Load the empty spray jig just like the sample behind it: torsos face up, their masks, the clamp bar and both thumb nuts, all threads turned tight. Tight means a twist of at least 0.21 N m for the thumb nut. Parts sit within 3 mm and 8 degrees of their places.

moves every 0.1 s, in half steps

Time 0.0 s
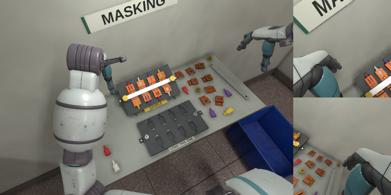C558 R606633374500600501467499594119t521486652i530630654m506630655e721621365 L451632358500600500533500406119t522514652i530370654m506370654e440647244

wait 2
R500502500 L500502500
Re502496497 Le501494496
Re505492494 Le502490491
Re505490494 L500500500e501486488
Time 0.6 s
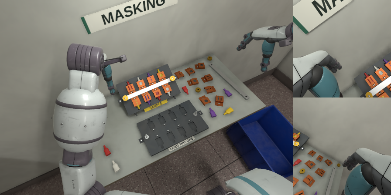C558 R606633374500600500467499594119t521486652i530630654m506630655e722620365 L451632358500600500533500406119t522514652i530370654m506370654e441646243

Re506490492 Le501486488
R500502500e506486492 Le501484486
Re507484491 Le502480484
Re509484489 L500502500e502478481
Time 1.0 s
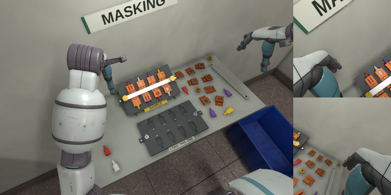C558 R606633374500600500467500594119t521486652i530630654m506630655e723617363 L451633358500600500533500406119t522514652i530370654m506370654e441642241

Re509482489 Le502476481
Re509480489 Le503476480
R500502500e510478487 Le503472480
Re510476487 L500502500e502470478
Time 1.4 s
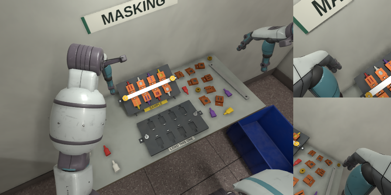C558 R606633374500600500467500594119t521486652i530630654m506630655e725613361 L451632358500600500533500406119t522514652i530370654m506370654e442637237

Re509478489 Le502474481
Re509480489 Le504474482
Re509478489 Le504470482
Re509478489 Le504470482
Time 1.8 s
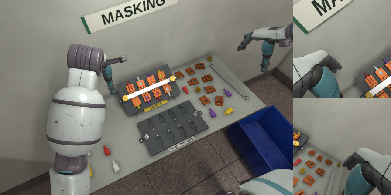C558 R606633374500600501467499594119t521486652i530630654m506630655e727608359 L451633358500600500533500406119t522514652i530370654m506370654e442631233

Re509478489 Le504472482
Re509476489 Le504470482
Re507476488 Le505470484
Re508472486 Le505468484
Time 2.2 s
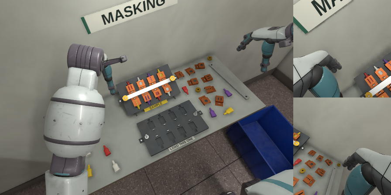C558 R606633374500600500467500594119t521486652i530630654m506630655e728603356 L451633358500600500533500406119t522514652i530370654m506370654e443624229

Re508470486 Le505466484
R501502498e508470486 Le505466484
Re508470486 Le505466484
Re507470485 Le507466485
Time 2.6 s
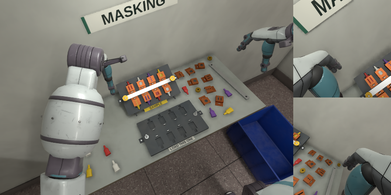C558 R606633374500600500467499594119t521486652i530630654m506630655e730596353 L451633358500600500533500406119t522514652i530370654m506370654e444617226

Re507468485 Le508466486
R500498500e505472487 L501500498e506470489
Re504478488 L501500498e505478491
Re503484492 Le504484495
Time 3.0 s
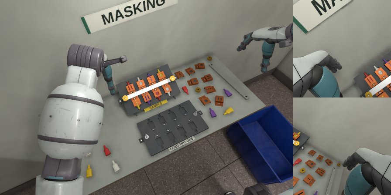C558 R606634373500600500467500594119t521486652i530630654m506630655e731591351 L451633358500600500533500406119t522514652i530370654m506370654e446611224

R500496500e502484494 L499494502e502484497
Re502490494 Le502490497
R500494500
R500498500
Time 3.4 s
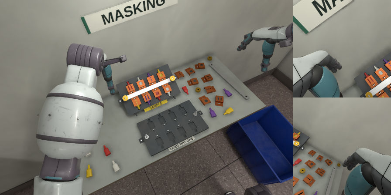C558 R606633374500600500467499594119t521486652i530630654m506630655e731588350 L450633358500600500533500406119t522514652i530370654m506370654e446608223

hold
hold
hold
hold
hold
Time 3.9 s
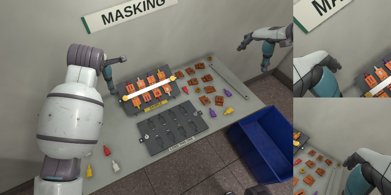C558 R606633374500600500467499594119t521486652i530630654m506630655e731588350 L451633358500600500533500406119t522514652i530370654m506370654e446609223

Li498500500m500515500
Li495500500m500547489
Li493500499m502568461
Li494500499m503555442
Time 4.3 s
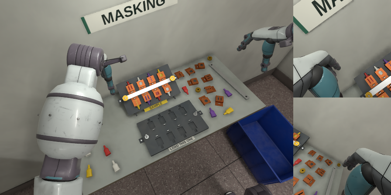C558 R606633374500600500467499594119t521486652i530630654m506630655e731588350 L451633358500600500533500406092t522514652i524371653m506432628e446609223

Lm503526453
hold
hold
hold
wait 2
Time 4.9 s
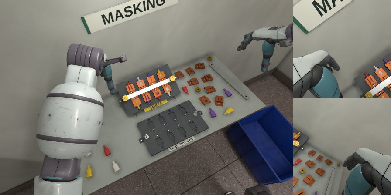C558 R606633374500600500467499594119t521486652i530630654m506630655e731588350 L451632358500600500533500406085t522514652i522371653m509446593e446608223

Ri498500500m500488500
Ri495500500m500458491
Ri493500499m501433464
Ri494500499m503442446
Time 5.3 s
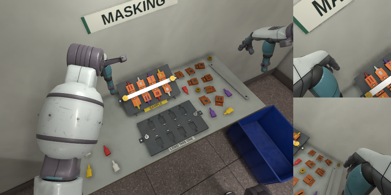C558 R606633374500600500467499594093t521486652i524629653m508571631e731588350 L451632358500600500533500406085t522514652i522371653m509446593e446608223

Rm501470456
Rm501494477
Rm501499489
hold
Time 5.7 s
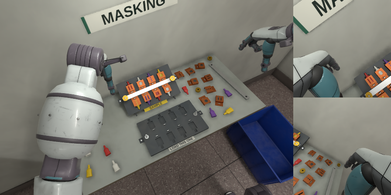C558 R606633374500600500467499594086t521486652i522629653m508555595e731588350 L451632358500600500533500406085t522514652i522371653m509446593e446608223

hold
hold
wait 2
R497504498500498500500t500501500i500492502 L501504493t500499500i500509502
R492510494500496500500t500504501i500488502 L500508484500504500500t500496501i500512502
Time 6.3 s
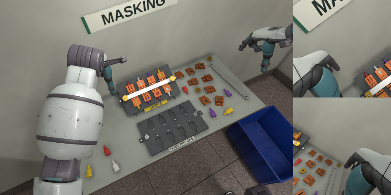C558 R605634373500600500466500594082t521487652i522625654m509555593e731589350 L451633357500600500533500406081t522513652i522376654m509446593e446608222

R486520489500490500500t500508501i500486501 L498516470500508500500t500493501i500513501
R480526484500484500500t500510501i500489500 L498524458499512502500t500490501i500511500
R472534478500478500500t500511500i500490500 L499532443500518503500t500489500i500510500
R470540474500474500500t500510500i500490500 L498536435500522503500t500489500i500510500
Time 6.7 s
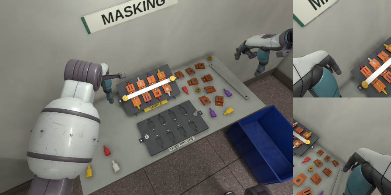C558 R600640369500600500454500589062t522500653i522609654m509555593e729592350 L450639347498600500522500402061t522500653i522391654m509446593e445603211

R468544472500470500500t500510500i500489500e496514499 L496540431500526503500t500490500i500511500
R469542475502466501500t500510500i500489500e497510498 L496540431499530504500t500490500i500511500
R470542477500464503500t500511500i500489500 L496536431499532504500t500489500i500511500
R470544477499464502500t500511500i500490500 L499542430499532502500t499489500i500511500
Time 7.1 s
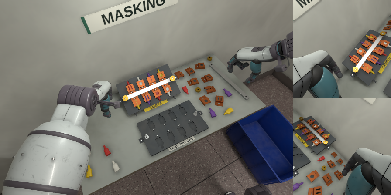C558 R593649364500600501433499574042t522512653i522595654m509555593e728595350 L450647332494600500500500400042t522487653i522405654m509446593e444587194

R472538478500464500500t500511500i500495500 L497538432500534503500t499489500i500509500
R472538478499462502500t500511500i500496500 L496538434500536503500t500489500i500504500
R472538478499462502500t500510500i501496500 L496538434500536503500t500490500i500503500
R472540478499462502500t500501500i500497500 L496538434502536504500t501500500i500503500m500500499
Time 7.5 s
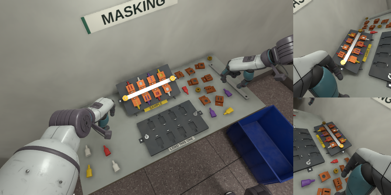C558 R587658359500600501415500553026t522525653i522589654m509555593e726598351 L449656318491600502474500404026t521475653i522412654m509446593e445565186

R472538478499462502500t500507499i501489499m500500497e483506509 L496538434502536504500t501493499i502512498m500500497
R472538478500462500500t500501500i500499500m500499500e480502512 L496538434502534504500t500499500i500501500m500499500e510460480
R470538479500464500500t500504500m500500501e477506513 L495540432502534504500t500499500m500500501
R469538478499464502500t500507499i500496499m499500500e475508513 L496540431502534504500t500493499i500503500m500500499
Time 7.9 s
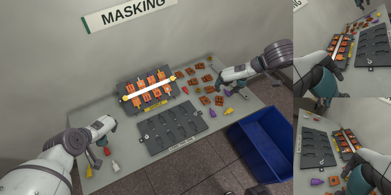C558 R581666354500600501404500527022t522528653i523586654m509554592e721600353 L449664303488599507450500413023t522473653i523415654m509445593e448554182

R472542478499464502500t499500500i500502500m500500501e473510515 L496542431502534504500t500499500i500498500m500500501
R472542478499464502500t500499500e469510517 L496540434502532504500t500498500i500501500
R473546479500466500500m500500501e466510517 L497544436500532503500t499502501i499495501
R475548480500468500500 L497550439502530501500
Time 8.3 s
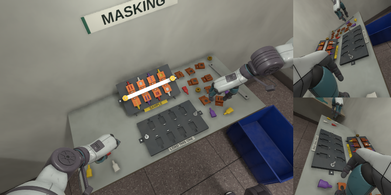C558 R575676349499600501400499501022t521529653i523587654m509554593e714602357 L448673289487598512431500428021t521471653i522414655m509445593e449553178

R478554483500470500500 L495562448502526501500
R481556485500474500500 L494566459502522504500
R488546493500482500500 L497560475500518503500
R495534496497488500500 L497546490500512500500
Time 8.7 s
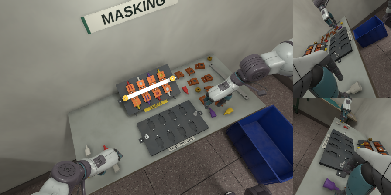C558 R571686347500600501401500484022t522529653i523587654m508554593e708606359 L447686282488598515421500439022t521472653i522413655m509445593e449558178

R500518500 L498528499
R502510501500498500500 L500514500
hold
hold
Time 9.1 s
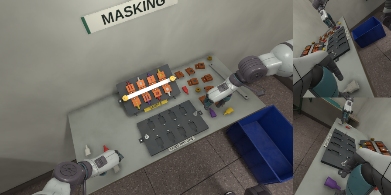C558 R571688347499600500402500482022t522529653i523587654m508554593e707607359 L447689282489598515420500440022t521472653i522413655m509445593e448561179

hold
hold
R501508488 L505508494499504502500
R504514475 L508516486500508503500
R505518474500502500500 L510518485500508500500
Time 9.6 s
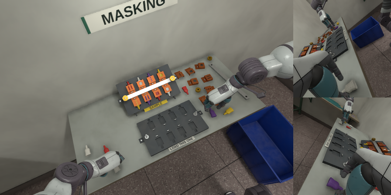C558 R572690344500600500402500482022t522529653i523587654m508554593e707608358 L448691280488598515418499442022t521472653i522413655m509445593e448562179

R502516481 L506516489500506500500
R501516488e497504500 L504516495
R499514494e497500500 L501514498
R500510497 L500510500
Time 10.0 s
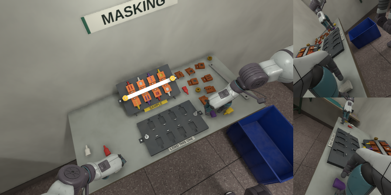C558 R572693341500600500402500483022t522529653i523587654m508554593e707610357 L449694279488598516417499444022t521472653i522413655m509445593e447563180

R500506500
L500504500
hold
L500500500
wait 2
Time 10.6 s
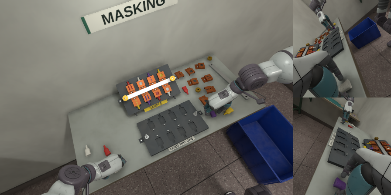C558 R572694341499600500402500483022t522529653i523587654m508554593e707610357 L449695279488598516417499444022t521472653i522413655m509445593e447564180

L500502500
L500504500
L500506500
L500504500
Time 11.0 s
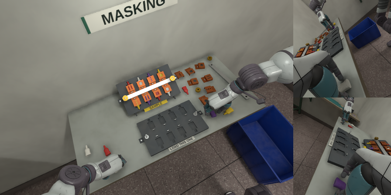C558 R572694341499600500402500483022t522529653i523587654m508554593e707610357 L449695279488598516417499444022t521472653i522413655m509445593e447564180

L500504500
L500500500
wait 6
L501498498500502500500
hold
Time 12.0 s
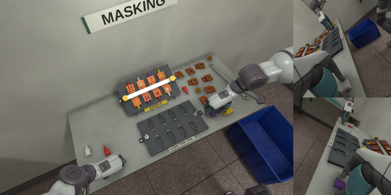C558 R572694341499600500402500483022t522529653i523587654m508554593e707610357 L449695279489598516417499445022t521472653i522413655m509445593e447564180

L500498500
hold
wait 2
R500502500
R500504500
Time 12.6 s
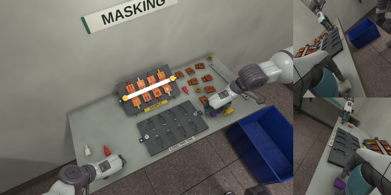C558 R572694341499600500402500483022t522529653i523587654m508554593e707610357 L449695279489598516416499445022t521472653i522413655m509445593e447564180

R500506500
hold
R500504500
R500504500
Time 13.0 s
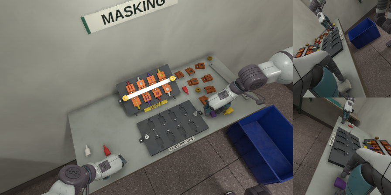C558 R572695341499600500402500483022t522529653i523587654m508554593e707610357 L449695279489598516416499445022t521472653i522413655m509445593e447564180

R500506500
R500500500
Ri499500501
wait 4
R500500503i500501500
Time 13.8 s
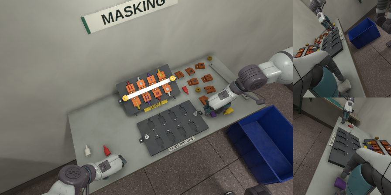C558 R572695341499600500402499483022t522528653i522587655m508554593e707611357 L449695279489598516416499445022t521472653i522413655m509445593e447564180

hold
hold
R500498500
hold
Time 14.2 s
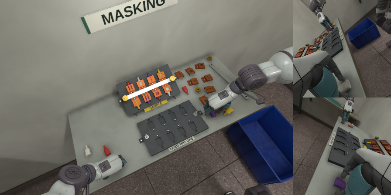C558 R572695342499600500402500483022t522528653i522588655m508554593e707610357 L449695279489598516416499445022t521472653i522413655m509445593e447564180

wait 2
Rt500503501i501495500 Lt500495500i500505500
Rt500506501i501492500 Lt500491500i501508500
Rt500509500i501489500 Lt500489500i501511500
Rt500511500i500494500 Lt500495500i501507500
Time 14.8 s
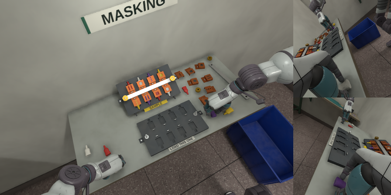C558 R572695342499600500402500483013t522534654i523580655m508554593e707610357 L449695279489598516416499445010t521464654i523420655m509445593e447564180

Rt500505500i501494500 Lt500495500i501505500
Rt500500499i500497499 Lt500498499i500504499m500500499
Rt500502498i501493498m500500498 Lt501494498i501507498m500500497
Rt501507498i501491497m500499496 Lt501491497i501510497m500501496
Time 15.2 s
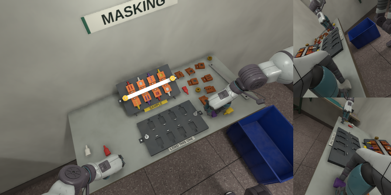C558 R572695342499600500402500483009t521536653i524576655m508554592e707610357 L449695279489598516416499445008t521462653i523423655m509445592e447564180

Rt501510498i501491498 Lt501490497m500500496
Rm500500496 Lt501489497i501510497m500500496
Rt501510498i501491498m500500496 Lm500500496
Rm500500496 Lt501490498m500500496
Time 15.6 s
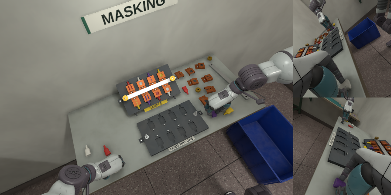C558 R572695342499600500402500483007t521537653i524576655m509554587e707610357 L449695279489598516416499445006t521461653i524424655m509445587e447564180

Rm500500496
L500498500m500500496
Rm500500496 L500492500
L501484498m500500496
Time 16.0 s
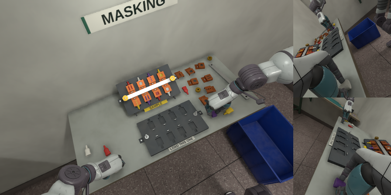C558 R572695342499600500402500483007t521537653i524576655m509554583e707610357 L449695279489598516416499445006t521461653i524424655m509445583e447564180

Rm500500497 L501472498
Rm500501498 L510452503m500499497
L523426513500502500500
Rm500502498 L544424532500504500500
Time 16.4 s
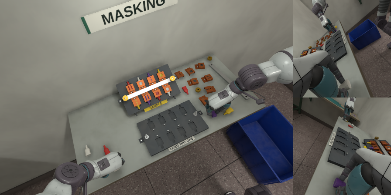C558 R572695342500600500402500483008t521537653i524576655m509555580e707610357 L451684280488598516416499446007t521461653i524424655m509444579e449557177

L565444556500506500500
L579470575500506497500
L583490583500506497500
L583498583500506500500
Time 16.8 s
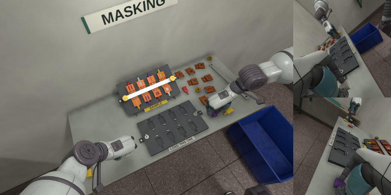C558 R572695342499600500402500483008t521537653i524576655m509556578e707610357 L467676294490598516414499449007t521461653i524424655m509444578e447562181

L584500584500506500500
L584500584501506498500
L584500584501508498500
L584500584503508500500
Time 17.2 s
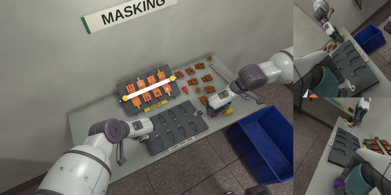C558 R572695342500600500402500483008t521537653i524576655m509556578e707610357 L485676312491598516411499454007t521461653i524424655m509444578e444583192

L584502584502506501500
L581514581500504500500
L575534576501504498500e514592582
L556548559501504498500
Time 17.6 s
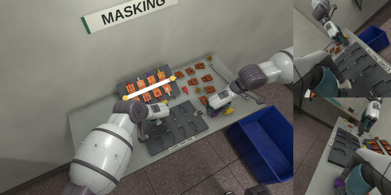C558 R572695342500600500402500483008t521537653i524576655m509556578e707610357 L502680330492598517410500457007t521461653i524424655m509444578e446606209

L528550535
L507544513502502501500
L502528501
L498512499
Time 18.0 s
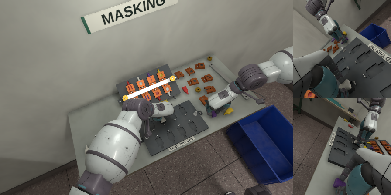C558 R572695342500600500402500483008t521537653i524576655m509556578e707610357 L506689335492598517409500459007t521461653i524424655m509444578e448613215

L500504500
hold
hold
hold
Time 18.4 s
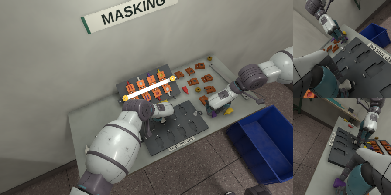C558 R572695342499600500402500483008t521537653i524576655m509556578e707610357 L506689335492598518409500459007t521461653i524424655m509444578e448613215

L498504499498496499500
L497508500497494498500
L499510502
L500510500
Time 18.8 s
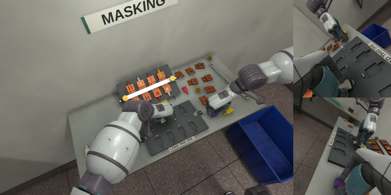C558 R572695342499600500402500483008t521537653i524576655m509556578e707610357 L506691335492598516410500456007t521461653i524424655m509444578e449614215

L500508500498500499500
L500504500
hold
hold
L500502500t501495499i501505499
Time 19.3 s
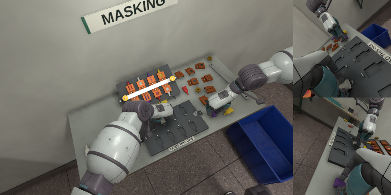C558 R572695342499600500402500483008t521537653i524576655m509556578e707610357 L506692335493599516410500456007t521461653i524424655m509444578e449615215

Lt501500500i500501500
L500500500t500501500i500499500
hold
Lt500501500i500499500
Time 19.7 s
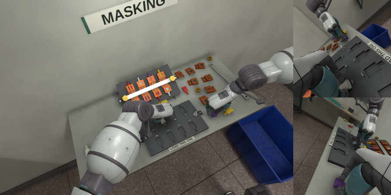C558 R572695342499600500402500483008t521537653i524576655m509556578e707610357 L506692335493599515410500456009t521463654i523422655m509444578e449615215

Li500499500
Lt500505500i499495500m500500501
Lt500507500i499492500m500500502
Lm500501509
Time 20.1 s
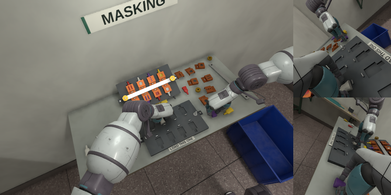C558 R572695342499600500402500483008t521537653i524576655m509556578e707610357 L506692335493599516410500456018t521469654i523416655m509444580e449615215

Lm500500507
Lm500500508
Lm500499504
hold
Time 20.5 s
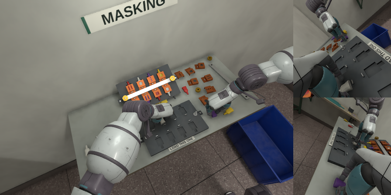C558 R572695342499600500402500483008t521537653i524576655m509556578e707610357 L506692335493599516410500456021t521470654i523414655m509445589e449615215

Lm500500503
Lt500499500
hold
Lm500501502
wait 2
R500496500 L500496500t500502500i500499500
R500492500 L500488500
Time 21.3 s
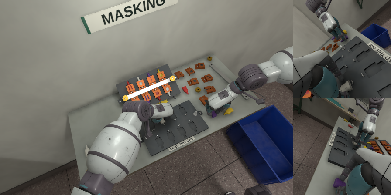C558 R572695342500600500402500483008t521537653i524576655m509556578e707610357 L506692335493599515410500456019t521470654i523414655m509446593e449615215

R500482500 L500474497
R498472499 L495462493
R490452500500498500500 L472442483498498499500
R477436500500496500500 L442432470497498498500
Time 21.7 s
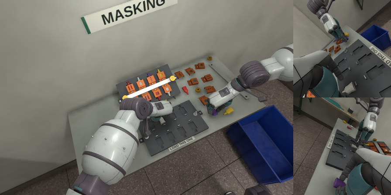C558 R572688342499600500402499482008t521537653i524576655m509556578e707608358 L504683333493599515410500456021t521471654i523413655m509446593e447610213

R449438500500494500500 L411448458495498496500
R423454498500492497500e422482535 L390478452492498497500
R406474500500490497500e403490536 L379496451492496497500
R402488502500490500500e400500531 L377500452492496497500
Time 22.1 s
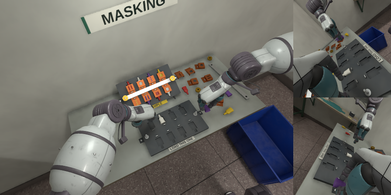C558 R557678341500600501403500477008t521537653i524576655m509556578e693604364 L482676323495599511411500454021t521471654i523413655m509446593e444596201

R403500500500490500500e400508523 L380502452491496495500
R403500500502490501500e398508517 L383500451490496497500
R400500501502490501500t502509498e400506511 L383498451491496498500
R403510500500490500500e402512505 L384506450492496497500
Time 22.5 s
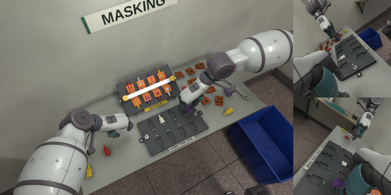C558 R536678341500600500405500469008t522537653i524576655m509556578e670605368 L457676312498600505413500452021t521471654i523413655m509446593e444588196

R409524500500492500500e409518500 L385516453494496498500
R422538499500494503500e421524494 L394530457494498498500
R452544500500496503500e452526490 L425548469494498501500
R483538502502498501500 L458556482496498502500
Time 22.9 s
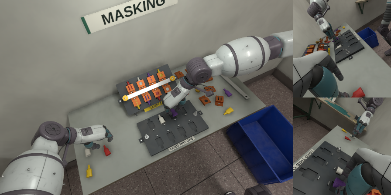C558 R519685341500600500407500464009t522537653i524576655m509556578e653610367 L435682303500600501414501450022t521471654i523413655m509446593e444588195

R499526502 L485544493
R504516501 L498524499499500502500
R502506501 L502508501
hold
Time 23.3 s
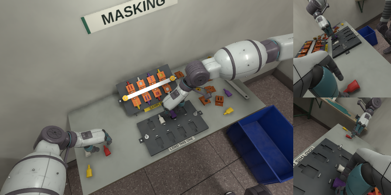C558 R519689341500600500407500464009t522537653i524576655m509556578e653612366 L433688302500600500414500449022t521471654i523413655m509446593e444592197

hold
hold
R501504498502500501500 L507508491500498500500
R501508498503500502500 L514516483500496500500
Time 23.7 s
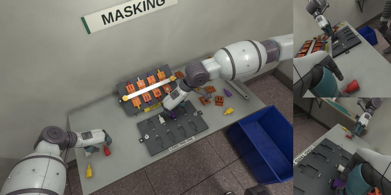C558 R519689341500600501407500464009t522537653i524576655m509556578e653612366 L433689301499600500414500449022t521471654i523413655m509446593e444591196

R501510498 L513520480
R501508498 L510520485500498500500
R500508500 L506518492
R499506502 L502516497
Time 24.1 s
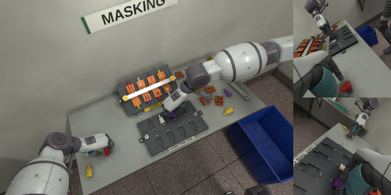C558 R519691341499600502407500464009t522537653i524576655m509556578e653613366 L435693298499600500415499447022t521471654i523413655m509446593e445590194

L501512498
L500508500
L500504500
hold
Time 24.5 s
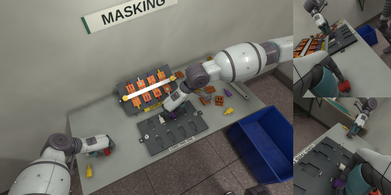C558 R519691341499600502407500464009t522537653i524576655m509556578e653614366 L436695298499600500415500447022t521471654i523413655m509446593e445591195

hold
Rt501504499i501495499 Lt500495500i500506500
Rt501500500i500499500 Lt500491500i501509500
Rt500499500i500501500 Lt500489500
Lt500495500i501507500
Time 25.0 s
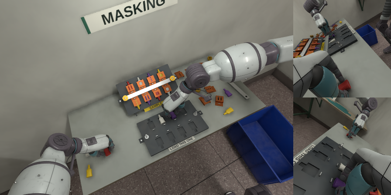C558 R519691341499600502407500464010t522536653i524577656m509556578e653614366 L436695298499600500415500447010t521464654i523421655m509446593e445591195

Rt500499500i500501500 Lt500495500i500505500
Ri500501500 Lt500498499i500505499m500500499
Rt499495500i499505500m500500501 Lt501494498i501507498m500500497
Rt500493500i499509499m500500502 Lt501492497i501508497m500501496
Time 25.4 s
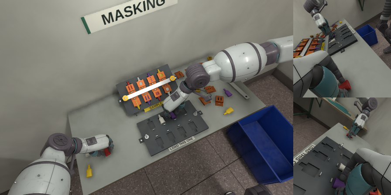C558 R519691341499600502407500464013t522534653i523579656m509556578e653614366 L436695298499600500415500447008t521463654i523423656m509446592e445591195

Rt499495500i499507499m500499505 Lm500501496
Rt500499500m500499507 Lt501491497i501508497m500500496
Rm500500507 Lt501491498m500500496
Rm500501505 Li501509498m500500496
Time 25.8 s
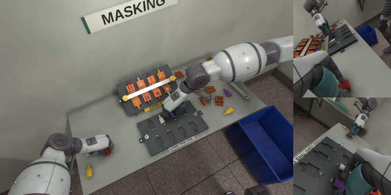C558 R519691341499600502407500464020t522530653i522586655m509555586e653614366 L436695298499600500415500447007t521462653i524423655m509446587e445591195

Rm500500503 Lm500500496
Rm500500503
Rm500500503 Lm500500496
hold
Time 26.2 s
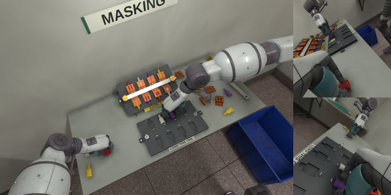C558 R519691341499600502407500464020t522530654i522586655m509555590e653614366 L436695298499600500415500447007t521462653i523424655m509446582e445591195

Rm500500502
R500498500t500496500i500503500 L500498500m500499498
R501492498t499493500i499507500m500499502 L500492500
R500482500500502500500t500490500i499510500 L500480500
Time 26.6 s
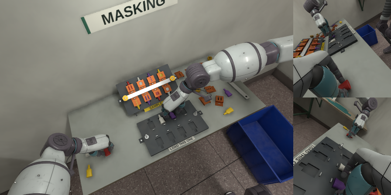C558 R519690341499600502407500464025t521527654i522589655m509555592e653613366 L436695298499600500415500447007t521462653i523424655m509445579e445591194

R500468500500504500500t500489500i499511500 L500468500
R512454514497518500500 L512448507
R532444540496542499500 L536424518498502499500
R547450563491562498500 L568426536500506500500
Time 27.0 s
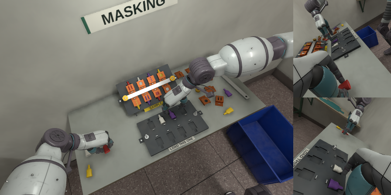C558 R522681345500600500402500479040t521517654i521600655m509555593e659610367 L439684300500600500415500448007t521462653i523424655m509445579e444585193

R554472573490572500500e576500496 L594452551500508500500
R556494574489578501500e575520488 L610482561498510499500e498534532
R553500575490580503500 L610496564498510499500
R553502572492580504500 L612500565501510498500
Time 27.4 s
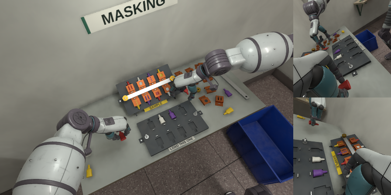C558 R534678360496600492406499535041t521516654i521600655m509555593e675613365 L461677312499600499411499454007t521462653i523424655m509445579e444591198

R554502570493580505500 L613500563501510498500
R556506572492580507500e543540475 L613508560500510500500
R559516574494578508500e535538474 L608524560500508500500
R551532565496568505500e523542474 L584540548501506498500
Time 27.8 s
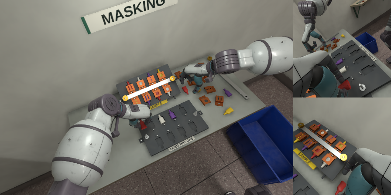C558 R545678376486598490442500581041t521516654i521600655m509555593e685621360 L485680325499600500408499460007t521462653i523424655m509445579e446605211

R533550546499552504500e506546477 L547552527
R516552522500532503500e496538482 L518548509
R503534505500516500500 L504532501
R498514499 L498514499
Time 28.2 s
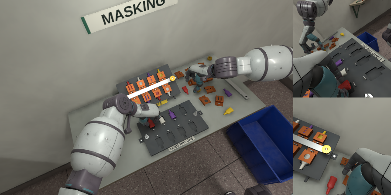C558 R550687383481598493466500594041t521516654i521600655m509555593e686629356 L491689329500600500408500461007t521462653i523424655m509445579e448612216

R500508497501500498500 L500506497500502500500
hold
hold
hold
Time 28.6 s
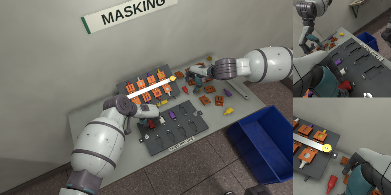C558 R550688383481598493466500594041t521516654i521600655m509555593e686629356 L491689329500600500407500462007t521462653i523424655m509445579e448613216

R487508497 L500504500502498501500
R475514493 L500508500502496501500
R475520490 L500510500
R481520492 L499508502
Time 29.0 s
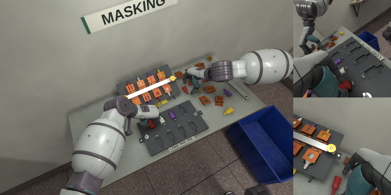C558 R546691382481598493466500594041t521516654i521600655m509555593e682631355 L491691329499600500408499460007t521462653i523424655m509445579e448613215

R487520495 L500506500
R491518495 L502504501
R497514498
R498510499 L500502500
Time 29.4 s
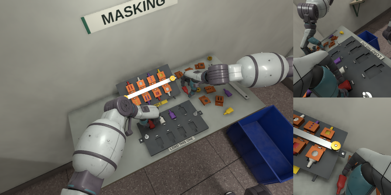C558 R544694381481598493466500594041t521516654i521600655m509555593e680634354 L491692329499600501408499460007t521462653i523424655m509445579e448613215

hold
L500500500500498500500
hold
hold
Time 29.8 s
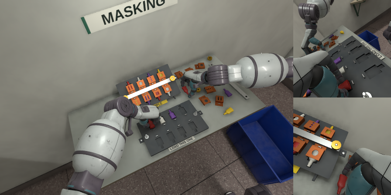C558 R544695381481598494466500594041t521516654i521600655m509555593e679634354 L491692329499600501409499460007t521462653i523424655m509445579e448613215

Rt500505500i500498500 Lt501493498i501507498m500499500
Rt500508500i500495500 Lt500498499i500502499
Ri500492500 Lt500501500i500499500m500501500
Rt500505500i501490500 Lm500501500
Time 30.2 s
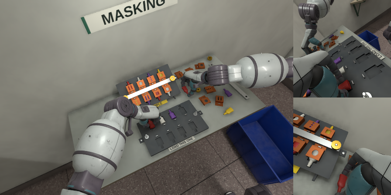C558 R544695381481598493466500594031t521523654i521594655m509555593e679634354 L491692329499600501409499460009t521463653i523422655m509445579e448613215

Rt500504500i501495500 Lt500501500i500499500
Rt500503499i500499499 Lt500501500i500499500
Rt501507499i500496499m500500497 Lt500503500i499497500
Rt501509498i501492499m500499496 Lt500506500i499493500m500500504
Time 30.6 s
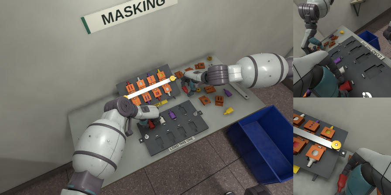C558 R544695381481598493466500594030t521524653i521594654m509555591e679634354 L491692329499600501409499460012t521466653i523420655m509445579e448613215

Rm500499496 Li499493500m500500507
Rt501509499i501490499m500500496 Lm499499509
Rm500500496 Lm499500508
Rm500500496 Lm500500503
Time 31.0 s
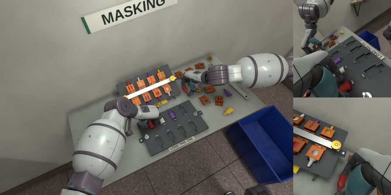C558 R544695381481598493466500594029t522524653i522593654m509554586e679634354 L491692329499600501409499460020t521470653i522414655m508445588e448613215

Rm500500496 Lm500500503
Lm500500503
Rm500500496 Lt501500500
Lm500500502
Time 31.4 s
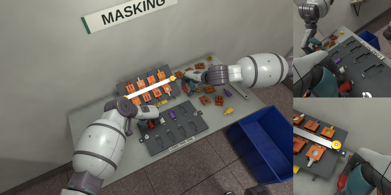C558 R544695381481598493466500594029t522524653i522593654m509554581e679634354 L491692329499600501409499460020t521470653i522414655m509446592e448613215

hold
Rm500501498 Lt500501500i500500499
R500498500 L500496500i500499499
R502496501 L500488500
R502490501 L498474499500498500500i500499500
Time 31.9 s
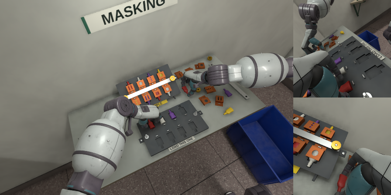C558 R544695381481598493466500594030t522524653i522593654m509555579e680634354 L491691329499600501409499460021t521471653i522413654m509446593e448613215

R502484501e501488506 L495460496500492500500e490470487
R502476501e501484508 L481440482500472500500e483440456
R503472500501496498500e507482508 L462430468500452500500e480410426
R506470489501486498500e515478510 L443446450501438498500
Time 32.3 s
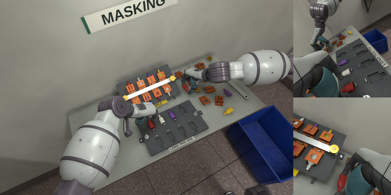C558 R544690381482598494465500594030t522524653i522593654m509555579e680631356 L487679326498600500418499442021t521471653i522413654m509446593e445601206

R508468483500476500500 L430468443501430498500
R510482477500470500500 L430488440501428498500
R509498472500470500500 L435496447501430498500
R507508478499478502500 L445502457500438500500
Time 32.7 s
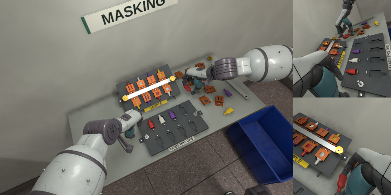C558 R546686377484598491449499586030t522524653i522593654m509555579e686627357 L474675315499600500452500412021t521471653i523413654m509446593e445577189

R503508490499488502500 L454502464500446500500
R501512496500494500500 L459500468502450501500
R500510497500496500500 L460500466502452501500
R500508497 L462500468500452500500e510470475
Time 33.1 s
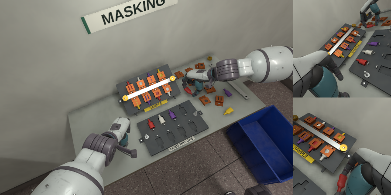C558 R547688374484598490441499581030t522524653i522593654m509555579e687627357 L463675306499600500495500400021t521471653i523413654m509446593e446564183

R500504500 L463500469500450500500e509478479
R500504500 L459500468500448500500e509480479
R499500502 L453502463500440500500
L447502458499432502500
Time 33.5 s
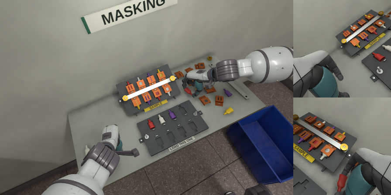C558 R547690374484598490441499581030t522524653i522593654m509555579e687627356 L455675298500600500534500406021t521471653i523413654m509446593e448560178

L442496454499426502500
L438500449499420502500
L434500448499418502500
L432502447499420502500
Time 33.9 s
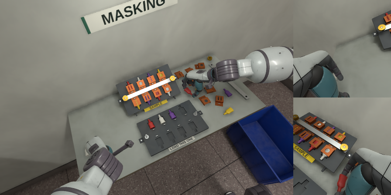C558 R546689374484598490441499581030t522524653i522593654m509555579e687627356 L442675288500600500580500440021t521471653i523413654m509446593e450558175

L431502446499422502500
L430506443497422500500
L429520442497426500500
L430536443497430500500
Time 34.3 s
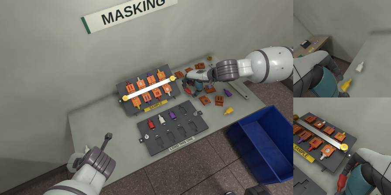C558 R546689374484598490441499581030t522524653i522593654m509555579e687627357 L426676276500600501600500492021t521471653i523413654m509446593e449560176

L448552456497442500500
L471560475497458500500
L490548490497476500500
L498526499497490500500
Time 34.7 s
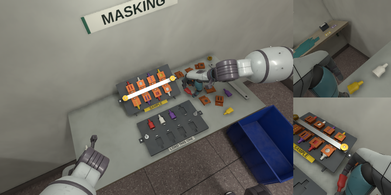C558 R546689374484598490441499581030t522524653i522593654m509555579e687627357 L419687269500600501597500525021t521471653i523413654m509446593e447567181

L502510501
hold
hold
hold
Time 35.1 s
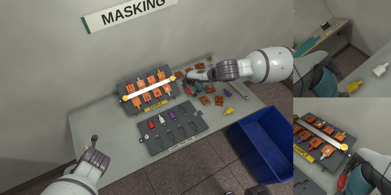C558 R546689374484598490441499581030t522524653i522593654m509555579e687627357 L419688269500600500597500526021t521471653i523413654m509446593e446569182

R500510500e500498500 L497508510
R500520500e498500499 L494516521
R500524500 L494522521
R500522500 L495522516500502500500
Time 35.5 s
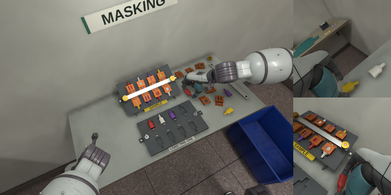C558 R546692374484598490441499581030t522524653i522593654m509555579e687628356 L418691273500600500597500526021t521471653i523413654m509446593e446573184

R500516500 L497518510
R500510500 L499514504
L502512501
L500508500
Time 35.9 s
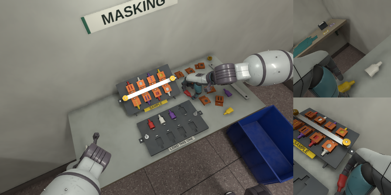C558 R546695374484598490441499581030t522524653i522593654m509555579e687629355 L417694274500600500597500525021t521471653i523413654m509446593e445575186

R500500500 L500504500
L500502500
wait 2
Rt500507499i501493499m500501500 Lt500499500i500501500
Rt500502500i500498500m500501500 Lt500495500i500504500
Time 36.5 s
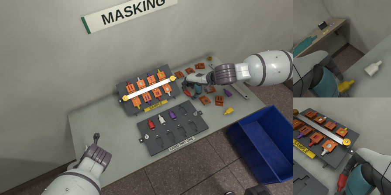C558 R546695374484598490441499581030t522524653i522593654m509555579e687629355 L417695274500600500597500525021t521471653i523413654m509446593e445576186

Rt500499500i500501500m500499500 Lt500492500i501507500
Rm500499500 Lt500489500i501510500
Rt500499500i500501500 Lt500500499i500501500
Rt500499500i500501500 Lt500497499i500504499m500500498
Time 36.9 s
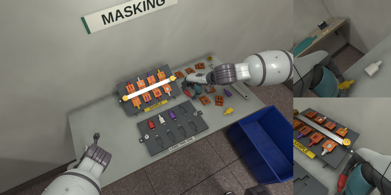C558 R546695374484598490441499581032t521522653i521595655m509555579e687629355 L417695274500600500597500525009t521462653i523420655m509446593e445576186

Rt500497500i500503500 Lt501494498i501507498m500501496
Rt500496500i500504500 Lt501491498i501509498
Rt500496500i500503500m500500504 Lm500500496
Ri500501500m500500507 Li501506499m500500496
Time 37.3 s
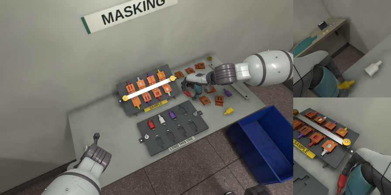C558 R546695374484598490441499581038t521519653i521598655m509555580e687629355 L417695274500600500597500525006t522461652i524423654m509446589e445576186

Rm500499510 Lm500500496
Rm500499509 Lm500500496
Rm500500506 Lm500500496
Rm500501503
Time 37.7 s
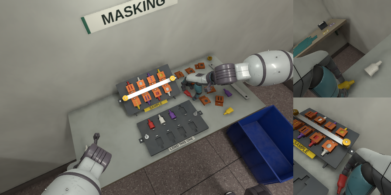C558 R546695374484598490441499581038t521517653i521598655m509554591e687629355 L417695274500600500597500525006t522461652i524423654m509446583e445576186

Rm500501502 Lt501493499i501507498m500500496
L500500500
R502498501 L500496500
R502494501 L500488500t501492498m500498499
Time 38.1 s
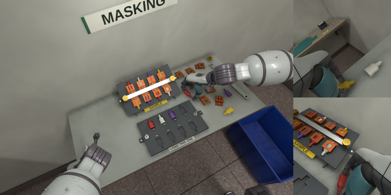C558 R547695374484598490441499581039t521517653i521598655m509555593e687629355 L417695274500600500597500525006t522461653i524423654m509446580e445575186

R502486501 L500476500
R502480501500498500500 L503462500500506500500
R502474501500486500500 L515440504500526500500
R501470498501474498500 L529424512501544498500
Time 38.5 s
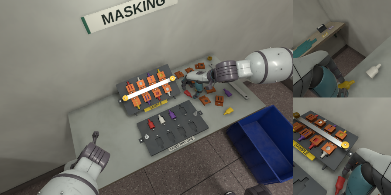C558 R547691375484598489438499578039t521517653i521598655m509555593e688626357 L419687274500600500599500517007t522461653i524423654m509444579e446569183

R501472498502462497500 L551430520501558496500e519442456
R501478496504454495500 L569452526499566494500
R501482493504450495500e502442527 L575474531497570490500
R500484490504450495500e499440524 L575490534496572486500
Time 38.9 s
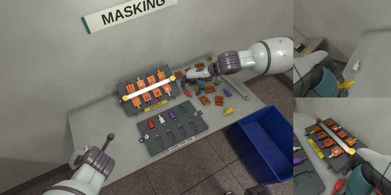C558 R547686373491599489416499555039t521517653i521598655m509555593e689616361 L432675280503600498596497471007t522461653i524423654m509444579e450559175

R500492487504450498500e494448521 L574498532494574485500
R500496484504448498500e489458517 L574502532492574484500
R499500489504448498500e482464516 L571502533490574484500
R494498498504450498500 L570500534488574486500
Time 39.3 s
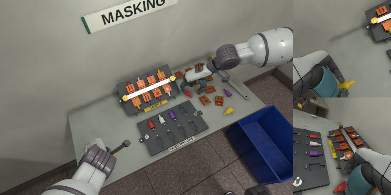C558 R547684370497600491402499520039t521517653i521598655m509555593e686606365 L448675286509599487565484426007t522461653i524423654m509444579e450557175

R491500505504450498500 L570502534486574489500
R491500511506448499500 L571502533485576490500
R493502515504448501500 L574504532483576492500
R492502517504450501500 L574502532485576496500
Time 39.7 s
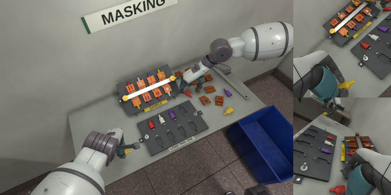C558 R546685372500600495401499486039t521517653i521598655m509555593e680605367 L461675291504596473522473406007t522461653i524423654m509444579e447565182

R491504518506450502500 L577502532488576499500
R491506518506450502500e458512502 L578500531493574499500
R496512512504458501500e460510502 L579500529500574497500
R497512508504470501500e469510501 L579500526511572493500
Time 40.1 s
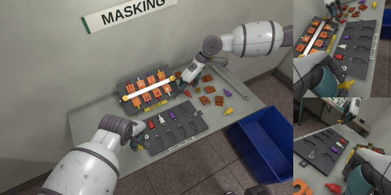C558 R544686376499600499412499452039t521517653i521598655m509555593e672608368 L476676298487594468470466411007t522461653i524423654m509444579e444579191

R499514504503484500500e483508499 L577504522520568485500
R500510500 L575510521526564477500
L567526522525560471500
R500502500500500500500 L560544521522554472500
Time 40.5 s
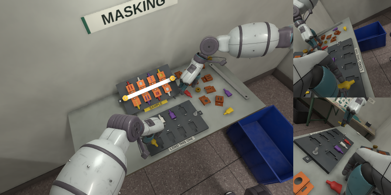C558 R544688376499600500418500443039t521517653i521598655m509555593e669609367 L495678305489599493423487438007t522461653i524423654m509444579e444585195

L539554515514542478500
L517554508506528489500
L505538504501514496500
L501522498
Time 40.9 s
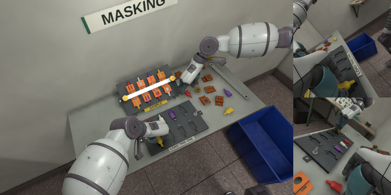C558 R544688377499600500418499443039t521517653i521598655m509555593e669609367 L500689307499600500410499457007t522461653i524423654m509444579e445595199

hold
hold
hold
hold
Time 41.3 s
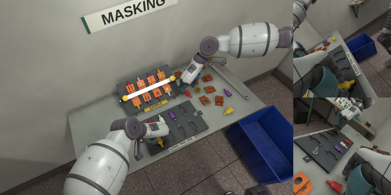C558 R544688376499600500418499443039t521517653i521598655m509555593e669609367 L500690307499600500410499457007t522461653i524423654m509444579e445596200

R502508497500498500500t500504500i500497500 L499504502
R505516491t500507500i500493500 L500508503
R506520489500498500500t500510500i501490500 L502510501
R506518492t500502500i500498500 L500510500
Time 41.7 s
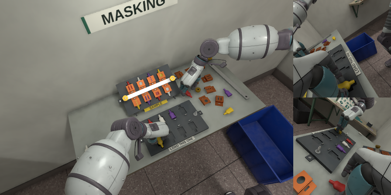C558 R545691375499600500419500442027t522525653i522590655m509555593e670611367 L500691307499600500410499457007t522461653i524423654m509444579e445597200

R504518495t500505499i501495499m500500497
R502516497t500501500i500498500m499500500 L500504500
R500512500t500504500i500497500m500500501 L499502502501500498500
R500508500t500502500i500498500m500500501 L500502500
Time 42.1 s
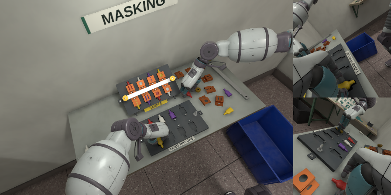C558 R546694375499600500419499442023t522528653i522588654m509554592e670613366 L500692308500600501410500457007t522461653i524423654m509444579e445597200

Rt500501500i500500501m500500501
Rt500501500i500499500
R500500500t500505499i500495499m500500499
Rt500501500i500499500m500500501
Ri500499500m500500501 Lt501494499i501506499
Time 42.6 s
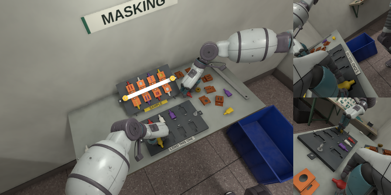C558 R546695374499600500419499442019t522531653i523585654m509554592e670613366 L500692307500600501410500457007t522461653i524423654m509444579e445597200

Rt499502501i500497501m500500501 Lt500498500i500502500
Rt500507500i501493500 Lt500501500i500500499
Rt500510500i501490500 Li500499500
Rt500505500i501494500 Lt500501500i500499500
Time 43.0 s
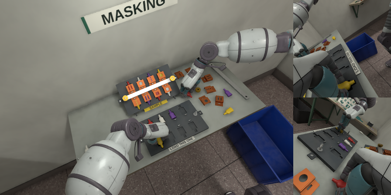C558 R545695374499600500419499442010t522536653i523580655m509554593e670613366 L500692307500600501410500457009t521462653i524422654m509444579e445597200

Rt500504500i501495500 Lt500501500i500499500
Rt500501499i500498499m500500499 Lt500503500i499498500
Rt501505498i501495498m500500497 Lt500506500i499495500m500501504
Rt501509497i501492497m500499496 Lt500506500i499495500m500500507
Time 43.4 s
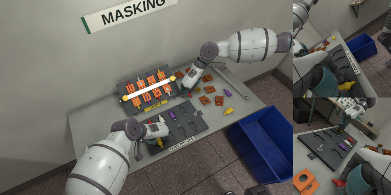C558 R545695374499600500419499442008t522538653i524577655m509554592e670613366 L500692307500600501410500457013t521465653i523419655m509444580e445597200

Ri501492498m500500496 Li499496500m500501504
Rm500500496 Li500498500m500503506
Rm500500496 Lt500501500i500499500m500502505
Ri501492498m500500496 Lm500501505
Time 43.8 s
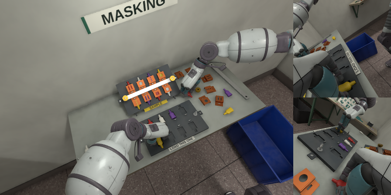C558 R545695374499600500419499442006t522539653i524577655m509554587e670613366 L500692307500600501410500457017t521469653i523415655m509447588e445597200

Rm500500496
Lm500499503
Rm500500496
hold
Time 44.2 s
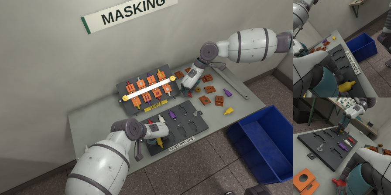C558 R545695374499600500419499442006t522539653i524576655m509554582e670613366 L500692307500600501410500457018t521469653i523414655m509446592e445597200

Lt500502500i499498500m500499501
R500498500m500501498 L500494500
R500492500 L500488500i500499500
R500486500 L500474500500496500500
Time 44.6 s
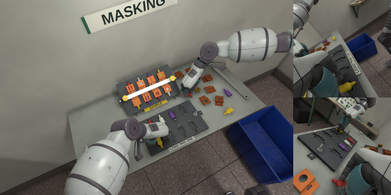C558 R545694374499600500419499442007t522539653i524576655m509555580e670613366 L500691307500600501410500457021t521471653i522413655m509446592e445596200

R500478500 L496462499500490500500
R498466499e502476507 L475442496500470500500
R498456493 L452434493500448500500
R494446478500504500500 L429446487500434500500
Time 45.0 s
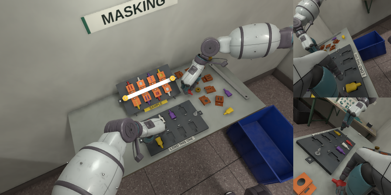C558 R545687374499600500419499442007t522539653i524576655m509555579e671608367 L495680307499600500422499438021t521471653i522413655m509446593e444584193

R491448463500506500500 L418472484500428500500
R488458457500506500500 L424488486501432498500
R486476453498506499500e501482506 L436496491501440498500
R486486453e498486506 L442500493500444500500
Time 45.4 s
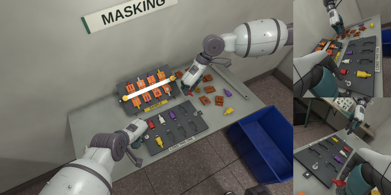C558 R543679365500600500416500445007t522539653i524576655m509555579e673604368 L480675304500600500460500408021t521471653i522413655m509446593e446568184

R486490453500504500500e498490503 L447502494502446501500e507474478
R489498453500506500500e497496500 L451502492502448501500e507484478
R487496455499506502500e496496502 L451498492502448501500
R485498450499506502500e493498502 L449502490499446502500
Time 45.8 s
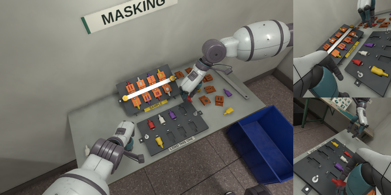C558 R540677355499600500414500449007t522539653i524576655m509555579e672602369 L468675302500600500499500400021t521471653i522413655m509446593e447563180

R485500448500506500500 L446502491499442502500
R482498445500506500500 L441500491500436503500
R482502435500508500500 L433502491500428503500
R480502428500510500500 L427502489499420502500
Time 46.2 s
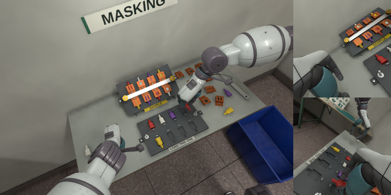C558 R537677343500600500412500453007t522539653i524576655m509555579e669602369 L456675300500600500545500410021t521471653i522413655m509446593e448563178

R478500427499508502500 L425502489499416502500
R480504428499508502500e473506499 L423502488499416504500
R480512428500508500500 L420502488498416503500
R480518431500506500500 L420502488499418502500
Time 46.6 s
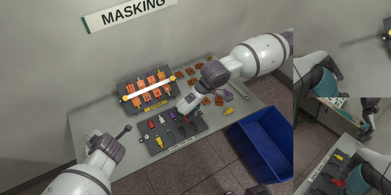C558 R533678329499600500409500459007t522539653i524576655m509555579e663604369 L442675298500600501584500446021t521471653i522413655m509446593e446569182

R485534445500506500500 L416506487498420503500
R488544460 L416510487498420503500
R496540479499502502500 L415524489497422500500
R499530494499502502500 L422540489497430500500
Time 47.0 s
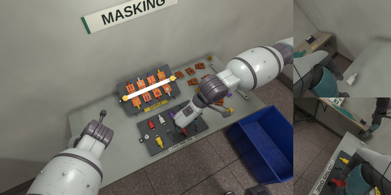C558 R530686318499600500408500462007t522539653i524576655m509555579e659612367 L421677294500600501599499510021t521471653i522413655m509446593e444578190

R500518500 L445554492496444502500
R500510500 L471556495496462502500
R500504500 L490542497498480503500e498528529
L500522497499492502500
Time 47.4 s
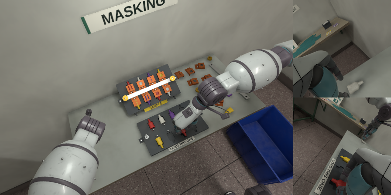C558 R530689318499600500407499463007t522539653i524576655m509555579e659614366 L413687293500600500592500539021t521471653i522413655m509446593e443587199

L501508498
hold
L500502500
hold
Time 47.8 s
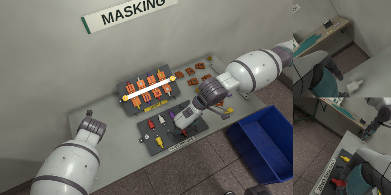C558 R530689318499600500407499463007t522539653i524576655m509555579e659614366 L413688293500600500592500540021t521471653i522413655m509446593e443588199

R500502500501500498500 L499502504
R500504500 L495510513
R498508499502498501500 L491518521
R500510500 L491522521
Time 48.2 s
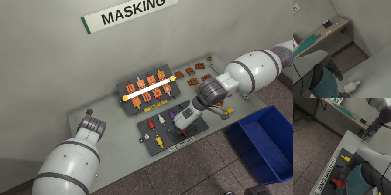C558 R530690318499600501407500462007t522539653i524576655m509555579e659614366 L412690296500600500592500540021t521471653i522413655m509446593e443590202

R500510500 L493520515499502502500
R500506500e496496499 L497516508
R500504500 L499516504
L499512502
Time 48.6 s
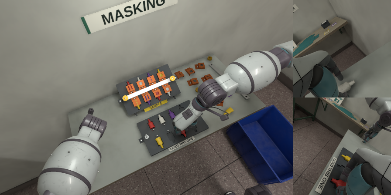C558 R529691318499600501408499462007t522539653i524576655m509555579e659614366 L411694298499600500592501539021t521471653i522413655m509446593e443593204

L501510498
R500500500
hold
hold
Rt501505499i501494498 Lt500498500i500502500
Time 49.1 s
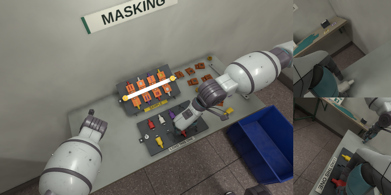C558 R530691318499600501408499462007t522539653i524576655m509555579e659614366 L411695298499600500592501539021t521471653i522413655m509446593e443593205

Rt500501500i500499500 Lt500495500i500505500
Rt500499500i500501500 Lt501491500i501509500
Lt500490500i501510500
Rt500499500i500501500 Lt500499500i500502500
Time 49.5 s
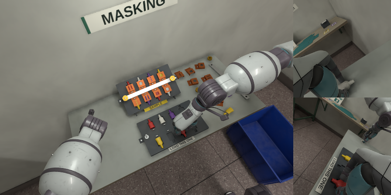C558 R530691318499600501408499462009t521537653i524578655m509555579e659614366 L411695298499600500592501539008t521462653i523422655m509446593e443593205

Rt500499500i500501500 Lt500496499i501505499m500500497
Rt500496500i499504500 Lt501493498i501508498m500501496
Rt500494500i499507500m500500502 Lt501491498i501509498
Rm500499509 Lm500500496
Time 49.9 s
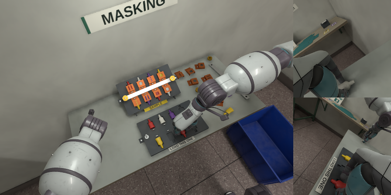C558 R530691318499600501408499462017t521533653i523583655m509555580e659614366 L411695298499600500592501539006t522462653i524423655m509446589e444593205

Rm500499511 Lm500500496
Rm500498506 Lt500491498i501508498m500500496
Rm500499504 Lm500500496
Rm500500503
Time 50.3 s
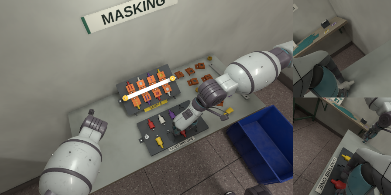C558 R530691318499600501408499462018t521531653i523585655m509553590e659614366 L411695298499600500592501539006t521461653i524423655m509446583e444593205

Lt501492498m500500496
Rm500501502
Lm500499497
hold
Rt500498501i500502500
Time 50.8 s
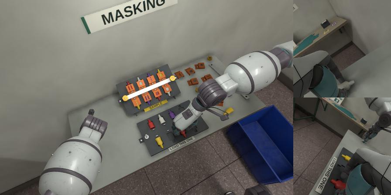C558 R530691318499600501408499462019t521531653i523585655m509554592e659614366 L411695298499600500592501539007t521461653i524423655m509445579e444593205

R500496500 L500494500
R500492500t500498500 L500486500
R500484500 L500472500
R500476500 L504456501500506500500
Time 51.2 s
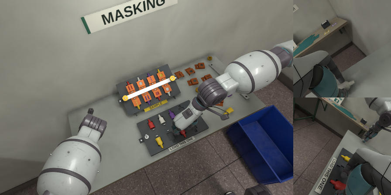C558 R530690318499600501408499462022t521529653i523587655m509554592e659613366 L411693298499600500592501539007t521461653i524423655m509445579e443592204

R504464501500494500500 L518430504500522500500
R512456504501484498500 L539414508500538500500
R530452511501474498500 L569424513500548500500
R546460516498466499500 L590452518501552498500
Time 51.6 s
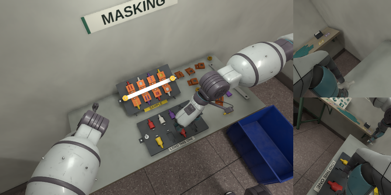C558 R533681319499600502412500452022t521529653i523587655m509554592e660606369 L419676299498600500599502516007t521461653i524423655m509445579e443583196

R556474523498460499500 L602478522500556497500
R557484524498458499500 L604494523498560499500
R558494523498456499500e532488502 L602502522500564500500
R555498520498456499500 L602502522501566498500
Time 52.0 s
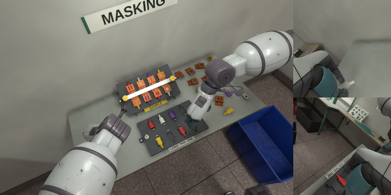C558 R545677323499600501431500428022t521528653i523587655m509554592e669601370 L441674304498600499596502472007t521461653i524423655m509445579e444579191

R554500522498454499500 L599500519500568497500
R554500522500454497500 L598502518500568497500
R554502522500454497500 L598504518501568496500
R554502522500454497500e503492502 L596502520502570497500
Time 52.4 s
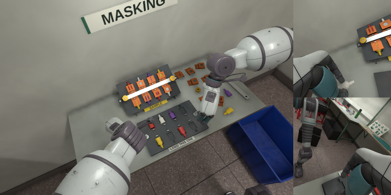C558 R556676328498600501459500409022t521528653i523587655m509554592e673601369 L463673309498600499570501429007t521461653i524423655m509445579e445577189

R552502521500452497500e500488503 L596502520501570498500t502492498m500499499
R552500521500452497500e498488503 L595502518500570497500
R554502522500454497500 L595502518500570497500
R555504520501454496500 L595502521501570496500
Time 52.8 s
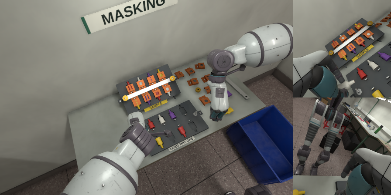C558 R566676332498600500488500401022t521528653i523587655m509554592e674599370 L480674312498600499532500405007t522461653i524423655m509444578e444578190

R556502523501454496500 L597502523501570496500
R556504523500454497500e503484502 L595502521500570497500e494530536
R558510523500456497500e506486502 L598502521500568497500e495536549
R558518523501458498500e507490501 L598500524500566497500
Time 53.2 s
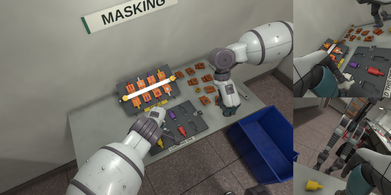C558 R579677337498600500526500403022t521528653i523587655m509554592e676597370 L504673317498600500475500403007t522461653i524423655m509444578e443585197

R555532520502460497500 L602504522500566497500
R545538517502466497500 L605502524500564497500
R528542509500476497500 L607506523500560497500
R513536505500484497500 L605516524498558499500
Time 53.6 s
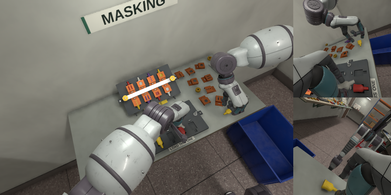C558 R589685341499600500548500412022t521528653i523587655m509554592e677598369 L526674322499600501434500425007t522461653i524423655m509444578e443597213

R503524502501492498500 L598538521498554499500e517564602
R500514500 L582556519498546499500e521558590
L548562510500532500500
L520552503501518498500
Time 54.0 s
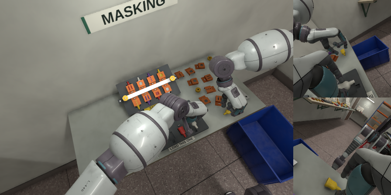C558 R589688341500600500551500414022t521528653i523587655m509554592e676600369 L542683326499600500414499450007t522461653i524423655m509444578e447609232

L504536498501508498500
L500518497
hold
L499502502
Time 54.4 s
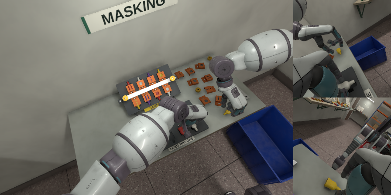C558 R589688341500600500551501414022t521528653i523587655m509554592e676600369 L543690326499600501411500455007t522461653i524423655m509444578e448611232

hold
L500500500
R503502502
R511510509 L500504500498502499500
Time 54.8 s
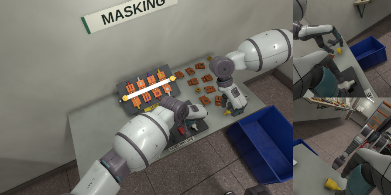C558 R589688341500600500551501414022t521528653i523587655m509554592e676600369 L543690326499600501411500455007t522461653i524423655m509444578e448611232

R519518512 L500508500
R519520512 L502510501
R514518508 L502508501
R509518505e503502500 L500506500
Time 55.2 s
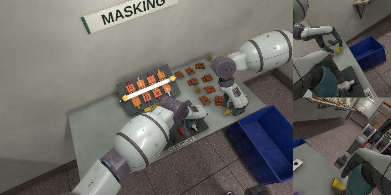C558 R593692344500600500551501414022t521528653i523587655m509554592e679601368 L543692326500600500410500455007t522461653i524423655m509444578e449612233

R504516501 L498504499
R502512501
R502508501 L500500500
hold
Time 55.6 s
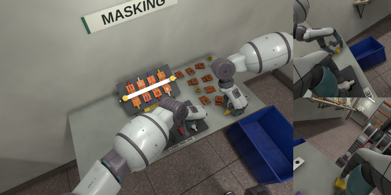C558 R594695344500600500551500414022t521528653i523587655m509554592e679602368 L543692326500600500410500455007t522461653i524423655m509444578e449612233

hold
hold
Rt500502500i500497500 Lt501495499i501505499
Rt500506500i500494500 Lt500499500i500501500
Rt501509500i501491500 Lt500501500i500499500
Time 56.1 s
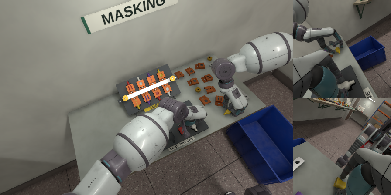C558 R594695344500600500551501414016t521532653i523583655m509554592e679602368 L543692326500600500410500455009t522462653i523422655m509444578e449612233

Rt500511500i500494500
Rt500503500i501494500 Lt500501500i500499500
Rt500503500i501495500 Lt500501500
Rt500501499i500496499 Lt500504500i499497500
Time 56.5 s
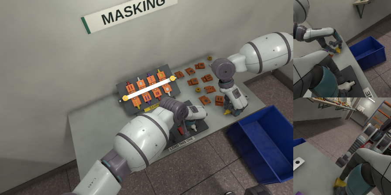C558 R594695344500600500551501414008t521537653i524577655m509554592e679602368 L543692326500600500410500455010t521463653i523421655m509444578e449612233

Rt501506498i501494498m500500497 Lt500506500i499493500m500501505
Rt501509497i501492497m500499496 Lm500502509
Lt500503500m500502509
Rt501509498i501492498m500500496 Lm499500508
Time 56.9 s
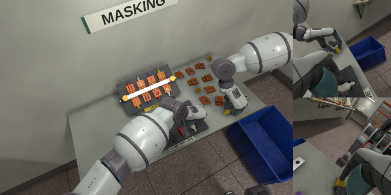C558 R594695344500600500551501414006t521538652i524577655m509553589e679602368 L543692326500600500410500455018t521469653i522414655m509446587e449612233

Rm500500496 Lm499500506
Rm500500496 Lm500500503
Rm500500496 Lm500500502
hold
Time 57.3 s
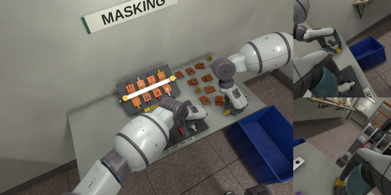C558 R594695344500600500551501414006t522539653i523577655m509554583e679602368 L543692326500600500410500455019t521469653i523414655m509446592e449612233

Rt501508498m500500496
hold
hold
R500494500m500502498 L500494500
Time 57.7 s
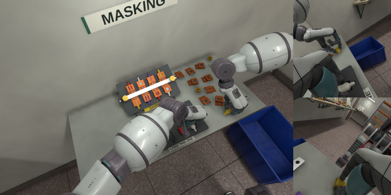C558 R594695344500600500551501414006t522539653i523577655m509554580e679602368 L543692326500600500410500455019t521469653i523414655m508446592e449612233

R500486500 L500486500
R500476500 L500474500
R494462501500508500500 L494460495499496502500
R479440501500524500500e510474503 L474440485499484502500
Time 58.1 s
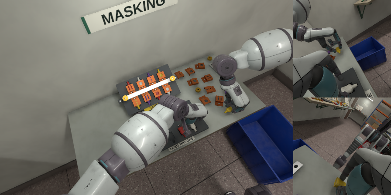C558 R593688344500600501547501412007t522539653i523577655m509556579e680600369 L542685325499600500412499453019t521469653i523414655m508446592e448610232

R460430502500542500500e509472505 L451432472500472500500
R438442502500554500500e499484504 L425448456501462498500
R423468501497562500500e490502503 L408476446500456500500
R415482505499566502500 L401490445500452500500
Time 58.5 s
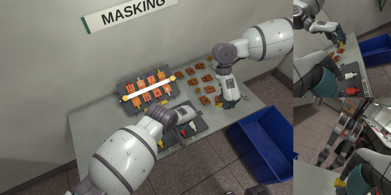C558 R579677344500600500508500400007t522539653i523577655m509556579e680596370 L525675315499600500429499430019t521469653i523414655m508446592e443596212

R414494506499568502500 L404498445500448500500
R417500506499570502500e494514498 L406500444500446500500
R419502505500570503500e496508499 L408498446500446500500
R419502505500570503500e496504499 L406498444500446500500
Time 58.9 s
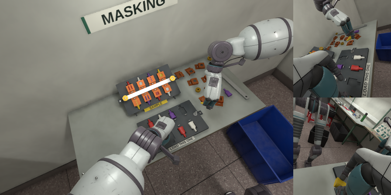C558 R561677346501600500458500409007t522539653i523577655m509556579e677598370 L505675303500600500462500407019t521469653i523414655m508446592e444578190

R418502504500570503500e490502500 L405500446500446500500
R415504505500568503500e483498502 L405500446500448500500
R412510505502566504500 L404500445499450502500
R412526505502564504500 L402500443499454502500e528448438
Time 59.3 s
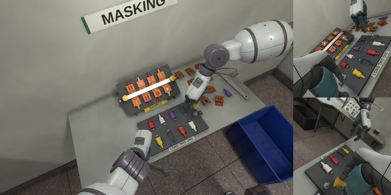C558 R543678346501600499420500440007t522539653i523577655m509556579e672598370 L485675291500600500500500400019t521469653i523414655m508446592e449562175

R422536502502556504500 L405498446500458500500
R452546500500538503500 L417498453500468500500
R477544500500522503500 L434500461499478502500
R494536501502510501500e495512496 L459500478499486502500
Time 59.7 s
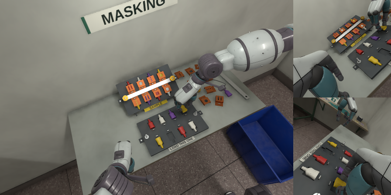C558 R534687346500600499407500462007t522539653i523577655m509556579e665601370 L468675281500600500521500402019t521469653i523414655m508446592e455554165

R499520502e498502499 L480500490
R500506503 L492500497
hold
R500500500502500501500
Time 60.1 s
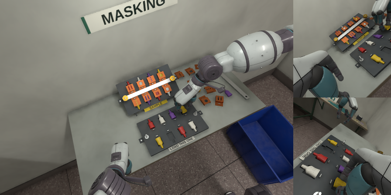C558 R534688347500600500407500463007t522539653i523577655m509556579e665601370 L467675281500600500522500403019t521469653i523414655m508446592e455553164

R500500500
hold
R500502500 L500500500
R500506500502502501500
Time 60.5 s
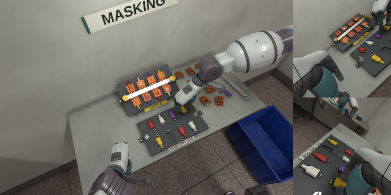C558 R534689347499600500407499463007t522539653i523577655m509556579e665601370 L467675281500600500522500403019t521469653i523414655m508446592e455553164

R500510500
R501512498502500501500
R500510500
R500508500
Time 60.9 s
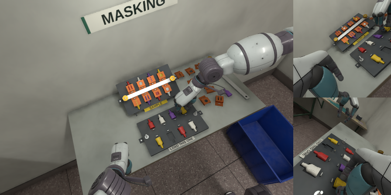C558 R534691347499600501407499463007t522539653i523577655m509556579e665602370 L467675281500600500522500403019t521469653i523414655m508446592e455553164

R500504500
R500502500
hold
hold
Rt502507499
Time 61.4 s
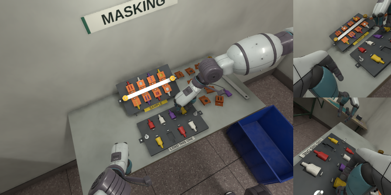C558 R534691347499600501407499463007t522539653i523577655m509556579e665603369 L467675281500600500522500403019t521469653i523414655m508446592e455553164

Rt501503499i501496499
Rt500500499i500501500
Rt499500500
Rt500499500i500501500
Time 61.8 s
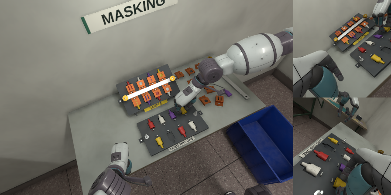C558 R534691347499600501407499463010t521537653i523579655m509556579e665603369 L467675281500600500522500403019t521469653i523414655m508446592e455553164

Rt500499500i500501500
Rt500498500i499502500
Rt500495500i499506500m500499502
Rt500494501i499506500m500499507
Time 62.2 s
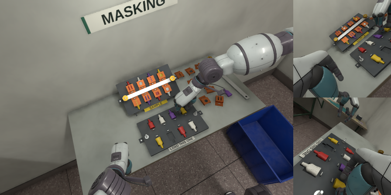C558 R534691347499600501407499463015t521534653i523583655m509555580e665603369 L467675281500600500522500403019t521469653i523414655m508446592e455553164

Rm500498509
Rt500498500m500499509
Rt500499500m500500503
Rm499500503
Rm499500503
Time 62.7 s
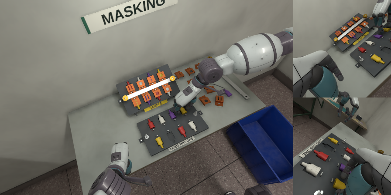C558 R534691347499600501407499463019t521530653i522585655m509554589e665603369 L467675281500600500522500403019t521469653i523414655m508446592e455553164

hold
Rm500501502
hold
Rm500501501
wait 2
R500498500t500499500i500502500
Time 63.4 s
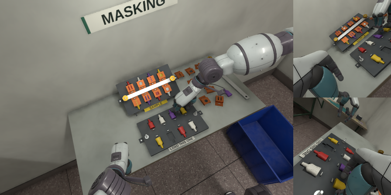C558 R534691347499600501407499463020t521530653i522586655m508554593e665603369 L467675281500600500522500403019t521469653i523414655m508446592e455553164

R500492500
R500480500500502500500
R503466500500506500500
R513454503503522500500e530490501
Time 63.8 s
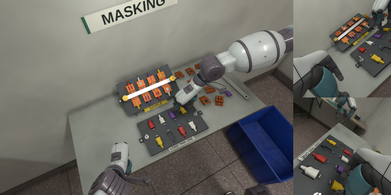C558 R534686347499600501406499467021t521529653i523587655m508555593e666601370 L467675281500600500522500403019t521469653i523414655m508446592e455553164

R529448508504542498500e559518490
R544452512504558498500e574544480
R556466519504570495500e570546476
R561480523503576492500
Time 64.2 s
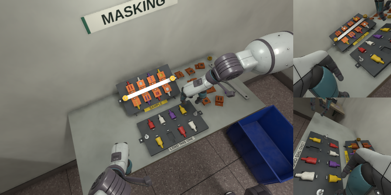C558 R545677350503600503401502512022t521529653i523587655m508555593e680607367 L467674281500600500522500403019t521469653i523414655m508446592e455553164

R560490524503578490500
R558498523501580486500
R556500523500582484500e495522493
R556502523496582482500e484516498
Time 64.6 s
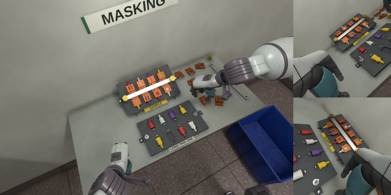C558 R558676355512599497425511566022t521529653i523587655m508555593e685613363 L467675281500600500522500403019t521469653i523414655m508446592e455553164

R554502522492582481500e478516498
R556502523490582484500e480506502
R556502523487582485500e488500503
R557502524486580486500e494508498
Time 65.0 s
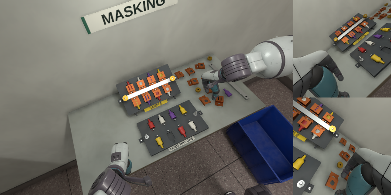C558 R570676360514597479478524595022t521529653i523587655m508555593e683615363 L467674281500600500522500403019t521469653i523414655m508446592e455553164

R558502523486580489500e503518492
R561504523486582492500e513492500
R564502522488582493500e520448516
R565500523496580492500e519416525
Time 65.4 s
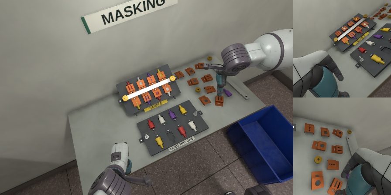C558 R582676364500594465536532587022t521529653i523588655m508555593e687612363 L467675281500600500522500403019t521469653i523414655m508446592e455553164

R568506517508578486500e502410530
R565508518519574476500e478404531
R563520514523568467500e448410533
R554530515522562466500e432422528
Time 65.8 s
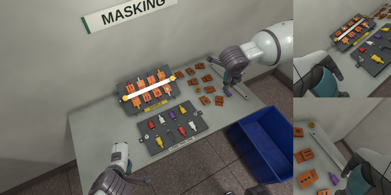C558 R596680369500598480580512559022t521529653i523588655m508555593e684593369 L467675281500600499522500403019t521469653i523414655m508446592e455553164

R541546509512552471500e433450521
R523544506505536481500e445472512
R513534500500520490500e468494505
R504514498
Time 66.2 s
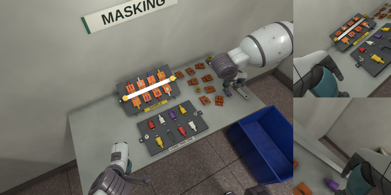C558 R601688370506598483592501539022t521529653i523588655m508555593e674587372 L467675281500600499522500403019t521469653i523414655m508446592e455553164

R501506498
hold
hold
hold
R495510509
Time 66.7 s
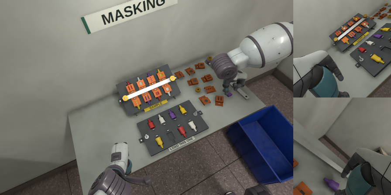C558 R601688370507598483592501539022t521529653i523588655m508555593e673587372 L467675281500600499522500403019t521469653i523414655m508446592e455553164

R492518517
R492522517
R493520512500498500500
R497518508
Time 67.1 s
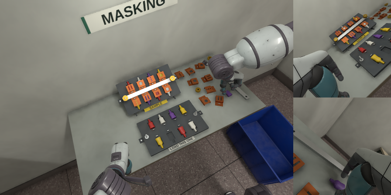C558 R599692372507598482592501539022t521529653i523588655m508555593e671590372 L467675281500600499522500403019t521469653i523414655m508446592e455553164

R499516502
R501512498
R501508498
hold
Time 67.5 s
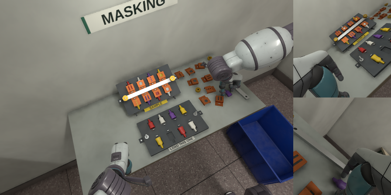C558 R599695373507598483592501540022t521529653i523588655m508555593e670591372 L467675281500600500522500403019t521469653i523414655m508446592e455553164

hold
hold
Rt500504500i500495500
Rt500508500i500492500
Rt500511500i501489500
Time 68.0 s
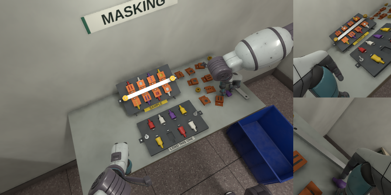C558 R599695373507598483592501540013t521535653i523582655m508554593e670591372 L467675281500600500522500403019t521469653i523414655m508446592e455553164

Rt500505500i501493500
Rt500504500i501494500
Rt500502499i500496499
Rt501506498i501493498m500500498
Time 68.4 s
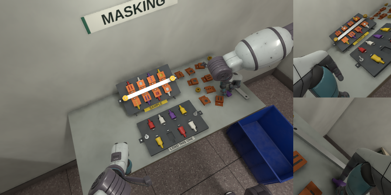C558 R599695373507598483592501540008t521538654i523577655m508555593e670591372 L467675281500600500522500403019t521469653i523414655m508446592e455553164

Rt501509497i501491497m500499496
Rt501510497
Rt501510497i501491497m500500496
Rt501510498m500500496
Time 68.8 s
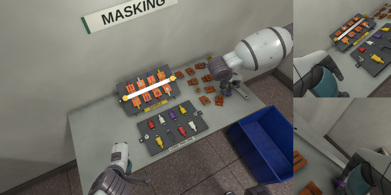C558 R599695373507598483592501540006t521539653i524576655m508554588e670591372 L467675281500600500522500403019t521469653i523414655m508446592e455553164

Rm500500496
Rm500500496
Re501508498
Rm500500496e511530493
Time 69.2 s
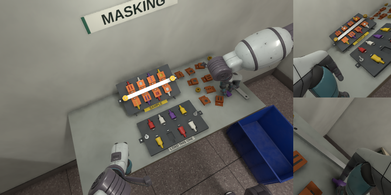C558 R599695373507598483592501540006t521539653i524576655m509554583e671592372 L467675281500600500522500403019t521469653i523414655m508446592e455553164

Re520550488
R500500500m500500497e528570481
R502504497498500499500m500501498e523566480
Re516554482
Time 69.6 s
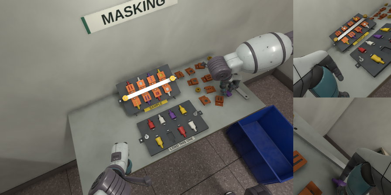C558 R599695373507598482592500540007t521539653i524576655m509555580e675603369 L467674281500600500522500403019t521469653i523414655m508446592e455553164

Re516554482
hold
R500500500
hold
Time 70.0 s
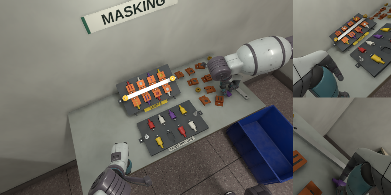C558 R599695373507598482592500540007t521539653i524576655m509555579e677609366 L467674281500600500522500403019t521469653i523414655m508446592e455553164

hold
hold
R499496502
R499488502e499482504
R499474502500498503500e499460512
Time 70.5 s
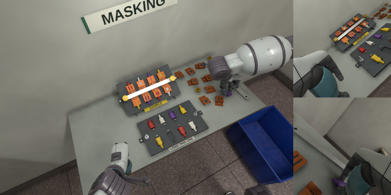C558 R599694373507598482592500540007t521539653i524576655m509555579e677608367 L467675281500600500522500403019t521469653i523414655m508446592e455553164

R496458502499494504500e501436518
R485434496494478511500e501404524
R467416487489460517500e499370524
R448426469486446517500e485386519
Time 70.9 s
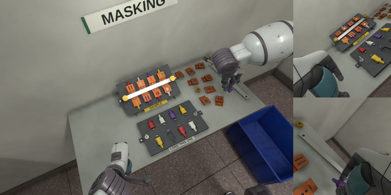C558 R595681372503598480584509554007t521539653i524576655m509555579e677588371 L467674281500600500522500403019t521469653i523414655m508446592e455553164

R430452453485436516500e471434511
R422480444489430507500e453472509
R419488444499428502500e434480507
R422498441504424498500e425482505
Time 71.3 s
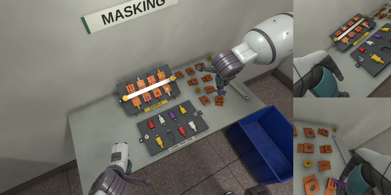C558 R580674360509597476546517587007t521539653i524576655m509555579e667578373 L467675281500600499522500403019t521469653i523414655m508446592e455553164

R424498441510422497500e424478504
R427500440511422499500e429478500
R432500441512422501500e444492497
R432498444510422503500
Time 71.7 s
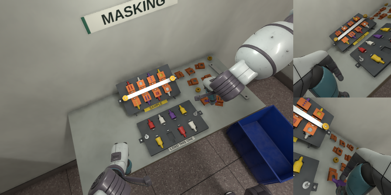C558 R564674348521598493490509599007t521539653i524576655m509555579e651574373 L467674281500600500522500403019t521469653i523414655m508446592e455553164

R435502444509422505500
R434500445508420506500e467478497
R432500444505420507500e470474497
R432500444502422507500e478476498
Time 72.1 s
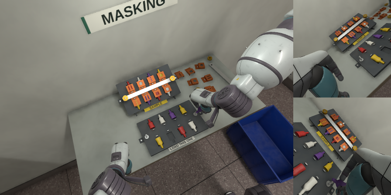C558 R550674337517598511436502577007t521539653i524576655m509555579e642570372 L467675281500600499522500403019t521469653i523414655m508446592e455553164

R432500444501422506500e482478496
R432500444499422504500e500508500
R429500444498424506500e500520500
R427506440496426505500e499542502
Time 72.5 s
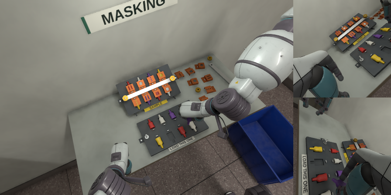C558 R535675324506598520404500529007t521539653i524576655m509555579e638569372 L467675281500600499522499403019t521469653i523414655m508446592e455553164

R423506442498426503500e491550498
R424526445498432503500e471544492
R427544453496438505500e454532487
R449556470496454502500t502510498m500501499e472546491
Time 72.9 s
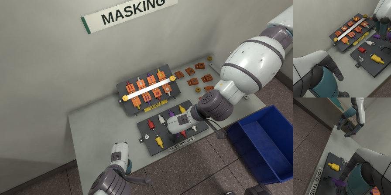C558 R519680312495598520402500478007t521539653i524576655m509555579e630576370 L467674281500600500522500403019t521469653i523414655m508446592e455553164

R475558490496470502500e492552494
R493542502498486503500
R499522504499496502500
hold
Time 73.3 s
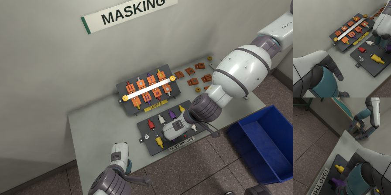C558 R515689311492598518406499465007t522539653i524576655m509556579e629584369 L467675281500600499522500403019t521469653i523414655m508446592e455553164

R499504502
hold
hold
R502502501497500500500
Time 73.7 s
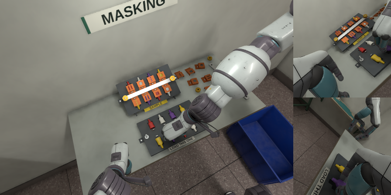C558 R515689311492598518406499465007t522539653i524576655m509556579e629584369 L467675281500600500522500403019t521469653i523414655m508446592e455553164

R502506501
R502508501497500500500
R500508500
R500508500
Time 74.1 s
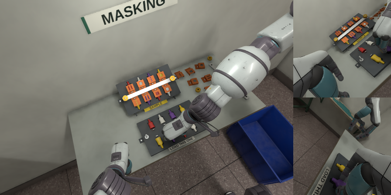C558 R515691311492598516406498465007t522539653i524576655m509556579e629585369 L467675281500600500522500403019t521469653i523414655m508446592e455553164

hold
R500502500
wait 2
Rt501505499i501495499
Rt499500500i500499500
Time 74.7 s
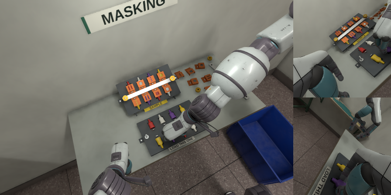C558 R515691311492598516406498465008t522539654i524577655m509556579e629586369 L467675281500600500522500403019t521469653i523414655m508446592e455553164

Rt500499500i500501500
hold
Rt501499500i500501500
Ri500501500
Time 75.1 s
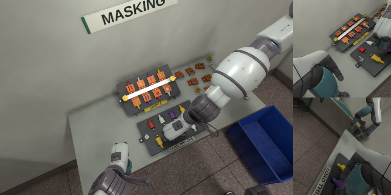C558 R515691311492598516406498465010t522537654i524578655m509556579e629586369 L467675281500600500522500403019t521469653i523414655m508446592e455553164

Rt500495500i499505500m500500501
Rt500493500i499508500m500501504
Ri499506500m500498508
Rm500498510
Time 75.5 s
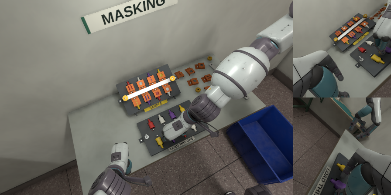C558 R515691311492598516406498465020t522530654i523585655m509555585e629586369 L467675281500600500522500403019t521469653i523414655m508446592e455553164

hold
Rm500501504
Rm500500503
hold
Rm500500502
hold
Rm500500501
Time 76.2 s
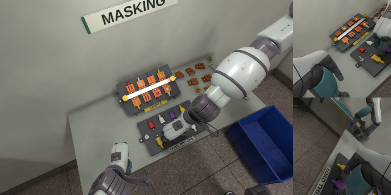C558 R515691311492598516406498465020t522530654i522586655m509554593e629586369 L467675281500600500522500403019t521469653i523414655m508446592e455553164

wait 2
R500496500t500498500i500502500
R501488498t500495500i499505500
R501476498t500492500i499508500
R504462501500500497500
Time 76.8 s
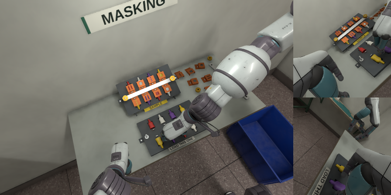C558 R516689311492598516406498465027t521525654i522591655m509554593e630584369 L467675281500600500522500403019t521469653i523414655m508446592e455553164

R522444520501500493500e521448509
R541434542501500486500e536426513
R558452566503502474500e541438512
R567476580506504464500e532456508
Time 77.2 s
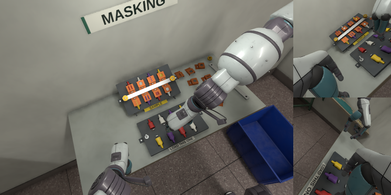C558 R524677319502598518406509466032t521522654i522594655m509554593e636572371 L467675281500600500522500403019t521469653i523414655m508446592e455553164

R572494587505504458500e514452501
R569500590505504458500e516468502
R572500592502502468500e548500507
R580504593495498483500e583514511
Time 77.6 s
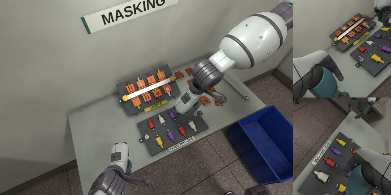C558 R540677338529594521412534468032t521522654i522594655m509554593e644567373 L466675280500600499522500403019t521469653i523414655m508446592e455553164

R584498597488498503500e622516509
R585504592481498521500e651534502
R582514590478498534500e674560489
R575528582478498541500e665586474
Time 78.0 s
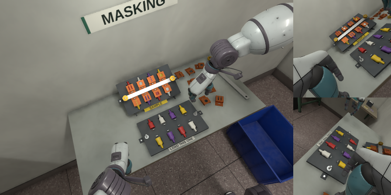C558 R557677358516598509409519463032t521522654i522594655m509554593e674574373 L467674281500600500522500403019t521469653i523414655m508446592e455553164

R556548559482498532500e616588472
R532556538490500520500e560572479
R509546515494500508500e519544489
R500526503
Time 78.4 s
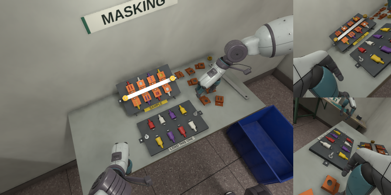C558 R565687367500600499408499461032t521522654i522594655m509554593e691590368 L467675281500600499522500403019t521469653i523414655m508446592e455553164

R497506500
hold
hold
R500500500
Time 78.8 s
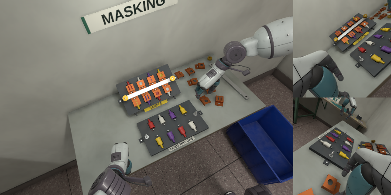C558 R565688367500600500408500461032t521522654i522594655m509554593e691590368 L467675281500600500522500403019t521469653i523414655m508446592e455553164

R500502497
R503508490
R508516481502500501500
R509520479
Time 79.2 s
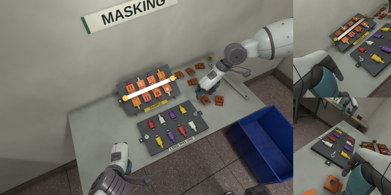C558 R565690365499600500408499461032t521522654i522594655m509554593e691591368 L467675281500600499522500403019t521469653i523414655m508446592e455553164

R508518483
R505518491
R501518496
R500514497
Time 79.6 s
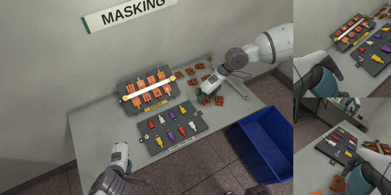C558 R566694362499600500408499461032t521522654i522594655m509554593e692593368 L467675281500600499522500403019t521469653i523414655m508446592e455553164

R500508500
hold
hold
hold
Rt500507500i501494500
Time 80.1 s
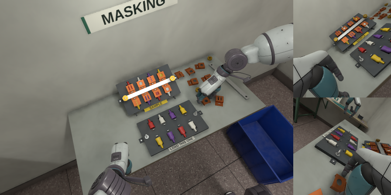C558 R566695362499600500408499461032t521522654i522594655m509554593e692593367 L467675281500600500522500403019t521469653i523414655m508446592e455553164

Rt500508500i501493500
Rt500507500i501493500
Rt500506500i501493500
Rt500501499i500497499
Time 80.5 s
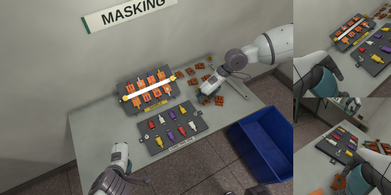C558 R566695362499600500408499461022t522529654i523587655m509554593e692593367 L467675281500600499522500403019t521469653i523414655m508446592e455553164

Rt500504499i500495499m500500499
Rt501508498i501492498m500500496
Rt501511498i501490498
Ri501491498m500500496
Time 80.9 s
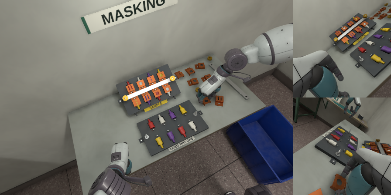C558 R566695362499600500408499461020t522530653i523585655m509554589e692593367 L467675281500600500522500403019t521469653i523414655m508446592e455553164

Ri501490498m500500496
Rm500500496
Rm500500496
hold
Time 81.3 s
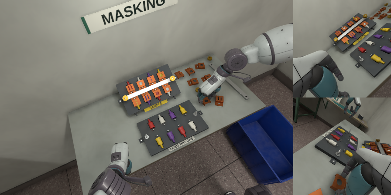C558 R566695362499600500408499461020t522530653i522585655m509554585e692593367 L467675281500600500522500403019t521469653i523414655m508446592e455553164

R500498500m500500496
R500492500
R500480500m500500497
R500466500m500501498e505474504
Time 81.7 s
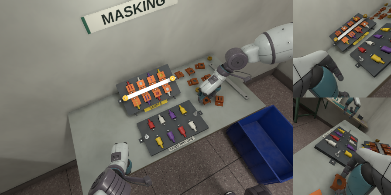C558 R566693362499600500408499461020t522530653i522585655m509554581e692592368 L467675281500600499522500403019t521469653i523414655m508446592e455553164

R490448484e499464507
R471430457498500503500e491460508
R448434426498498506500e473466512
R433460407498498506500e450482515
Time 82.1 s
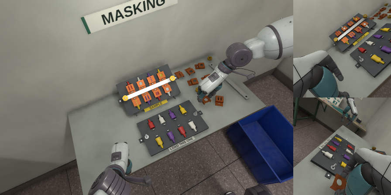C558 R560680354497600500408497461020t522530653i522585655m509555579e690584369 L467674281500600500522500403019t521469653i523414655m508446592e455553164

R426492394495498506500e432502515
R422506395497498508500
R437524412498498506500
R459540442498500506500
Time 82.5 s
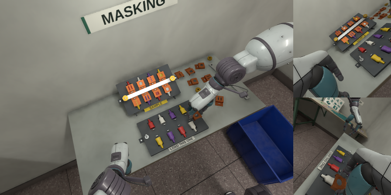C558 R546680334493600498409493460020t522530653i522585655m509555579e674587372 L467675281500600499522500403019t521469653i523414655m508446592e455553164

R481540472
R495528491
R500516500
Re497498500
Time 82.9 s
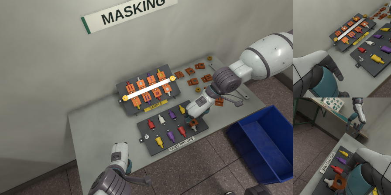C558 R542687328491600497409491460020t522530653i522585655m509555579e671593371 L467674281500600499522500403019t521469653i523414655m508446592e455553164

hold
hold
hold
R503504500
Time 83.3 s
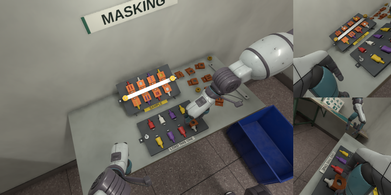C558 R542688328491600497409491460020t522530653i522585655m509555579e671592372 L467675281500600500522500403019t521469653i523414655m508446592e455553164

R504510498502498501500
R501510498
R500506500
R498504499
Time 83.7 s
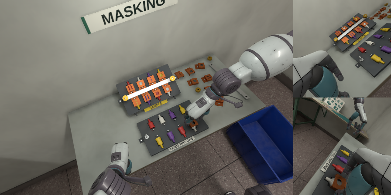C558 R543689328490600498409490459020t522530653i522585655m509555579e671593371 L467675281500600499522500403019t521469653i523414655m508446592e455553164

R497504498
R498504499
R502504501501500498500
R500504500501500496500
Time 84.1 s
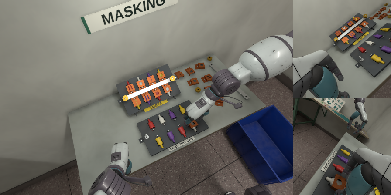C558 R542690328491600498409490459020t522530653i522585655m509555579e671594371 L467675281500600500522500403019t521469653i523414655m508446592e455553164

R497502498503500492500
R494502498505500491500
R496502499503500492500
R500502500
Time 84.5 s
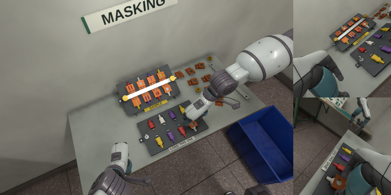C558 R542691328497600500409497459020t522530653i522585655m509555579e667593372 L467675281500600499522500403019t521469653i523414655m508446592e455553164

R500500500501500498500
hold
R500500500
Rt500508499i501493499m500500499
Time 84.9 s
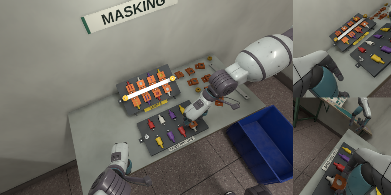C558 R542691328497600501409498459020t522530653i522585655m509555579e666593372 L467675281500600499522500403019t521469653i523414655m508446592e455553164

Rt500503500i500498500m500500499
Rt500499500i500501500m500500501
Rm500500501
Rt500499500
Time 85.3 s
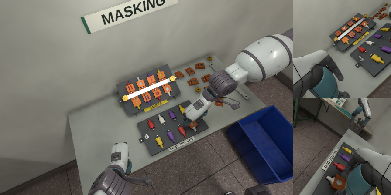C558 R542691328497600501409498459023t521528654i522587655m509555580e666593372 L467675281500600500522500403019t521469653i523414655m508446592e455553164

Rt500499500i500501500
Rt501497500i500503500
hold
Rt500498500m500499503
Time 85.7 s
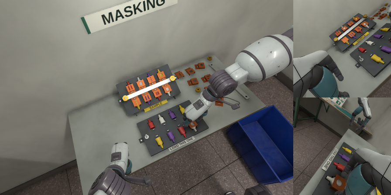C558 R542691328497600501409498459027t522526654i522589655m509555580e666593372 L467675281500600500522500403019t521469653i523414655m508446592e455553164

Rm500499507
Rm500500507
Rt500501500m500500508
Rm500500506
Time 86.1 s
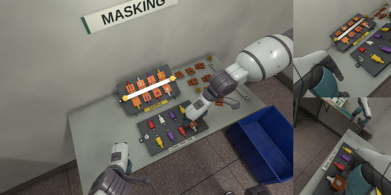C558 R542691328497600501409498459027t522525654i522590655m509555588e666593372 L467675281500600500522500403019t521469653i523414655m508446592e455553164

Rm500500505
hold
Rt499499500i499501500
R500496500t499496500i499504500
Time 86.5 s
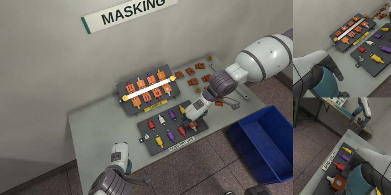C558 R542691328497600501409498459027t522526654i522591655m509554593e666593372 L467675281500600499522500403019t521469653i523414655m508446592e455553164

R500488500
R500476500500502500500
R502464504498506499500
R509446527497522498500
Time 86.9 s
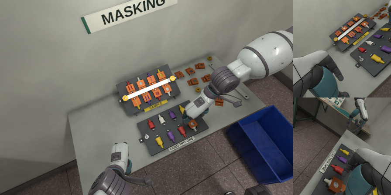C558 R542685329498600500407498463032t521522654i521594655m509555593e668590372 L467675281500600500522500403019t521469653i523414655m508446592e455553164

R518438555496540499500e555474498
R526454577496552499500
R530476592493560499500
R531494593493566499500
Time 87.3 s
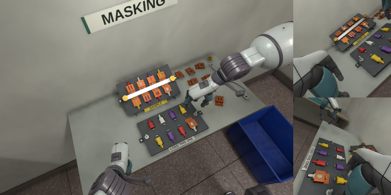C558 R548676346498600496400498503032t521522654i521594655m509555593e681589371 L467675281500600500522500403019t521469653i523414655m508446592e455553164

R530500592493570499500
R528502591493570502500e550542481
R529502589495572503500e540540481
R530500587495572503500e533540480
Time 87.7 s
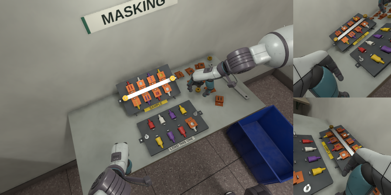C558 R554676365493599491415499553032t521522654i521594655m509555593e693598366 L467675281500600500522500403019t521469653i523414655m508446592e455553164

R530500587495570503500e522536482
R531504590498570503500e513534487
R528508591498568503500e503532490
R528518591498566506500e497534490
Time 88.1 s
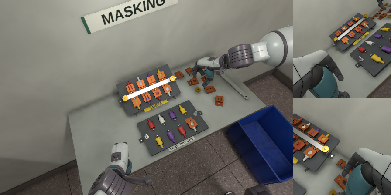C558 R560676385486599492452500588032t521522654i521594655m509555593e696604363 L467675281500600500522500403019t521469653i523414655m508446592e455553164

R528530588499560504500e491534493
R519550563500546503500e482540494
R507554536500532503500e478540493
R500544513502518501500
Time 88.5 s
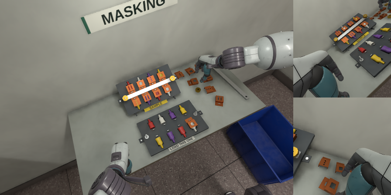C558 R564686397480598496482500598032t521522654i521594655m509555593e694612362 L467675281500600499522500403019t521469653i523414655m508446592e455553164

R498526503
R497512498501502498500
hold
hold
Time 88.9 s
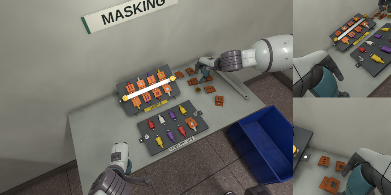C558 R563688397481598497483500599032t521522654i521594655m509555593e692614361 L467675281500600500522500403019t521469653i523414655m508446592e455553164

hold
R488508499
R475514496
R474518495
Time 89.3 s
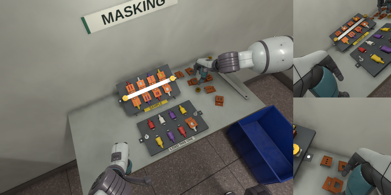C558 R560690397481598497483500599032t521522654i521594655m509555593e690616361 L467675281500600499522500403019t521469653i523414655m508446592e455553164

R480518497
R487520497
R491518498e490506500
R496514499e494502501
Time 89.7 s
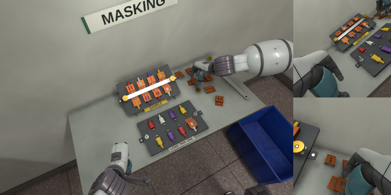C558 R557694396481598497483500599032t521522654i521594655m509555593e686618361 L467675281500600499522500403019t521469653i523414655m508446592e455553164

R497508500
R498506499
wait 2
Rt500504500i500497500
Rt501507500i501494500
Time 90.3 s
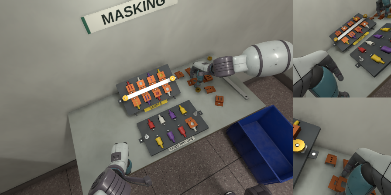C558 R557695396481598497483500599031t521523654i521593655m509555593e686618361 L467675281500600500522500403019t521469653i523414655m508446592e455553164

Rt500507500i501494500
Rt500506500i501494500
Rt500505500i501494500
Rt500501499i500498499
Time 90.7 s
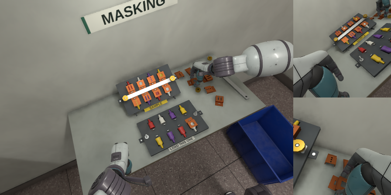C558 R557695396481598497483500599021t521530654i523587655m509555593e686618361 L467675281500600500522500403019t521469653i523414655m508446592e455553164

Rt500504499i500495499m500500499
Rt501508498i501492498m500499496
Rt501510498i501491498
Rm500500496
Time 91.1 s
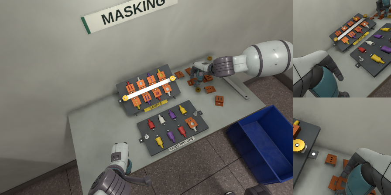C558 R557695396481598497483500599020t521530653i523586655m509554589e686618361 L467675281500600500522500403019t521469653i523414655m508446592e455553164

Ri501491498m500500496
Rm500500496
Rm500500496
hold
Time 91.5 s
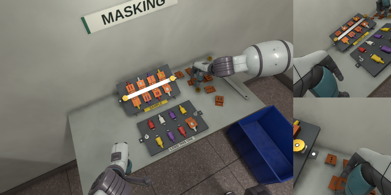C558 R557695396481598497483500599020t522530653i522586654m509554585e686618361 L467675281500600500522500403019t521469653i523414655m508446592e455553164

R500494500m500500496
R502488501
R504474501502498501500m500501497
R502462497502490501500
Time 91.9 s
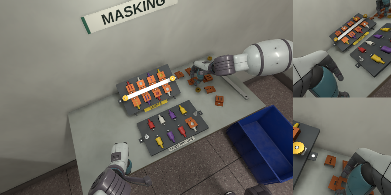C558 R557692396481598497483499598020t522530653i522586654m509554581e687617361 L467675281500600499522500403019t521469653i523414655m508446592e455553164

R496440479500470500500e525456510
R488428460502450501500m500501499e533440513
R477440441503434502500e529442512
R468468427502424501500e514454511
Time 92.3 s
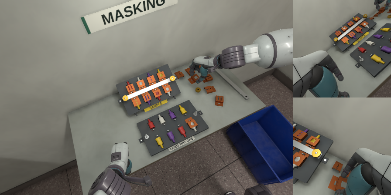C558 R556680390481598494458497591020t522530653i522586654m509556579e693607364 L467675281500600500522500403019t521469653i523414655m508446592e455553164

R464484423502420501500e500454513
R462492425500420503500e486450517
R466498430499424504500e474446520
R467500436499430504500e461444523
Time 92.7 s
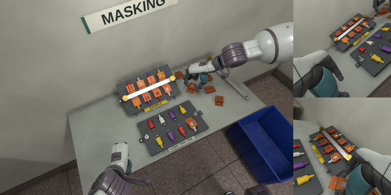C558 R548677372488598486412495546021t522530653i522586654m509556579e690597367 L467675281500600499522500403019t521469653i523414655m508446592e455553164

R470498441499436504500
R470500444499440504500
R470500444498442503500
R467510436499438502500
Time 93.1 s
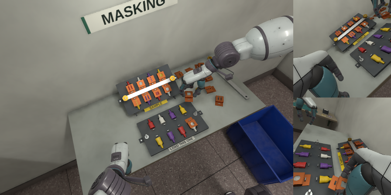C558 R542677361492598483401493508021t522530653i522586654m509556579e680590371 L467675281500600499522500403019t521469653i523414655m508446592e455553164

R462520425498434503500
R468532434498444503500
R481542457498462503500
R492538478499480502500e473536492
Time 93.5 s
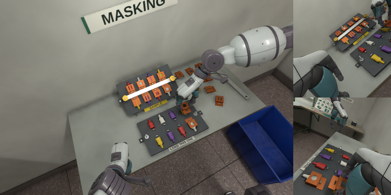C558 R536684346498598480407491464020t522530653i522586654m509556579e669602369 L467675281500600499522500403019t521469653i523414655m508446592e455553164

R499526492498492499500e485516496
R500510500e493504499
hold
hold
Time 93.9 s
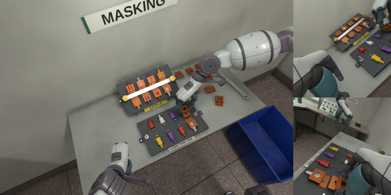C558 R536687345499598479408491461020t522530653i522586654m509556579e667604369 L467675281500600499522500403019t521469653i523414655m508446592e455553164

hold
R500508503497500500500
R500512503496500499500
R500512503
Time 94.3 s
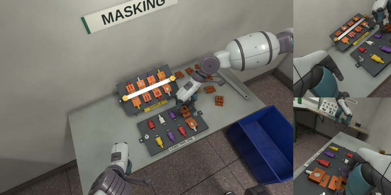C558 R536689345500598478408491461020t522530653i522586654m509556579e666606368 L467675281500600499522500403019t521469653i523414655m508446592e455553164

R499506502
R497504498
R497502498
R500502500
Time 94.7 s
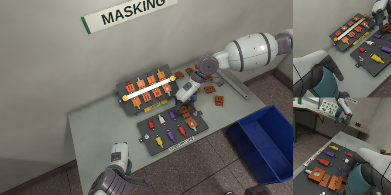C558 R535690345500597478408491461020t522530653i522586654m509556579e666607368 L467675281500600500522500403019t521469653i523414655m508446592e455553164

R502504501
R500504500501500496500
R496502499503500492500
R496502499505500491500
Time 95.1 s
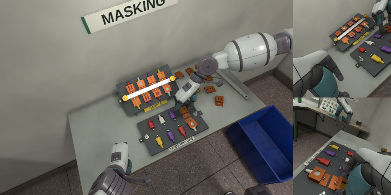C558 R535690345502598479408493461020t522530653i522586654m509556579e664606369 L467675281500600499522500403019t521469653i523414655m508446592e455553164

R498504499503500492500
hold
R499500502501500498500
hold
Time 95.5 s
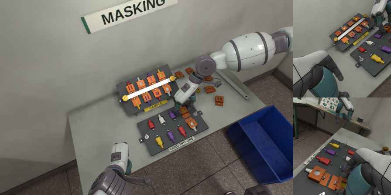C558 R535691345506598480408498461020t522530653i522586654m509556579e662604369 L467675281500600499522500403019t521469653i523414655m508446592e455553164

hold
Rt500507499i501493499
Rt500502500i500498500
Rt500499500i500501500
hold
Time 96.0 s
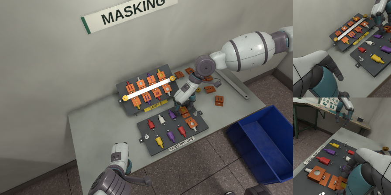C558 R535691345506598480408498461022t522529653i522587655m509556579e662604369 L467675281500600500522500403019t521469653i523414655m508446592e455553164

Rt500499500i500501500
Rt500499500
Rt500498500i500502500
hold
Rt500498500m500499502
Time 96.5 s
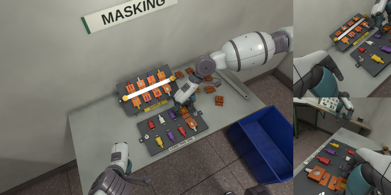C558 R535691345506598480408498461025t521527653i522589655m509556579e662604369 L467675281500600500522500403019t521469653i523414655m508446592e455553164

Rm500499507
Rm500498509
Rm500499509
Rm500500506
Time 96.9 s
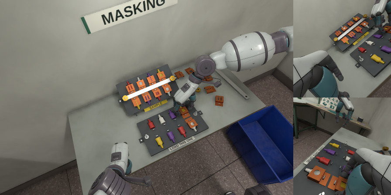C558 R535691345506598480408498461025t521526653i522590655m509554588e662604369 L467675281500600500522500403019t521469653i523414655m508446592e455553164

Rm500501504
hold
R500498500t500498500i499502500
R500494500t500496500i499504500
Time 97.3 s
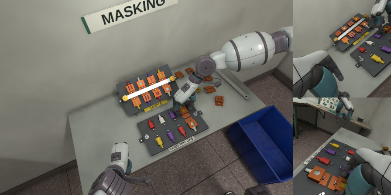C558 R535691345506598480408498461027t521525653i522591655m509555592e662604369 L467675281500600499522500403019t521469653i523414655m508446592e455553164

R500488500t500496500i499504500m499500501
R499478502500498500500e499482504
R502466504500492500500e498478506
R518454506502470501500e499484504
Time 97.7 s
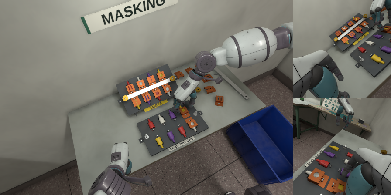C558 R536685346507598481410498456032t521522653i521594655m508555593e662601370 L467675281500600500522500403019t521469653i523414655m508446592e455553164

R535452510504446501500e495490503
R549462513506430502500e486492502
R557478512503422502500e482496501
R558490510503420502500e476496501
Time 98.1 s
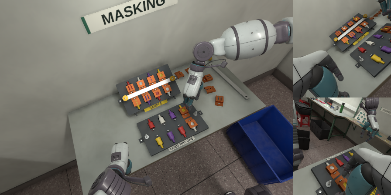C558 R547678349511599490444498417032t521522653i521594655m508555593e661599370 L467675281500600499522500403019t521469653i523414655m508446592e455553164

R555496508503420502500e472494501
R555498508503420502500e470490502
R555500508502420504500e470488502
R555502508500418503500e473486502
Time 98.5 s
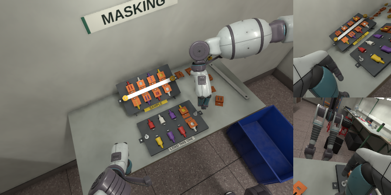C558 R558678351509600499499499400032t521522653i521594655m508555593e656598371 L467675281500600499522500403019t521469653i523414655m508446592e455553164

R554498509500418503500e478482503
R554500509500420503500e485482503
R554502509499420504500e492482504
R555502510498420503500e499478504
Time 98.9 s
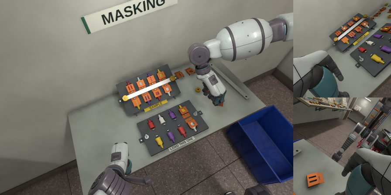C558 R569678353503600503556500417032t521522653i521594655m508555593e654594372 L467675281500600500522500403019t521469653i523414655m508446592e455553164

R561510510498420503500e505480504
R563518511498422503500e513484503
R561524513497426500500e519488502
R547536509497438500500e506486502
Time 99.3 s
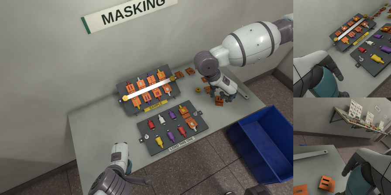C558 R582682355499600501591501459032t521522653i521594655m508555593e658591372 L467675281500600500522500403019t521469653i523414655m508446592e455553164

R528542507497452500500e486472504
R512534504498472499500e480478502
R504518501501490498500
R501508498
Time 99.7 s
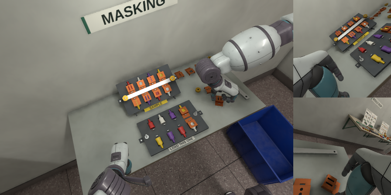C558 R584688356499600500597501475032t521522653i521594655m508555593e656587373 L466675281500600500522500403019t521469653i523414655m508446592e455553164

hold
R500500500500500500500
hold
R500502503
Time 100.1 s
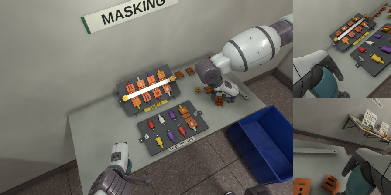C558 R584688356499600500597501475032t521522653i521594655m508555593e655587373 L467675281500600499522500403019t521469653i523414655m508446592e455553164

R503508512
R507516521
R507520521
R506520518500498500500
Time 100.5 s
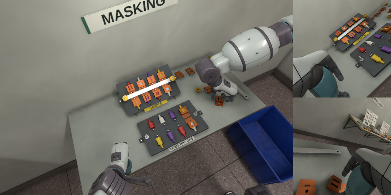C558 R585692360499600500597501475032t521522653i521594655m508555593e656589372 L467675281500600499522500403019t521469653i523414655m508446592e455553164

R503518512
R501516506
R499512502
R500508500
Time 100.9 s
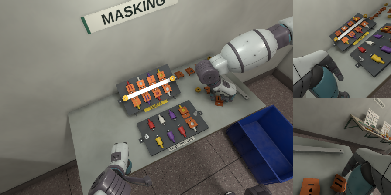C558 R585695361499600500597500476032t521522653i521594655m508555593e656591372 L467675281500600500522500403019t521469653i523414655m508446592e455553164

hold
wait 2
Rt500505500i500496500
Rt500508500i501493500
Ri501490500
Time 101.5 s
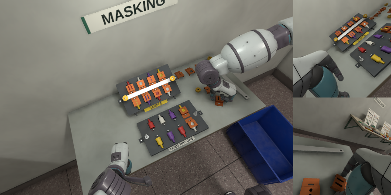C558 R585695361499600500597501476029t521524653i522592655m508555593e656591372 L467675281500600500522500403019t521469653i523414655m508446592e455553164

Ri501495500
Rt500504500
Rt500502499i500497499
Rt501506499i501493499m501500497
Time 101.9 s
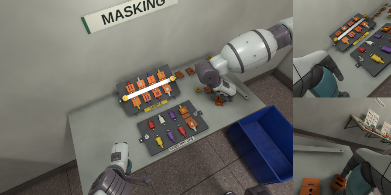C558 R585695361499600500597501476021t521529653i523587655m508555593e656591372 L467675281500600500522500403019t521469653i523414655m508446592e455553164

Rt501508498i501490498m501499496
hold
Rt501510498i501491498m500500496
Rm500500496
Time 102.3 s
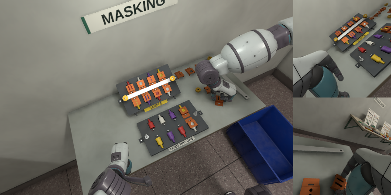C558 R586695361499600500597501476020t521530653i523585655m509554588e656591372 L467675281500600500522500403019t521469653i523414655m508446592e455553164

Rm500500496
Rm500500496
R500498500
R500492500m500500496
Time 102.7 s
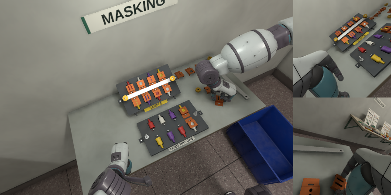C558 R585695361499600500597501476020t521530653i523585655m509554583e656591372 L467675281500600499522500403019t521469653i523414655m508446592e455553164

R500482500500502500500
R500468500500504500500m500501497e502478504
R491450495500516500500e502472504
R476426486498534499500e500472503
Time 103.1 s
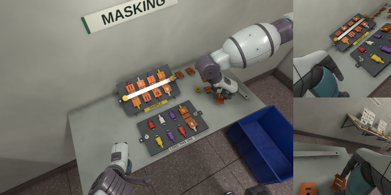C558 R584686360499600500595501468020t521530653i523585655m509555579e657587373 L467674281500600500522500403019t521469653i523414655m508446592e455553164

R455426473498552499500e490484503
R436444462498562496500e476502499
R425470454497568498500e470520497
R419486454497572498500e474524495
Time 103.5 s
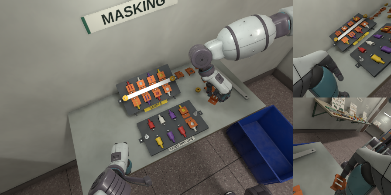C558 R571675351501600499570499429020t521530653i523585655m509555579e653586373 L467675281500600500522500403019t521469653i523414655m508446592e455553164

R421500451496576499500e484532495
R425500454497578500500e495530496
R426500455496578502500e505528497
R426500455496576502500e514526496
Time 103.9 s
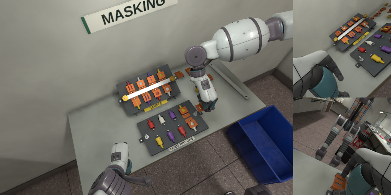C558 R555675341501600497520497402020t521530653i523585655m509555579e650592372 L467675281500600499522500403019t521469653i523414655m508446592e455553164

R428500456496578502500e518522496
R427502453496578505500e522518497
R427504453496578505500e521514499
R426500455496576505500e514504501
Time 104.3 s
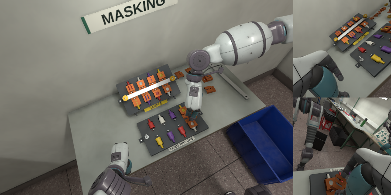C558 R541675333499600495471495404020t521530653i523585655m509555579e652595371 L467675281500600500522500403019t521469653i523414655m508446592e455553164

R423500452496576505500e503492502
R420502450499574504500e482470504
R426508452499566504500e463448504
R438516459499552507500e452444503
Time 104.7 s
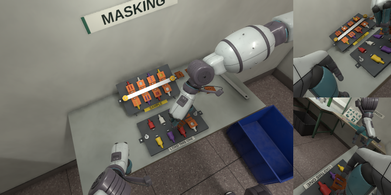C558 R523677321496600495423494436020t521530653i523585655m509555579e647588372 L467675281500600500522500403019t521469653i523414655m508446592e455553164

R449522468499540507500
R457526471499534504500e455486495
R469536478499530504500e478532493
R483548486500524503500e500566490
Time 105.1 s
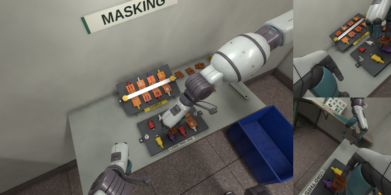C558 R515683316493600496410492456020t521530653i523585655m509555579e638585371 L467675281500600499522500403019t521469653i523414655m508446592e455553164

R492538494500514503500e506556492
R497520498e504528495
R498508499
hold
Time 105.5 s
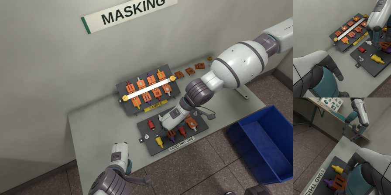C558 R514687316492600496409491460020t521530653i523585655m509555579e639592370 L467675281500600500522500403019t521469653i523414655m508446592e455553164

R500502500
hold
hold
hold
R503504500502500501500
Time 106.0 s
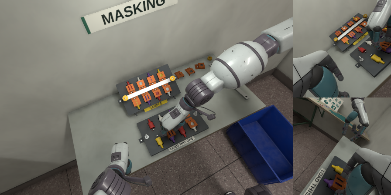C558 R514687316492600497409491460020t521530653i523585655m509555579e639593370 L467675281500600499522500403019t521469653i523414655m508446592e455553164

R503508500
R503510500
R500506500
R498504499
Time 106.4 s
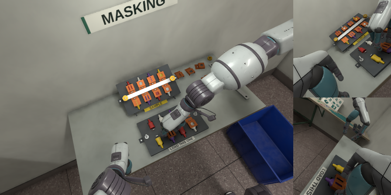C558 R514689316491600497409491460020t521530653i523585655m509555579e640594370 L467675281500600500522500403019t521469653i523414655m508446592e455553164

R496504499
R500504500
hold
R500502500502500497500
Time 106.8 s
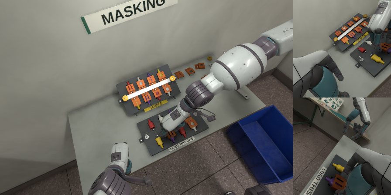C558 R514690316491600497409491460020t521530653i523585655m509555579e639595370 L467675281500600500522500403019t521469653i523414655m508446592e455553164

R496504499503500492500
R494504498505500491500
R497504498503500492500
hold
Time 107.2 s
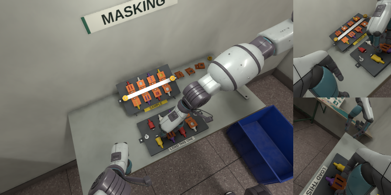C558 R514691315497600500409497460020t521530653i523585655m509555579e635593369 L467675281500600499522500403019t521469653i523414655m508446592e455553164

R502498501501500498500
R502498501
hold
hold
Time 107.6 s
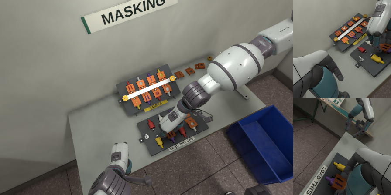C558 R514691316497600500409498460020t521530653i523585655m509555579e635593369 L467675281500600499522500403019t521469653i523414655m508446592e455553164

hold
R500500500t501505499i501495499
Rt500501500i500500501
Rt500499500i500501500
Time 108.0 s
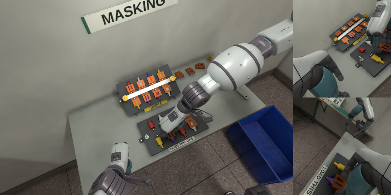C558 R514691316497600501409498460022t521529653i523587655m509555579e635593369 L467675281500600500522500403019t521469653i523414655m508446592e455553164

hold
Rt500499500i500500499
Rt500499500i500501500
Rt500498500i499502500
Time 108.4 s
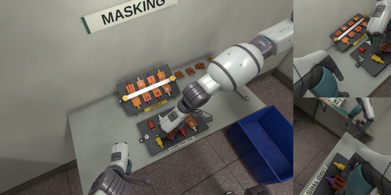C558 R514691315497600501409498460025t521527653i522589655m509555579e635593369 L467675281500600500522500403019t521469653i523414655m508446592e455553164

Rt500498500
Rm500499503
Ri500501500m500500507
Rm500498509
Ri500501500m500500508
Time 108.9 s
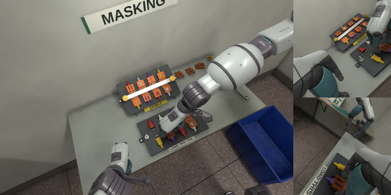C558 R514691316497600501409498460025t521526653i522590655m509554587e635593369 L467675281500600500522500403019t521469653i523414655m508446592e455553164

Rm499500506
hold
Rm500500502
R500498500t500496500i499503500
R500492500i499504500
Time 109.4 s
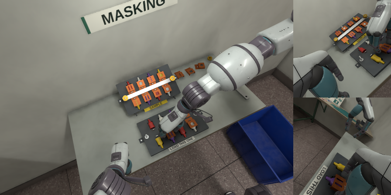C558 R514691316497600501409498460026t521526653i522591655m509554592e635593369 L467675281500600500522500403019t521469653i523414655m508446592e455553164

R500482500
R500470500498502499500
R511452511498510499500
R532432530500524500500
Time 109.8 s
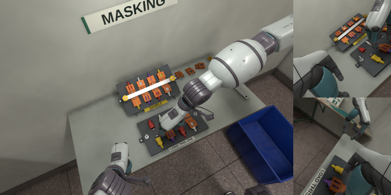C558 R514684316498600500407498463031t521523653i521594655m509554592e637590370 L467675281500600500522500403019t521469653i523414655m508446592e455553164

R556436552500538500500m500500501e589480516
R574460568500548500500e608502511
R582486577500552500500
R583496578498556499500
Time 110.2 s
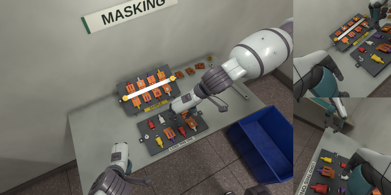C558 R529675330498600501400498495032t521522653i521594655m509554593e659590372 L467675281500600500522500403019t521469653i523414655m508446592e455553164

R582500577500560497500
R579502575501562498500e592534483
R577504573501562498500e580528482
R579502575501564498500e573524481
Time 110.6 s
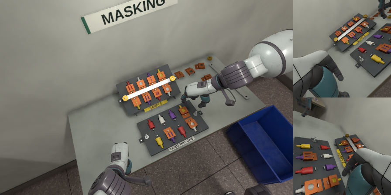C558 R546674347498600501408498539032t521522653i521594655m509554593e680597369 L467674281500600500522500403019t521469653i523414655m508446592e455553164

R580504576501564498500e565522482
R580504576500562497500e558518482
R579504577500560497500e552512482
R581504579501560498500e546506483
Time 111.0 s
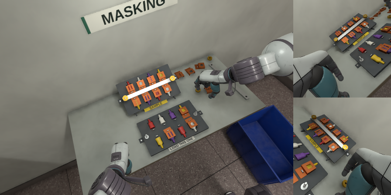C558 R563674363499600500435499576032t521522653i521594655m509554593e694601365 L467674281500600500522500403019t521469653i523414655m508446592e455553164

R582512577501556498500e544508483
R580530576500552497500e539514482
R566548562500542497500e524524483
R540560539501532498500e505530487
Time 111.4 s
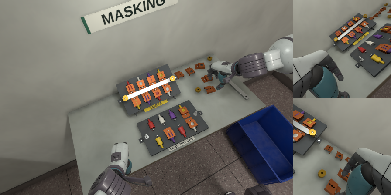C558 R579679379499600500468500595032t521522653i521595655m509554593e703604361 L467674281500600500522500403019t521469653i523414655m508446592e455553164

R518558516501520498500
R503538505
R500518500501502498500
R501506498
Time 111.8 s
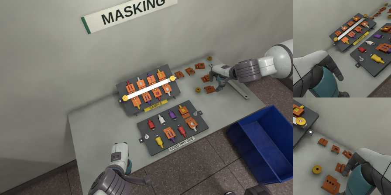C558 R581688381499600500477500597032t521522653i521595655m509554593e702608360 L467675281500600499522500403019t521469653i523414655m508446592e455553164

hold
hold
hold
R487510497
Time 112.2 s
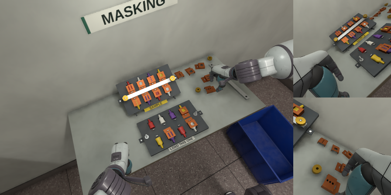C558 R582688381499600500477499597032t521522653i521595655m509554593e702608360 L467675281500600499522500403019t521469653i523414655m508446592e455553164

R478516496
R478520496
R481518498
R490518497
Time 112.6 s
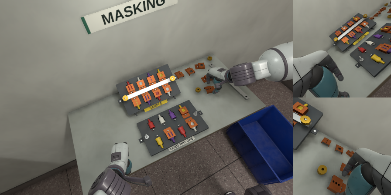C558 R577692380499600500477500597032t521522653i521595655m509554593e698612360 L467675281500600499522500403019t521469653i523414655m508446592e455553164

R496516499
R498514499e493502502
R498510499
hold
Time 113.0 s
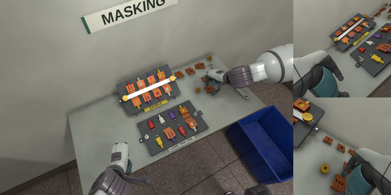C558 R577695380499600500477499597032t521522653i521595655m509554593e696613360 L467675281500600499522500403019t521469653i523414655m508446592e455553164

hold
hold
Rt500503500i500496500
Rt500507500i501492500
Rt500510500i501490500
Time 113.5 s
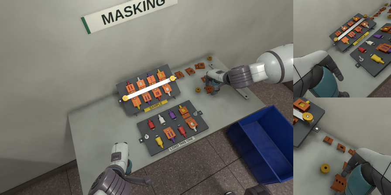C558 R577695380499600500477500597025t521527653i522589655m509554593e696613360 L467675281500600500522500403019t521469653i523414655m508446592e455553164

Rt500509500i501494500
Rt500498500i500498500
Rt501500500i501496499m500500499
Rt501504499i501492498m500500497
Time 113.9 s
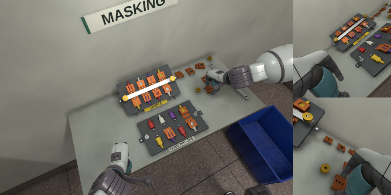C558 R577695380499600500477500597022t521528653i523586655m509554592e696613360 L467675281500600500522500403019t521469653i523414655m508446592e455553164

Rt501509498i501491498m500499496
Rm500500496
Rt501510498i501492498m500500496
Rm500500496
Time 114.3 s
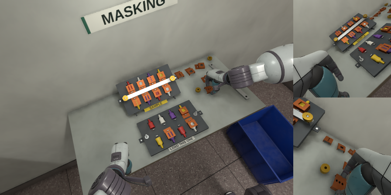C558 R577695380499600500477500597020t522529653i523585654m509554587e696613360 L467675281500600500522500403019t521469653i523414655m508446592e455553164

Rt500509499m500500496
Ri501491499m500500496
R500498500
R500492500m500500496
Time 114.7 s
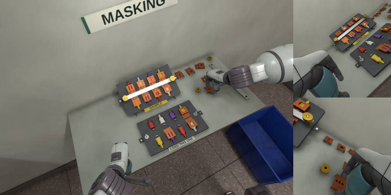C558 R577695380499600500477500597020t521529653i522585655m509554583e696613360 L467675281500600499522500403019t521469653i523414655m508446592e455553164

R500482500
R500468500500498500500
R492446494500490500500t501509498m500502498
R478418483500478500500e503454515
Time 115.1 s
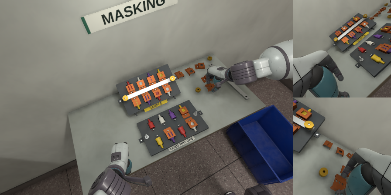C558 R576688380499600500474499597020t521529653i523585655m509554580e698610361 L467675281500600499522500403019t521469653i523414655m508446592e455553164

R458416462501468498500e490450520
R436438442503460500500e470466519
R420466427502454501500e455486518
R414488422499448502500e448496518
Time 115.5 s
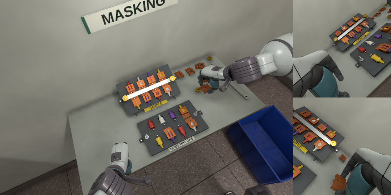C558 R562674366499600502444498583021t521529653i522585655m509556579e692602365 L467675281500600499522499403019t521469653i523414655m508446592e455553164

R414496422500446503500e445496515
R415500423500444503500e443494514
R417500425500442503500e440490514
R417500425500442503500e438488515
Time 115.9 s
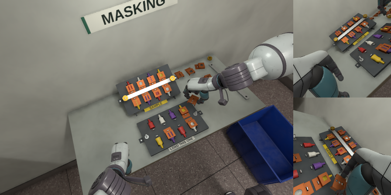C558 R543674349497600503415496552021t521529653i522585655m509556579e679601369 L467675281500600499522499403019t521469653i523414655m508446592e455553164

R417500425499442504500e432484512
R416500426499440504500e425476512
R416500426499442504500e416470510
R414500425498444506500e407466508
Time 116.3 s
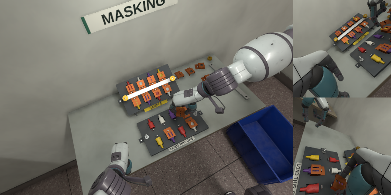C558 R525674333495600502401494512021t521529653i522585655m509556579e662596371 L467675281500600499522500403019t521469653i523414655m508446592e455553164

R412502424496446505500e398462504
R412504424498448503500e387458498
R414512425498452503500e382460489
R416532426498456503500e381478480
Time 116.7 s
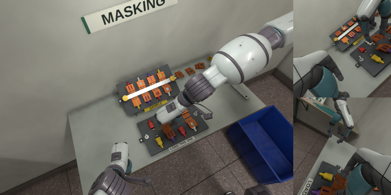C558 R507676316493600498404493474021t521529653i522585655m509556579e638587371 L467675281500600499522500403019t521469653i523414655m508446592e455553164

R433546443498466503500e402496476
R463556469499476502500
R486548492499488502500
R498532499499496502500
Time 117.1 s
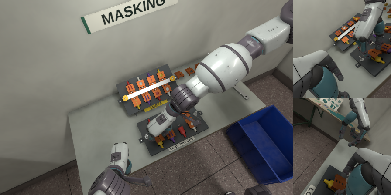C558 R500687309493600496409492460021t521529653i522585655m509556579e622588366 L467675281500600499522500403019t521469653i523414655m508446592e455553164

R500514500
R499504502
hold
hold
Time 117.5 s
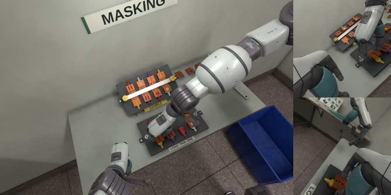C558 R500688309492600496409491460021t521529653i522585655m509556579e622590366 L467675281500600500522500403019t521469653i523414655m508446592e455553164

hold
R502504501499500502500
R503508500497500500500
R503510500
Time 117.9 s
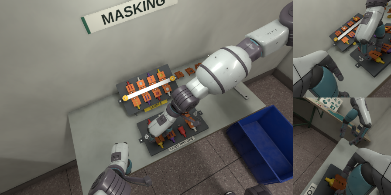C558 R500689309492600495409491460021t521529653i522585655m509556579e623591366 L467675281500600499522500403019t521469653i523414655m508446592e455553164

R500506500
R497504498
R497502498
R500504500
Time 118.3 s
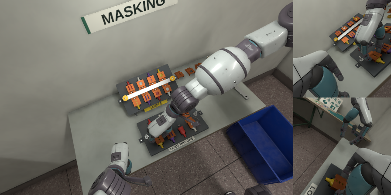C558 R500690309492600495409491460021t521529653i522585655m509556579e622591366 L467675281500600500522500403019t521469653i523414655m508446592e455553164

R502504501
R500504500502500497500
R496502499502500494500
R494502498503500492500
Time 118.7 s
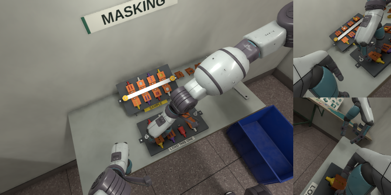C558 R499691309495600496409494460021t521529653i522585655m509556579e621591365 L467675281500600499522500403019t521469653i523414655m508446592e455553164

R497504498505500491500e477482494
hold
hold
hold
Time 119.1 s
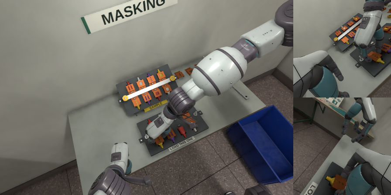C558 R499691309498600498409498460021t521529653i523585655m509556579e618589365 L467675281500600499522500403019t521469653i523414655m508446592e455553164

hold
Rt502507499i501494499
Rt500502500i500498500
Rt500499500i500501500
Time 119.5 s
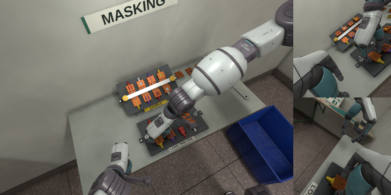C558 R499691309498600498409497460022t521528653i522586655m509556579e618589365 L467675281500600499522500403019t521469653i523414655m508446592e455553164

hold
Rt500499500
Rt500499500i500501500
Rt500497500i500503500
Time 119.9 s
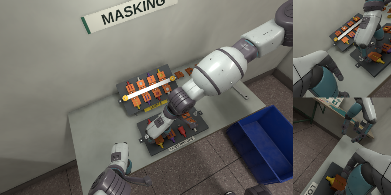C558 R499691309498600498409497460024t521527653i522587655m509556579e618589365 L467675281500600500522500403019t521469653i523414655m508446592e455553164

Rt500496500i500503500
Rt500496500
Rt500496500
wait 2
R502496501
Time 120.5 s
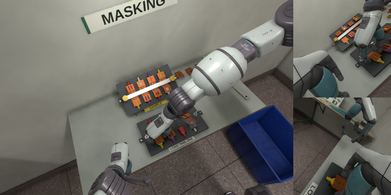C558 R499691309498600498409497460027t522525653i522590655m509556579e618589364 L467675281500600500522500403019t521469653i523414655m508446592e455553164

R502488501t499496500
R502474501
R503460505500504500500
R518438522500512500500t500501500i500501500m500499505e530456516
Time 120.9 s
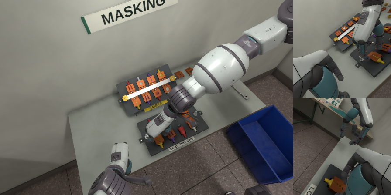C558 R500686309498600498408497461031t521522653i522590655m509556579e619586365 L467675281500600500522500403019t521469653i523414655m508446592e455553164

R536424541498522499500t500504500m500498509e557448524
R559438564498530499500m500498509e587466528
R577468581500536500500m500500507e609492527
R582488590500540500500m500501505
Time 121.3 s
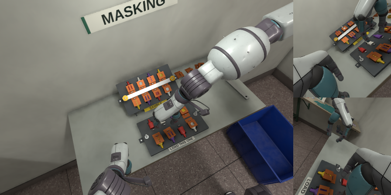C558 R511674322498600498402497481027t521525653i522591655m509554589e637579371 L467675281500600500522500403019t521469653i523414655m508446592e455553164

R582498590501544498500m500501504
R580502589501546498500
R579500587501548498500e604526500
R580502586501550498500e596520497
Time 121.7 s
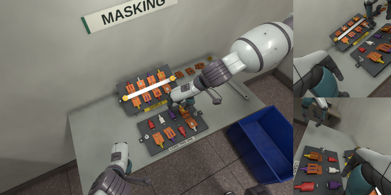C558 R529673342498600499401498515027t521526653i522591655m509555592e661585373 L467675281500600500522500403019t521469653i523414655m508446592e455553164

R579502587501550498500e592518493
R579504587500550497500e584520490
R579500587501552498500e575514488
R579502587501552498500e570512486
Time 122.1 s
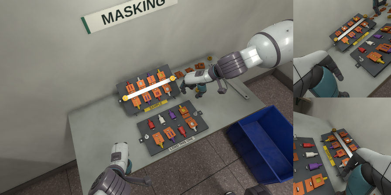C558 R546673361498600499414498551027t521526653i522591655m509555593e680589371 L467675281500600500522500403019t521469653i523414655m508446592e455553164

R579502587501550498500e562508485
R580500589501548496500e557504486
R582502587501548496500e552504485
R580502589501546498500e550500485
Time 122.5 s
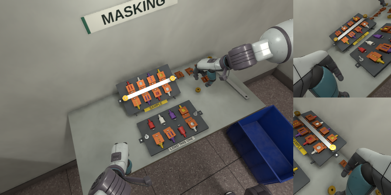C558 R563673380499600500438499579027t521526653i522591655m509555593e693590368 L467675281500600500522500403019t521469653i523414655m508446592e455553164

R579508590501542498500e544498486
R577526586500538497500e535508487
R569540577501534498500e528518487
R548560553501526498500e510530490
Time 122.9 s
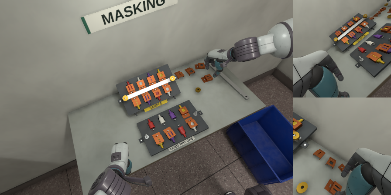C558 R580678398499600500463500593027t521526653i522591655m509555593e702592364 L467675281500600500522500403019t521469653i523414655m508446592e455553164

R523564529501518498500e494532495
R508548509501510498500
R500526500
hold
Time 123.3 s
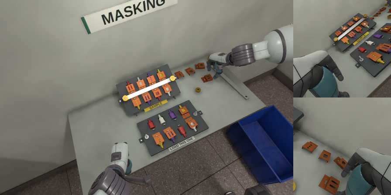C558 R583688402499600500472500596027t521526653i522591655m509555593e701597364 L467675281500600499522500403019t521469653i523414655m508446592e455553164

hold
R500500500
hold
R497502500t500499500i499501499
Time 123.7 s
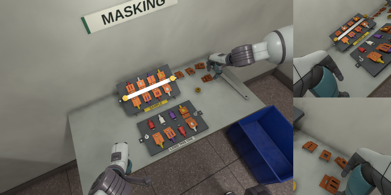C558 R583688402499600500472500596027t521526653i522591655m509555593e701597364 L467675281500600499522500403019t521469653i523414655m508446592e455553164

R490508497t500496500i499503499
R479516494
R478520493
R481520495500502500500
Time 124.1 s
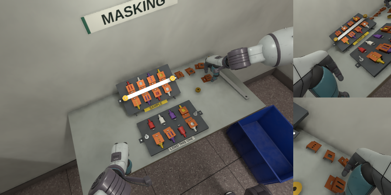C558 R579692401500600500472500596032t521522653i522594654m509555593e697600364 L467675281500600499522500403019t521469653i523414655m508446592e455553164

R491518498
R496516499
R498512499
R498508499e496498502
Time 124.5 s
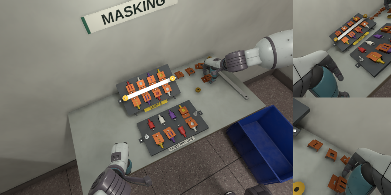C558 R578695401499600500473500596032t521522653i521594654m509555593e696602364 L467675281500600499522500403019t521469653i523414655m508446592e455553164

hold
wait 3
Rt500502500i500499500
Rt500506500i500496500
Rt501509500i501492500
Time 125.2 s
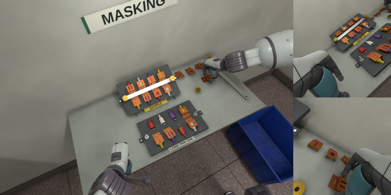C558 R578695401499600500473500596031t521523653i522593654m509555593e695602364 L467675281500600500522500403019t521469653i523414655m508446592e455553164

Rt500510500i501490500
Rt500501500i500499500
Rt500503499i500497499m500500497
Rt501507498i501493498m500499496
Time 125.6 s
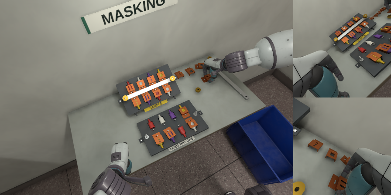C558 R578695401499600500473500596021t521530653i522587654m509555591e695602364 L467675281500600500522500403019t521469653i523414655m508446592e455553164

Ri501493499
Rt501508499i501493499m500500496
Rm500500496
Ri501492499m500500496
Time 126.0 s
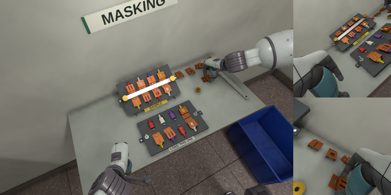C558 R578695401499600500473500596019t522531653i522587654m509554586e695602364 L467675281500600500522500403019t521469653i523414655m508446592e455553164

Rm500500496
hold
Rt500508499m500500496
R500496500
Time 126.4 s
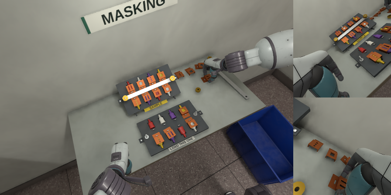C558 R578695401499600500473500596020t521531653i522586654m509554581e695602364 L467675281500600500522500403019t521469653i523414655m508446592e455553164

R500488500
R500476500500498500500t501508498m500501498
R498462499500496500500
R489434491500488500500e511462506
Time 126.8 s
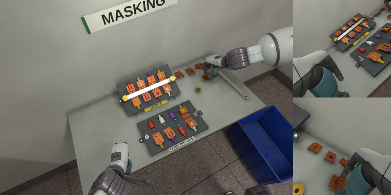C558 R578689401499600500470500595020t521531653i522587655m509555579e696599365 L467675281500600500522500403019t521469653i523414655m508446592e455553164

R476412479500478500500e508448509
R451420459502468501500e493456512
R430446437502462501500e473474515
R417474427500458500500e455488515
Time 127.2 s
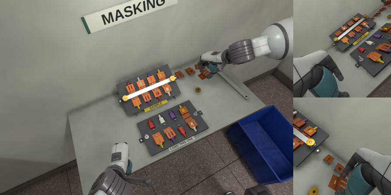C558 R566674390499600502448498585020t521531653i522587655m509555579e695591367 L467675281500600499522500403019t521469653i523414655m508446592e455553164

R412488428502456501500e448494515
R414500425502454501500e446498514
R415502423500452503500e445496512
R416498426500450503500e442492513
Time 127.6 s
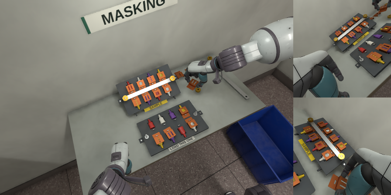C558 R550673376498600502425497566020t521531653i522587655m509555579e683590370 L467675281500600499522500403019t521469653i523414655m508446592e455553164

R416498429500448503500e437488512
R417502427499448504500e433486511
R416500429499448504500e426478510
R416502426499448504500e417474509
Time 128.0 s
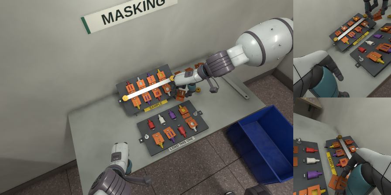C558 R530673358495600502404495527020t521531653i522587655m509555579e668586373 L467675281500600499522499403019t521469653i523414655m508446592e455553164

R414498428499448504500e409468505
R414498428499450504500e400462501
R414500428498452503500e390458495
R413502426498456503500e385460488
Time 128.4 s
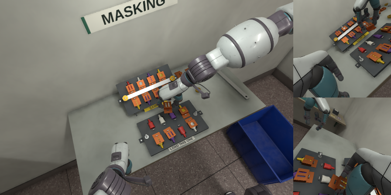C558 R511674341493600499401493491020t521531653i522587655m509555579e646578373 L467675281500600499522499403019t521469653i523414655m508446592e455553164

R413508426498458503500
R418526430499462502500
R426544439500468503500
R452556460500476503500
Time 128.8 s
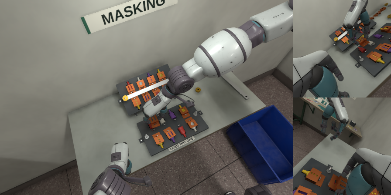C558 R494681327493600497407492465020t522531653i522587655m509555579e624579368 L467675281500600499522499403019t521469653i523414655m508446592e455553164

R480554484499484502500e478560486
R496536499
R501520498
R501508498
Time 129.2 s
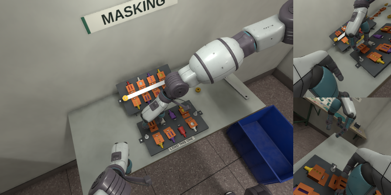C558 R493687326492600496409491461020t522531653i522587655m509555579e620588366 L467675281500600499522500403019t521469653i523414655m508446592e455553164

hold
hold
hold
R500506503497500500500
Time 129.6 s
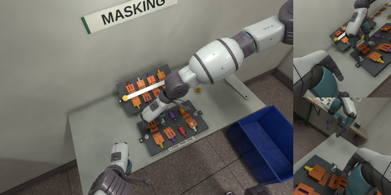C558 R493688326492600496409491461020t522531653i522587655m509555579e620588366 L467675281500600500522500403019t521469653i523414655m508446592e455553164

R500512503494500501500
R500512503
R500506503
R497504500
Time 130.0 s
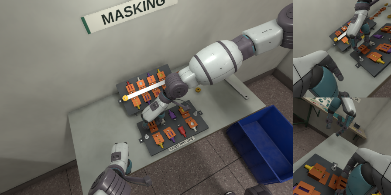C558 R493690326492599494408490461020t522531653i522587655m509555579e622592365 L467675281500600500522500403019t521469653i523414655m508446592e455553164

R497504498
R498502499
R502502501
R500502500501500496500
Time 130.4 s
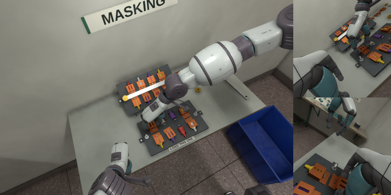C558 R493690326492599494408490461020t522531653i522587655m509555579e621593365 L467675281500600500522500403019t521469653i523414655m508446592e455553164

R496502499503500492500
R496502499505500491500
R498504499503500492500
R500502500501500496500
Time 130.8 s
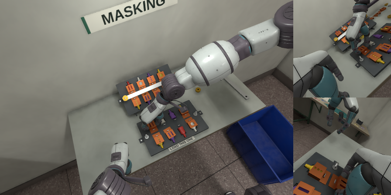C558 R493691326498600496408497461020t522531653i522587655m509555579e617591364 L467675281500600500522500403019t521469653i523414655m508446592e455553164

hold
hold
hold
Rt501506499i501494499
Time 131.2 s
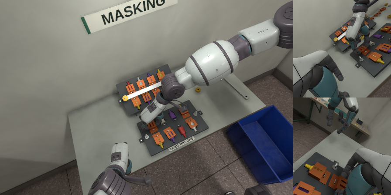C558 R493691326498600496408497461020t522531653i522587655m509555579e617591364 L467675281500600499522500403019t521469653i523414655m508446592e455553164

Rt500502500i500498500
Rt500499500i500501500
hold
Rt500499500i500501500
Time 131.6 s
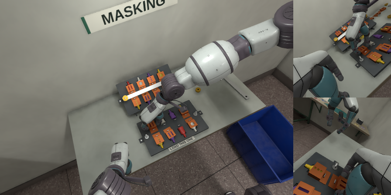C558 R493691326498600496408497461022t522529653i522588655m509555579e617591364 L467675281500600500522500403019t521469653i523414655m508446592e455553164

Rt500499500i500501500
Rt500498500i500502500
hold
Rt500498500m500499503
Rm500500507
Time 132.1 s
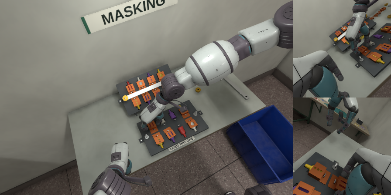C558 R493691326498600496408497461025t522527653i522590655m509555579e617591364 L467675281500600500522500403019t521469653i523414655m508446592e455553164

Rm500500507
Rt500499500m500500508
Rm499500507
Rt500497500i500502500m499500506
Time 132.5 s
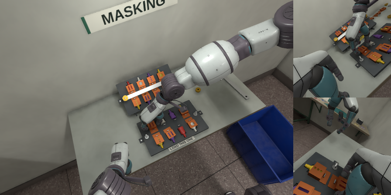C558 R493691326498600496408497461026t521527653i522590655m509554588e617591364 L467675281500600500522500403019t521469653i523414655m508446592e455553164

R500496500t500495500i499504500
R500488500e496484502
R500474500500502500500
R502460504498504499500
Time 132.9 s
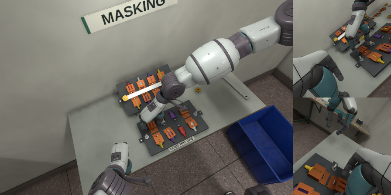C558 R493688326498600496408497461032t521522653i522594655m508554593e617587365 L467675281500600499522500403019t521469653i523414655m508446592e455553164

R518438522497512498500
R538424542494524498500e548424523
R562438567492532497500e573426527
R579468580490536497500e589448526
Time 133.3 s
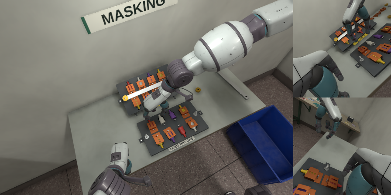C558 R500674334499600493403497476032t521522653i522594655m508555593e627574369 L467674281500600500522500403019t521469653i523414655m508446592e455553164

R588492589488542499500e594466523
R585496592488546499500e595472518
R585500589486546499500e596482514
R585502587487548500500e599498509
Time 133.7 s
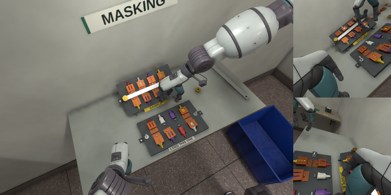C558 R518673353496599484400497509032t521522653i522594655m508555593e647568373 L467675281500600499522500403019t521469653i523414655m508446592e455553164

R585500587489550501500e608512506
R584500584488552503500e610528500
R586504585486554504500e615542493
R583498585488554506500e614546488
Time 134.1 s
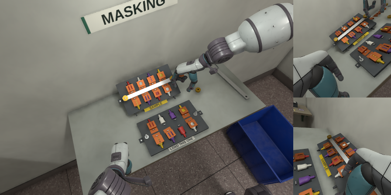C558 R536673372486597478411498546032t521522653i522594655m508555593e671573373 L467674281500600500522500403019t521469653i523414655m508446592e455553164

R584504584488552506500e609552481
R584504584488552509500e603552476
R584500584491552511500e596544471
R587504581493552509500e589546468
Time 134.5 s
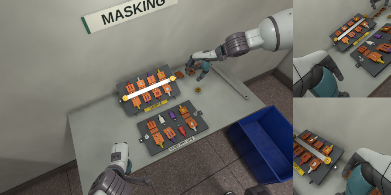C558 R554673391471593478436499577032t521522653i522594655m508555593e694583369 L467675281500600500522500403019t521469653i523414655m508446592e455553164

R585500582494552511500e580540466
R585504582494550511500e572536467
R584506584494546511500e563532468
R584508584497542510500e555528469
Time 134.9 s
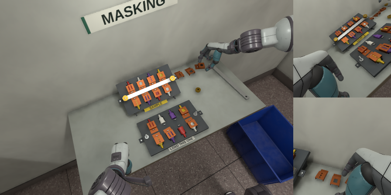C558 R572673409457589486468500595032t521522653i522594655m508555593e710591361 L467675281500600500522500403019t521469653i523414655m508446592e455553164

R579522585500540510500e539532472
R568544576499536507500e524538479
R538562552499528507500
R509568527501520506500
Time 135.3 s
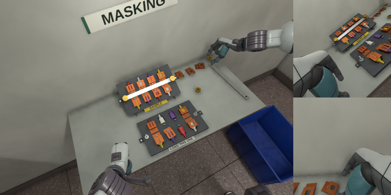C558 R585681426449586497494500600032t521522653i522594655m508555593e715598357 L467675281500600500522500403019t521469653i523414655m508446592e455553164

R494552508
R492526501
R494508498501502498500
hold
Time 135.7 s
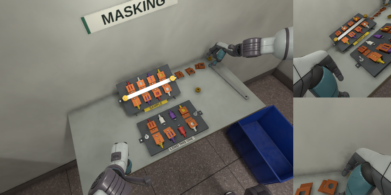C558 R584688427448585500499500600032t521522653i522594655m508555593e713604356 L467675281500600500522500403019t521469653i523414655m508446592e455553164

R498502499500500500500
hold
hold
R484504498
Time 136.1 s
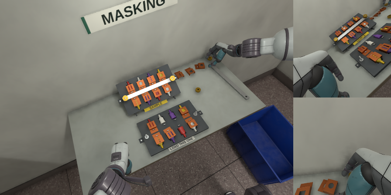C558 R584688427448585500499500600032t521522653i522594655m508555593e713605356 L467675281500600499522500403019t521469653i523414655m508446592e455553164

R470510499e474506510
R466516498e470510512
R469518501e473514509
R478524498e478516506
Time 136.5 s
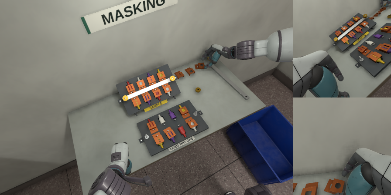C558 R578691427448586500499500600032t521522653i522594655m508555593e707607358 L467675281500600499522499403019t521469653i523414655m508446592e455553164

R484518500
R490516500
R494510501
R497504500
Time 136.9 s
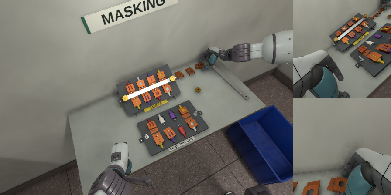C558 R575695427448586500499500600032t521522653i522594655m508555593e704609359 L467675281500600499522500403019t521469653i523414655m508446592e455553164

R497502500
hold
hold
Rt500503500i500498500
Rt500506500i500494500
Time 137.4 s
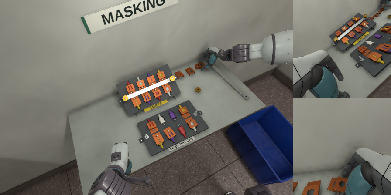C558 R575695427448585500499500600032t521522653i522594655m508554593e704610359 L467675281500600500522500403019t521469653i523414655m508446592e455553164

Rt500509500i501491500
Rt500509500i501494500
Rt500503500i501494500
Rt500499500i500497499
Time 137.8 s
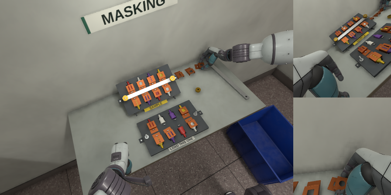C558 R575695427448585500499500600021t521530653i523588655m508554593e704610359 L467675281500600500522500403019t521469653i523414655m508446592e455553164

Rt500502499i500494498m500500498
Rt501507498i501492498m500499496
Rt501509499i501492499
Rm500500496
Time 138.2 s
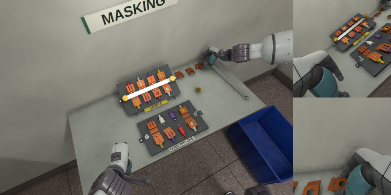C558 R575695427448585500499500600020t521529653i523585654m508554589e704610359 L467675281500600500522500403019t521469653i523414655m508446592e455553164

Rt501508499i501492499m501500496
Rt501509498i501491498m501500496
Rm500500496
hold
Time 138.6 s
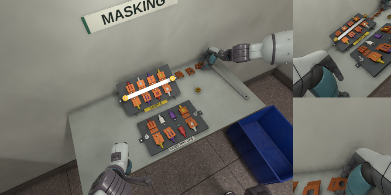C558 R575695427448585500499500600020t522529653i523585655m509554584e704610359 L467675281500600500522500403019t521469653i523414655m508446592e455553164

R501494498m500500496
R503488500
R507476501500498500500m500501497
R511464499500496500500
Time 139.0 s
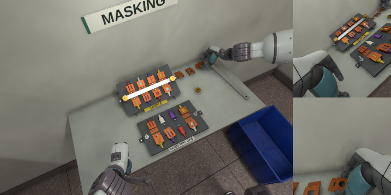C558 R575692427448585499498500600020t522529653i523585655m509554580e705608359 L467675281500600499522500403019t521469653i523414655m508446592e455553164

R513436490497484500500e526442505
R509416476493472499500e530414511
R492420458488462499500e515402517
R475448435482456496500
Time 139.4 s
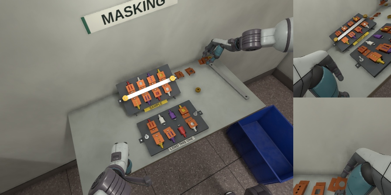C558 R577679423449585490485502599020t522529653i523585655m509555580e710593361 L467674281500600500522500403019t521469653i523414655m508446592e455553164

R465468434481454495500
R463486440481456492500e466458521
R462496442481456492500e461494518
R455502431481448492500
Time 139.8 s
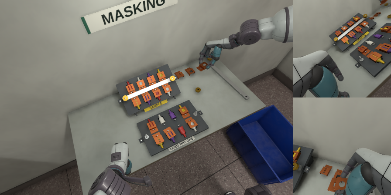C558 R570674406463584461451518586020t522529653i523585654m509555580e704584365 L467675281500600499522499403019t521469653i523414655m508446592e455553164

R446498420483442492500
R442500412488440493500
R439498409491440495500
R439500406494442498500e425526515
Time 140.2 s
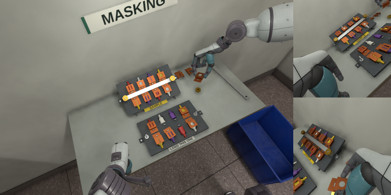C558 R559674387488581443421527556020t522529653i523585655m509555580e691590368 L467675281500600499522500403019t521469653i523414655m508446592e455553164

R437500405499444502500e423520514
R433500407503446505500e423524511
R428500410504448511500e421530507
R419496419505452517500e422534502
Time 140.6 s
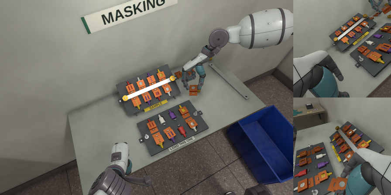C558 R546673367508583444405523520020t522529653i523585654m509555580e675594371 L467675281500600499522499403019t521469653i523414655m508446592e455553164

R414500425504456521500e421542497
R410502430501460524500e422550492
R405498436501464528500e420552488
R403502436499468527500e414556480
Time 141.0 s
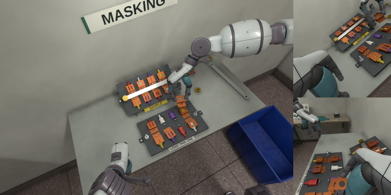C558 R530673354511585449401509493020t522529653i523585654m509555580e657604369 L467675281500600499522499403019t521469653i523414655m508446592e455553164

R404508437497468523500e406556474
R413528436496468518500e399556467
R424550438496472512500e400554462
R452556455498478506500
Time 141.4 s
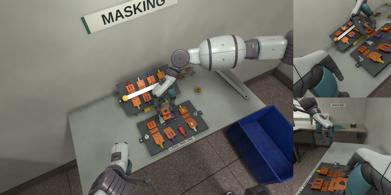C558 R508679338510586449406492467020t522529653i523585654m509555580e636616362 L467675281500600499522499403019t521469653i523414655m508446592e455553164

R483550474500486503500
R500536487
R504518495
R501508498500500500500
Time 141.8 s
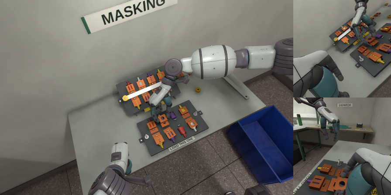C558 R506687334513586450408491461020t522529653i523585654m509555580e631621359 L467674281500600499522500403019t521469653i523414655m508446592e455553164

hold
hold
hold
R500506503494500498500
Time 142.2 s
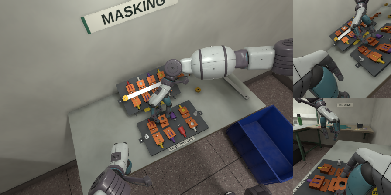C558 R506687334513586450408491461020t522529653i523585654m509555580e630622358 L467675281500600500522500403019t521469653i523414655m508446592e455553164

R501512506489500494500
R500512503
R499506502
R498504499
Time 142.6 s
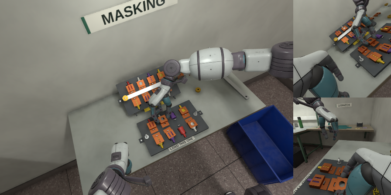C558 R506689335515583446408491462020t522529653i523585654m509555580e628623357 L467675281500600499522500403019t521469653i523414655m508446592e455553164

R497502498
R500502500
R502504501
R500504500500502497500
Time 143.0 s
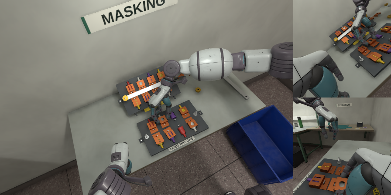C558 R506690335515583446408492462020t522529653i523585654m509555580e628624356 L467675281500600500522500403019t521469653i523414655m508446592e455553164

R496502499502502494500
R496502499505500491500e483480505
R498502499505498491500
R500500500
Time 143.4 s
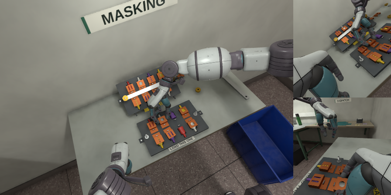C558 R506691335519583448408497462020t522529653i523585654m509555580e625621357 L467675281500600500522500403019t521469653i523414655m508446592e455553164

hold
hold
Rt501507499i501494499m500501499
Rt500502500i500498500m500500499
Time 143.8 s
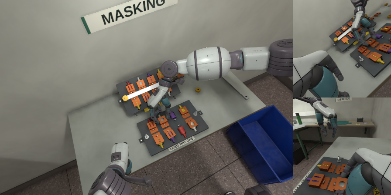C558 R506691335520583448408498461021t522529653i523585655m509555579e625621357 L467675281500600499522500403019t521469653i523414655m508446592e455553164

Rt500499500i500501500m500499500
Rm500499501
Rt500499500
Rt500499500i500501500
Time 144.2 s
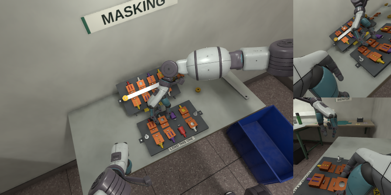C558 R506691335520583448408498461023t521528653i522587655m509555580e625621357 L467675281500600500522500403019t521469653i523414655m508446592e455553164

Rt500498500i500502500
hold
Rt500499500i500502500m500500504
Rm500500507
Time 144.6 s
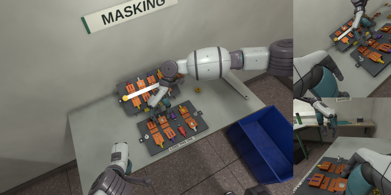C558 R506691335520583448408498461025t521526653i522589655m509554582e625621357 L467675281500600500522500403019t521469653i523414655m508446592e455553164

Rm500499509
Rm500500507
Rm500500506
Rm500500503
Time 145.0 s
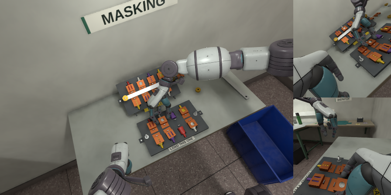C558 R506691335520583448408498461026t521526653i522590655m509554591e625621357 L467675281500600500522500403019t521469653i523414655m508446592e455553164

Rm500500502
Ri499501500
R499496502
R498490503
R498476506
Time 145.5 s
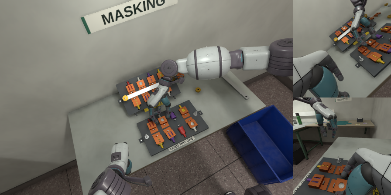C558 R505689335520583448408498461026t521526653i522591655m509554592e625620357 L467675281500600500522500403019t521469653i523414655m508446592e455553164

R500462513502500501500
R515442530510500503500e531456529
R537430547519500508500e556440542
R567442557527500511500e591442543
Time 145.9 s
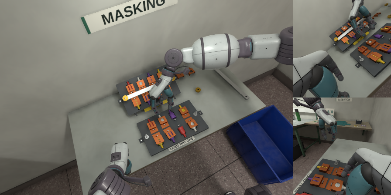C558 R510677343516589457408498461026t521526653i522591655m509554592e631612363 L466675281500600500522500403019t521469653i523414655m508446592e455553164

R589466562530498513500e611454536
R599488565533498513500e617462529
R595494570536498516500e616464520
R586498575537498514500e608470511
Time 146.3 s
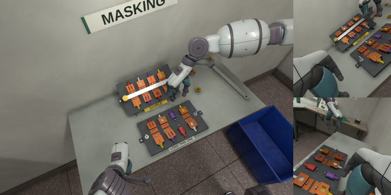C558 R530674359506598482408498460026t521526653i522591655m509554592e656603369 L467675281500600500522500403019t521469653i523414655m508446592e455553164

R575498582537496514500e595474506
R562500592534496514500e580480502
R552500602534498514500e566486496
R544500609530498513500e552494495
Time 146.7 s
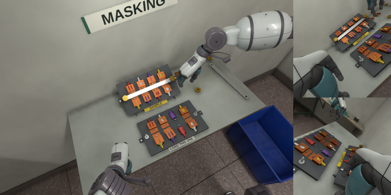C558 R543674381495600508409499458026t521526653i522591655m509554592e674599370 L467674281500600500522500403019t521469653i523414655m508446592e455553164

R540500611525498510500e538498494
R538506614515500504500e519506495
R537504618e502508497
R534522613e486518499
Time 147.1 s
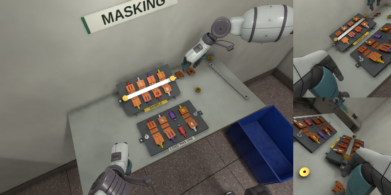C558 R550675403491598517409499458026t521526653i522591655m509554592e679599369 L467675281500600500522500403019t521469653i523414655m508446592e455553164

R528538603e474526497
R519554573e471530495
R508558542e475530493
R502546514503500500500e484524495
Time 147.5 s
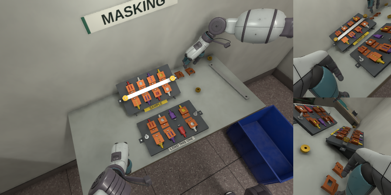C558 R554687420492598516409499458026t521526653i522591655m509554592e673606368 L467675281500600499522499403019t521469653i523414655m508446592e455553164

R498522503e494510498
R498506499
hold
R500500500
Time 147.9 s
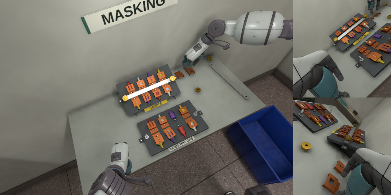C558 R554688420491598517410500457026t521526653i522591655m509554592e673607368 L467675281500600500522500403019t521469653i523414655m508446592e455553164

hold
R500502500
R502510491
R505518484
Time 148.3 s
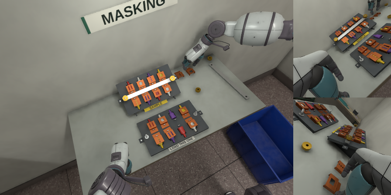C558 R554690419492598517410500457026t521526653i522591655m509554592e673608367 L467675281500600500522500403019t521469653i523414655m508446592e455553164

R508522483
R506518489
R502518494
R500516497
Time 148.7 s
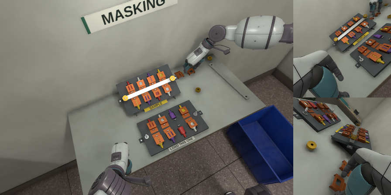C558 R555694417492598517409500457026t521526653i522591655m509554592e675610366 L467675281500600500522500403019t521469653i523414655m508446592e455553164

R498512499
R499506502
R499502502
R500500500
hold
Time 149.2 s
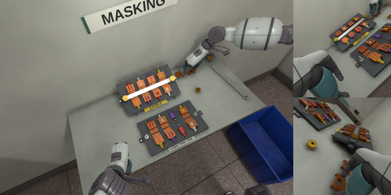C558 R555695417491598517410500457026t521526653i522591655m509554592e674611366 L467675281500600500522500403019t521469653i523414655m508446592e455553164

hold
Rt500501500i500498500
Rt500505500i501495500
Ri501495500
Rt500504500i501495500
Rt500501500i500498500
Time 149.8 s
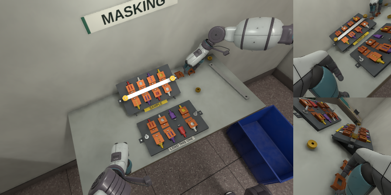C558 R555695417491598517409500457021t521529653i523587655m509554592e674611366 L467675281500600500522500403019t521469653i523414655m508446592e455553164

Rt500504499i500495499m500500499
Rt501507498i501492498m500499496
Rt501508498i501491498
Rt500509498i501491498m500500496
Rm500500496
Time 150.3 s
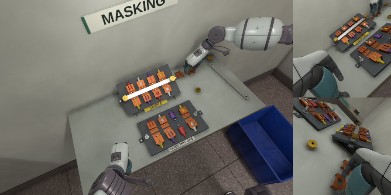C558 R555695417491598517409500457019t522530653i523586655m509553588e674611366 L467675281500600500522500403019t521469653i523414655m508446592e455553164

Rm500500496
Rt501509499m500500496
hold
Rm500500496
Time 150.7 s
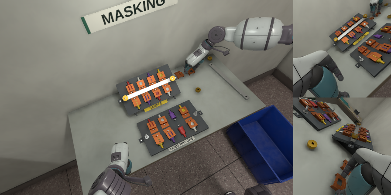C558 R555695417492598517409500457019t521530653i522586654m509554583e674611366 L467675281500600500522500403019t521469653i523414655m508446592e455553164

R500496500
R501488498
R501476498m500501498
R501460493e513476505
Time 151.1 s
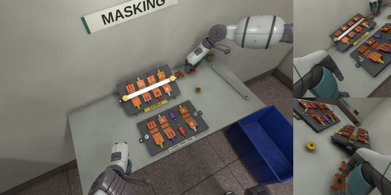C558 R555691416491598518410500457020t521530653i522586654m509554580e675610366 L467675281500600500522500403019t521469653i523414655m508446592e455553164

R499434476499500502500e527460508
R495416455m500502499e537452508
R484428424499502502500e533460506
R475454399e529472502
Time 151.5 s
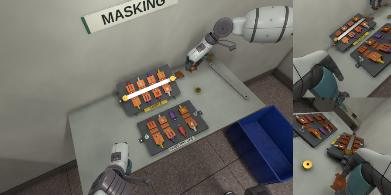C558 R553676404491598517409499458021t521530653i522586654m509556578e682601368 L467675281500600500522500403019t521469653i523414655m508446592e455553164

R468478386498500503500e517484501
R466492382498500503500e510490500
R464500380498502503500e500496500
R464500380496502505500e493498502
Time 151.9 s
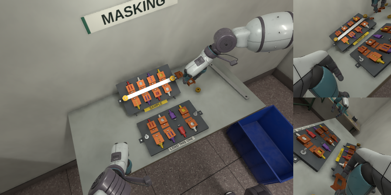C558 R546675378489598517409497460021t521530653i522586654m509556578e684598368 L467675281500600500522500403019t521469653i523414655m508446592e455553164

R466498382
R467500380498500503500
R466500382498502503500
R465500379498502503500
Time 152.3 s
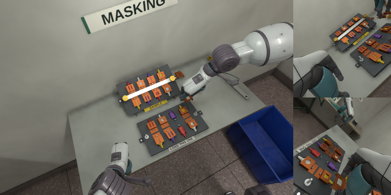C558 R538674353487598516408494461021t521530653i522586654m509556578e680600369 L467675281500600499522500403019t521469653i523414655m508446592e455553164

R464500380498500503500
R466504382498500503500e459540494
R466520387498502503500e456552488
R469538400498502503500
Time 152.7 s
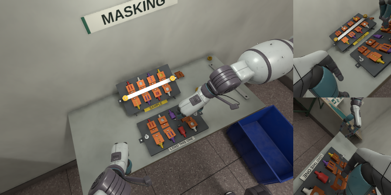C558 R531677328485598514408492462021t521530653i522586654m509556578e671609367 L467675281500600499522500403019t521469653i523414655m508446592e455553164

R477552436
R487552475
R495540496
R500522500
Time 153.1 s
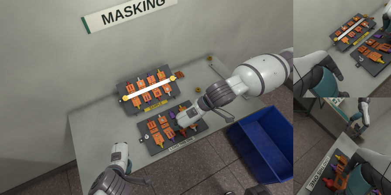C558 R528687322485598514408491462021t521530653i522586654m509556578e666619364 L467675281500600499522500403019t521469653i523414655m508446592e455553164

hold
R500502500
R499500502502500501500
hold
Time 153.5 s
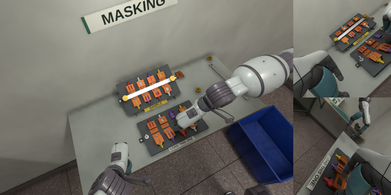C558 R528687322484598514408491462021t521530653i522586654m509556578e667620363 L467675281500600500522500403019t521469653i523414655m508446592e455553164

hold
R503504500
R504510501501498498500
R503510500
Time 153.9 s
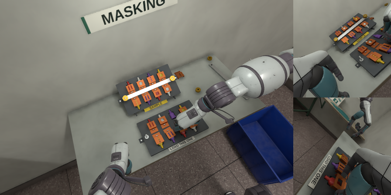C558 R529689322484598515408491461021t521530653i522586654m509556578e667620363 L467675281500600500522500403019t521469653i523414655m508446592e455553164

R500506500
R498506499
R497504498
R498502499
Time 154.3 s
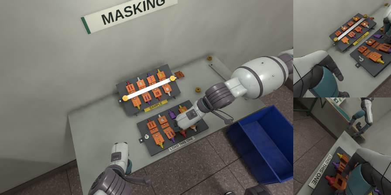C558 R528690322484598515408491461021t521530653i522586654m509556578e666621363 L467675281500600499522500403019t521469653i523414655m508446592e455553164

R502502501
R500502500501500496500
R497502498503500492500
R496502499505500491500
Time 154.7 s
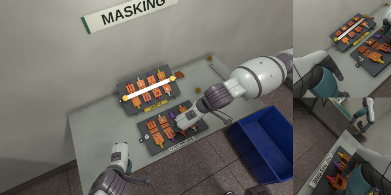C558 R528690322488598516408495461021t521530653i522586654m509556578e665620363 L467675281500600499522500403019t521469653i523414655m508446592e455553164

R498502499503500492500
R500500500502500494500
hold
hold
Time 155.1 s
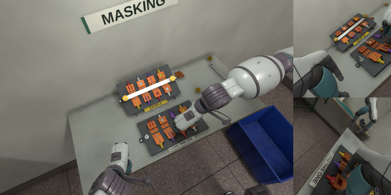C558 R528690322491598518408499461021t521530653i522586654m509556578e662619364 L467675281500600499522500403019t521469653i523414655m508446592e455553164

R500500500
Rt501507499i501493499
Rt500502500i500498500
Rt500499500i500501500
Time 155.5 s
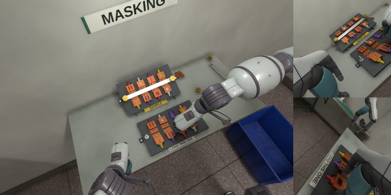C558 R528690322491598518408499461022t521529653i522587655m509556578e662619364 L467675281500600499522500403019t521469653i523414655m508446592e455553164

hold
Rt500499500i500501500
Rt500499500
Rt500498500i499502500
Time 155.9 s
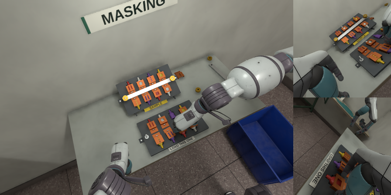C558 R528690322491598518408499461024t521528653i522588655m509556578e662619364 L467675281500600500522500403019t521469653i523414655m508446592e455553164

Ri500502500
hold
hold
Rt500499500
Rt500498500
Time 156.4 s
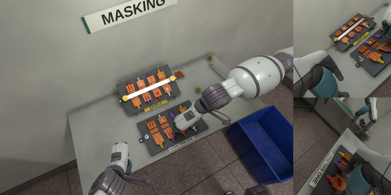C558 R528690322491598518408499461026t521527653i522590655m509556578e662619364 L467675281500600500522500403019t521469653i523414655m508446592e455553164

Ri500499500
hold
hold
R500494500t501497500i500501500
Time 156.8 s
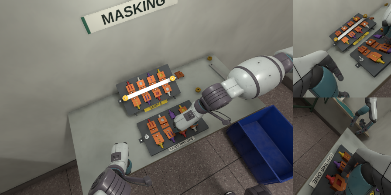C558 R528690322491598518408499461026t521527653i522589655m509556578e662619364 L467675281500600500522500403019t521469653i523414655m508446592e455553164

R501488498e499488504
R501474498500502500500t500497500e501484506
R501458498497508500500t500499500m500500501e502486507
R503430500496526499500i500501500m500499506e505492504
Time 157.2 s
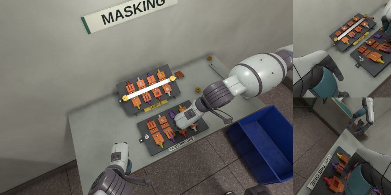C558 R528685321491598517407498463029t522524653i522590655m509556579e662617365 L467675281500600499522500403019t521469653i523414655m508446592e455553164

R505408507492546497500t500501500m500500507e503496502
R505406529490560497500m500500507e506496502
R508424555488568499500m500500507e510500500
R511450577487572500500m500499506e514508496
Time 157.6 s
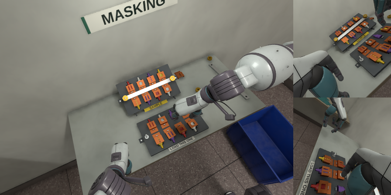C558 R530667327499599511400499504029t522524653i522591655m509556588e664616365 L467675281500600500522500403019t521469653i523414655m508446592e455553164

R511474590489574501500m500499505e513516493
R513492594488576503500m500500502e509524489
R511498593489578504500m500500502e503528487
R512500591489580504500e496530486
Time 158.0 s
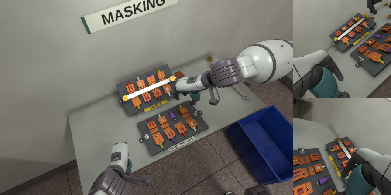C558 R533663346500600500418500557028t522524653i522591655m509555592e666621363 L467675281500600499522500403019t521469653i523414655m508446592e455553164

R512502588489580507500e490528487
R512504585491580508500e484528488
R513504584491578508500e477528487
R513502584491578508500e474528487
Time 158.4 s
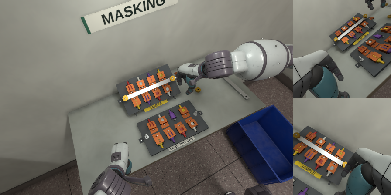C558 R535663365492599493463504593028t522525653i522591655m509555593e664627360 L467675281500600499522500403019t521469653i523414655m508446592e455553164

R515504585493580509500e470528487
R513502587493580512500e468526485
R513504587495578513500e466524486
R513508587500578513500e461522485
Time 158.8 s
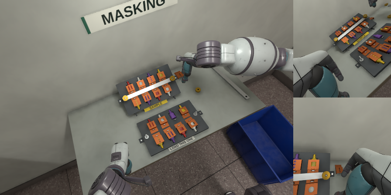C558 R538663381480598493513510599028t522525653i522591655m509555593e658632357 L467675281500600500522500403019t521469653i523414655m508446592e455553164

R513516584503576512500e454522484
R508528580508576509500e445522482
R505546575515574504500e432522480
R497570559520572498500e418524471
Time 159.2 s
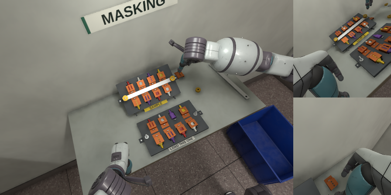C558 R540668401472595512568511573028t522525653i522591655m509555593e647637353 L467675281500600499522500403019t521469653i523414655m508446592e455553164

R494586543519568495500e409524464
R490586525516554492500
R492574514512538494500
R496550505508522496500
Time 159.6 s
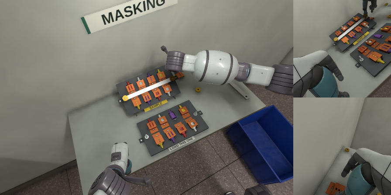C558 R539685409484594531591502541028t522525653i522591655m509555593e630642346 L466675281500600499522499403019t521469653i523414655m508446592e455553164

R499526502
R499510502500502500500
hold
hold
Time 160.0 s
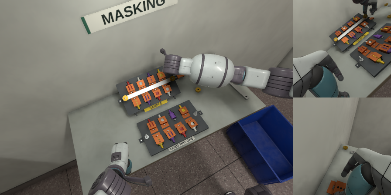C558 R539688410486593533593501537028t522525653i522591655m509555593e628642344 L467675281500600499522500403019t521469653i523414655m508446592e455553164

hold
R499508502501500498500
R499516504
R498522506
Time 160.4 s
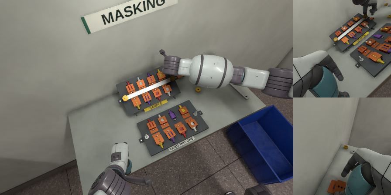C558 R538690410487593533593500537028t522525653i522591655m509555593e627643344 L467675281500600499522500403019t521469653i523414655m508446592e455553164

R497520508
R498518506
R499516504
R498512503
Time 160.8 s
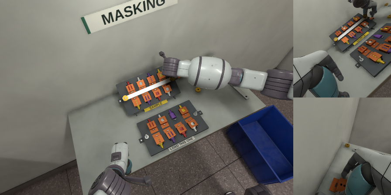C558 R538694411487593533593500537028t522525653i522591655m509555593e626643343 L467675281500600499522500403019t521469653i523414655m508446592e455553164

R498508503
R499504502
Re503496505
hold
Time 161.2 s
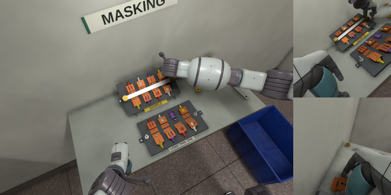C558 R538695412487593533593500537028t522525653i522591655m509555593e625643343 L467675281500600499522500403019t521469653i523414655m508446592e455553164

Rt499500500
Rt499501500i500498500
Rt499505500i500495500
Rt500505500i500494500
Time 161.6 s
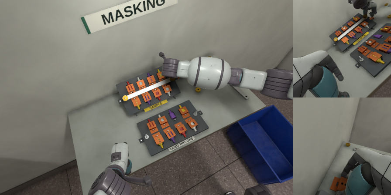C558 R538695412487593533593500537024t521527653i522588655m509555593e626643343 L467675281500600500522500403019t521469653i523414655m508446592e455553164

Rt500504500i500494500
Rt500499500i500499500
Rt500503499i500496499m500500499
Rt501507498i501493498m500499496
Rt501510498i501491498
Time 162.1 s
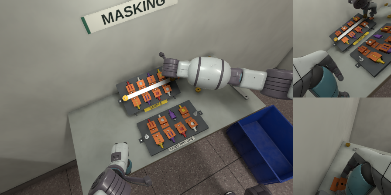C558 R538695412487593533593500537021t521529653i523585655m509554591e626643343 L467675281500600499522500403019t521469653i523414655m508446592e455553164

Rm500500496
Rm500500496
Rm500500496
Rm500500496
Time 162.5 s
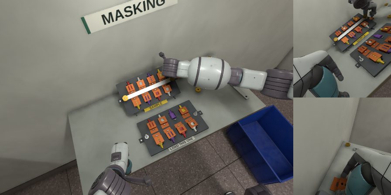C558 R538695412487593533593500537020t521529653i523585655m509554586e626643343 L467675281500600500522500403019t521469653i523414655m508446592e455553164

hold
Rm500500496
R500494500
R501488498m500500496
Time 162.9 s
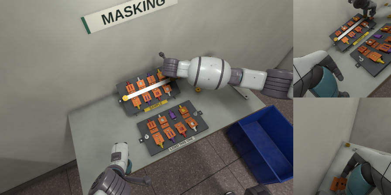C558 R538694412487593533593500537020t521529653i523585655m509554581e626643343 L467675281500600499522500403019t521469653i523414655m508446592e455553164

R501476496500498500500
R502464494500492500500m500501498
R505436491501474498500
R510416485501454498500e580478540
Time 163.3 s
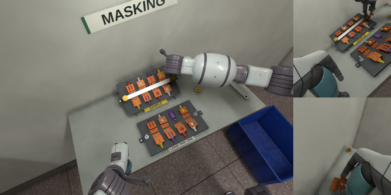C558 R538684410483593532587499549021t521529653i523585655m509555579e630642346 L466675281500600500522500403019t521469653i523414655m508446592e455553164

R507410475501438498500e598470547
R506420464500430497500e602468542
R497436452500426497500e599472532
R490450441500424500500e594472523
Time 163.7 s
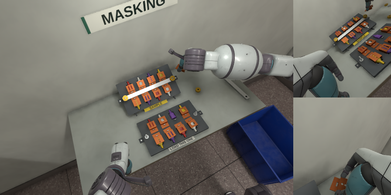C558 R538669403472593523558497582021t521529653i523585655m509555579e651635355 L467674281500600500522500403019t521469653i523414655m508446592e455553164

R483468434500422500500e589476516
R482480432500420500500e584476513
R482494432500420500500e578478511
R481498434499420502500e572476508
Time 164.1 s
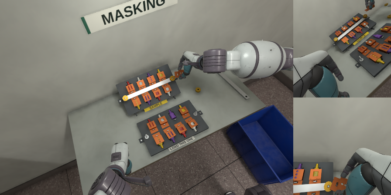C558 R534664386465594504496495600021t521529653i523585655m509555579e668630358 L467675281500600500522500403019t521469653i523414655m508446592e455553164

R479500433499420502500e562472508
R478500434500420503500e553466511
R477500436499418504500e540462514
R477500436498418503500e525456517
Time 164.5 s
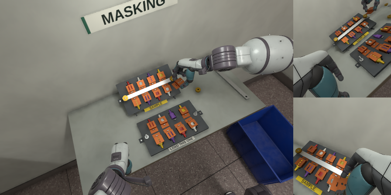C558 R529664370469594484441494580021t521529653i523585655m509555579e678623361 L467675281500600500522500403019t521469653i523414655m508446592e455553164

R477498436498420503500e506450522
R475500435498422503500e489448524
R475506435498424503500
R474508436498428503500
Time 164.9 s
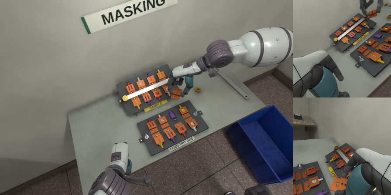C558 R525665355482594471407493536021t521529653i523585655m509555579e676613365 L467675281500600500522500403019t521469653i523414655m508446592e455553164

R477522439498430503500
R477536439498430503500
R482554445498432503500
R485572450496434502500
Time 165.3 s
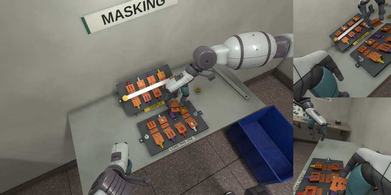C558 R522674343497594465401491486021t521529653i523585655m509555579e664615365 L467675281500600499522500403019t521469653i523414655m508446592e455553164

R490578464497444500500
R494566478499460502500e446538481
R499544489500478500500
R501526496
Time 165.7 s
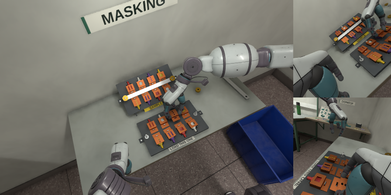C558 R521687338506593464408491461021t521529653i523585655m509555579e652624361 L467675281500600499522500403019t521469653i523414655m508446592e455553164

R500512500
hold
hold
R500500500
R501504498502500501500
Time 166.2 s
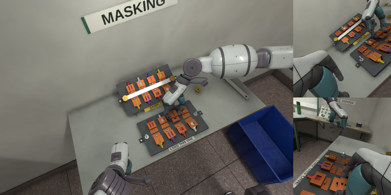C558 R521688338506593464408491461021t521529653i523585655m509555579e652625361 L467675281500600499522500403019t521469653i523414655m508446592e455553164

R503506500503502502500
R503506500
R500506500
R497506498
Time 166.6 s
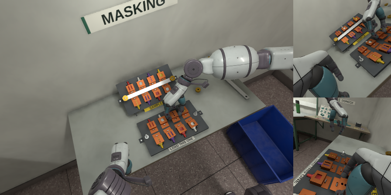C558 R522690338504594466408490462021t521529653i523585655m509555579e653626360 L467675281500600500522500403019t521469653i523414655m508446592e455553164

hold
R500502500
R502502501
R500504500502500497500
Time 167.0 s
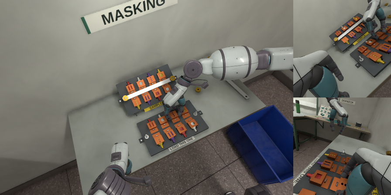C558 R521690338505594466408491462021t521529653i523585655m509555579e653626360 L467675281500600500522500403019t521469653i523414655m508446592e455553164

R496502499503500492500
R496502499503500492500
R498502499503500492500
hold
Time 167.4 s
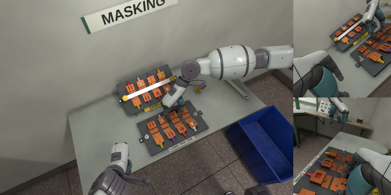C558 R521691338510594468408497462021t521529653i523585655m509555579e650624361 L467675281500600499522500403019t521469653i523414655m508446592e455553164

R500498500501500498500
R500500500
hold
Rt501506499i501494499
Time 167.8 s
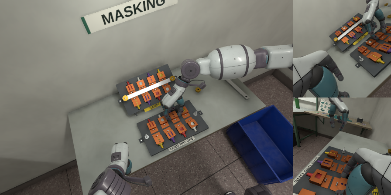C558 R521691338510594468408497462021t521529653i523585655m509555579e649624361 L467675281500600499522500403019t521469653i523414655m508446592e455553164

Rt500502500i500498500
Rt500499500i500501500
hold
Rt500499500i500501500
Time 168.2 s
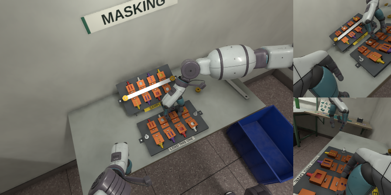C558 R521691338510594468408497462023t521528653i522587655m509555579e649624361 L467675281500600500522500403019t521469653i523414655m508446592e455553164

Rt500499500
Rt500498500i500502500
hold
hold
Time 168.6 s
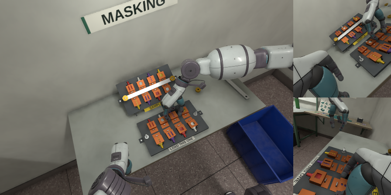C558 R521691338510594468408497462025t521526653i522588655m509555579e649624361 L467675281500600500522500403019t521469653i523414655m508446592e455553164

hold
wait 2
R499492502t501499500
R499482502
R499470504i499501500m500499503
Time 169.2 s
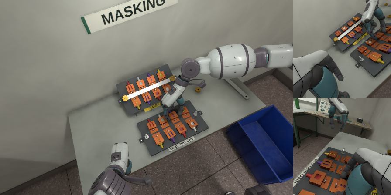C558 R521689338510594468408497462026t522526653i522589655m509555579e649623361 L467675281500600500522500403019t521469653i523414655m508446592e455553164

R498464506i500501500m500500507e500476510
R498462506i500501500m500500507
R498466506i500501500m500500508
R499482504m499500507
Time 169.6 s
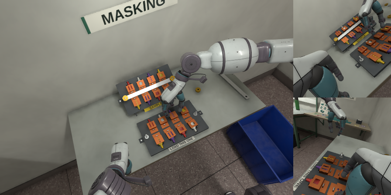C558 R520681339510594468408497462026t522526653i522590655m509555587e650619363 L467675281500600500522500403019t521469653i523414655m508446592e455553164

hold
R500500500t500500501
Rm500500502
hold
Rt499496501i499506501
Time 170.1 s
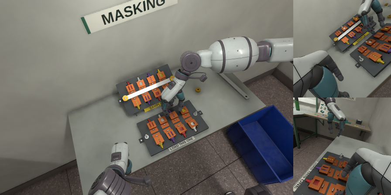C558 R520680340510594468408497462027t522525654i522591655m508554593e649618364 L467675281500600500522500403019t521469653i523414655m508446592e455553164

Rt499484502i499515502
Rt500476501i499528500
Rt500467498i500528498
Ri501521497
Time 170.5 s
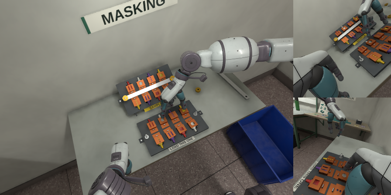C558 R520680340510594468408497462073t521495654i521622655m508554593e649618363 L467675281500600500522500403019t521469653i523414655m508446592e455553164

Rt500485497i501511497
hold
hold
hold
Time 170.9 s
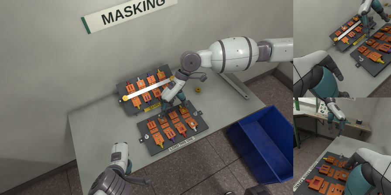C558 R520680340510594468408497462084t521486652i522626654m508554593e649618363 L467675281500600500522500403019t521469653i523414655m508446592e455553164

R503492502t500501501i499498501
R507484508t500505502i499495501
R521476519502500501500t500508501i500491500
R537474531503498502500t500510501i500490500
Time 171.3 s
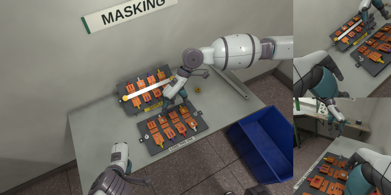C558 R523677342510595469408497462073t522493653i521617655m508554593e652617364 L467675281500600500522500403019t521469653i523414655m508446592e455553164

R557478544503498502500t500510500i500490499e555480510
R570486550503498502500t500510500i500491500e567482509
R576494555506498502500t500511500i500490498e573488504
R578500553508498503500t500511500i501490493e574492500
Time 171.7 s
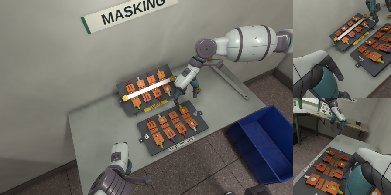C558 R538674354508596474408496460053t522506653i522604653m508554593e665614366 L467675281500600500522500403019t521469653i523414655m508446592e455553164

R578500553508498503500t500510496i502490487e574490497
R578500553508498503500t501510490i503491484e572492493
R578498553508498503500t502510484i502491488e570490492
R579500555508498503500t502507486i501495494e569490490
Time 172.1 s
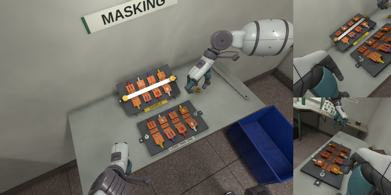C558 R555674366504598480409496459032t524520641i525591636m508554593e681612365 L467675281500600500522500403019t521469653i523414655m508446592e455553164

R579502555506498505500t501507490i500497499e565490488
R578500553506498505500t500505495i500497500
R578498553508498503500
R578502553508498503500t500502499i500498500
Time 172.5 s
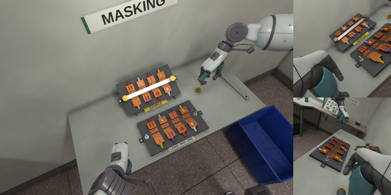C558 R572674378501599485410494457025t524526633i525587635m508554593e696610362 L467675281500600500522500403019t521469653i523414655m508446592e455553164

R578500553509498505500e558488484
R578500553509498505500t500503500e555484485
R578500553508498503500t500502499i500498499m500500499e549488483
R578506553508498503500t501503499i501496498m500500497e545494482
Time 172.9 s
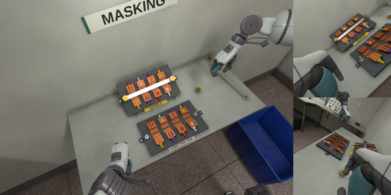C558 R588674390497600491411494456021t524529633i525586635m508555592e708608358 L467674281500600500522500403019t521469653i523414655m508446592e455553164

R574518551508498503500t501500500i500499500m500499500e540498481
R570534547505498504500t500501501i500502501m500500501e532506482
R554556538505498504500e518516484
R537574527506500502500i500501500
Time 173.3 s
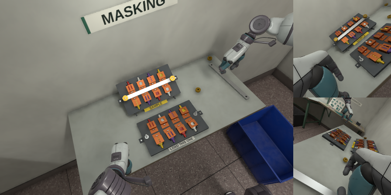C558 R602684399494600495411492454020t524530633i525587635m508554593e715609354 L467675281500600500522500403019t521469653i523414655m508446592e455553164

R519568515504500501500
R506554505
R500534500503500500500
R498516499
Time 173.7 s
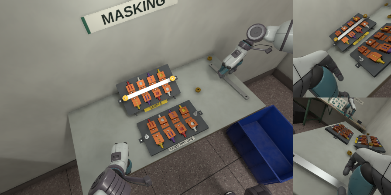C558 R603694400493600497411493454020t524530634i525586635m508554593e714615352 L467675281500600499522500403019t521469653i523414655m508446592e455553164

R500506500
hold
hold
hold
R506508489
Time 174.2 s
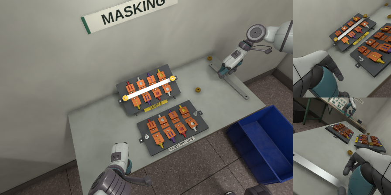C558 R603694400494600497411493454020t524530634i525586635m508554593e714615352 L467675281500600499522500403019t521469653i523414655m508446592e455553164

R510516477
R510520477
R507518485e509502495
R505518491499500502500e504502498
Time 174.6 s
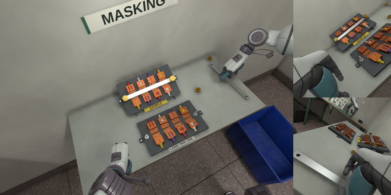C558 R605698396494600497411493454020t524530634i525586635m508554593e716616350 L467675281500600500522500403019t521469653i523414655m508446592e455553164

R502516494
R500512497
R498510499
hold
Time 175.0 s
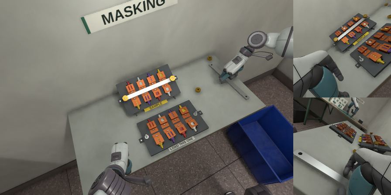C558 R605700396493600497411492454020t524530633i525586635m508554593e716617350 L467674281500600500522500403019t521469653i523414655m508446592e455553164

Rt500499500
hold
hold
Rt500501501i500498500
Rt500504501i500495500
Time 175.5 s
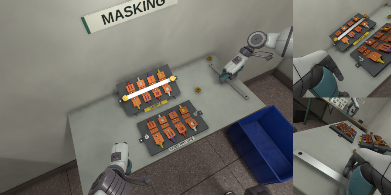C558 R605700396493600497411493454020t524530633i525585635m508554593e716617350 L467675281500600500522500403019t521469653i523414655m508446592e455553164

hold
Rt500504500i501495500
Rt500503500i501495500
Ri501495500
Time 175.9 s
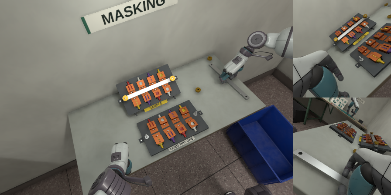C558 R605701396493600497411493454013t524534633i526580635m508554593e716617350 L467675281500600500522500403019t521469653i523414655m508446592e455553164

Rt500502500i500495500
Rt500503500i499500500
Rt500504500i500501500
Rt500500501i500498499
Rt500503499i501494498m500500498
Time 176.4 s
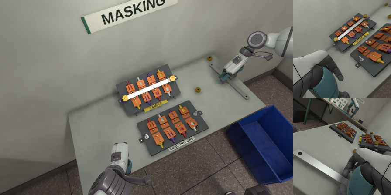C558 R605701396493600497411493454009t524537633i526577635m508554593e716617350 L467675281500600500522500403019t521469653i523414655m508446592e455553164

Rt501506497i502491496m500499496
Rt501508497i502491496
Rt501509497i501491497m500500496
Rm500500496
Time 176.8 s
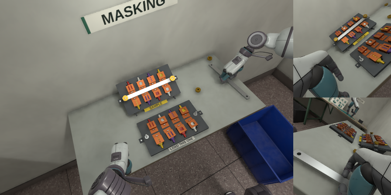C558 R605701396493600497411493454007t524537632i527575634m508554589e716617350 L467675281500600500522500403019t521469653i523414655m508446592e455553164

Rm500500496
Rm500500496
R500502500
R500498500m500500496
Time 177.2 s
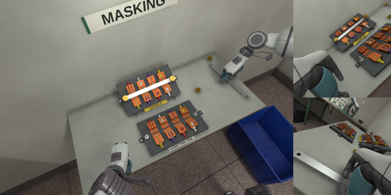C558 R605701396493600497411493454007t524537633i527575635m508554583e716617350 L467675281500600500522500403019t521469653i523414655m508446592e455553164

R500492500
R502476501m500501497
R502458501500502500500
R497426498500512500500
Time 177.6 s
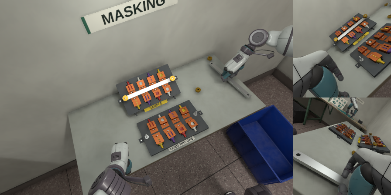C558 R605696396493600497411493455007t524537633i527574635m508555580e718615350 L467675281500600500522500403019t521469653i523414655m508446592e455553164

R489402491500522500500m500501499e538452497
R467398474500530500500e535450497
R445418454500536500500e524462499
R424450438499540502500e509478502
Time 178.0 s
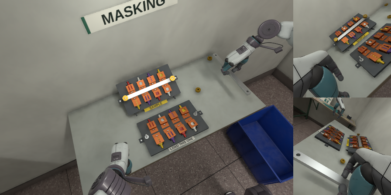C558 R599677390493600499404493474008t524537633i527574635m508556579e724606349 L467674281500600500522500403019t521469653i523414655m508446592e455553164

R412476431499544502500
R410492430499544502500e479516507
R415498433500542503500e471532508
R420502437502542501500e461542508
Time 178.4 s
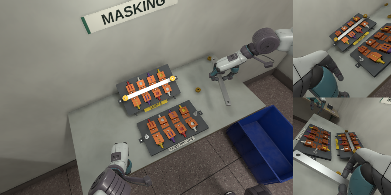C558 R581673376493600500400493506008t524537633i527574635m508556579e720608351 L467675281500600499522500403019t521469653i523414655m508446592e455553164

R420500437502544501500e448552508
R415498436502546501500e434564507
R412502431500548500500e414580506
R408500430502550501500e394588503
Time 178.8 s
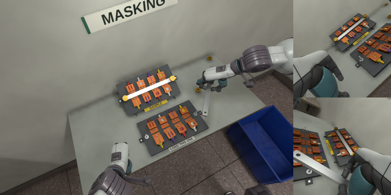C558 R563673362493600502408493539008t524537633i527574635m508556579e706621353 L467675281500600499522499403019t521469653i523414655m508446592e455553164

R406500429503552500500e376590499
R404500427503550500500e358586493
R403500426503548500500e346580486
R404500425501548498500e338570477
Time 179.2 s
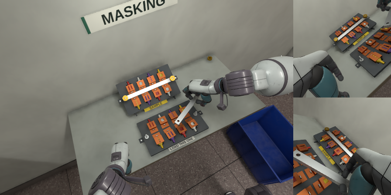C558 R543673347493600504429492570008t524537633i527574635m508556579e678638351 L467675281500600499522499403019t521469653i523414655m508446592e455553164

R404502425501544498500e334562469
R404514427501540498500e340554458
R410536430501536498500e355550445
R428550446502530497500e391542445
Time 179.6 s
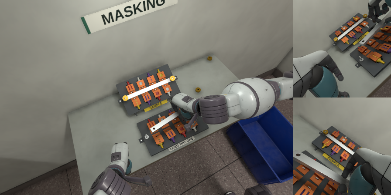C558 R523676332495600505453493588008t524537633i527574635m508556579e646650343 L467675281500600499522499403019t521469653i523414655m508446592e455553164

R459558468502520497500e439532457
R484552488501512498500e480522474
R498532499
R500516500
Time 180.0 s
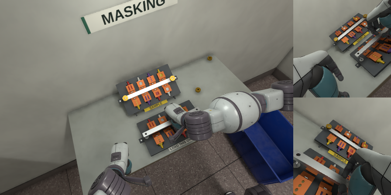C558 R518686328497600506463493593008t524537633i527574635m508556579e638655336 L467675281500600499522500403019t521469653i523414655m508446592e455553164

hold
hold
hold
hold
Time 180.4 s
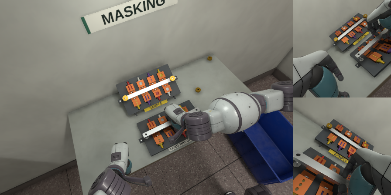C558 R518687328497600506463493592008t524537633i527574635m508556579e638656336 L467675281500600500522500403019t521469653i523414655m508446592e455553164

R500502503501502498500
R501506506501504496500
R500506503501502496500
hold
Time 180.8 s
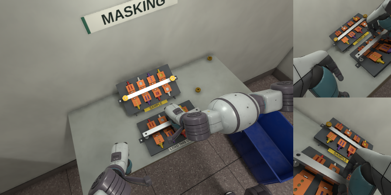C558 R518688329499600507464493593008t524537633i527574635m508556579e637656336 L467675281500600499522500403019t521469653i523414655m508446592e455553164

R501502498
R502502497
R502502497
R500502497
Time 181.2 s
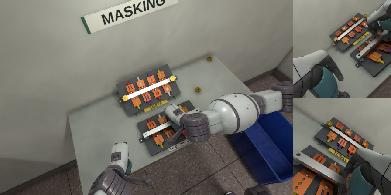C558 R518689328499600507464493593008t524537633i527574635m508556579e637656335 L467675281500600499522500403019t521469653i523414655m508446592e455553164

R501504498500500503500
R501504498499500504500
R502502501
R499502502499500502500
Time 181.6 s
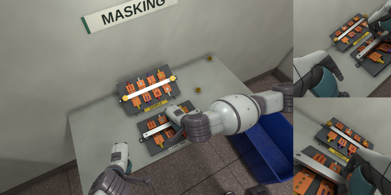C558 R518690328497600507464492593008t524537633i527574635m508556579e639657335 L467675281500600499522500403019t521469653i523414655m508446592e455553164

R498502503499500502500
hold
hold
R500500500
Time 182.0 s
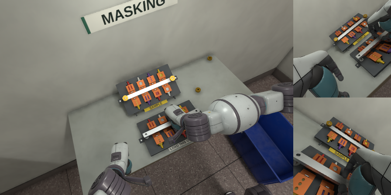C558 R518690328497600506464493593008t524537633i527574635m508556579e639657335 L467675281500600499522500403019t521469653i523414655m508446592e455553164

hold
hold
R500506500
R501514498
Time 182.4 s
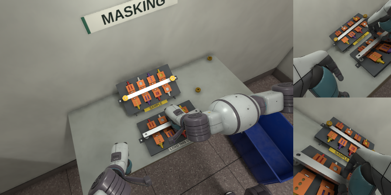C558 R518691329496600506464493593008t524537633i527574635m508556579e639657335 L467675281500600500522500403019t521469653i523414655m508446592e455553164

R501520498
R498518499e501502498
R500514500
R500508500t502509496
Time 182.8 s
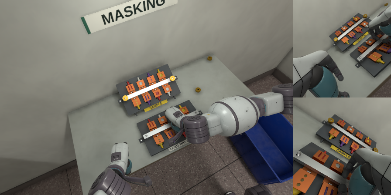C558 R518695328497600506464493593008t524537633i527574635m508556579e640658334 L467675281500600499522500403019t521469653i523414655m508446592e455553164

R500504500
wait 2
R500500500t502507497i501494497
Rt500502499i500498499
Rt500499500i500501500
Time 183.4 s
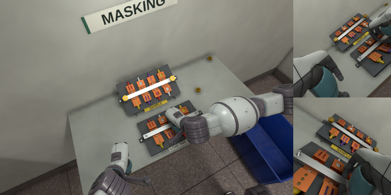C558 R518696328497600506464493593008t524537633i527575635m508556579e640658334 L467675281500600499522500403019t521469653i523414655m508446592e455553164

hold
Rt500499500
Rt500499500i500501500
Rt500497500i499503500
Rt500495500i499504499
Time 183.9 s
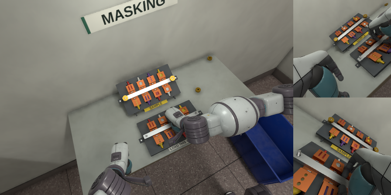C558 R518696328496600506464493593012t524535633i526577636m508556579e640658334 L467675281500600499522500403019t521469653i523414655m508446592e455553164

hold
Ri500501500
Rt501500500
Rt500501500
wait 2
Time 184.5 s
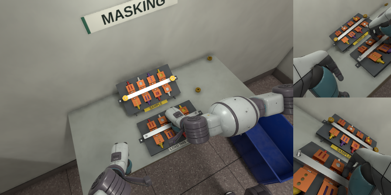C558 R518696328496600506464493593016t524531633i526580636m508556579e640658334 L467675281500600499522500403019t521469653i523414655m508446592e455553164

R500488500
R500474500
R500456500t500501500i500501500m500499503e489486511
R501446498t500502500i500502500m500499507e486482514
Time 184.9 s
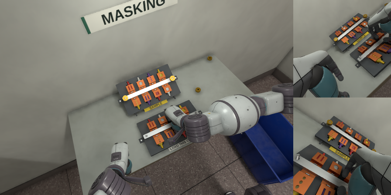C558 R518690328496600506464493593016t524532633i526580636m508556579e639657335 L467675281500600500522500403019t521469653i523414655m508446592e455553164

R500442497t500503500m500500507e485482513
R500452497m500500508e484486510
R501470498m500500507
hold
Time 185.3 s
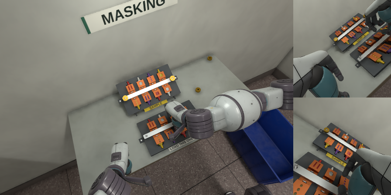C558 R518681328496600506464493593014t524534633i526582636m508555588e637654337 L467675281500600499522500403019t521469653i523414655m508446592e455553164

Rm500500503
hold
hold
Lt500505501i500494501m500500505
Lt500518503i500481502m499495525
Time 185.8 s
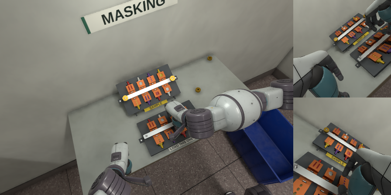C558 R518680328496600506464493593013t524535633i526582636m508555593e636654337 L467675281500600500522500403023t521472654i523410656m508446596e455553164

Lt500530502i507467501m498469551
Lt501533499i508469499m497435553
Lt501526497i507479497m502438533
Lt500516496i506489497m503456509
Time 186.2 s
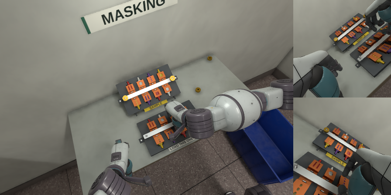C558 R518680328496600506464493593013t524535633i526582636m508555593e636654337 L467675281500600500522500403110t522509653i530375655m507383655e455553164

Lm503480500
hold
hold
hold
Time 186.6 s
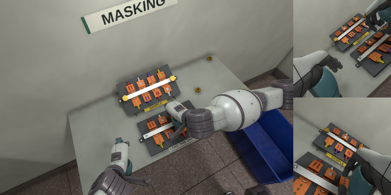C558 R518680328496600506464493593013t524535633i526582636m508555593e636654337 L467675281500600500522500403119t521514652i534371654m509370654e455553164

Rt512506503i499511505m500500506
Rt541525501i499539510m498510535
Rt557547488i502568501m497560561
Rt547564469i508576481m497614539
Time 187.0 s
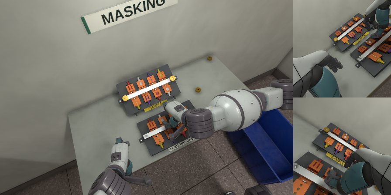C558 R518680328496600506464493593018t565557635i525623646m506568634e636654337 L467675281500600500522500403119t521514652i534370654m509370654e455553164

Rt513567458i510553475m500614499
Rt490550465i510524482m502569475
Rt486526481i506507493m501523484
Rt490507498i503498502m500497502
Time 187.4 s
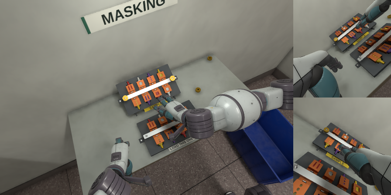C558 R518680328496600506464493593032t577627590i537675621m506682633e636654337 L467675281500600500522500403119t521514652i534370654m509370654e455553164

Rt494493511i502485514m500443524
Rt489482520i503477520m501384499
Rt479475521i503472520m502384449
Rt474479514m501432430
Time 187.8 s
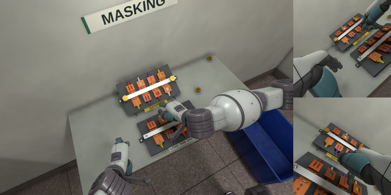C558 R518680328496600506464493593000t558606614i541648644m507554614e636654337 L467675281500600500522500403119t521514652i534370654m509370654e455553164

Rt482487506i501489506
Rt491495501i499491504
Rt498496501i499493503m500500492
Rm500501494
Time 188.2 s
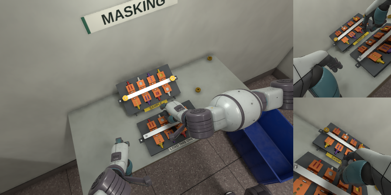C558 R518680328496600506464493593000t544598616i540638649m507549585e636654337 L467675281500600500522500403119t521514652i534370654m509370654e455553164

Rm500501495
hold
hold
R502488504 L507498508t500491502i500506501m500503500
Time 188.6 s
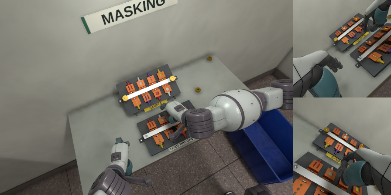C558 R518680328497600506464493593000t545596617i540636649m507550580e636654337 L467675281500600499522500403119t521514652i534371654m509370654e455553164

R508478509 L516496518500502500500t500488502i500509501m500507500
R523470526 L533496536500506500500t500486501i500511500m500510500
R543470546498498499500 L548496553500510500500t500488500i500510500m500511500
R562478569498496499500e576476536 L563496572502516501500t500490500i500510500m500511500
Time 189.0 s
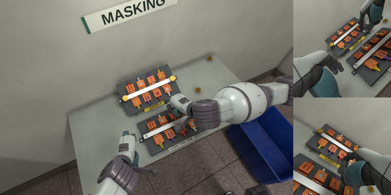C558 R525674335497600506463493593000t545596617i540636649m507550580e641652340 L475674290500600500517500401093t521497653i534385655m509382654e452558169

R576490585498494499500e600472538 L574500584500520500500t500490500i500510500m500510500
R582498593498494499500e611472534 L578500589499524502500t500489500i500510500m500510500
R582500593497494500500e613472525 L578500589500526500500t500489500i500510500m500511500
R582500590497492500500e612468519 L576500588500528500500t500490500i500511500m500511500
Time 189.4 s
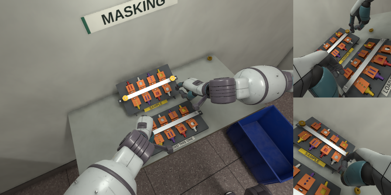C558 R542673354497600505458494591000t545596617i540636649m507550580e664646348 L491674309499600499499499400066t521484653i534398655m509396654e445573185

R582498590498492499500e609464514 L577500586502528501500t500491500i500511500m500511500
R584500591498494499500e605462509 L577500586502530501500t500492500i500511500m500511500
R582500593497492500500e603460505 L577500586501530498500t500494500i500505500m500506500
R582500593497492500500e598460501 L576500588501532498500t500498500i500503500m500505500
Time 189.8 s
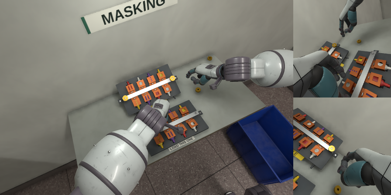C558 R560673374498600504453496588000t545596617i540636649m507550580e687638350 L508674328499600500477499403046t521475653i534409655m509407654e443589205

R584500591498492499500e591458498 L576500588500532500500t500502500m500500501e505554611
R584500591500492500500e586458494 L576498588500532500500t500498500i500503500m500502500
R582500590499492502500e579456493 L577498586501532498500t500499500i500501500
R584502591497492500500 L576502585501532498500t500498500i500501500
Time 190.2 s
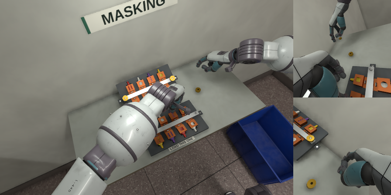C558 R577674394498600503447497585000t545596617i540636649m507550580e705628349 L524674347499600500454499411044t521474653i534411655m509409655e445601230

R582496593498492499500 L576498588502530501500t500499500i500499500m500502500
R582500590498492499500 L577500586502528501500
R581500591499494502500e550462491 L577502586501528498500e539522615
R582502593499494502500e543462493 L577502586501528498500
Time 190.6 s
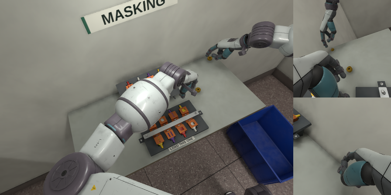C558 R595673414499600501442498582000t545596617i540636649m507550580e717620348 L541674366499600500435499424042t521474653i534411655m509411655e452608255

R582504590500494500500e535468494 L576506588500526500500
R580520586498494499500 L572526580500522500500
R572534580 L563544572503518500500
R550550557500496500500 L541558548503514500500
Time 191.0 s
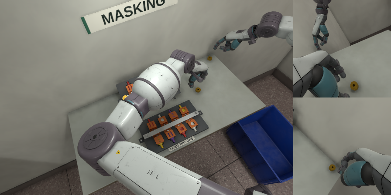C558 R611679432499600500439500579000t545596617i540636649m507550580e723615346 L555681382499600500424499435042t521474653i534411655m509411655e464613277

R525558527 L520560523503510500500
R507544508 L503544505
R500522500 L498522499
R498506499 L498506499500500500500
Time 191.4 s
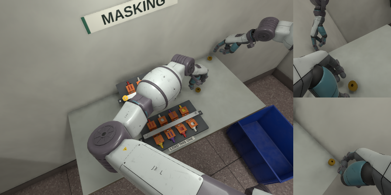C558 R613687434499600500438500579000t545596617i540636649m507550580e722618346 L556689384499600501422500438042t521474653i534411655m509411655e468618280

hold
hold
hold
R484508488 L507508491
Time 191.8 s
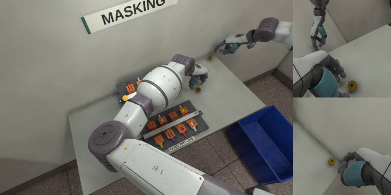C558 R613687434499600500438499579000t545596617i540636649m507550580e722619345 L557689384499600500422499438042t521474653i534411655m509411655e468618280

R469516475 L514516483
R465520473e485510503 L515522481
R474518482 L510520485
R485518490 L507518491
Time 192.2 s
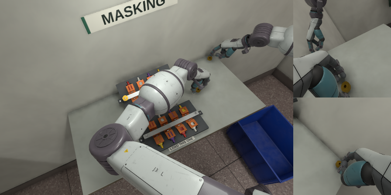C558 R606691429499600500438499579000t545596617i540636649m507550580e719621346 L559693380499600500422499438042t521474653i534411655m509411655e469620279

R494520495500498500500 L504518495
R498512499 L502512501
R500508500 L500508500
hold
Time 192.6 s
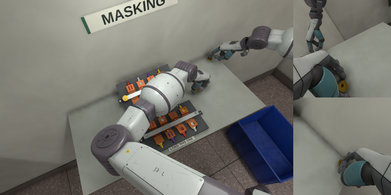C558 R606693428499600501438499578000t545596617i540636649m507550580e718622345 L560696380499600500422499438042t521474653i534411655m509411655e469622279

hold
hold
Ri500500501
R500502500
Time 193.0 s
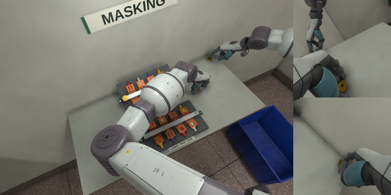C558 R606693428499600501438499578000t545596617i540637650m507550580e718622345 L560696380499600500422499438042t521474653i534411655m509411655e469622279

hold
hold
R501502496
R503502487
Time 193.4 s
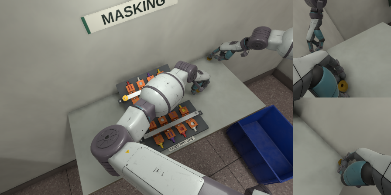C558 R606694428499600501438499578000t545596617i540638650m507550580e719622345 L560696380499600500422499438042t521474653i534411655m509411655e469622279

R504502475i500498500
R505504461
R507502452i501498500
R508502451i501498501
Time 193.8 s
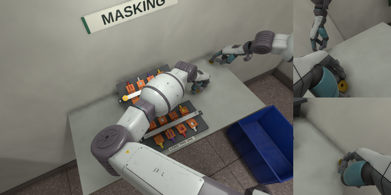C558 R607694420499600501438498578000t545596617i540637649m507550580e723623342 L560696380499600500422499438042t521474653i534411655m509411655e469622279

R508502458i501497501
R506502469i500497501
R502502481
Ri500497501
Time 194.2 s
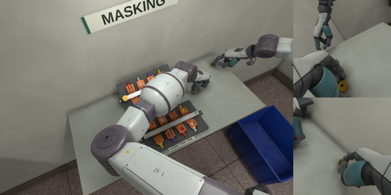C558 R608694414499600501438498578000t545596617i540637649m507550580e726623339 L560696380499600500422499438042t521474653i534411655m509411655e469622279

hold
hold
hold
Lt500496500i500504500m500504500
Lt500493500i500507500m500507500
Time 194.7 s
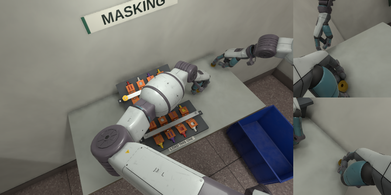C558 R608694414499600501438499578000t545596617i540636649m507550580e726623339 L560696380499600500422499438038t521472653i534413655m509413655e469622279

Lt500490500i500510500m500510500
Lt500490500i500506500m500505500
Ri500497502 Lt500496500i500506500m500505500
Lt500500499i500501500m500501500
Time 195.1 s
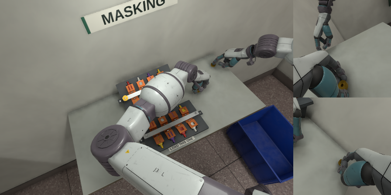C558 R608694414499600501438498578000t545596617i540636650m507550580e726623339 L560696380499600500422499438023t522464654i534421655m509420655e469622279

Lt500497498i500502499m500503498
Ri500498501 Lt501492498i499503499m500504498
Ri500499500 Lt501491498
Li499504499m500504499
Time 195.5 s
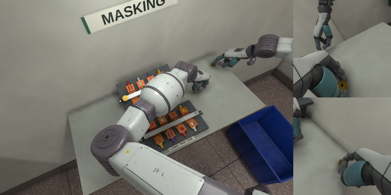C558 R608694414499600501438498578000t545596617i540636650m507550580e727623339 L560696380499600500422499438021t522463653i533421655m509421654e469622279

Lm500505499
Ri500498500
Lt500494499
R500496500500500500500 Lt500495499i500503499m500503499
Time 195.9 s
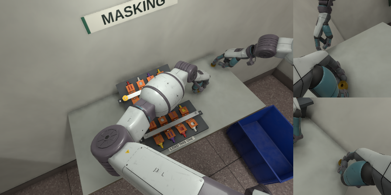C558 R608694414499600501438498578000t545596617i540636649m507550580e727623339 L560696380499600500422499438021t522463653i533422654m509421655e469622279

R500486500498500499500
R500472500 Li500502500
R500456500i500501500
R500448500
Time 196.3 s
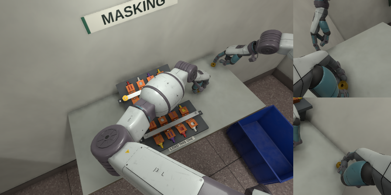C558 R608687414499600501438499578000t545596617i540635650m507550580e727621340 L560696380499600500422499438022t522464653i534422655m509421655e469622279

R499450502
R498466499
hold
hold
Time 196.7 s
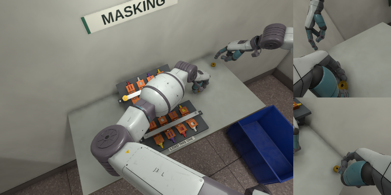C558 R608681413499600500438499578000t545596617i540636650m507550580e728618341 L560696380499600500422499438022t522464653i534422655m509421655e469622279

hold
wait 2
R500498500t499492510i499499501m500499506
Rt496466529i497498502m500500527
Rt489433537i494492504m500532563
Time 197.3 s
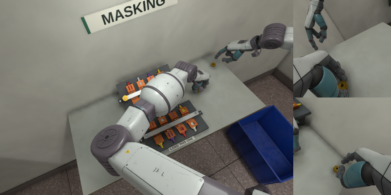C558 R608680414499600500438499578000t543576638i538635651m507548599e728618341 L560696380499600500422499438022t522464653i534422655m509421655e469622279

R500502500t484415526i495494503m501572565
Rt483425507i497497502
Rt487456497i499500501m502543511
Rt493478495m501522500
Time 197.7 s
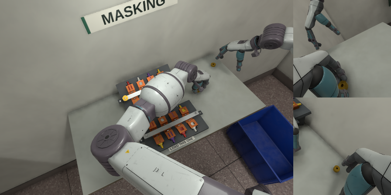C558 R608681414499600500438499578113t524492654i534630654m509620655e728618341 L560696380499600500422499438022t522464653i534422655m509421655e469622279

hold
hold
R498500503t499503501i500498501m500498500 L500496500
R495500506500496500500t499507501i500495500m500493500 L500488500
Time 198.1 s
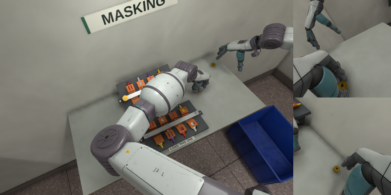C558 R608681414499600500438499578119t522488652i534626655m509628655e728618341 L560695380499600500422499438022t522464653i534422655m509421655e469621279

R491500511500492500500t500510501i500492500m500490500 L500474500
R489500514500490500500t500511501i500491500m500489500 L498460499501496498500
R485498516500486500500t500511500i500491500m500489500 L486434489500482500500
R484498518500482500500t500511500i500490500m500489500 L470416474500466500500
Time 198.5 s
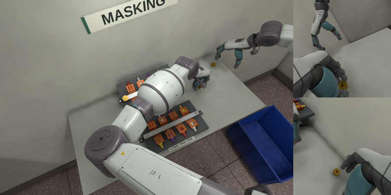C558 R605681417500600500430500572091t522503654i534614655m509614655e725618343 L558684378499600500428500431022t522464653i534422655m509421655e467618277

R484498518500478500500t500510500i500490500m500490500 L447424454500452500500
R485500516500478500500t500510500i500490500m500490500e484488518 L429454434498446499500t501493498i500503499m499504498
R485500516500478500500t500510500i500489500m500489500 L420480430500440500500t501492498m499505498
R485498519500478500500t500509500i500489500m500489500 L420494430500438500500i499504499e461496404
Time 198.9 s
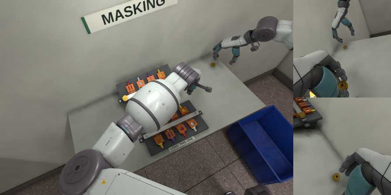C558 R602680421500600500419500559065t522515654i534600655m509601655e721616347 L543675365500600501462500407021t522463653i534422655m509421654e456615259

R486504517500478500500t500509500i500489500m500489500 L422502431500436500500t500491498e469498410
R488502519500478500500t500509500i500495500m500495500 L422500434499434502500e476498417
R488504516500478500500t500508500i500495500m500495500 L425502431497432500500e481498427
R486502517500478500500t500500499 L423502432499432502500e485496435
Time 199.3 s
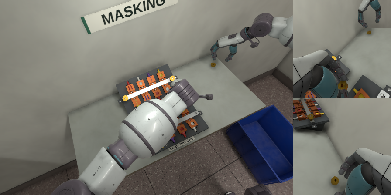C558 R599681425500600500411500545047t522525654i534592655m509592655e717616350 L526675350500600500511500401021t521463653i533422655m508421654e450614241

R485506516500478500500t500504499i500493499m500494499 L423504432499432502500e490496441
R485504516500478500500t500501500i500498500m500498500 L423502432499432502500e492494448
R488508516500478500500t500504500i500498500m500498500 L422504431497432500500e493492454
R486510517500478500500t500509499i500496499m500496499 L422504431496434502500e492490458
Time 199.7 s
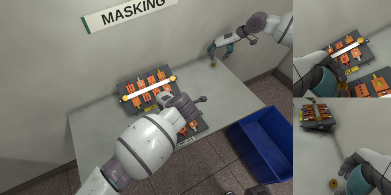C558 R596683428500600500404500529041t522527653i534588655m509588654e710617353 L510675335501600501558500418021t521463653i533422655m508421654e448612228

R486510517500478500500t499500500i500501500m500501500 L420502430496436502500e492484458
R486514514498480499500t500498500 L417504427497438500500e491478453
R491520511498482499500 L415512423497444500500e491472447
R494520508500486500500 L418518426496450502500e491470450
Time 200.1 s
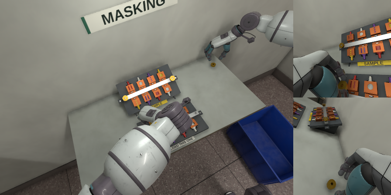C558 R593686431500600500401500515042t522527653i534589655m509589654e703618355 L492676319501600501587500450021t521463653i533422655m508421654e446606216

R498518503500492500500 L441530446496464502500
R499514502500496500500 L465540470497478500500
R500508503 L486536489497488500500
R502506501 L497522498
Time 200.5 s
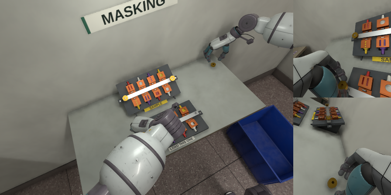C558 R593689431500600500401500512042t522527653i534589655m509589654e701620356 L485682314501600500593500464021t521463653i533422655m508421654e446605211

L500510500499500502500
hold
L501500498
hold
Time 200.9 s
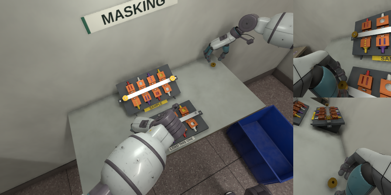C558 R593689431500600500401500512042t522527653i534589655m509589654e701620356 L485683313500600500593500464021t521463653i533422655m508421654e446606211

R498502499500498500500
R499508489 L500506500
R496514479500498500500 L501510498
R497520478 L501514498
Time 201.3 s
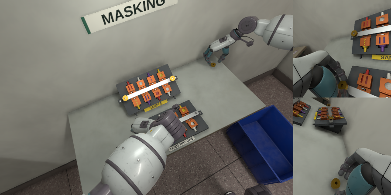C558 R593691428500600500401500511042t522527653i534589655m509589654e702621355 L486685313500600500593500464021t521463653i533422655m508421654e446606211

R498518480502498501500 L502512501
R499518489 L502512501499500502500
R500516497 L500512500
R498512499 L501510498
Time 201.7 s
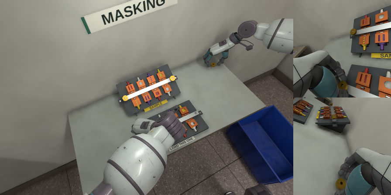C558 R593694426500600500401500510042t522527653i534589655m509589654e702623353 L486687313499600499593501464021t521463653i533422655m508421654e447608212

R501508498 L501506498
R500504500
hold
hold
hold
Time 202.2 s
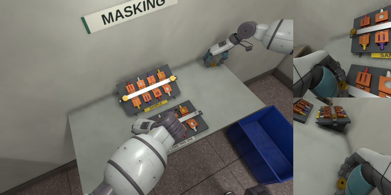C558 R592695426500600500400500510042t522527653i534589655m509589654e702623353 L486687313499600499593501464020t521463653i533422655m508421654e447608212

Rt500503500i500496500m500497500
Rt500506500i500493500m500493500
Rt500509500i500490500m500490500
Rt500510500i500494500m500493500
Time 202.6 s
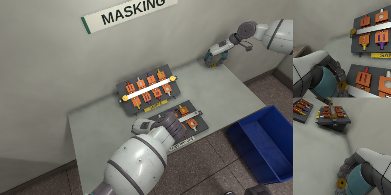C558 R592695426500600500400500510027t522534653i534581655m509581655e702623353 L486687313499600500593501464020t521463653i533422655m508421654e447608212

Rt500503500i500494500m500495500
Rt500497500i500499500m500499500
Rt500500499i500498499m500498499
Rt500506499i499498499m500497499
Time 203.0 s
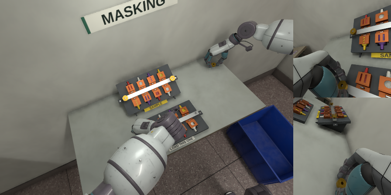C558 R592695426500600500400500510024t522535653i534578654m509579654e702623353 L486687313499600500593501464020t521463653i533422655m508421654e447608212

Rt500508498i499496498m500496498
Ri499496499
Rt501507498i500495499m500496498
Rt501507499m500496499
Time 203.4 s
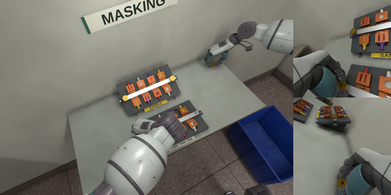C558 R592695426500600500400500510021t522536652i534577654m509578654e702624353 L486687313499600499593501464020t521463653i533422655m508421654e447608212

Lt501492498i499505498
Rt500506499i499497499m500497499
Rt500505499i499498499m500498499
R500498500
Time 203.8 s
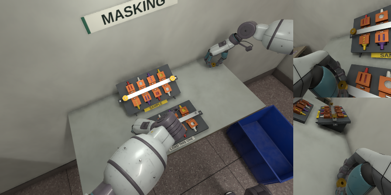C558 R592695426500600500400500510021t521536653i533577654m509578654e702623353 L485687313499600499593501464020t521463653i533422654m508421654e447608212

R500492500i500498500
R500480500500498500500
R500468500500496500500
R495446491500486500500t501505499i499496499m500496499e504474511
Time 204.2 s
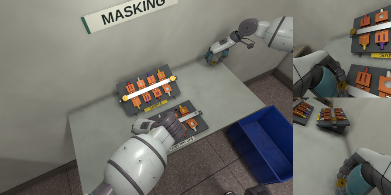C558 R593690426500600500400500507022t521536653i534577655m509578654e703622354 L485687313499600499593501464020t521463653i533423654m508421654e447608212

R487422475500468500500t501506499e496466518
R474418452498452499500t501507499i499496499e485470519
R462442429498442499500t501509498m499496499e472484519
R453468415498434499500e461496518
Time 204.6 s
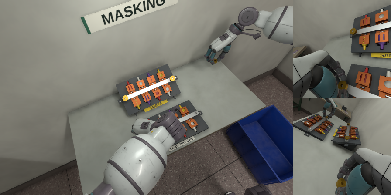C558 R587676414500600501404500471021t522536653i533577655m509578654e701617357 L486687313499600499593501464020t521463653i533422654m508421654e447608212

R452486409497430500500i500496499e449504516
R452496409497428500500e441506517
R454500410498426499500e432504518
R454500413497426498500e425504518
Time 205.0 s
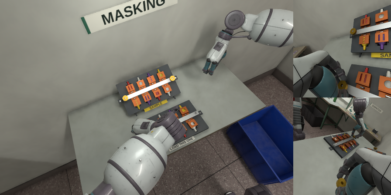C558 R577675395499600501432500426020t522537653i534577655m508577654e690617360 L486687313499600499593501464020t521463653i533422654m508421654e447608212

R453498415497426498500e420500518
R454502413498424499500e418502517
R454500413498424499500e416500513
R454500413498424499500e413498510
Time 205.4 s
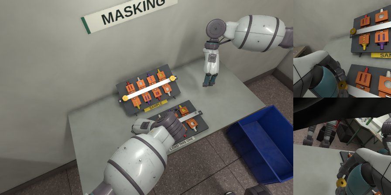C558 R568675377499600501481501402020t522537653i534577655m508577654e673618364 L486687313499600499593501464020t521463653i533422654m508421654e447608212

R452500412498426499500e411498506
R452502409498428499500e412494505
R450500408500430497500e409466512
R450502405500434497500e407444518
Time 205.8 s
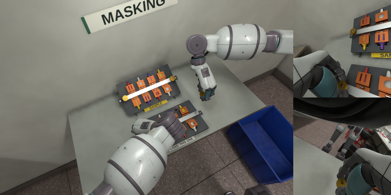C558 R557675357499600501534501406020t522537653i534577655m508577654e655615365 L486687313499600499593501464020t521463653i533422654m508421654e447608212

R450508402498438499500e407454508
R457520415498450499500e416466500
R472532442498466499500e438480495
R487534472500482500500e467498494
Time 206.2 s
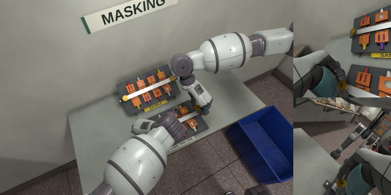C558 R550680342500600500562500422020t522537653i534577655m508577654e638607366 L485687313499600499593501464020t521463653i533422654m508421654e447608212

R496526492i499495498
R500514500499498502500
hold
hold
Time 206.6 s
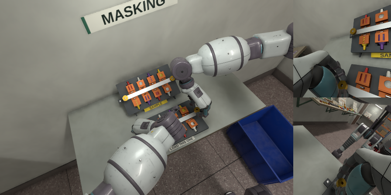C558 R549683341499600500564500423020t522537653i534577654m508577654e637608365 L486687313499600499593501464020t521463653i533422654m508421654e447608212

hold
hold
R500506500500502500500
R501512498
R501514498502500501500
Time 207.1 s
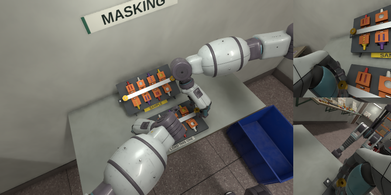C558 R550684341499600500563500422020t522537653i534577654m508577654e637609365 L486688313499600499593501464020t521463653i533422654m508421654e447608212

R500512500502500501500
R500512500
R500512500
R500510500
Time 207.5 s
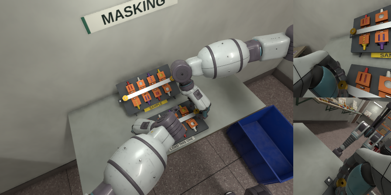C558 R549687341499600500563501422020t521537653i534577654m508577654e637610365 L486687313499600499593501464020t521463653i533422654m508421654e447608212

R500506500
hold
hold
R502504501500522500500 L500504500500522500500
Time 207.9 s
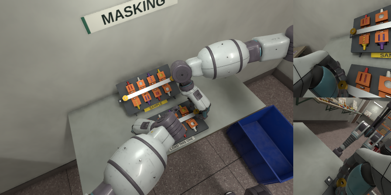C558 R549687341499600501562501421020t521537653i534577654m508577654e637610365 L486688313499600499593501462020t521463653i533422654m508421654e447608212

R502504501500548500500e539512502 L501504498500548500500
R502504501500570500500 L501502498501570498500
R502504501500584500500e579522503 L500502497501584498500
R503502500499592502500 L500502497501590498500
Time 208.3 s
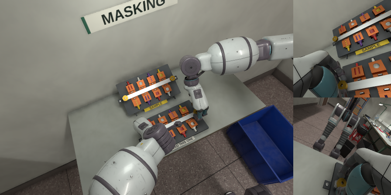C558 R549687341500600502513502401020t521537653i534576654m508577654e648614365 L485688313498600499560500420020t521463653i533422654m508421654e445596201

R503502500499590502500 L498502499501590498500
R502502501499582502500e588514495 L498502499500582497500
R502502501500572503500 L498502499500572497500
R502502501500564503500 L498502499501564498500
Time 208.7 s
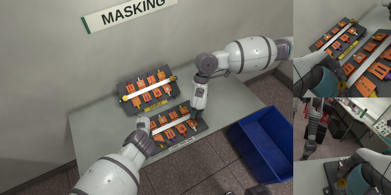C558 R550687341500600502457502410020t520537653i534576654m508577654e665617365 L485688313498600499507499400020t521463653i533422654m508421654e444585193

R503502500499556502500 L498502499501556498500
R501502498499550502500e549502493 L498502499500548497500
R501502498500546503500 L498502499500544497500
R503502500500544503500 L498502499501544498500
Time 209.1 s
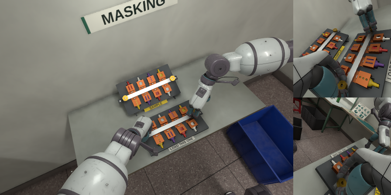C558 R550687341500600502428501431020t520537653i534576654m508577654e676617363 L485688313498600500472500404020t521463653i533422654m508421654e444582192

R501502498499546502500 L497502500500546500500
R501502498500546500500t504508498i498496499m501497499 L497502500498546499500
R501502498500546500500e534534479 L497502500498546499500
R501502498500548500500e537562463 L497502500500548500500
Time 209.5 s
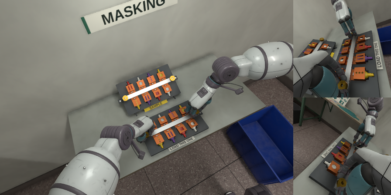C558 R550687341501600501409501459020t521537653i533577654m509577654e683620361 L485688313498600500442499419020t522463653i533422654m508422654e444584195

R501502498500556500500e535568456 L497502500500556500500t499493499m500506498
R501502498502564501500 L497500500498564499500
R500502497502566501500 L499500502498566499500
R500502497502560501500 L496502502498562499500e497528546
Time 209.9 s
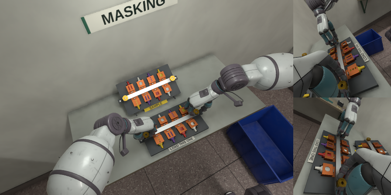C558 R550687341501600500400501503020t521537653i533577654m509577654e689633353 L485688313499600501412500453021t521463653i533423654m508422654e443590201

R500502497502546501500 L497500500500546500500
R501502498502524501500 L499500502500524500500
hold
R500502497500502500500
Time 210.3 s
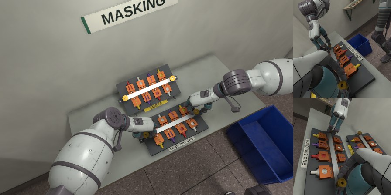C558 R550687341500600501402500519020t521537653i533577654m509577654e690638349 L485688313499600501405500467021t521463653i533423654m508422654e443592206

hold
hold
R491504495500498500500t501504499i500497499m500498499 L505502509498498499500t500495499i500502500m500503499
R481504492499494502500t500501500i500499500m500499500 L514504518498494499500t500499500i500501500m500501500
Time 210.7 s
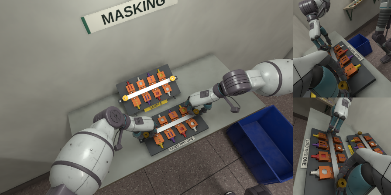C558 R549687341500600501402500519021t521536653i533576654m509577654e689638349 L485688313499600500406500467021t522465654i533423654m508423654e443592207

R476504486499492504500t500501500i500502500m500501500 L516504525500492497500t499499500i500499500m500499500
R472504483501492506500t502503499m500502500 L516504528502492494500t499497499i500498500m500497501
R468504485501492506500t502506499i500503500m500503500 L521504529502494494500t500495499i500497500m500497500
R463502492501492506500t501507498i500502500 L527504527501492496500t502494499m500497500
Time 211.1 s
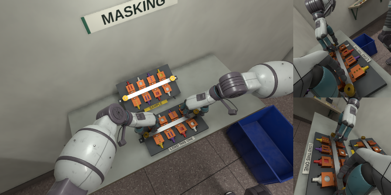C558 R543688337497600501401497513031t523527654i533578654m509579654e685640349 L489688320502600501408502461030t518471654i533421654m508421654e443595210

R465500506500492503500t498505498i500505500m500505500 L533502516501492498500t503497499i500495500m500495500
R469500517500490500500t497501499i500508501m500508501 L534500502501490498500t504500498i500493500m500493500
R480498525500488500500t495499500 L533500488501490498500t505501499
R491498534502488501500t493497500m500504500 L527502475500490500500t506501499
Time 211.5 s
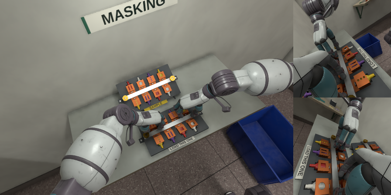C558 R537687340497600500400497506032t527534652i533586655m509587655e679639351 L495688320502600502411503455033t516467652i533414654m509414654e443596210

R507500536502490501500t491495500e509474515 L513502467500488500500t509502501i500498501
R521504532500488500500t490492501 L500504464498486499500t509506502
R531504522500488500500t491487502 L485504468498486499500t508510502
R537506508500488500500t495484502 L473504476501488498500t503512503m501499501
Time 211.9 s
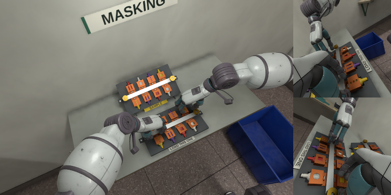C558 R541687345496600501400496498034t516532652i533586655m509587654e682634354 L495688314502600501415503447033t528466652i533413655m509413654e443592204

R535504492499488502500t500485502 L466502488501488498500t499511502
R528502481499488502500t503490501 L463500502500488500500t496509502
R518500471498486499500t504498501 L468500515500488500500t495505501
R508500468498486499500t504506500 L475500526500488500500t495502500
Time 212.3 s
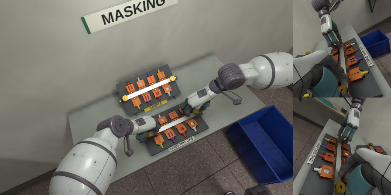C558 R547688340496600500401496488046t518521654i533586655m509587654e688632353 L488688315502600502420503440045t525478654i533413655m509412655e443589201

R495500468500488500500t503508500 L487502533500486500500t495498500
R485500470500488500500t503507499 L498500534500486500500t496497499
R474500477500486500500t503508499 L512500533502488501500t496494499
R466500488500486500500t502510499 L523500526502488501500t499493499
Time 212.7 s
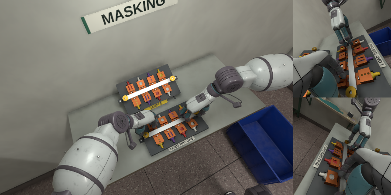C558 R543688335496600500402496478043t524524654i533586655m509587654e684632354 L488688322502600502426503433046t518479654i533413655m509412655e443592204

R465500503500486500500t500510499 L530500513500486500500t501491499
R469498517500486500500t497509499 L532500502501484498500t504490499
R481498528500486500500t494506499 L530500488501486498500t507491499
R494500533499486502500t492501499 L525502474500486500500t509495500
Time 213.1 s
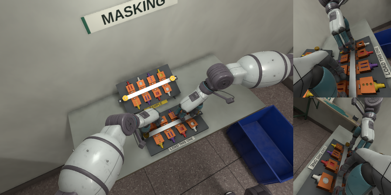C558 R538688338497600500405497469029t525538652i533586655m509587654e677631357 L493688322502600503433503426031t516464651i533413655m509412655e443592204

R508502532499484502500t492496500e500480513 L513502467500484500500t509501501
R519502528500484500500t494492501 L500504464500484500500t508506502
R529502518500486500500t496488502 L482504468500484500500t505508502
R535504507500486500500t499486502 L471502475500484500500t502510502
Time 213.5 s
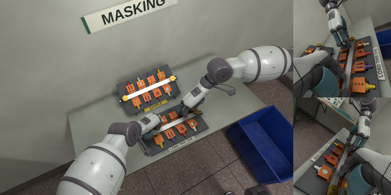C558 R542687342496600499409496458031t515535651i533586655m509587654e678627358 L492688316501600503443503418031t528464652i533413655m509412655e444588198

R536504493498486499500t502487502 L465502490500486500500t497511502
R532502479498486499500t505490502 L463502502500486500500t494511501
R520502468498486499500t507495502 L465500516500486500500
R507502465500486500500t507500501 L471500528500486500500t491503500
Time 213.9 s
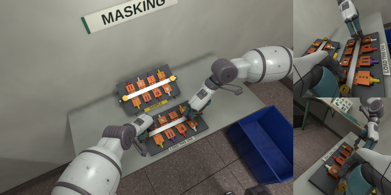C558 R548688337496600498414496449045t520522654i533586655m509587654e683627358 L485688317501600503452503412046t526479654i533413655m509412655e444585196

R493500467501486498500t505502500 L484500533500486500500t492498500
R484500472498484499500t503505500 L497500536502486501500t493494500
R474500482498484499500t501506499 L512500533502486501500t496492499e498512522
R469500491500486500500t499508499 L521500524502486501500t499491499
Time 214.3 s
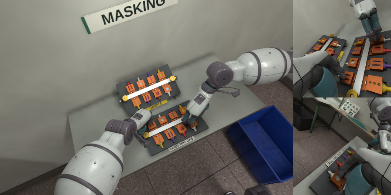C558 R544688332497600498420497439044t527523654i533586655m509587654e678628358 L485688324501600503461503408044t515477654i533413655m509412655e443588200

R468498505500486500500t497509499 L529498512500486500500t503491499
R472500519500486500500t493508499 L534500499500486500500t506492499
R482500532500486500500t491503499 L531500486500484500500t509495500
R494502536500484500500t489498500 L521504473500484500500t510501501
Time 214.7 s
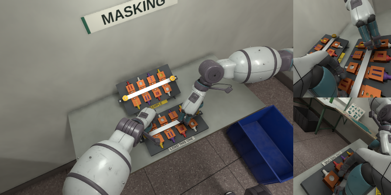C558 R539688335497600498427497432028t524538652i533586655m509587654e670627359 L491688323500600503471503404030t518463651i533413655m509412655e443590200

R510502536500484500500t491493501 L509504466500486500500t508505502
R522502530500486500500t494490501e508488506 L497504465500486500500t505509502
R534502519500486500500t498488502 L482504468500486500500t502511502
R536502506500486500500t502489502 L470502477500486500500t498512502
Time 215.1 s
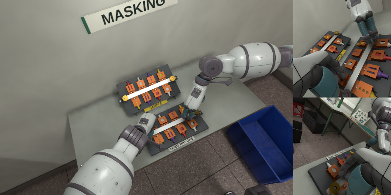C558 R544688340497600497435496424037t514530653i533586655m509587654e670625360 L490688317500600503481503402034t529468653i533413655m509412655e444586195

R535502492500488500500t505492501 L463502489500486500500t495510501
R530502481500488500500t507496501 L460500502500488500500t493507501
R521500470500488500500t508500500 L465500516500488500500t492502500
R509500466500488497500t507503500 L473500525502488501500t492497499
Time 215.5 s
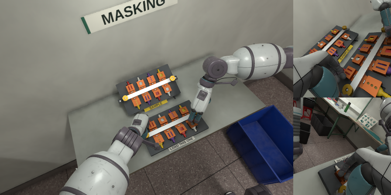C558 R550688335497600498442496418046t520520654i533586655m509587654e675626360 L482688318500600503491503400047t523480654i533413655m509412655e444584194

R493502467500488497500t506506500 L487500533502488501500t494494499
R481500472498488499500t503508500 L498500534500488500500t497491499
R474500482500490500500t500510499 L512498530500490500500t500490499
R468500495500490500500t497510499e458496505 L526498523500490500500t503490499
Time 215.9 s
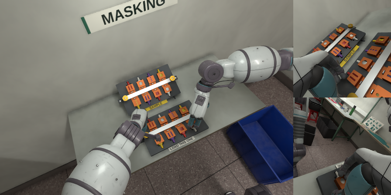C558 R546688330498600498449497414039t529528654i533586655m509587654e669626360 L482688325500600504499504400040t514473653i533413655m509412655e444589198

R467500510499490502500t494507499e457494507 L534500509500490500500t506492499
R473500522499488502500t492502499 L534502496500488500500t508496500
R485502532500488500500t491498500 L529504482500488500500t509501501
R496502538500490500500t492493501 L521502473500490500500t507506502
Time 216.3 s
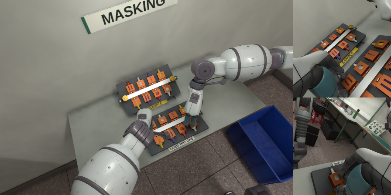C558 R542688333498600497456496410028t521539651i533586655m509587654e662625361 L488688323500600504507504400029t522462651i533413655m509412655e444592199

R510502536500492500500t494490502 L509502466500492500500t505509502
R522502530500492500500t498488502 L496502463500492500500t501511502
R530500526503492500500t501488502 L488502463499492502500t498512502
R531500522504492498500t504491501 L484502465497492500500t495510501
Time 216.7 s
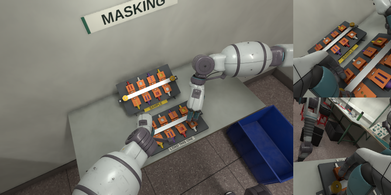C558 R546688339498600498462497408040t516527653i533586655m509587654e663624361 L488688316499600503513503401039t527472654i533413655m509412655e444588195

R526500515504494498500t506495501 L483500474496492499500t494507501
R517500508504490498500t504501500 L487500485494488501500t496501500
R508500503504462498500t503504500e464482510 L493502492496462499500t498497500
R502500501502432497500e427476512 L498502499498432499500t499496499
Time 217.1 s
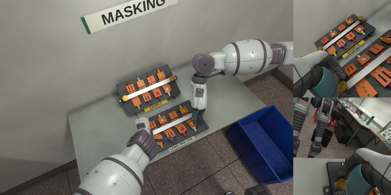C558 R550688341499600500482500402040t521527654i533586655m509587654e663622362 L485688313500600500534500406041t522474654i533413655m509412655e444587194

R497500500501418498500 L499502502500418500500e501554541
R497500500500414497500 L500500500499416502500t500498500
R499498502500414497500 L500498500499414502500t500499500
R500498500501420498500e423472501 L503500500499420502500
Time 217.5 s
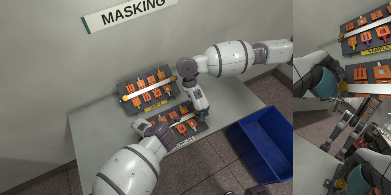C558 R550688341499600499543500410039t522528654i533586655m509587654e645618363 L485688313501600501582500443038t522471653i533413655m509412655e445599203

R500500500501450498500 L503500500498450503500
R499500502501480498500 L502498501498482503500
R500500500
R500498500501500498500
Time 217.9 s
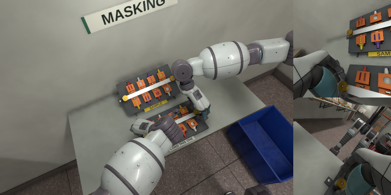C558 R549688341499600500556500417039t522528654i533586655m509587654e639615363 L485688313500600500590500456038t522471653i533413655m509412655e446606208

Rt500503500i500498500m500499500 Lt500498500i500503500m500503500
Rt500506500i500494500m500495500 Lt500495500i500507500m500506500
R499500502498502499500t500509500m500492500 L502502501500500503500t500492500m500506500
Rt500505500i500494500 L503502500t500495500i500507500m500506500
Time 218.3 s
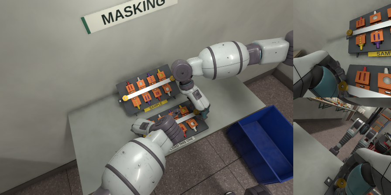C558 R549688341500600500556500417028t522534654i533582655m509583654e638615363 L485688313499600500590501456028t522467653i533418655m509418655e446607209

R499502502497500498500t500505500i500494500m500495500 L504500498502500504500t500496500i500506500m500506500
R499502502497500498500t500501499i500499499m500501500 L501500498t499500500i500502500m500501500
R499502502497504498500t500505499i500498499m500499500 L501502498502506504500t500496499i500502499m499502499
R500502503498524499500t501508498i500496499m500497499 L501502498500524503500t500492498i500503498m499504497
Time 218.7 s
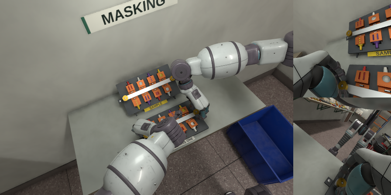C558 R549688341502600497553497415023t521537653i534580655m509580654e638616363 L486688313496600502588504452022t522464653i534422655m509420655e447607209

R502500501498548499500t501510497i499494498m500496498 L501500498502548501500t501490497i499505498m499505497
R503500500500572500500e572520503 L501500498502572501500
R503500500499588502500t502509498i499493498m500495498 L500498497500588500500t500491498i499505499m500505499
R503498500500594503500e606522497 L497498498501594498500
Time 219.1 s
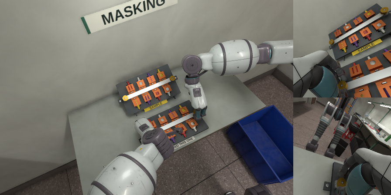C558 R549688341501600497500497400021t521538653i534579654m509579654e651620363 L486689313496600503550504414020t522462653i533423654m509421654e445595199

R503498500500592503500 L497498498501592498500
R503498500500576503500 L497498498500576497500m500505498
R503500500498556503500e570510492 L497500498501556496500
R503500500498548503500 L497500500501548496500
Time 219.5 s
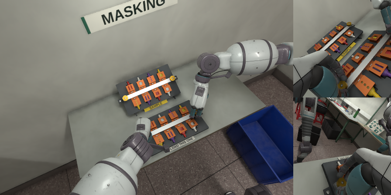C558 R550688341499600497455497411021t521538653i534579654m509579654e669623362 L485689313498600504505504400020t522462653i533423655m509421655e444583191

R503498500500546503500 L497498500501546498500
R503498500500544503500 L497498500501544498500
R501500498500540503500 L497498500501540498500
R501500498500538503500 L497500500500538500500
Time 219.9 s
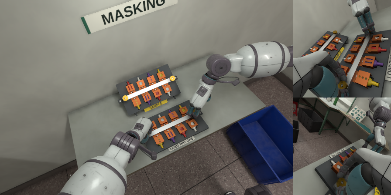C558 R550688341497600498426496432021t521538653i534579655m509579654e679624360 L485689313500600504470504405020t522462653i533423655m509421654e444582191

R501498498500538500500e538498494 L497500500500538500500
R501498498500538500500t503509498e534508489 L497498500498538499500
R501500498502542501500t503510498e537532473 L496498502498542499500
R501500498500546503500 L498498503498546499500t498492497
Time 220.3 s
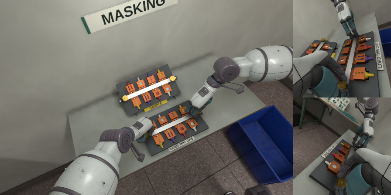C558 R550688341497600499409496458021t522538653i534579655m509579654e686627357 L485689313501600503443503418020t523462653i534422655m509421654e444583193

R501498498500550503500m499496499 L499498502500548500500
R501500498502550501500 L498498503500550500500
R500500497502558501500 L498498503498560499500
R501500496502570501500 L498498503498570499500e496536553
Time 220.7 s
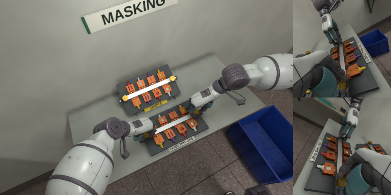C558 R550688341496600500400496498020t522538653i534579655m509578654e692633351 L485689313502600503415503448020t522463652i533423655m509421654e444589199

R501500496502578501500 L498498503498578499500
R500500497503586500500 L498498506497588500500
R498500496503594500500 L498498506497594500500
R498500496503598500500 L499498504499596502500e509546596
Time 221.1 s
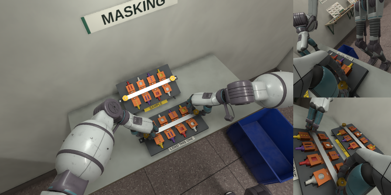C558 R550688341496600502419496559020t522538653i534579655m509578654e689651339 L485689313504600501401504510020t522463652i533423655m509421654e444599214

R497500498503598500500 L501498506499596502500
R497500498504596498500 L501498506496598502500
R497498498504590498500e397564440 L501498506496592502500
R497498498504576498500 L502498507498576503500
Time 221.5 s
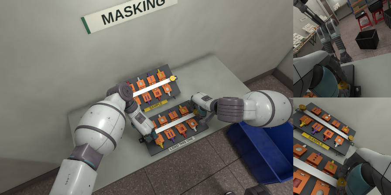C558 R550688341498600503474496597020t522538653i534579655m509578654e671667325 L485689313503600498429504570020t524463652i533422655m509422654e446606232

R498498499504556498500 L502498504498556503500e510506549
R498498499502530497500 L502498501498530503500t495491498i499508498m500503499
Rt501508498
Rt501506498i498494499m500498499
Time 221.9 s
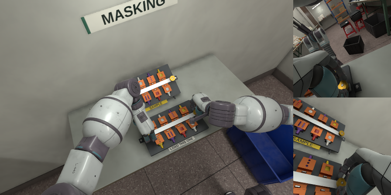C558 R550688341500600504493496600021t522538653i534579655m508578654e662671319 L485689314501600497443504582020t521462652i534420655m508423654e448607238

Rt501507498
Rt501505499i499496499m500499499 L500498500500500500500t499496499i499506499m500501500
Rt500501500i501499499m500499500 Lt500499500i500501500
R501498498500490500500t501500500i501500499m500501500 L500498500502492501500t500501500i500499500m500499500
R501498498497468500500t500499500i500501500e537482524 L498498499502470501500
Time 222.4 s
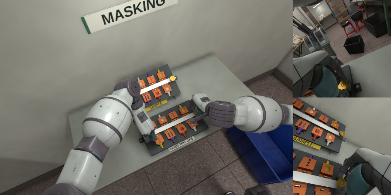C558 R550688341500600505490495599022t522537653i535580655m508579654e663671320 L485688314501600497441503581022t521463653i534419656m508422654e448607238

R502498501496444499500i500501500m500501500 L500498497503444502500t500501500i500499500m500499500
R502498501496424499500t500499500i500501500m500501500 L500496497503422502500t500501500m500499500
R502498501496410499500t500496500i500504500m500504500e591438562 L498498496503410502500t500504500i500496500m500496500
R502498501496404499500t500495500m500506500 L498498496504404501500t501504499m500496499
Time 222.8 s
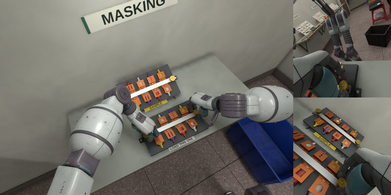C558 R550688341500600503449498586025t522536653i534581655m508581655e678661331 L485688314499600499412500548025t521465653i534418656m508420655e445604225

R503498502496402499500 L500498497503404500500t501502499e486454410
R503498502494404501500i499501500m500502500 L500498497501404498500t500501500i500498499m500498500
R502498504496406502500t499500500 L498498499503406500500i500500499
R500498503496410502500e520416559 L498498499504410498500t500501501
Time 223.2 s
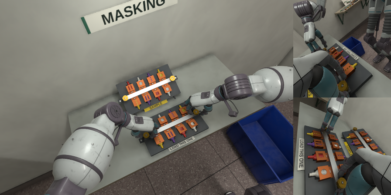C558 R550688341501600503403500523034t522531653i534585655m508586654e689645344 L485688313498600498404498471032t521468652i534415655m508416654e443594208

R500498503496416502500 L500498497504416498500
R499498504496428502500m501499500 L501500496504428498500
R499500504496440499500 L502500497503438500500
R499498504496446499500 L501500498503444500500
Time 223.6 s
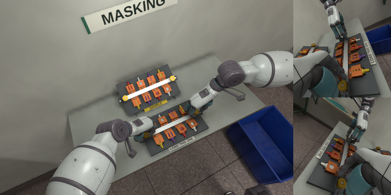C558 R550688341500600502405500469033t521531653i533585655m509585654e687632353 L485688313499600499433498426033t521469653i534415655m508416654e444586197

R499498502497448500500 L503500500503448500500
R499500502498450499500 L501500498503452500500m501499500
R498500499498454499500 L503498500502454501500
R499498502498456499500 L503498500500456500500
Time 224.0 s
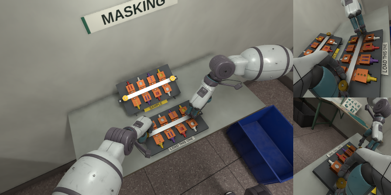C558 R550687341499600501423500437033t521531653i533585655m509585654e680629357 L485688313499600499465499407033t521469653i534415655m509415654e444583193

R499500502498456499500 L503500500500456500500
R499500502500454497500 L501500498502452501500
R498500499500450497500e448486515 L501500498502450501500
R499500502501450498500 L502500501502450501500
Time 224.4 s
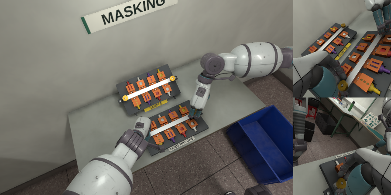C558 R550687341499600501449500414033t521531653i533585655m509585654e671627359 L485688312499600499499499400033t521469653i534415655m509415654e444583192

R499500502501448498500 L502500501502448501500
R497500500500446497500 L502500501500446500500
R498500499500456497500 L502500501500454500500
R500500500500476497500e472488506 L500500500502476501500
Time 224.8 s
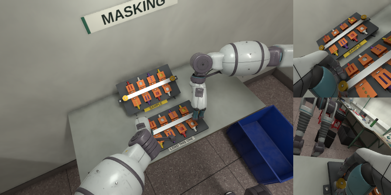C558 R550687341499600501484501401033t521531653i533585655m509585654e660625361 L485688313500600500535500406033t521469653i534415655m509415654e444587194

hold
L501500498499500502500
hold
hold
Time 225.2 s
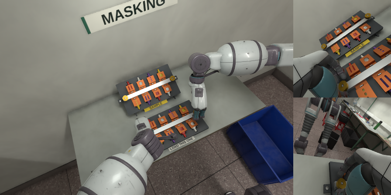C558 R550687341500600501487501401033t521531653i533585655m509585654e659624361 L485687313499600500538500407033t521469653i534415655m509415654e444588195

R499502502t500504500i500496500m500497500 Lt500498500i500503500m500503500
R499502502499500502500t500506500i500495500m500495500 L500502500t500496500i500505500m500504500
R500502500496502502500i500495500m500495500 L500502500502500501500t500496500i500505500m500504500
Rt500505500i500494500m500495500 L500502500504502501500t500496500i500505500m500504500
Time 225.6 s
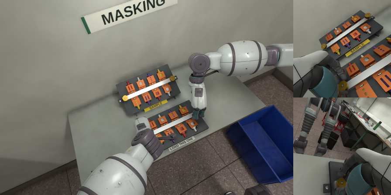C558 R550688341499600499487499401024t521536654i533580655m509580655e659625361 L485688313499600500538501407026t521465653i534419655m509419654e444588195

R500502500497500500500t500502499i500499499m500499499 L501502498504502501500t500497500i500505500m500504500
R499504502494504501500t501506498i500498499m499498499 L501504498504504501500t500497500m500499500
R500504503494526501500t501510497i499497498m499497498 L500504500502524501500t500499499i499501499m499501499
R502502501497548500500t501511497i499496499 L498504499502546501500t500495499i499502499m499503499
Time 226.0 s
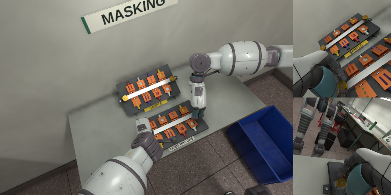C558 R550688342499600496479496402022t521537653i534579654m509580654e661626360 L485688313498600503530503405022t522463653i534422655m509419654e444587193

R503500500499552502500i499495499m500496499 L498500499500552500500t501491498i499504499m500506499
R501500498500546503500t502509498e555506492 L498500499501548498500t500491498
R498500499502544501500m500495498 L496500499501544498500t498491498i499506499
R498500499500544500500m500494498 L496500499501542498500t497493498i499506498
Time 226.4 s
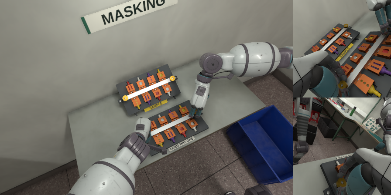C558 R550688342498600497446496416021t520538653i534579654m509580654e673628359 L485688313499600504495504400020t525462653i534421655m509421654e444582191

R501500498499542502500 L497500500498542499500t495492498i499507498
R501500498500540503500 L497500500498542499500
R500500500500540503500 L499500502501540498500t496493498
R500500500499538502500 L499500502501538498500t497495499i499506498m500501499
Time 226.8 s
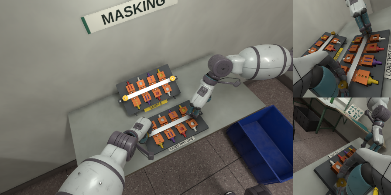C558 R550688341496600498423496436020t519538653i534578654m509579654e682630356 L485689313501600504465504406019t523462653i534421655m509423654e444582191

R500500500500538500500t505509498i499497499e532500492 L500500500500540500500t497494498i499507498m500501499
R500500500502540501500 L500500500498540499500t497493498
R500500500502546501500 L500500500498546499500t497492498i499508498
R500500500499554502500 L502500501500556500500e495518532
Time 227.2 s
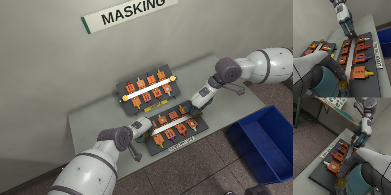C558 R550688341496600499408496462020t519538653i534578654m509579654e688631354 L484689313502600503439504421020t523462653i534420655m508423653e444585194

R500500500500558503500 L503500500500560500500t496492498
R500502500502564501500 L502498501498564499500
R501502496500572500500 L499500502498574499500
R501502493500580500500t507509498i499495499m500497499 L498500503500582500500
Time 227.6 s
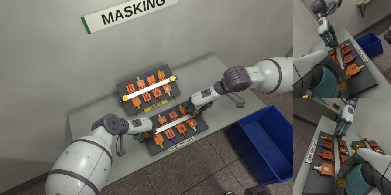C558 R550688342495600500400495509020t517539652i534579654m509578654e693639347 L485688313504600502409504458020t521462653i534422655m509422654e443591203

R499502492502590501500 L499500504499590502500
R498500493503596500500 L500502503496596502500
R498500499501588498500e440580440 L500502503496588502500e509540589
R499500502501570498500 L499500507499570502500t494491497i499505498m500503499
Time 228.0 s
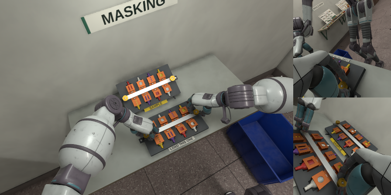C558 R550688341495600502426495568021t520537653i534578654m509580654e686657333 L485688313505600500402504522020t525463653i534424654m509421654e444601220

R498500499504542498500 L499500507499542502500
hold
R500502497501504498500
hold
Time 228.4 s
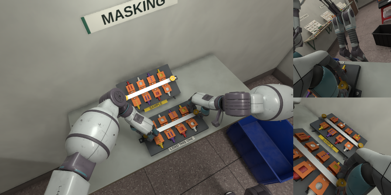C558 R550688341496600504440494580021t522538653i533578654m509579654e681662329 L485688313504600499408505539019t521462653i534422654m509422654e445603226

R500502500t503511497m499494497 Lt497490497i499507498m500503499
Rt504519494i499492497m499490496 L500500503499500502500t498482494i498511497m500507497
Rt504524492i498489496m499488495 Lt499477492i498513496m500509496
hold
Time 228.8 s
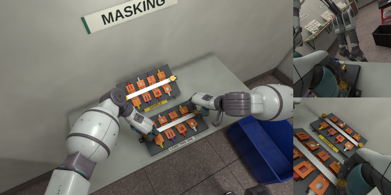C558 R550688341496600504440495580019t523539653i533577654m509579654e681662329 L485689313504600498408504539018t521461652i534423654m509423653e445603226

L500500500500502503500i498513496m500510497
R500500500500502497500
L502500501499502502500i497513496
R500500500500514500500 L500500500499514502500
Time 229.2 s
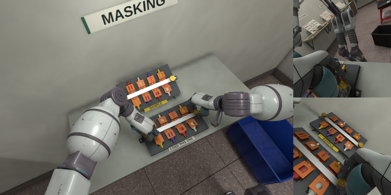C558 R550688341497600504442496581019t523539653i533577654m509579654e680662329 L485688313503600498409504541018t521461652i534423654m509423654e445603226

R500500500500528500500 L502500501500528500500
R500500500500536500500e462522478 L500500503500536500500
R500500500500538500500 L499500502499538502500
R500500500501538498500 L500500500499538502500
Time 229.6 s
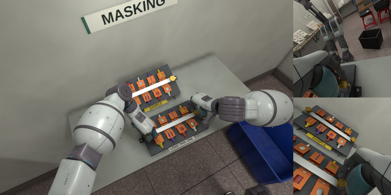C558 R550688341497600504464496593018t519539652i534577654m509579654e673667325 L485688314503600497422504563017t525461653i534422655m508424654e446605232

R500500500501538498500 L500500500499538502500
R500500500501538498500e455518480 L500500500500538500500t493477492i498515495m500507497
R502500501501536498500 L498500499500536500500
R502500501501524498500t510523493m500487495 L498500499499524502500
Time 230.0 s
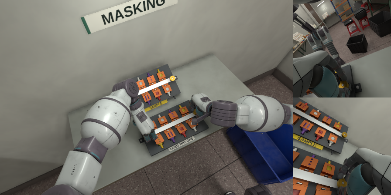C558 R549688341499600504489496599017t516540652i534576653m509579654e664671320 L485688314502600496440504580017t526461653i534422655m508425653e448607237

L498500499499512502500
Rt512523493m499487495 Lt490478492
hold
R500500500500500500500 L500500500500500500500
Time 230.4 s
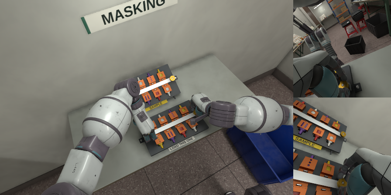C558 R549688341499600504490495599017t517540652i534576653m509579654e662671319 L485688314502600496441504581017t526461653i534422655m508425653e448607239

hold
Rt513523492 Lt489478492m501506497
hold
Rt512521493m500488495 Lt496481494i498514496m501506498
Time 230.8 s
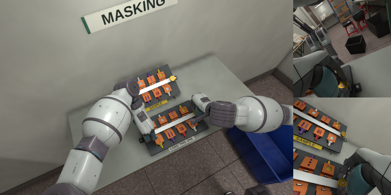C558 R549688341499600504489495599018t518540652i534576653m508579654e663671319 L485688314502600496440504580017t525461653i534422655m508425653e448607238

R502500501t505510498i499496499m500495498 Lt495491497i499506498m500503499
R503500502498502499500t499500500i500499500m499500500 L498500499502504501500t501500500i499500500m499500500
Rt499500500i500501500m500501500 L498500499503504502500i500499500
R503500502496502499500t499500500 L498500499503502502500t500501500m500499500
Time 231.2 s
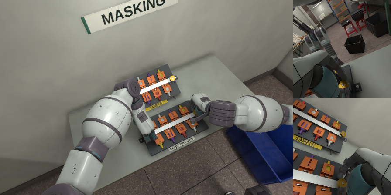C558 R550688341499600504490496599021t517538653i535577654m508581654e662671319 L485688314501600497441503581020t527463653i534420655m507424654e448607238

R503498502496502499500t500500499i499501500m500501500 L498498499503502502500i500499500
R502498501496502499500t500499500i499502500m500502500 L498498499503500502500t499502500i500499500m501497500
Rt500496500i500504500m500504500 L498498499503500502500t498505500i499494499m501492500
R503500500497498500500t500496500i500504500m500503500 Lt497506500m501491500
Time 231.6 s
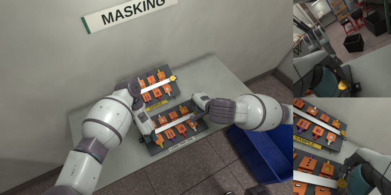C558 R550688341500600501491499600026t517536653i534580654m508583654e662671319 L485688314499600499441500581025t526465653i534418655m508420654e447606237

R501500498498486499500i500503499m500501500 L500500497502486501500t497504500i499497499m502492500
R500500500500468500500t501498500i500501500 L500500500502468501500t497501500m501498500
R499498502500450500500t502499500i500501500e556472536 L498500499500450500500i500501500
R502498501499436502500t503499501i500501501m500501500 L498498499500436500500m500502501
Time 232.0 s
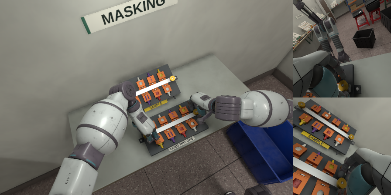C558 R550688341501600501463499593031t518532652i534583654m508584654e668668323 L485688314498600499421499562033t522469653i533415654m509414654e446605233

R502498501499428502500t503499501 L498500499502428501500
R503500500499426502500m501501500e574448548 L498500499503426500500
R502500501499434502500i500501500 L500500497501434498500
R500498503496446502500 L498498499501446498500
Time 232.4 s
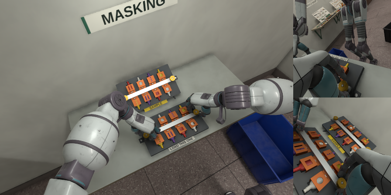C558 R550688341501600501423500564033t521531653i534584654m509585654e682658333 L485688313498600498401498516033t522468653i534415654m509415655e445602220

R500498503496466502500 L500500500503466500500e495478468
hold
R500500500 L500500500501498498500
hold
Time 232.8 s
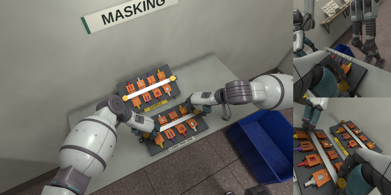C558 R550688341500600500417500556033t521531653i534585654m509585654e686655336 L485688313498600499400499506033t522468653i534415654m509415655e444599216

Rt501502500 Li500499501m500501500
Rt501505500i499497500m500496500 Lt500497500i500503500m500505499
R500502500502500501500t500506500i499496500m500495500 L500500500501500498500t500496500i500504500m500506500
Rt500505500i500496500m500495500 L498502499i500505500m500505500
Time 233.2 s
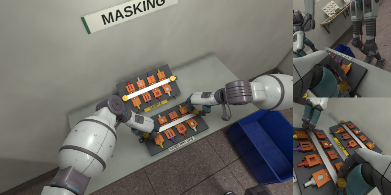C558 R550688341499600501417499556025t521536653i533582654m509581654e686655335 L485688313499600500400499506026t522465653i534418654m509420655e444599216

R501502498502500504500t500505500i500496500m500495500 L498502499501500496500t499497500i500504500m500505500
R500500500502500504500t500499500i500496500m500495500 L498502499499500494500t499497500i500505500m500499500
R500502500502500504500t501506498i500498499m499497499 L497502500499500494500t499500500i500505500
Rt502516495i499494498m499494497 L497502500t500502500i500502500
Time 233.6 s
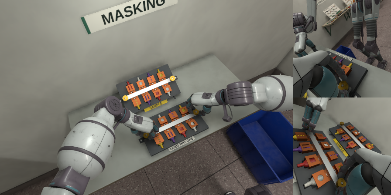C558 R550688341497600502417496555022t521537653i534579655m509578655e687655334 L485688313502600500400502506023t521464653i534421655m509419655e444599216

R501502498500502503500t503526491i498491497m499490495 L500502500500502497500t501494499i499503499m500506498
Ri498490497 L500502500t502484496i499508497m499511497
R498500499502500501500t503524492i498489497m500489496 Lt502479494i498510497m499512496
R497500500 Lt501483495i499508497m499509497
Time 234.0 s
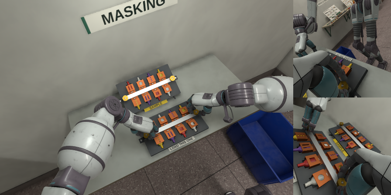C558 R550688341496600503417495556019t521540652i533579654m509578654e688656333 L485688313504600499400504507019t522462653i533423654m509422654e444600216

R499500502500502500500 L498500499500502500500t501482495m500509497
R497500500500514500500 L500500500500514500500i499509497
R497500500500530500500 L499500502500530500500t501481494m500510496
R498500499500540500500e469532475 L499500502500538500500t501478493i498510497m499511495
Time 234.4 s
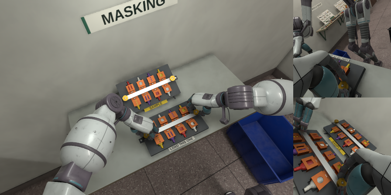C558 R550688341496600502426495567019t519539652i533578654m509578654e686659331 L485688313504600499402504521019t524462653i534422654m509423654e444601219

R498500499501544498500 L500502500500542500500t500476492i498512496m499512495
R499500502501544498500 L500502500499544502500
R499500502501542498500t509524492m499488494 L500500500499544502500t497476492
R499500502501542498500 L500500500499542502500t495476492
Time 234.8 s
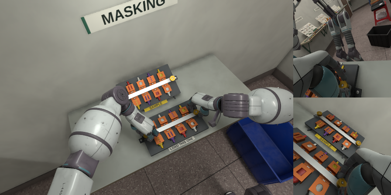C558 R550688341497600503450496586019t515540652i533578654m510579654e678666325 L485688314503600498413504550018t527462653i534421654m508425654e446605227

R498500499501544498500t512524492m498487494e450526473 L500500500499542502500e506506541
R498500499501544498500 L500500500498544499500
R497500500501544498500 L500500500498544499500t493477492i498513496m501509496
R496500499501532498500t515524493m500491497 L500500500499530502500
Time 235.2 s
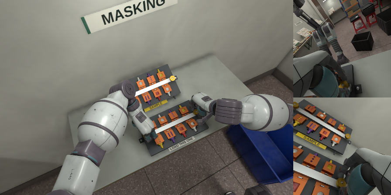C558 R550688341498600504479496598016t513540652i534578654m508576653e668671319 L485688314503600497432504574016t526461653i534421655m508427653e447607235

L498500499499514502500
Rt517524493 Lt493478492i498515495m501506497
R497500500500502500500
R498500499500500500500t518524492i497489496 L498500499500500500500
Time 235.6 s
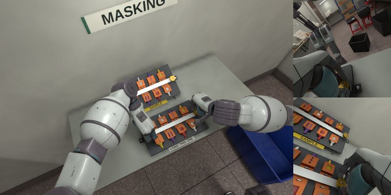C558 R550688341498600504481496598017t514540652i534578654m508576653e666672317 L485688314502600497434504575016t526461653i535421655m508427653e448607236

L498500499t492478492
hold
R497500500t519524492i497488496
hold
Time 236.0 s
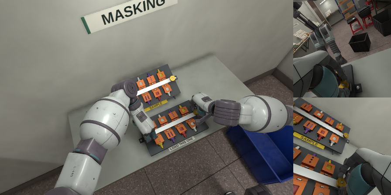C558 R551688341499600504480495598017t515540652i534579654m508576653e666672318 L485688314502600497434504575016t525461653i535421655m509426653e447607236

R498500499500500500500 L500500500500500500500t491478492m500506498
hold
hold
hold
Rt512515496i498492498m500495498 L498500499t495487496i498509498m500504499
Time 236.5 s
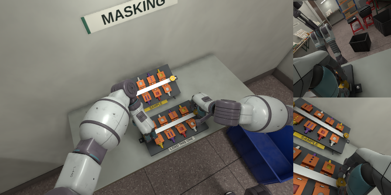C558 R551688341499600504480495598017t516540652i534579654m508576653e667672318 L485688314502600497433504574016t524461653i535421655m508426654e447607236

R496500499500504500500t502503500i500499500m500499500 L498500496500504500500t499498500i500502500m500501500
R494500501t500499500i500501500m500501500 L497500495t500501500i500499500m500499500
hold
Rt501500500i500501500m500501500 Lt499500500m500498500
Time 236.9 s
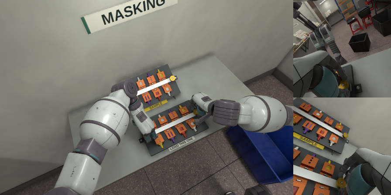C558 R550688341499600504482495598022t514537653i535580654m508577654e666672317 L485688314502600497434504575020t525463653i535420655m508425654e447607236

Ri500501500m500501500 Lt499500500i500499500
Rt502497500i500505500m500505500 Lt499503500i500496500m501495500
Rt504491500i500508500m500510500 Lt498508500i499493500m501488500
R498500499t506486500i499511500m501515500 Lt497513500i499491500m501484500
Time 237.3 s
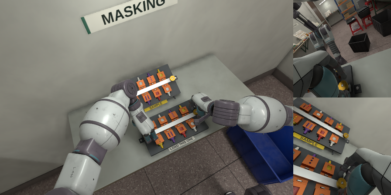C558 R550688341499600504482495598034t518531653i535587654m508585654e665672317 L485688314502600497434504575033t523469653i535414655m508416654e447607236

Rt504487500i499511500m501512500 Lt498513500i499490500m501482500
Rt502489500i499511500m500510500 Lt499511500i499489500
Rt501491500i500510500m500508500 Lt499510500i499490500m500492501
Ri500506500 Lt500506500
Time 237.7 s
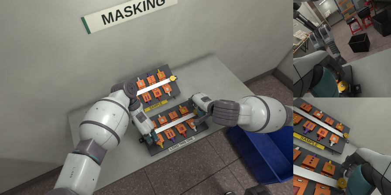C558 R550688341499600504482495598062t521517653i534600654m509599654e665672317 L485688314502600497434504575061t521483653i533401655m509401655e447607236

Ri500502500 Lt500503500m500498500
Ri500499500
Rm500500501
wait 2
R500498500
L500498500
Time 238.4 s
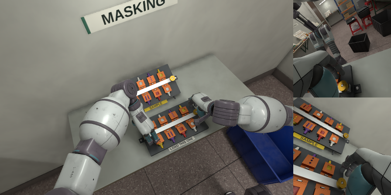C558 R550688341499600504482495598065t521515653i534600654m509600655e665672317 L485688314502600497434504575064t522484653i533400655m509400654e447607236

R500498500
R500496500 L500494500
R500488500 L500488500
R500474500 L500478500
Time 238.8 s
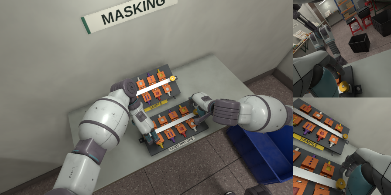C558 R550686341499600504482495598065t521515653i534600654m509600655e665672318 L485686314502600497434504575064t522484653i533400655m509400654e447607236

R510460503496500499500 L492464494
R537444511487500497500 L472448481
R560436517480500497500e523484523 L455440470
R569440519480500497500e530482523 L448444462
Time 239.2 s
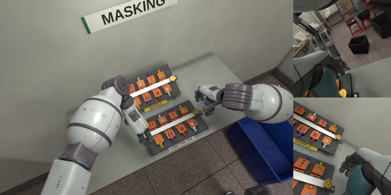C558 R559674343500600494481506598065t521515653i534600654m509600655e667670321 L478675309502600497434504575064t522484653i533400655m509400654e445601230

R568450520481500495500e548454555 L447452461
R565458518495500496500e567434573 L446456462
R560462514522502502500e574446551 L446458465
R548474504529502505500e562474518 L456468468
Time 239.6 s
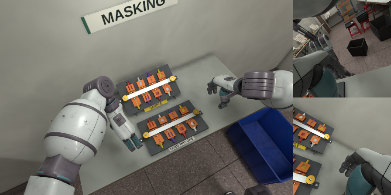C558 R572666346500600499482501598065t521515653i534600654m509600655e680660331 L467666301503600497434504575064t522484653i533400655m509400654e443594220

R530480501518500504500 L474478477
R514490501507500501500 L487488490
R505498504501500498500
hold
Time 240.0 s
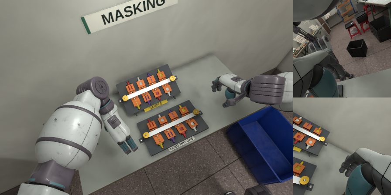C558 R575664346499600505482495598065t521515653i534600654m509600655e685658332 L464664299503600497434504575064t522484653i533400655m509400654e442591217

hold
hold
hold
hold
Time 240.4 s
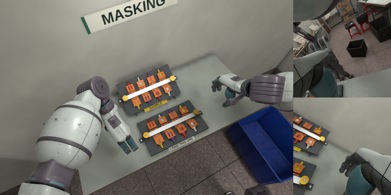C558 R575663346499600504482495598065t521515653i534600654m509600655e685658332 L464664299502600497434504575064t522484653i533400655m509400654e442592217

hold
hold
hold
hold
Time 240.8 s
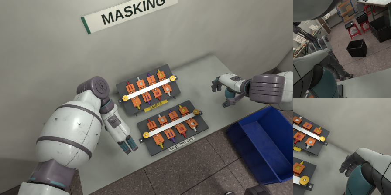C558 R575664347499600504482495598065t521515653i534600654m509600655e685658332 L464664299502600497434504575064t522484653i533400655m509400654e442592217

hold
hold
hold
hold
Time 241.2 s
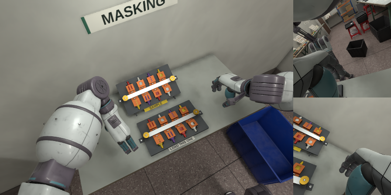C558 R575664347499600504482495598065t521515653i534600654m509600655e685658332 L464664299502600497434504575064t522484653i533400655m509400654e442592217

done
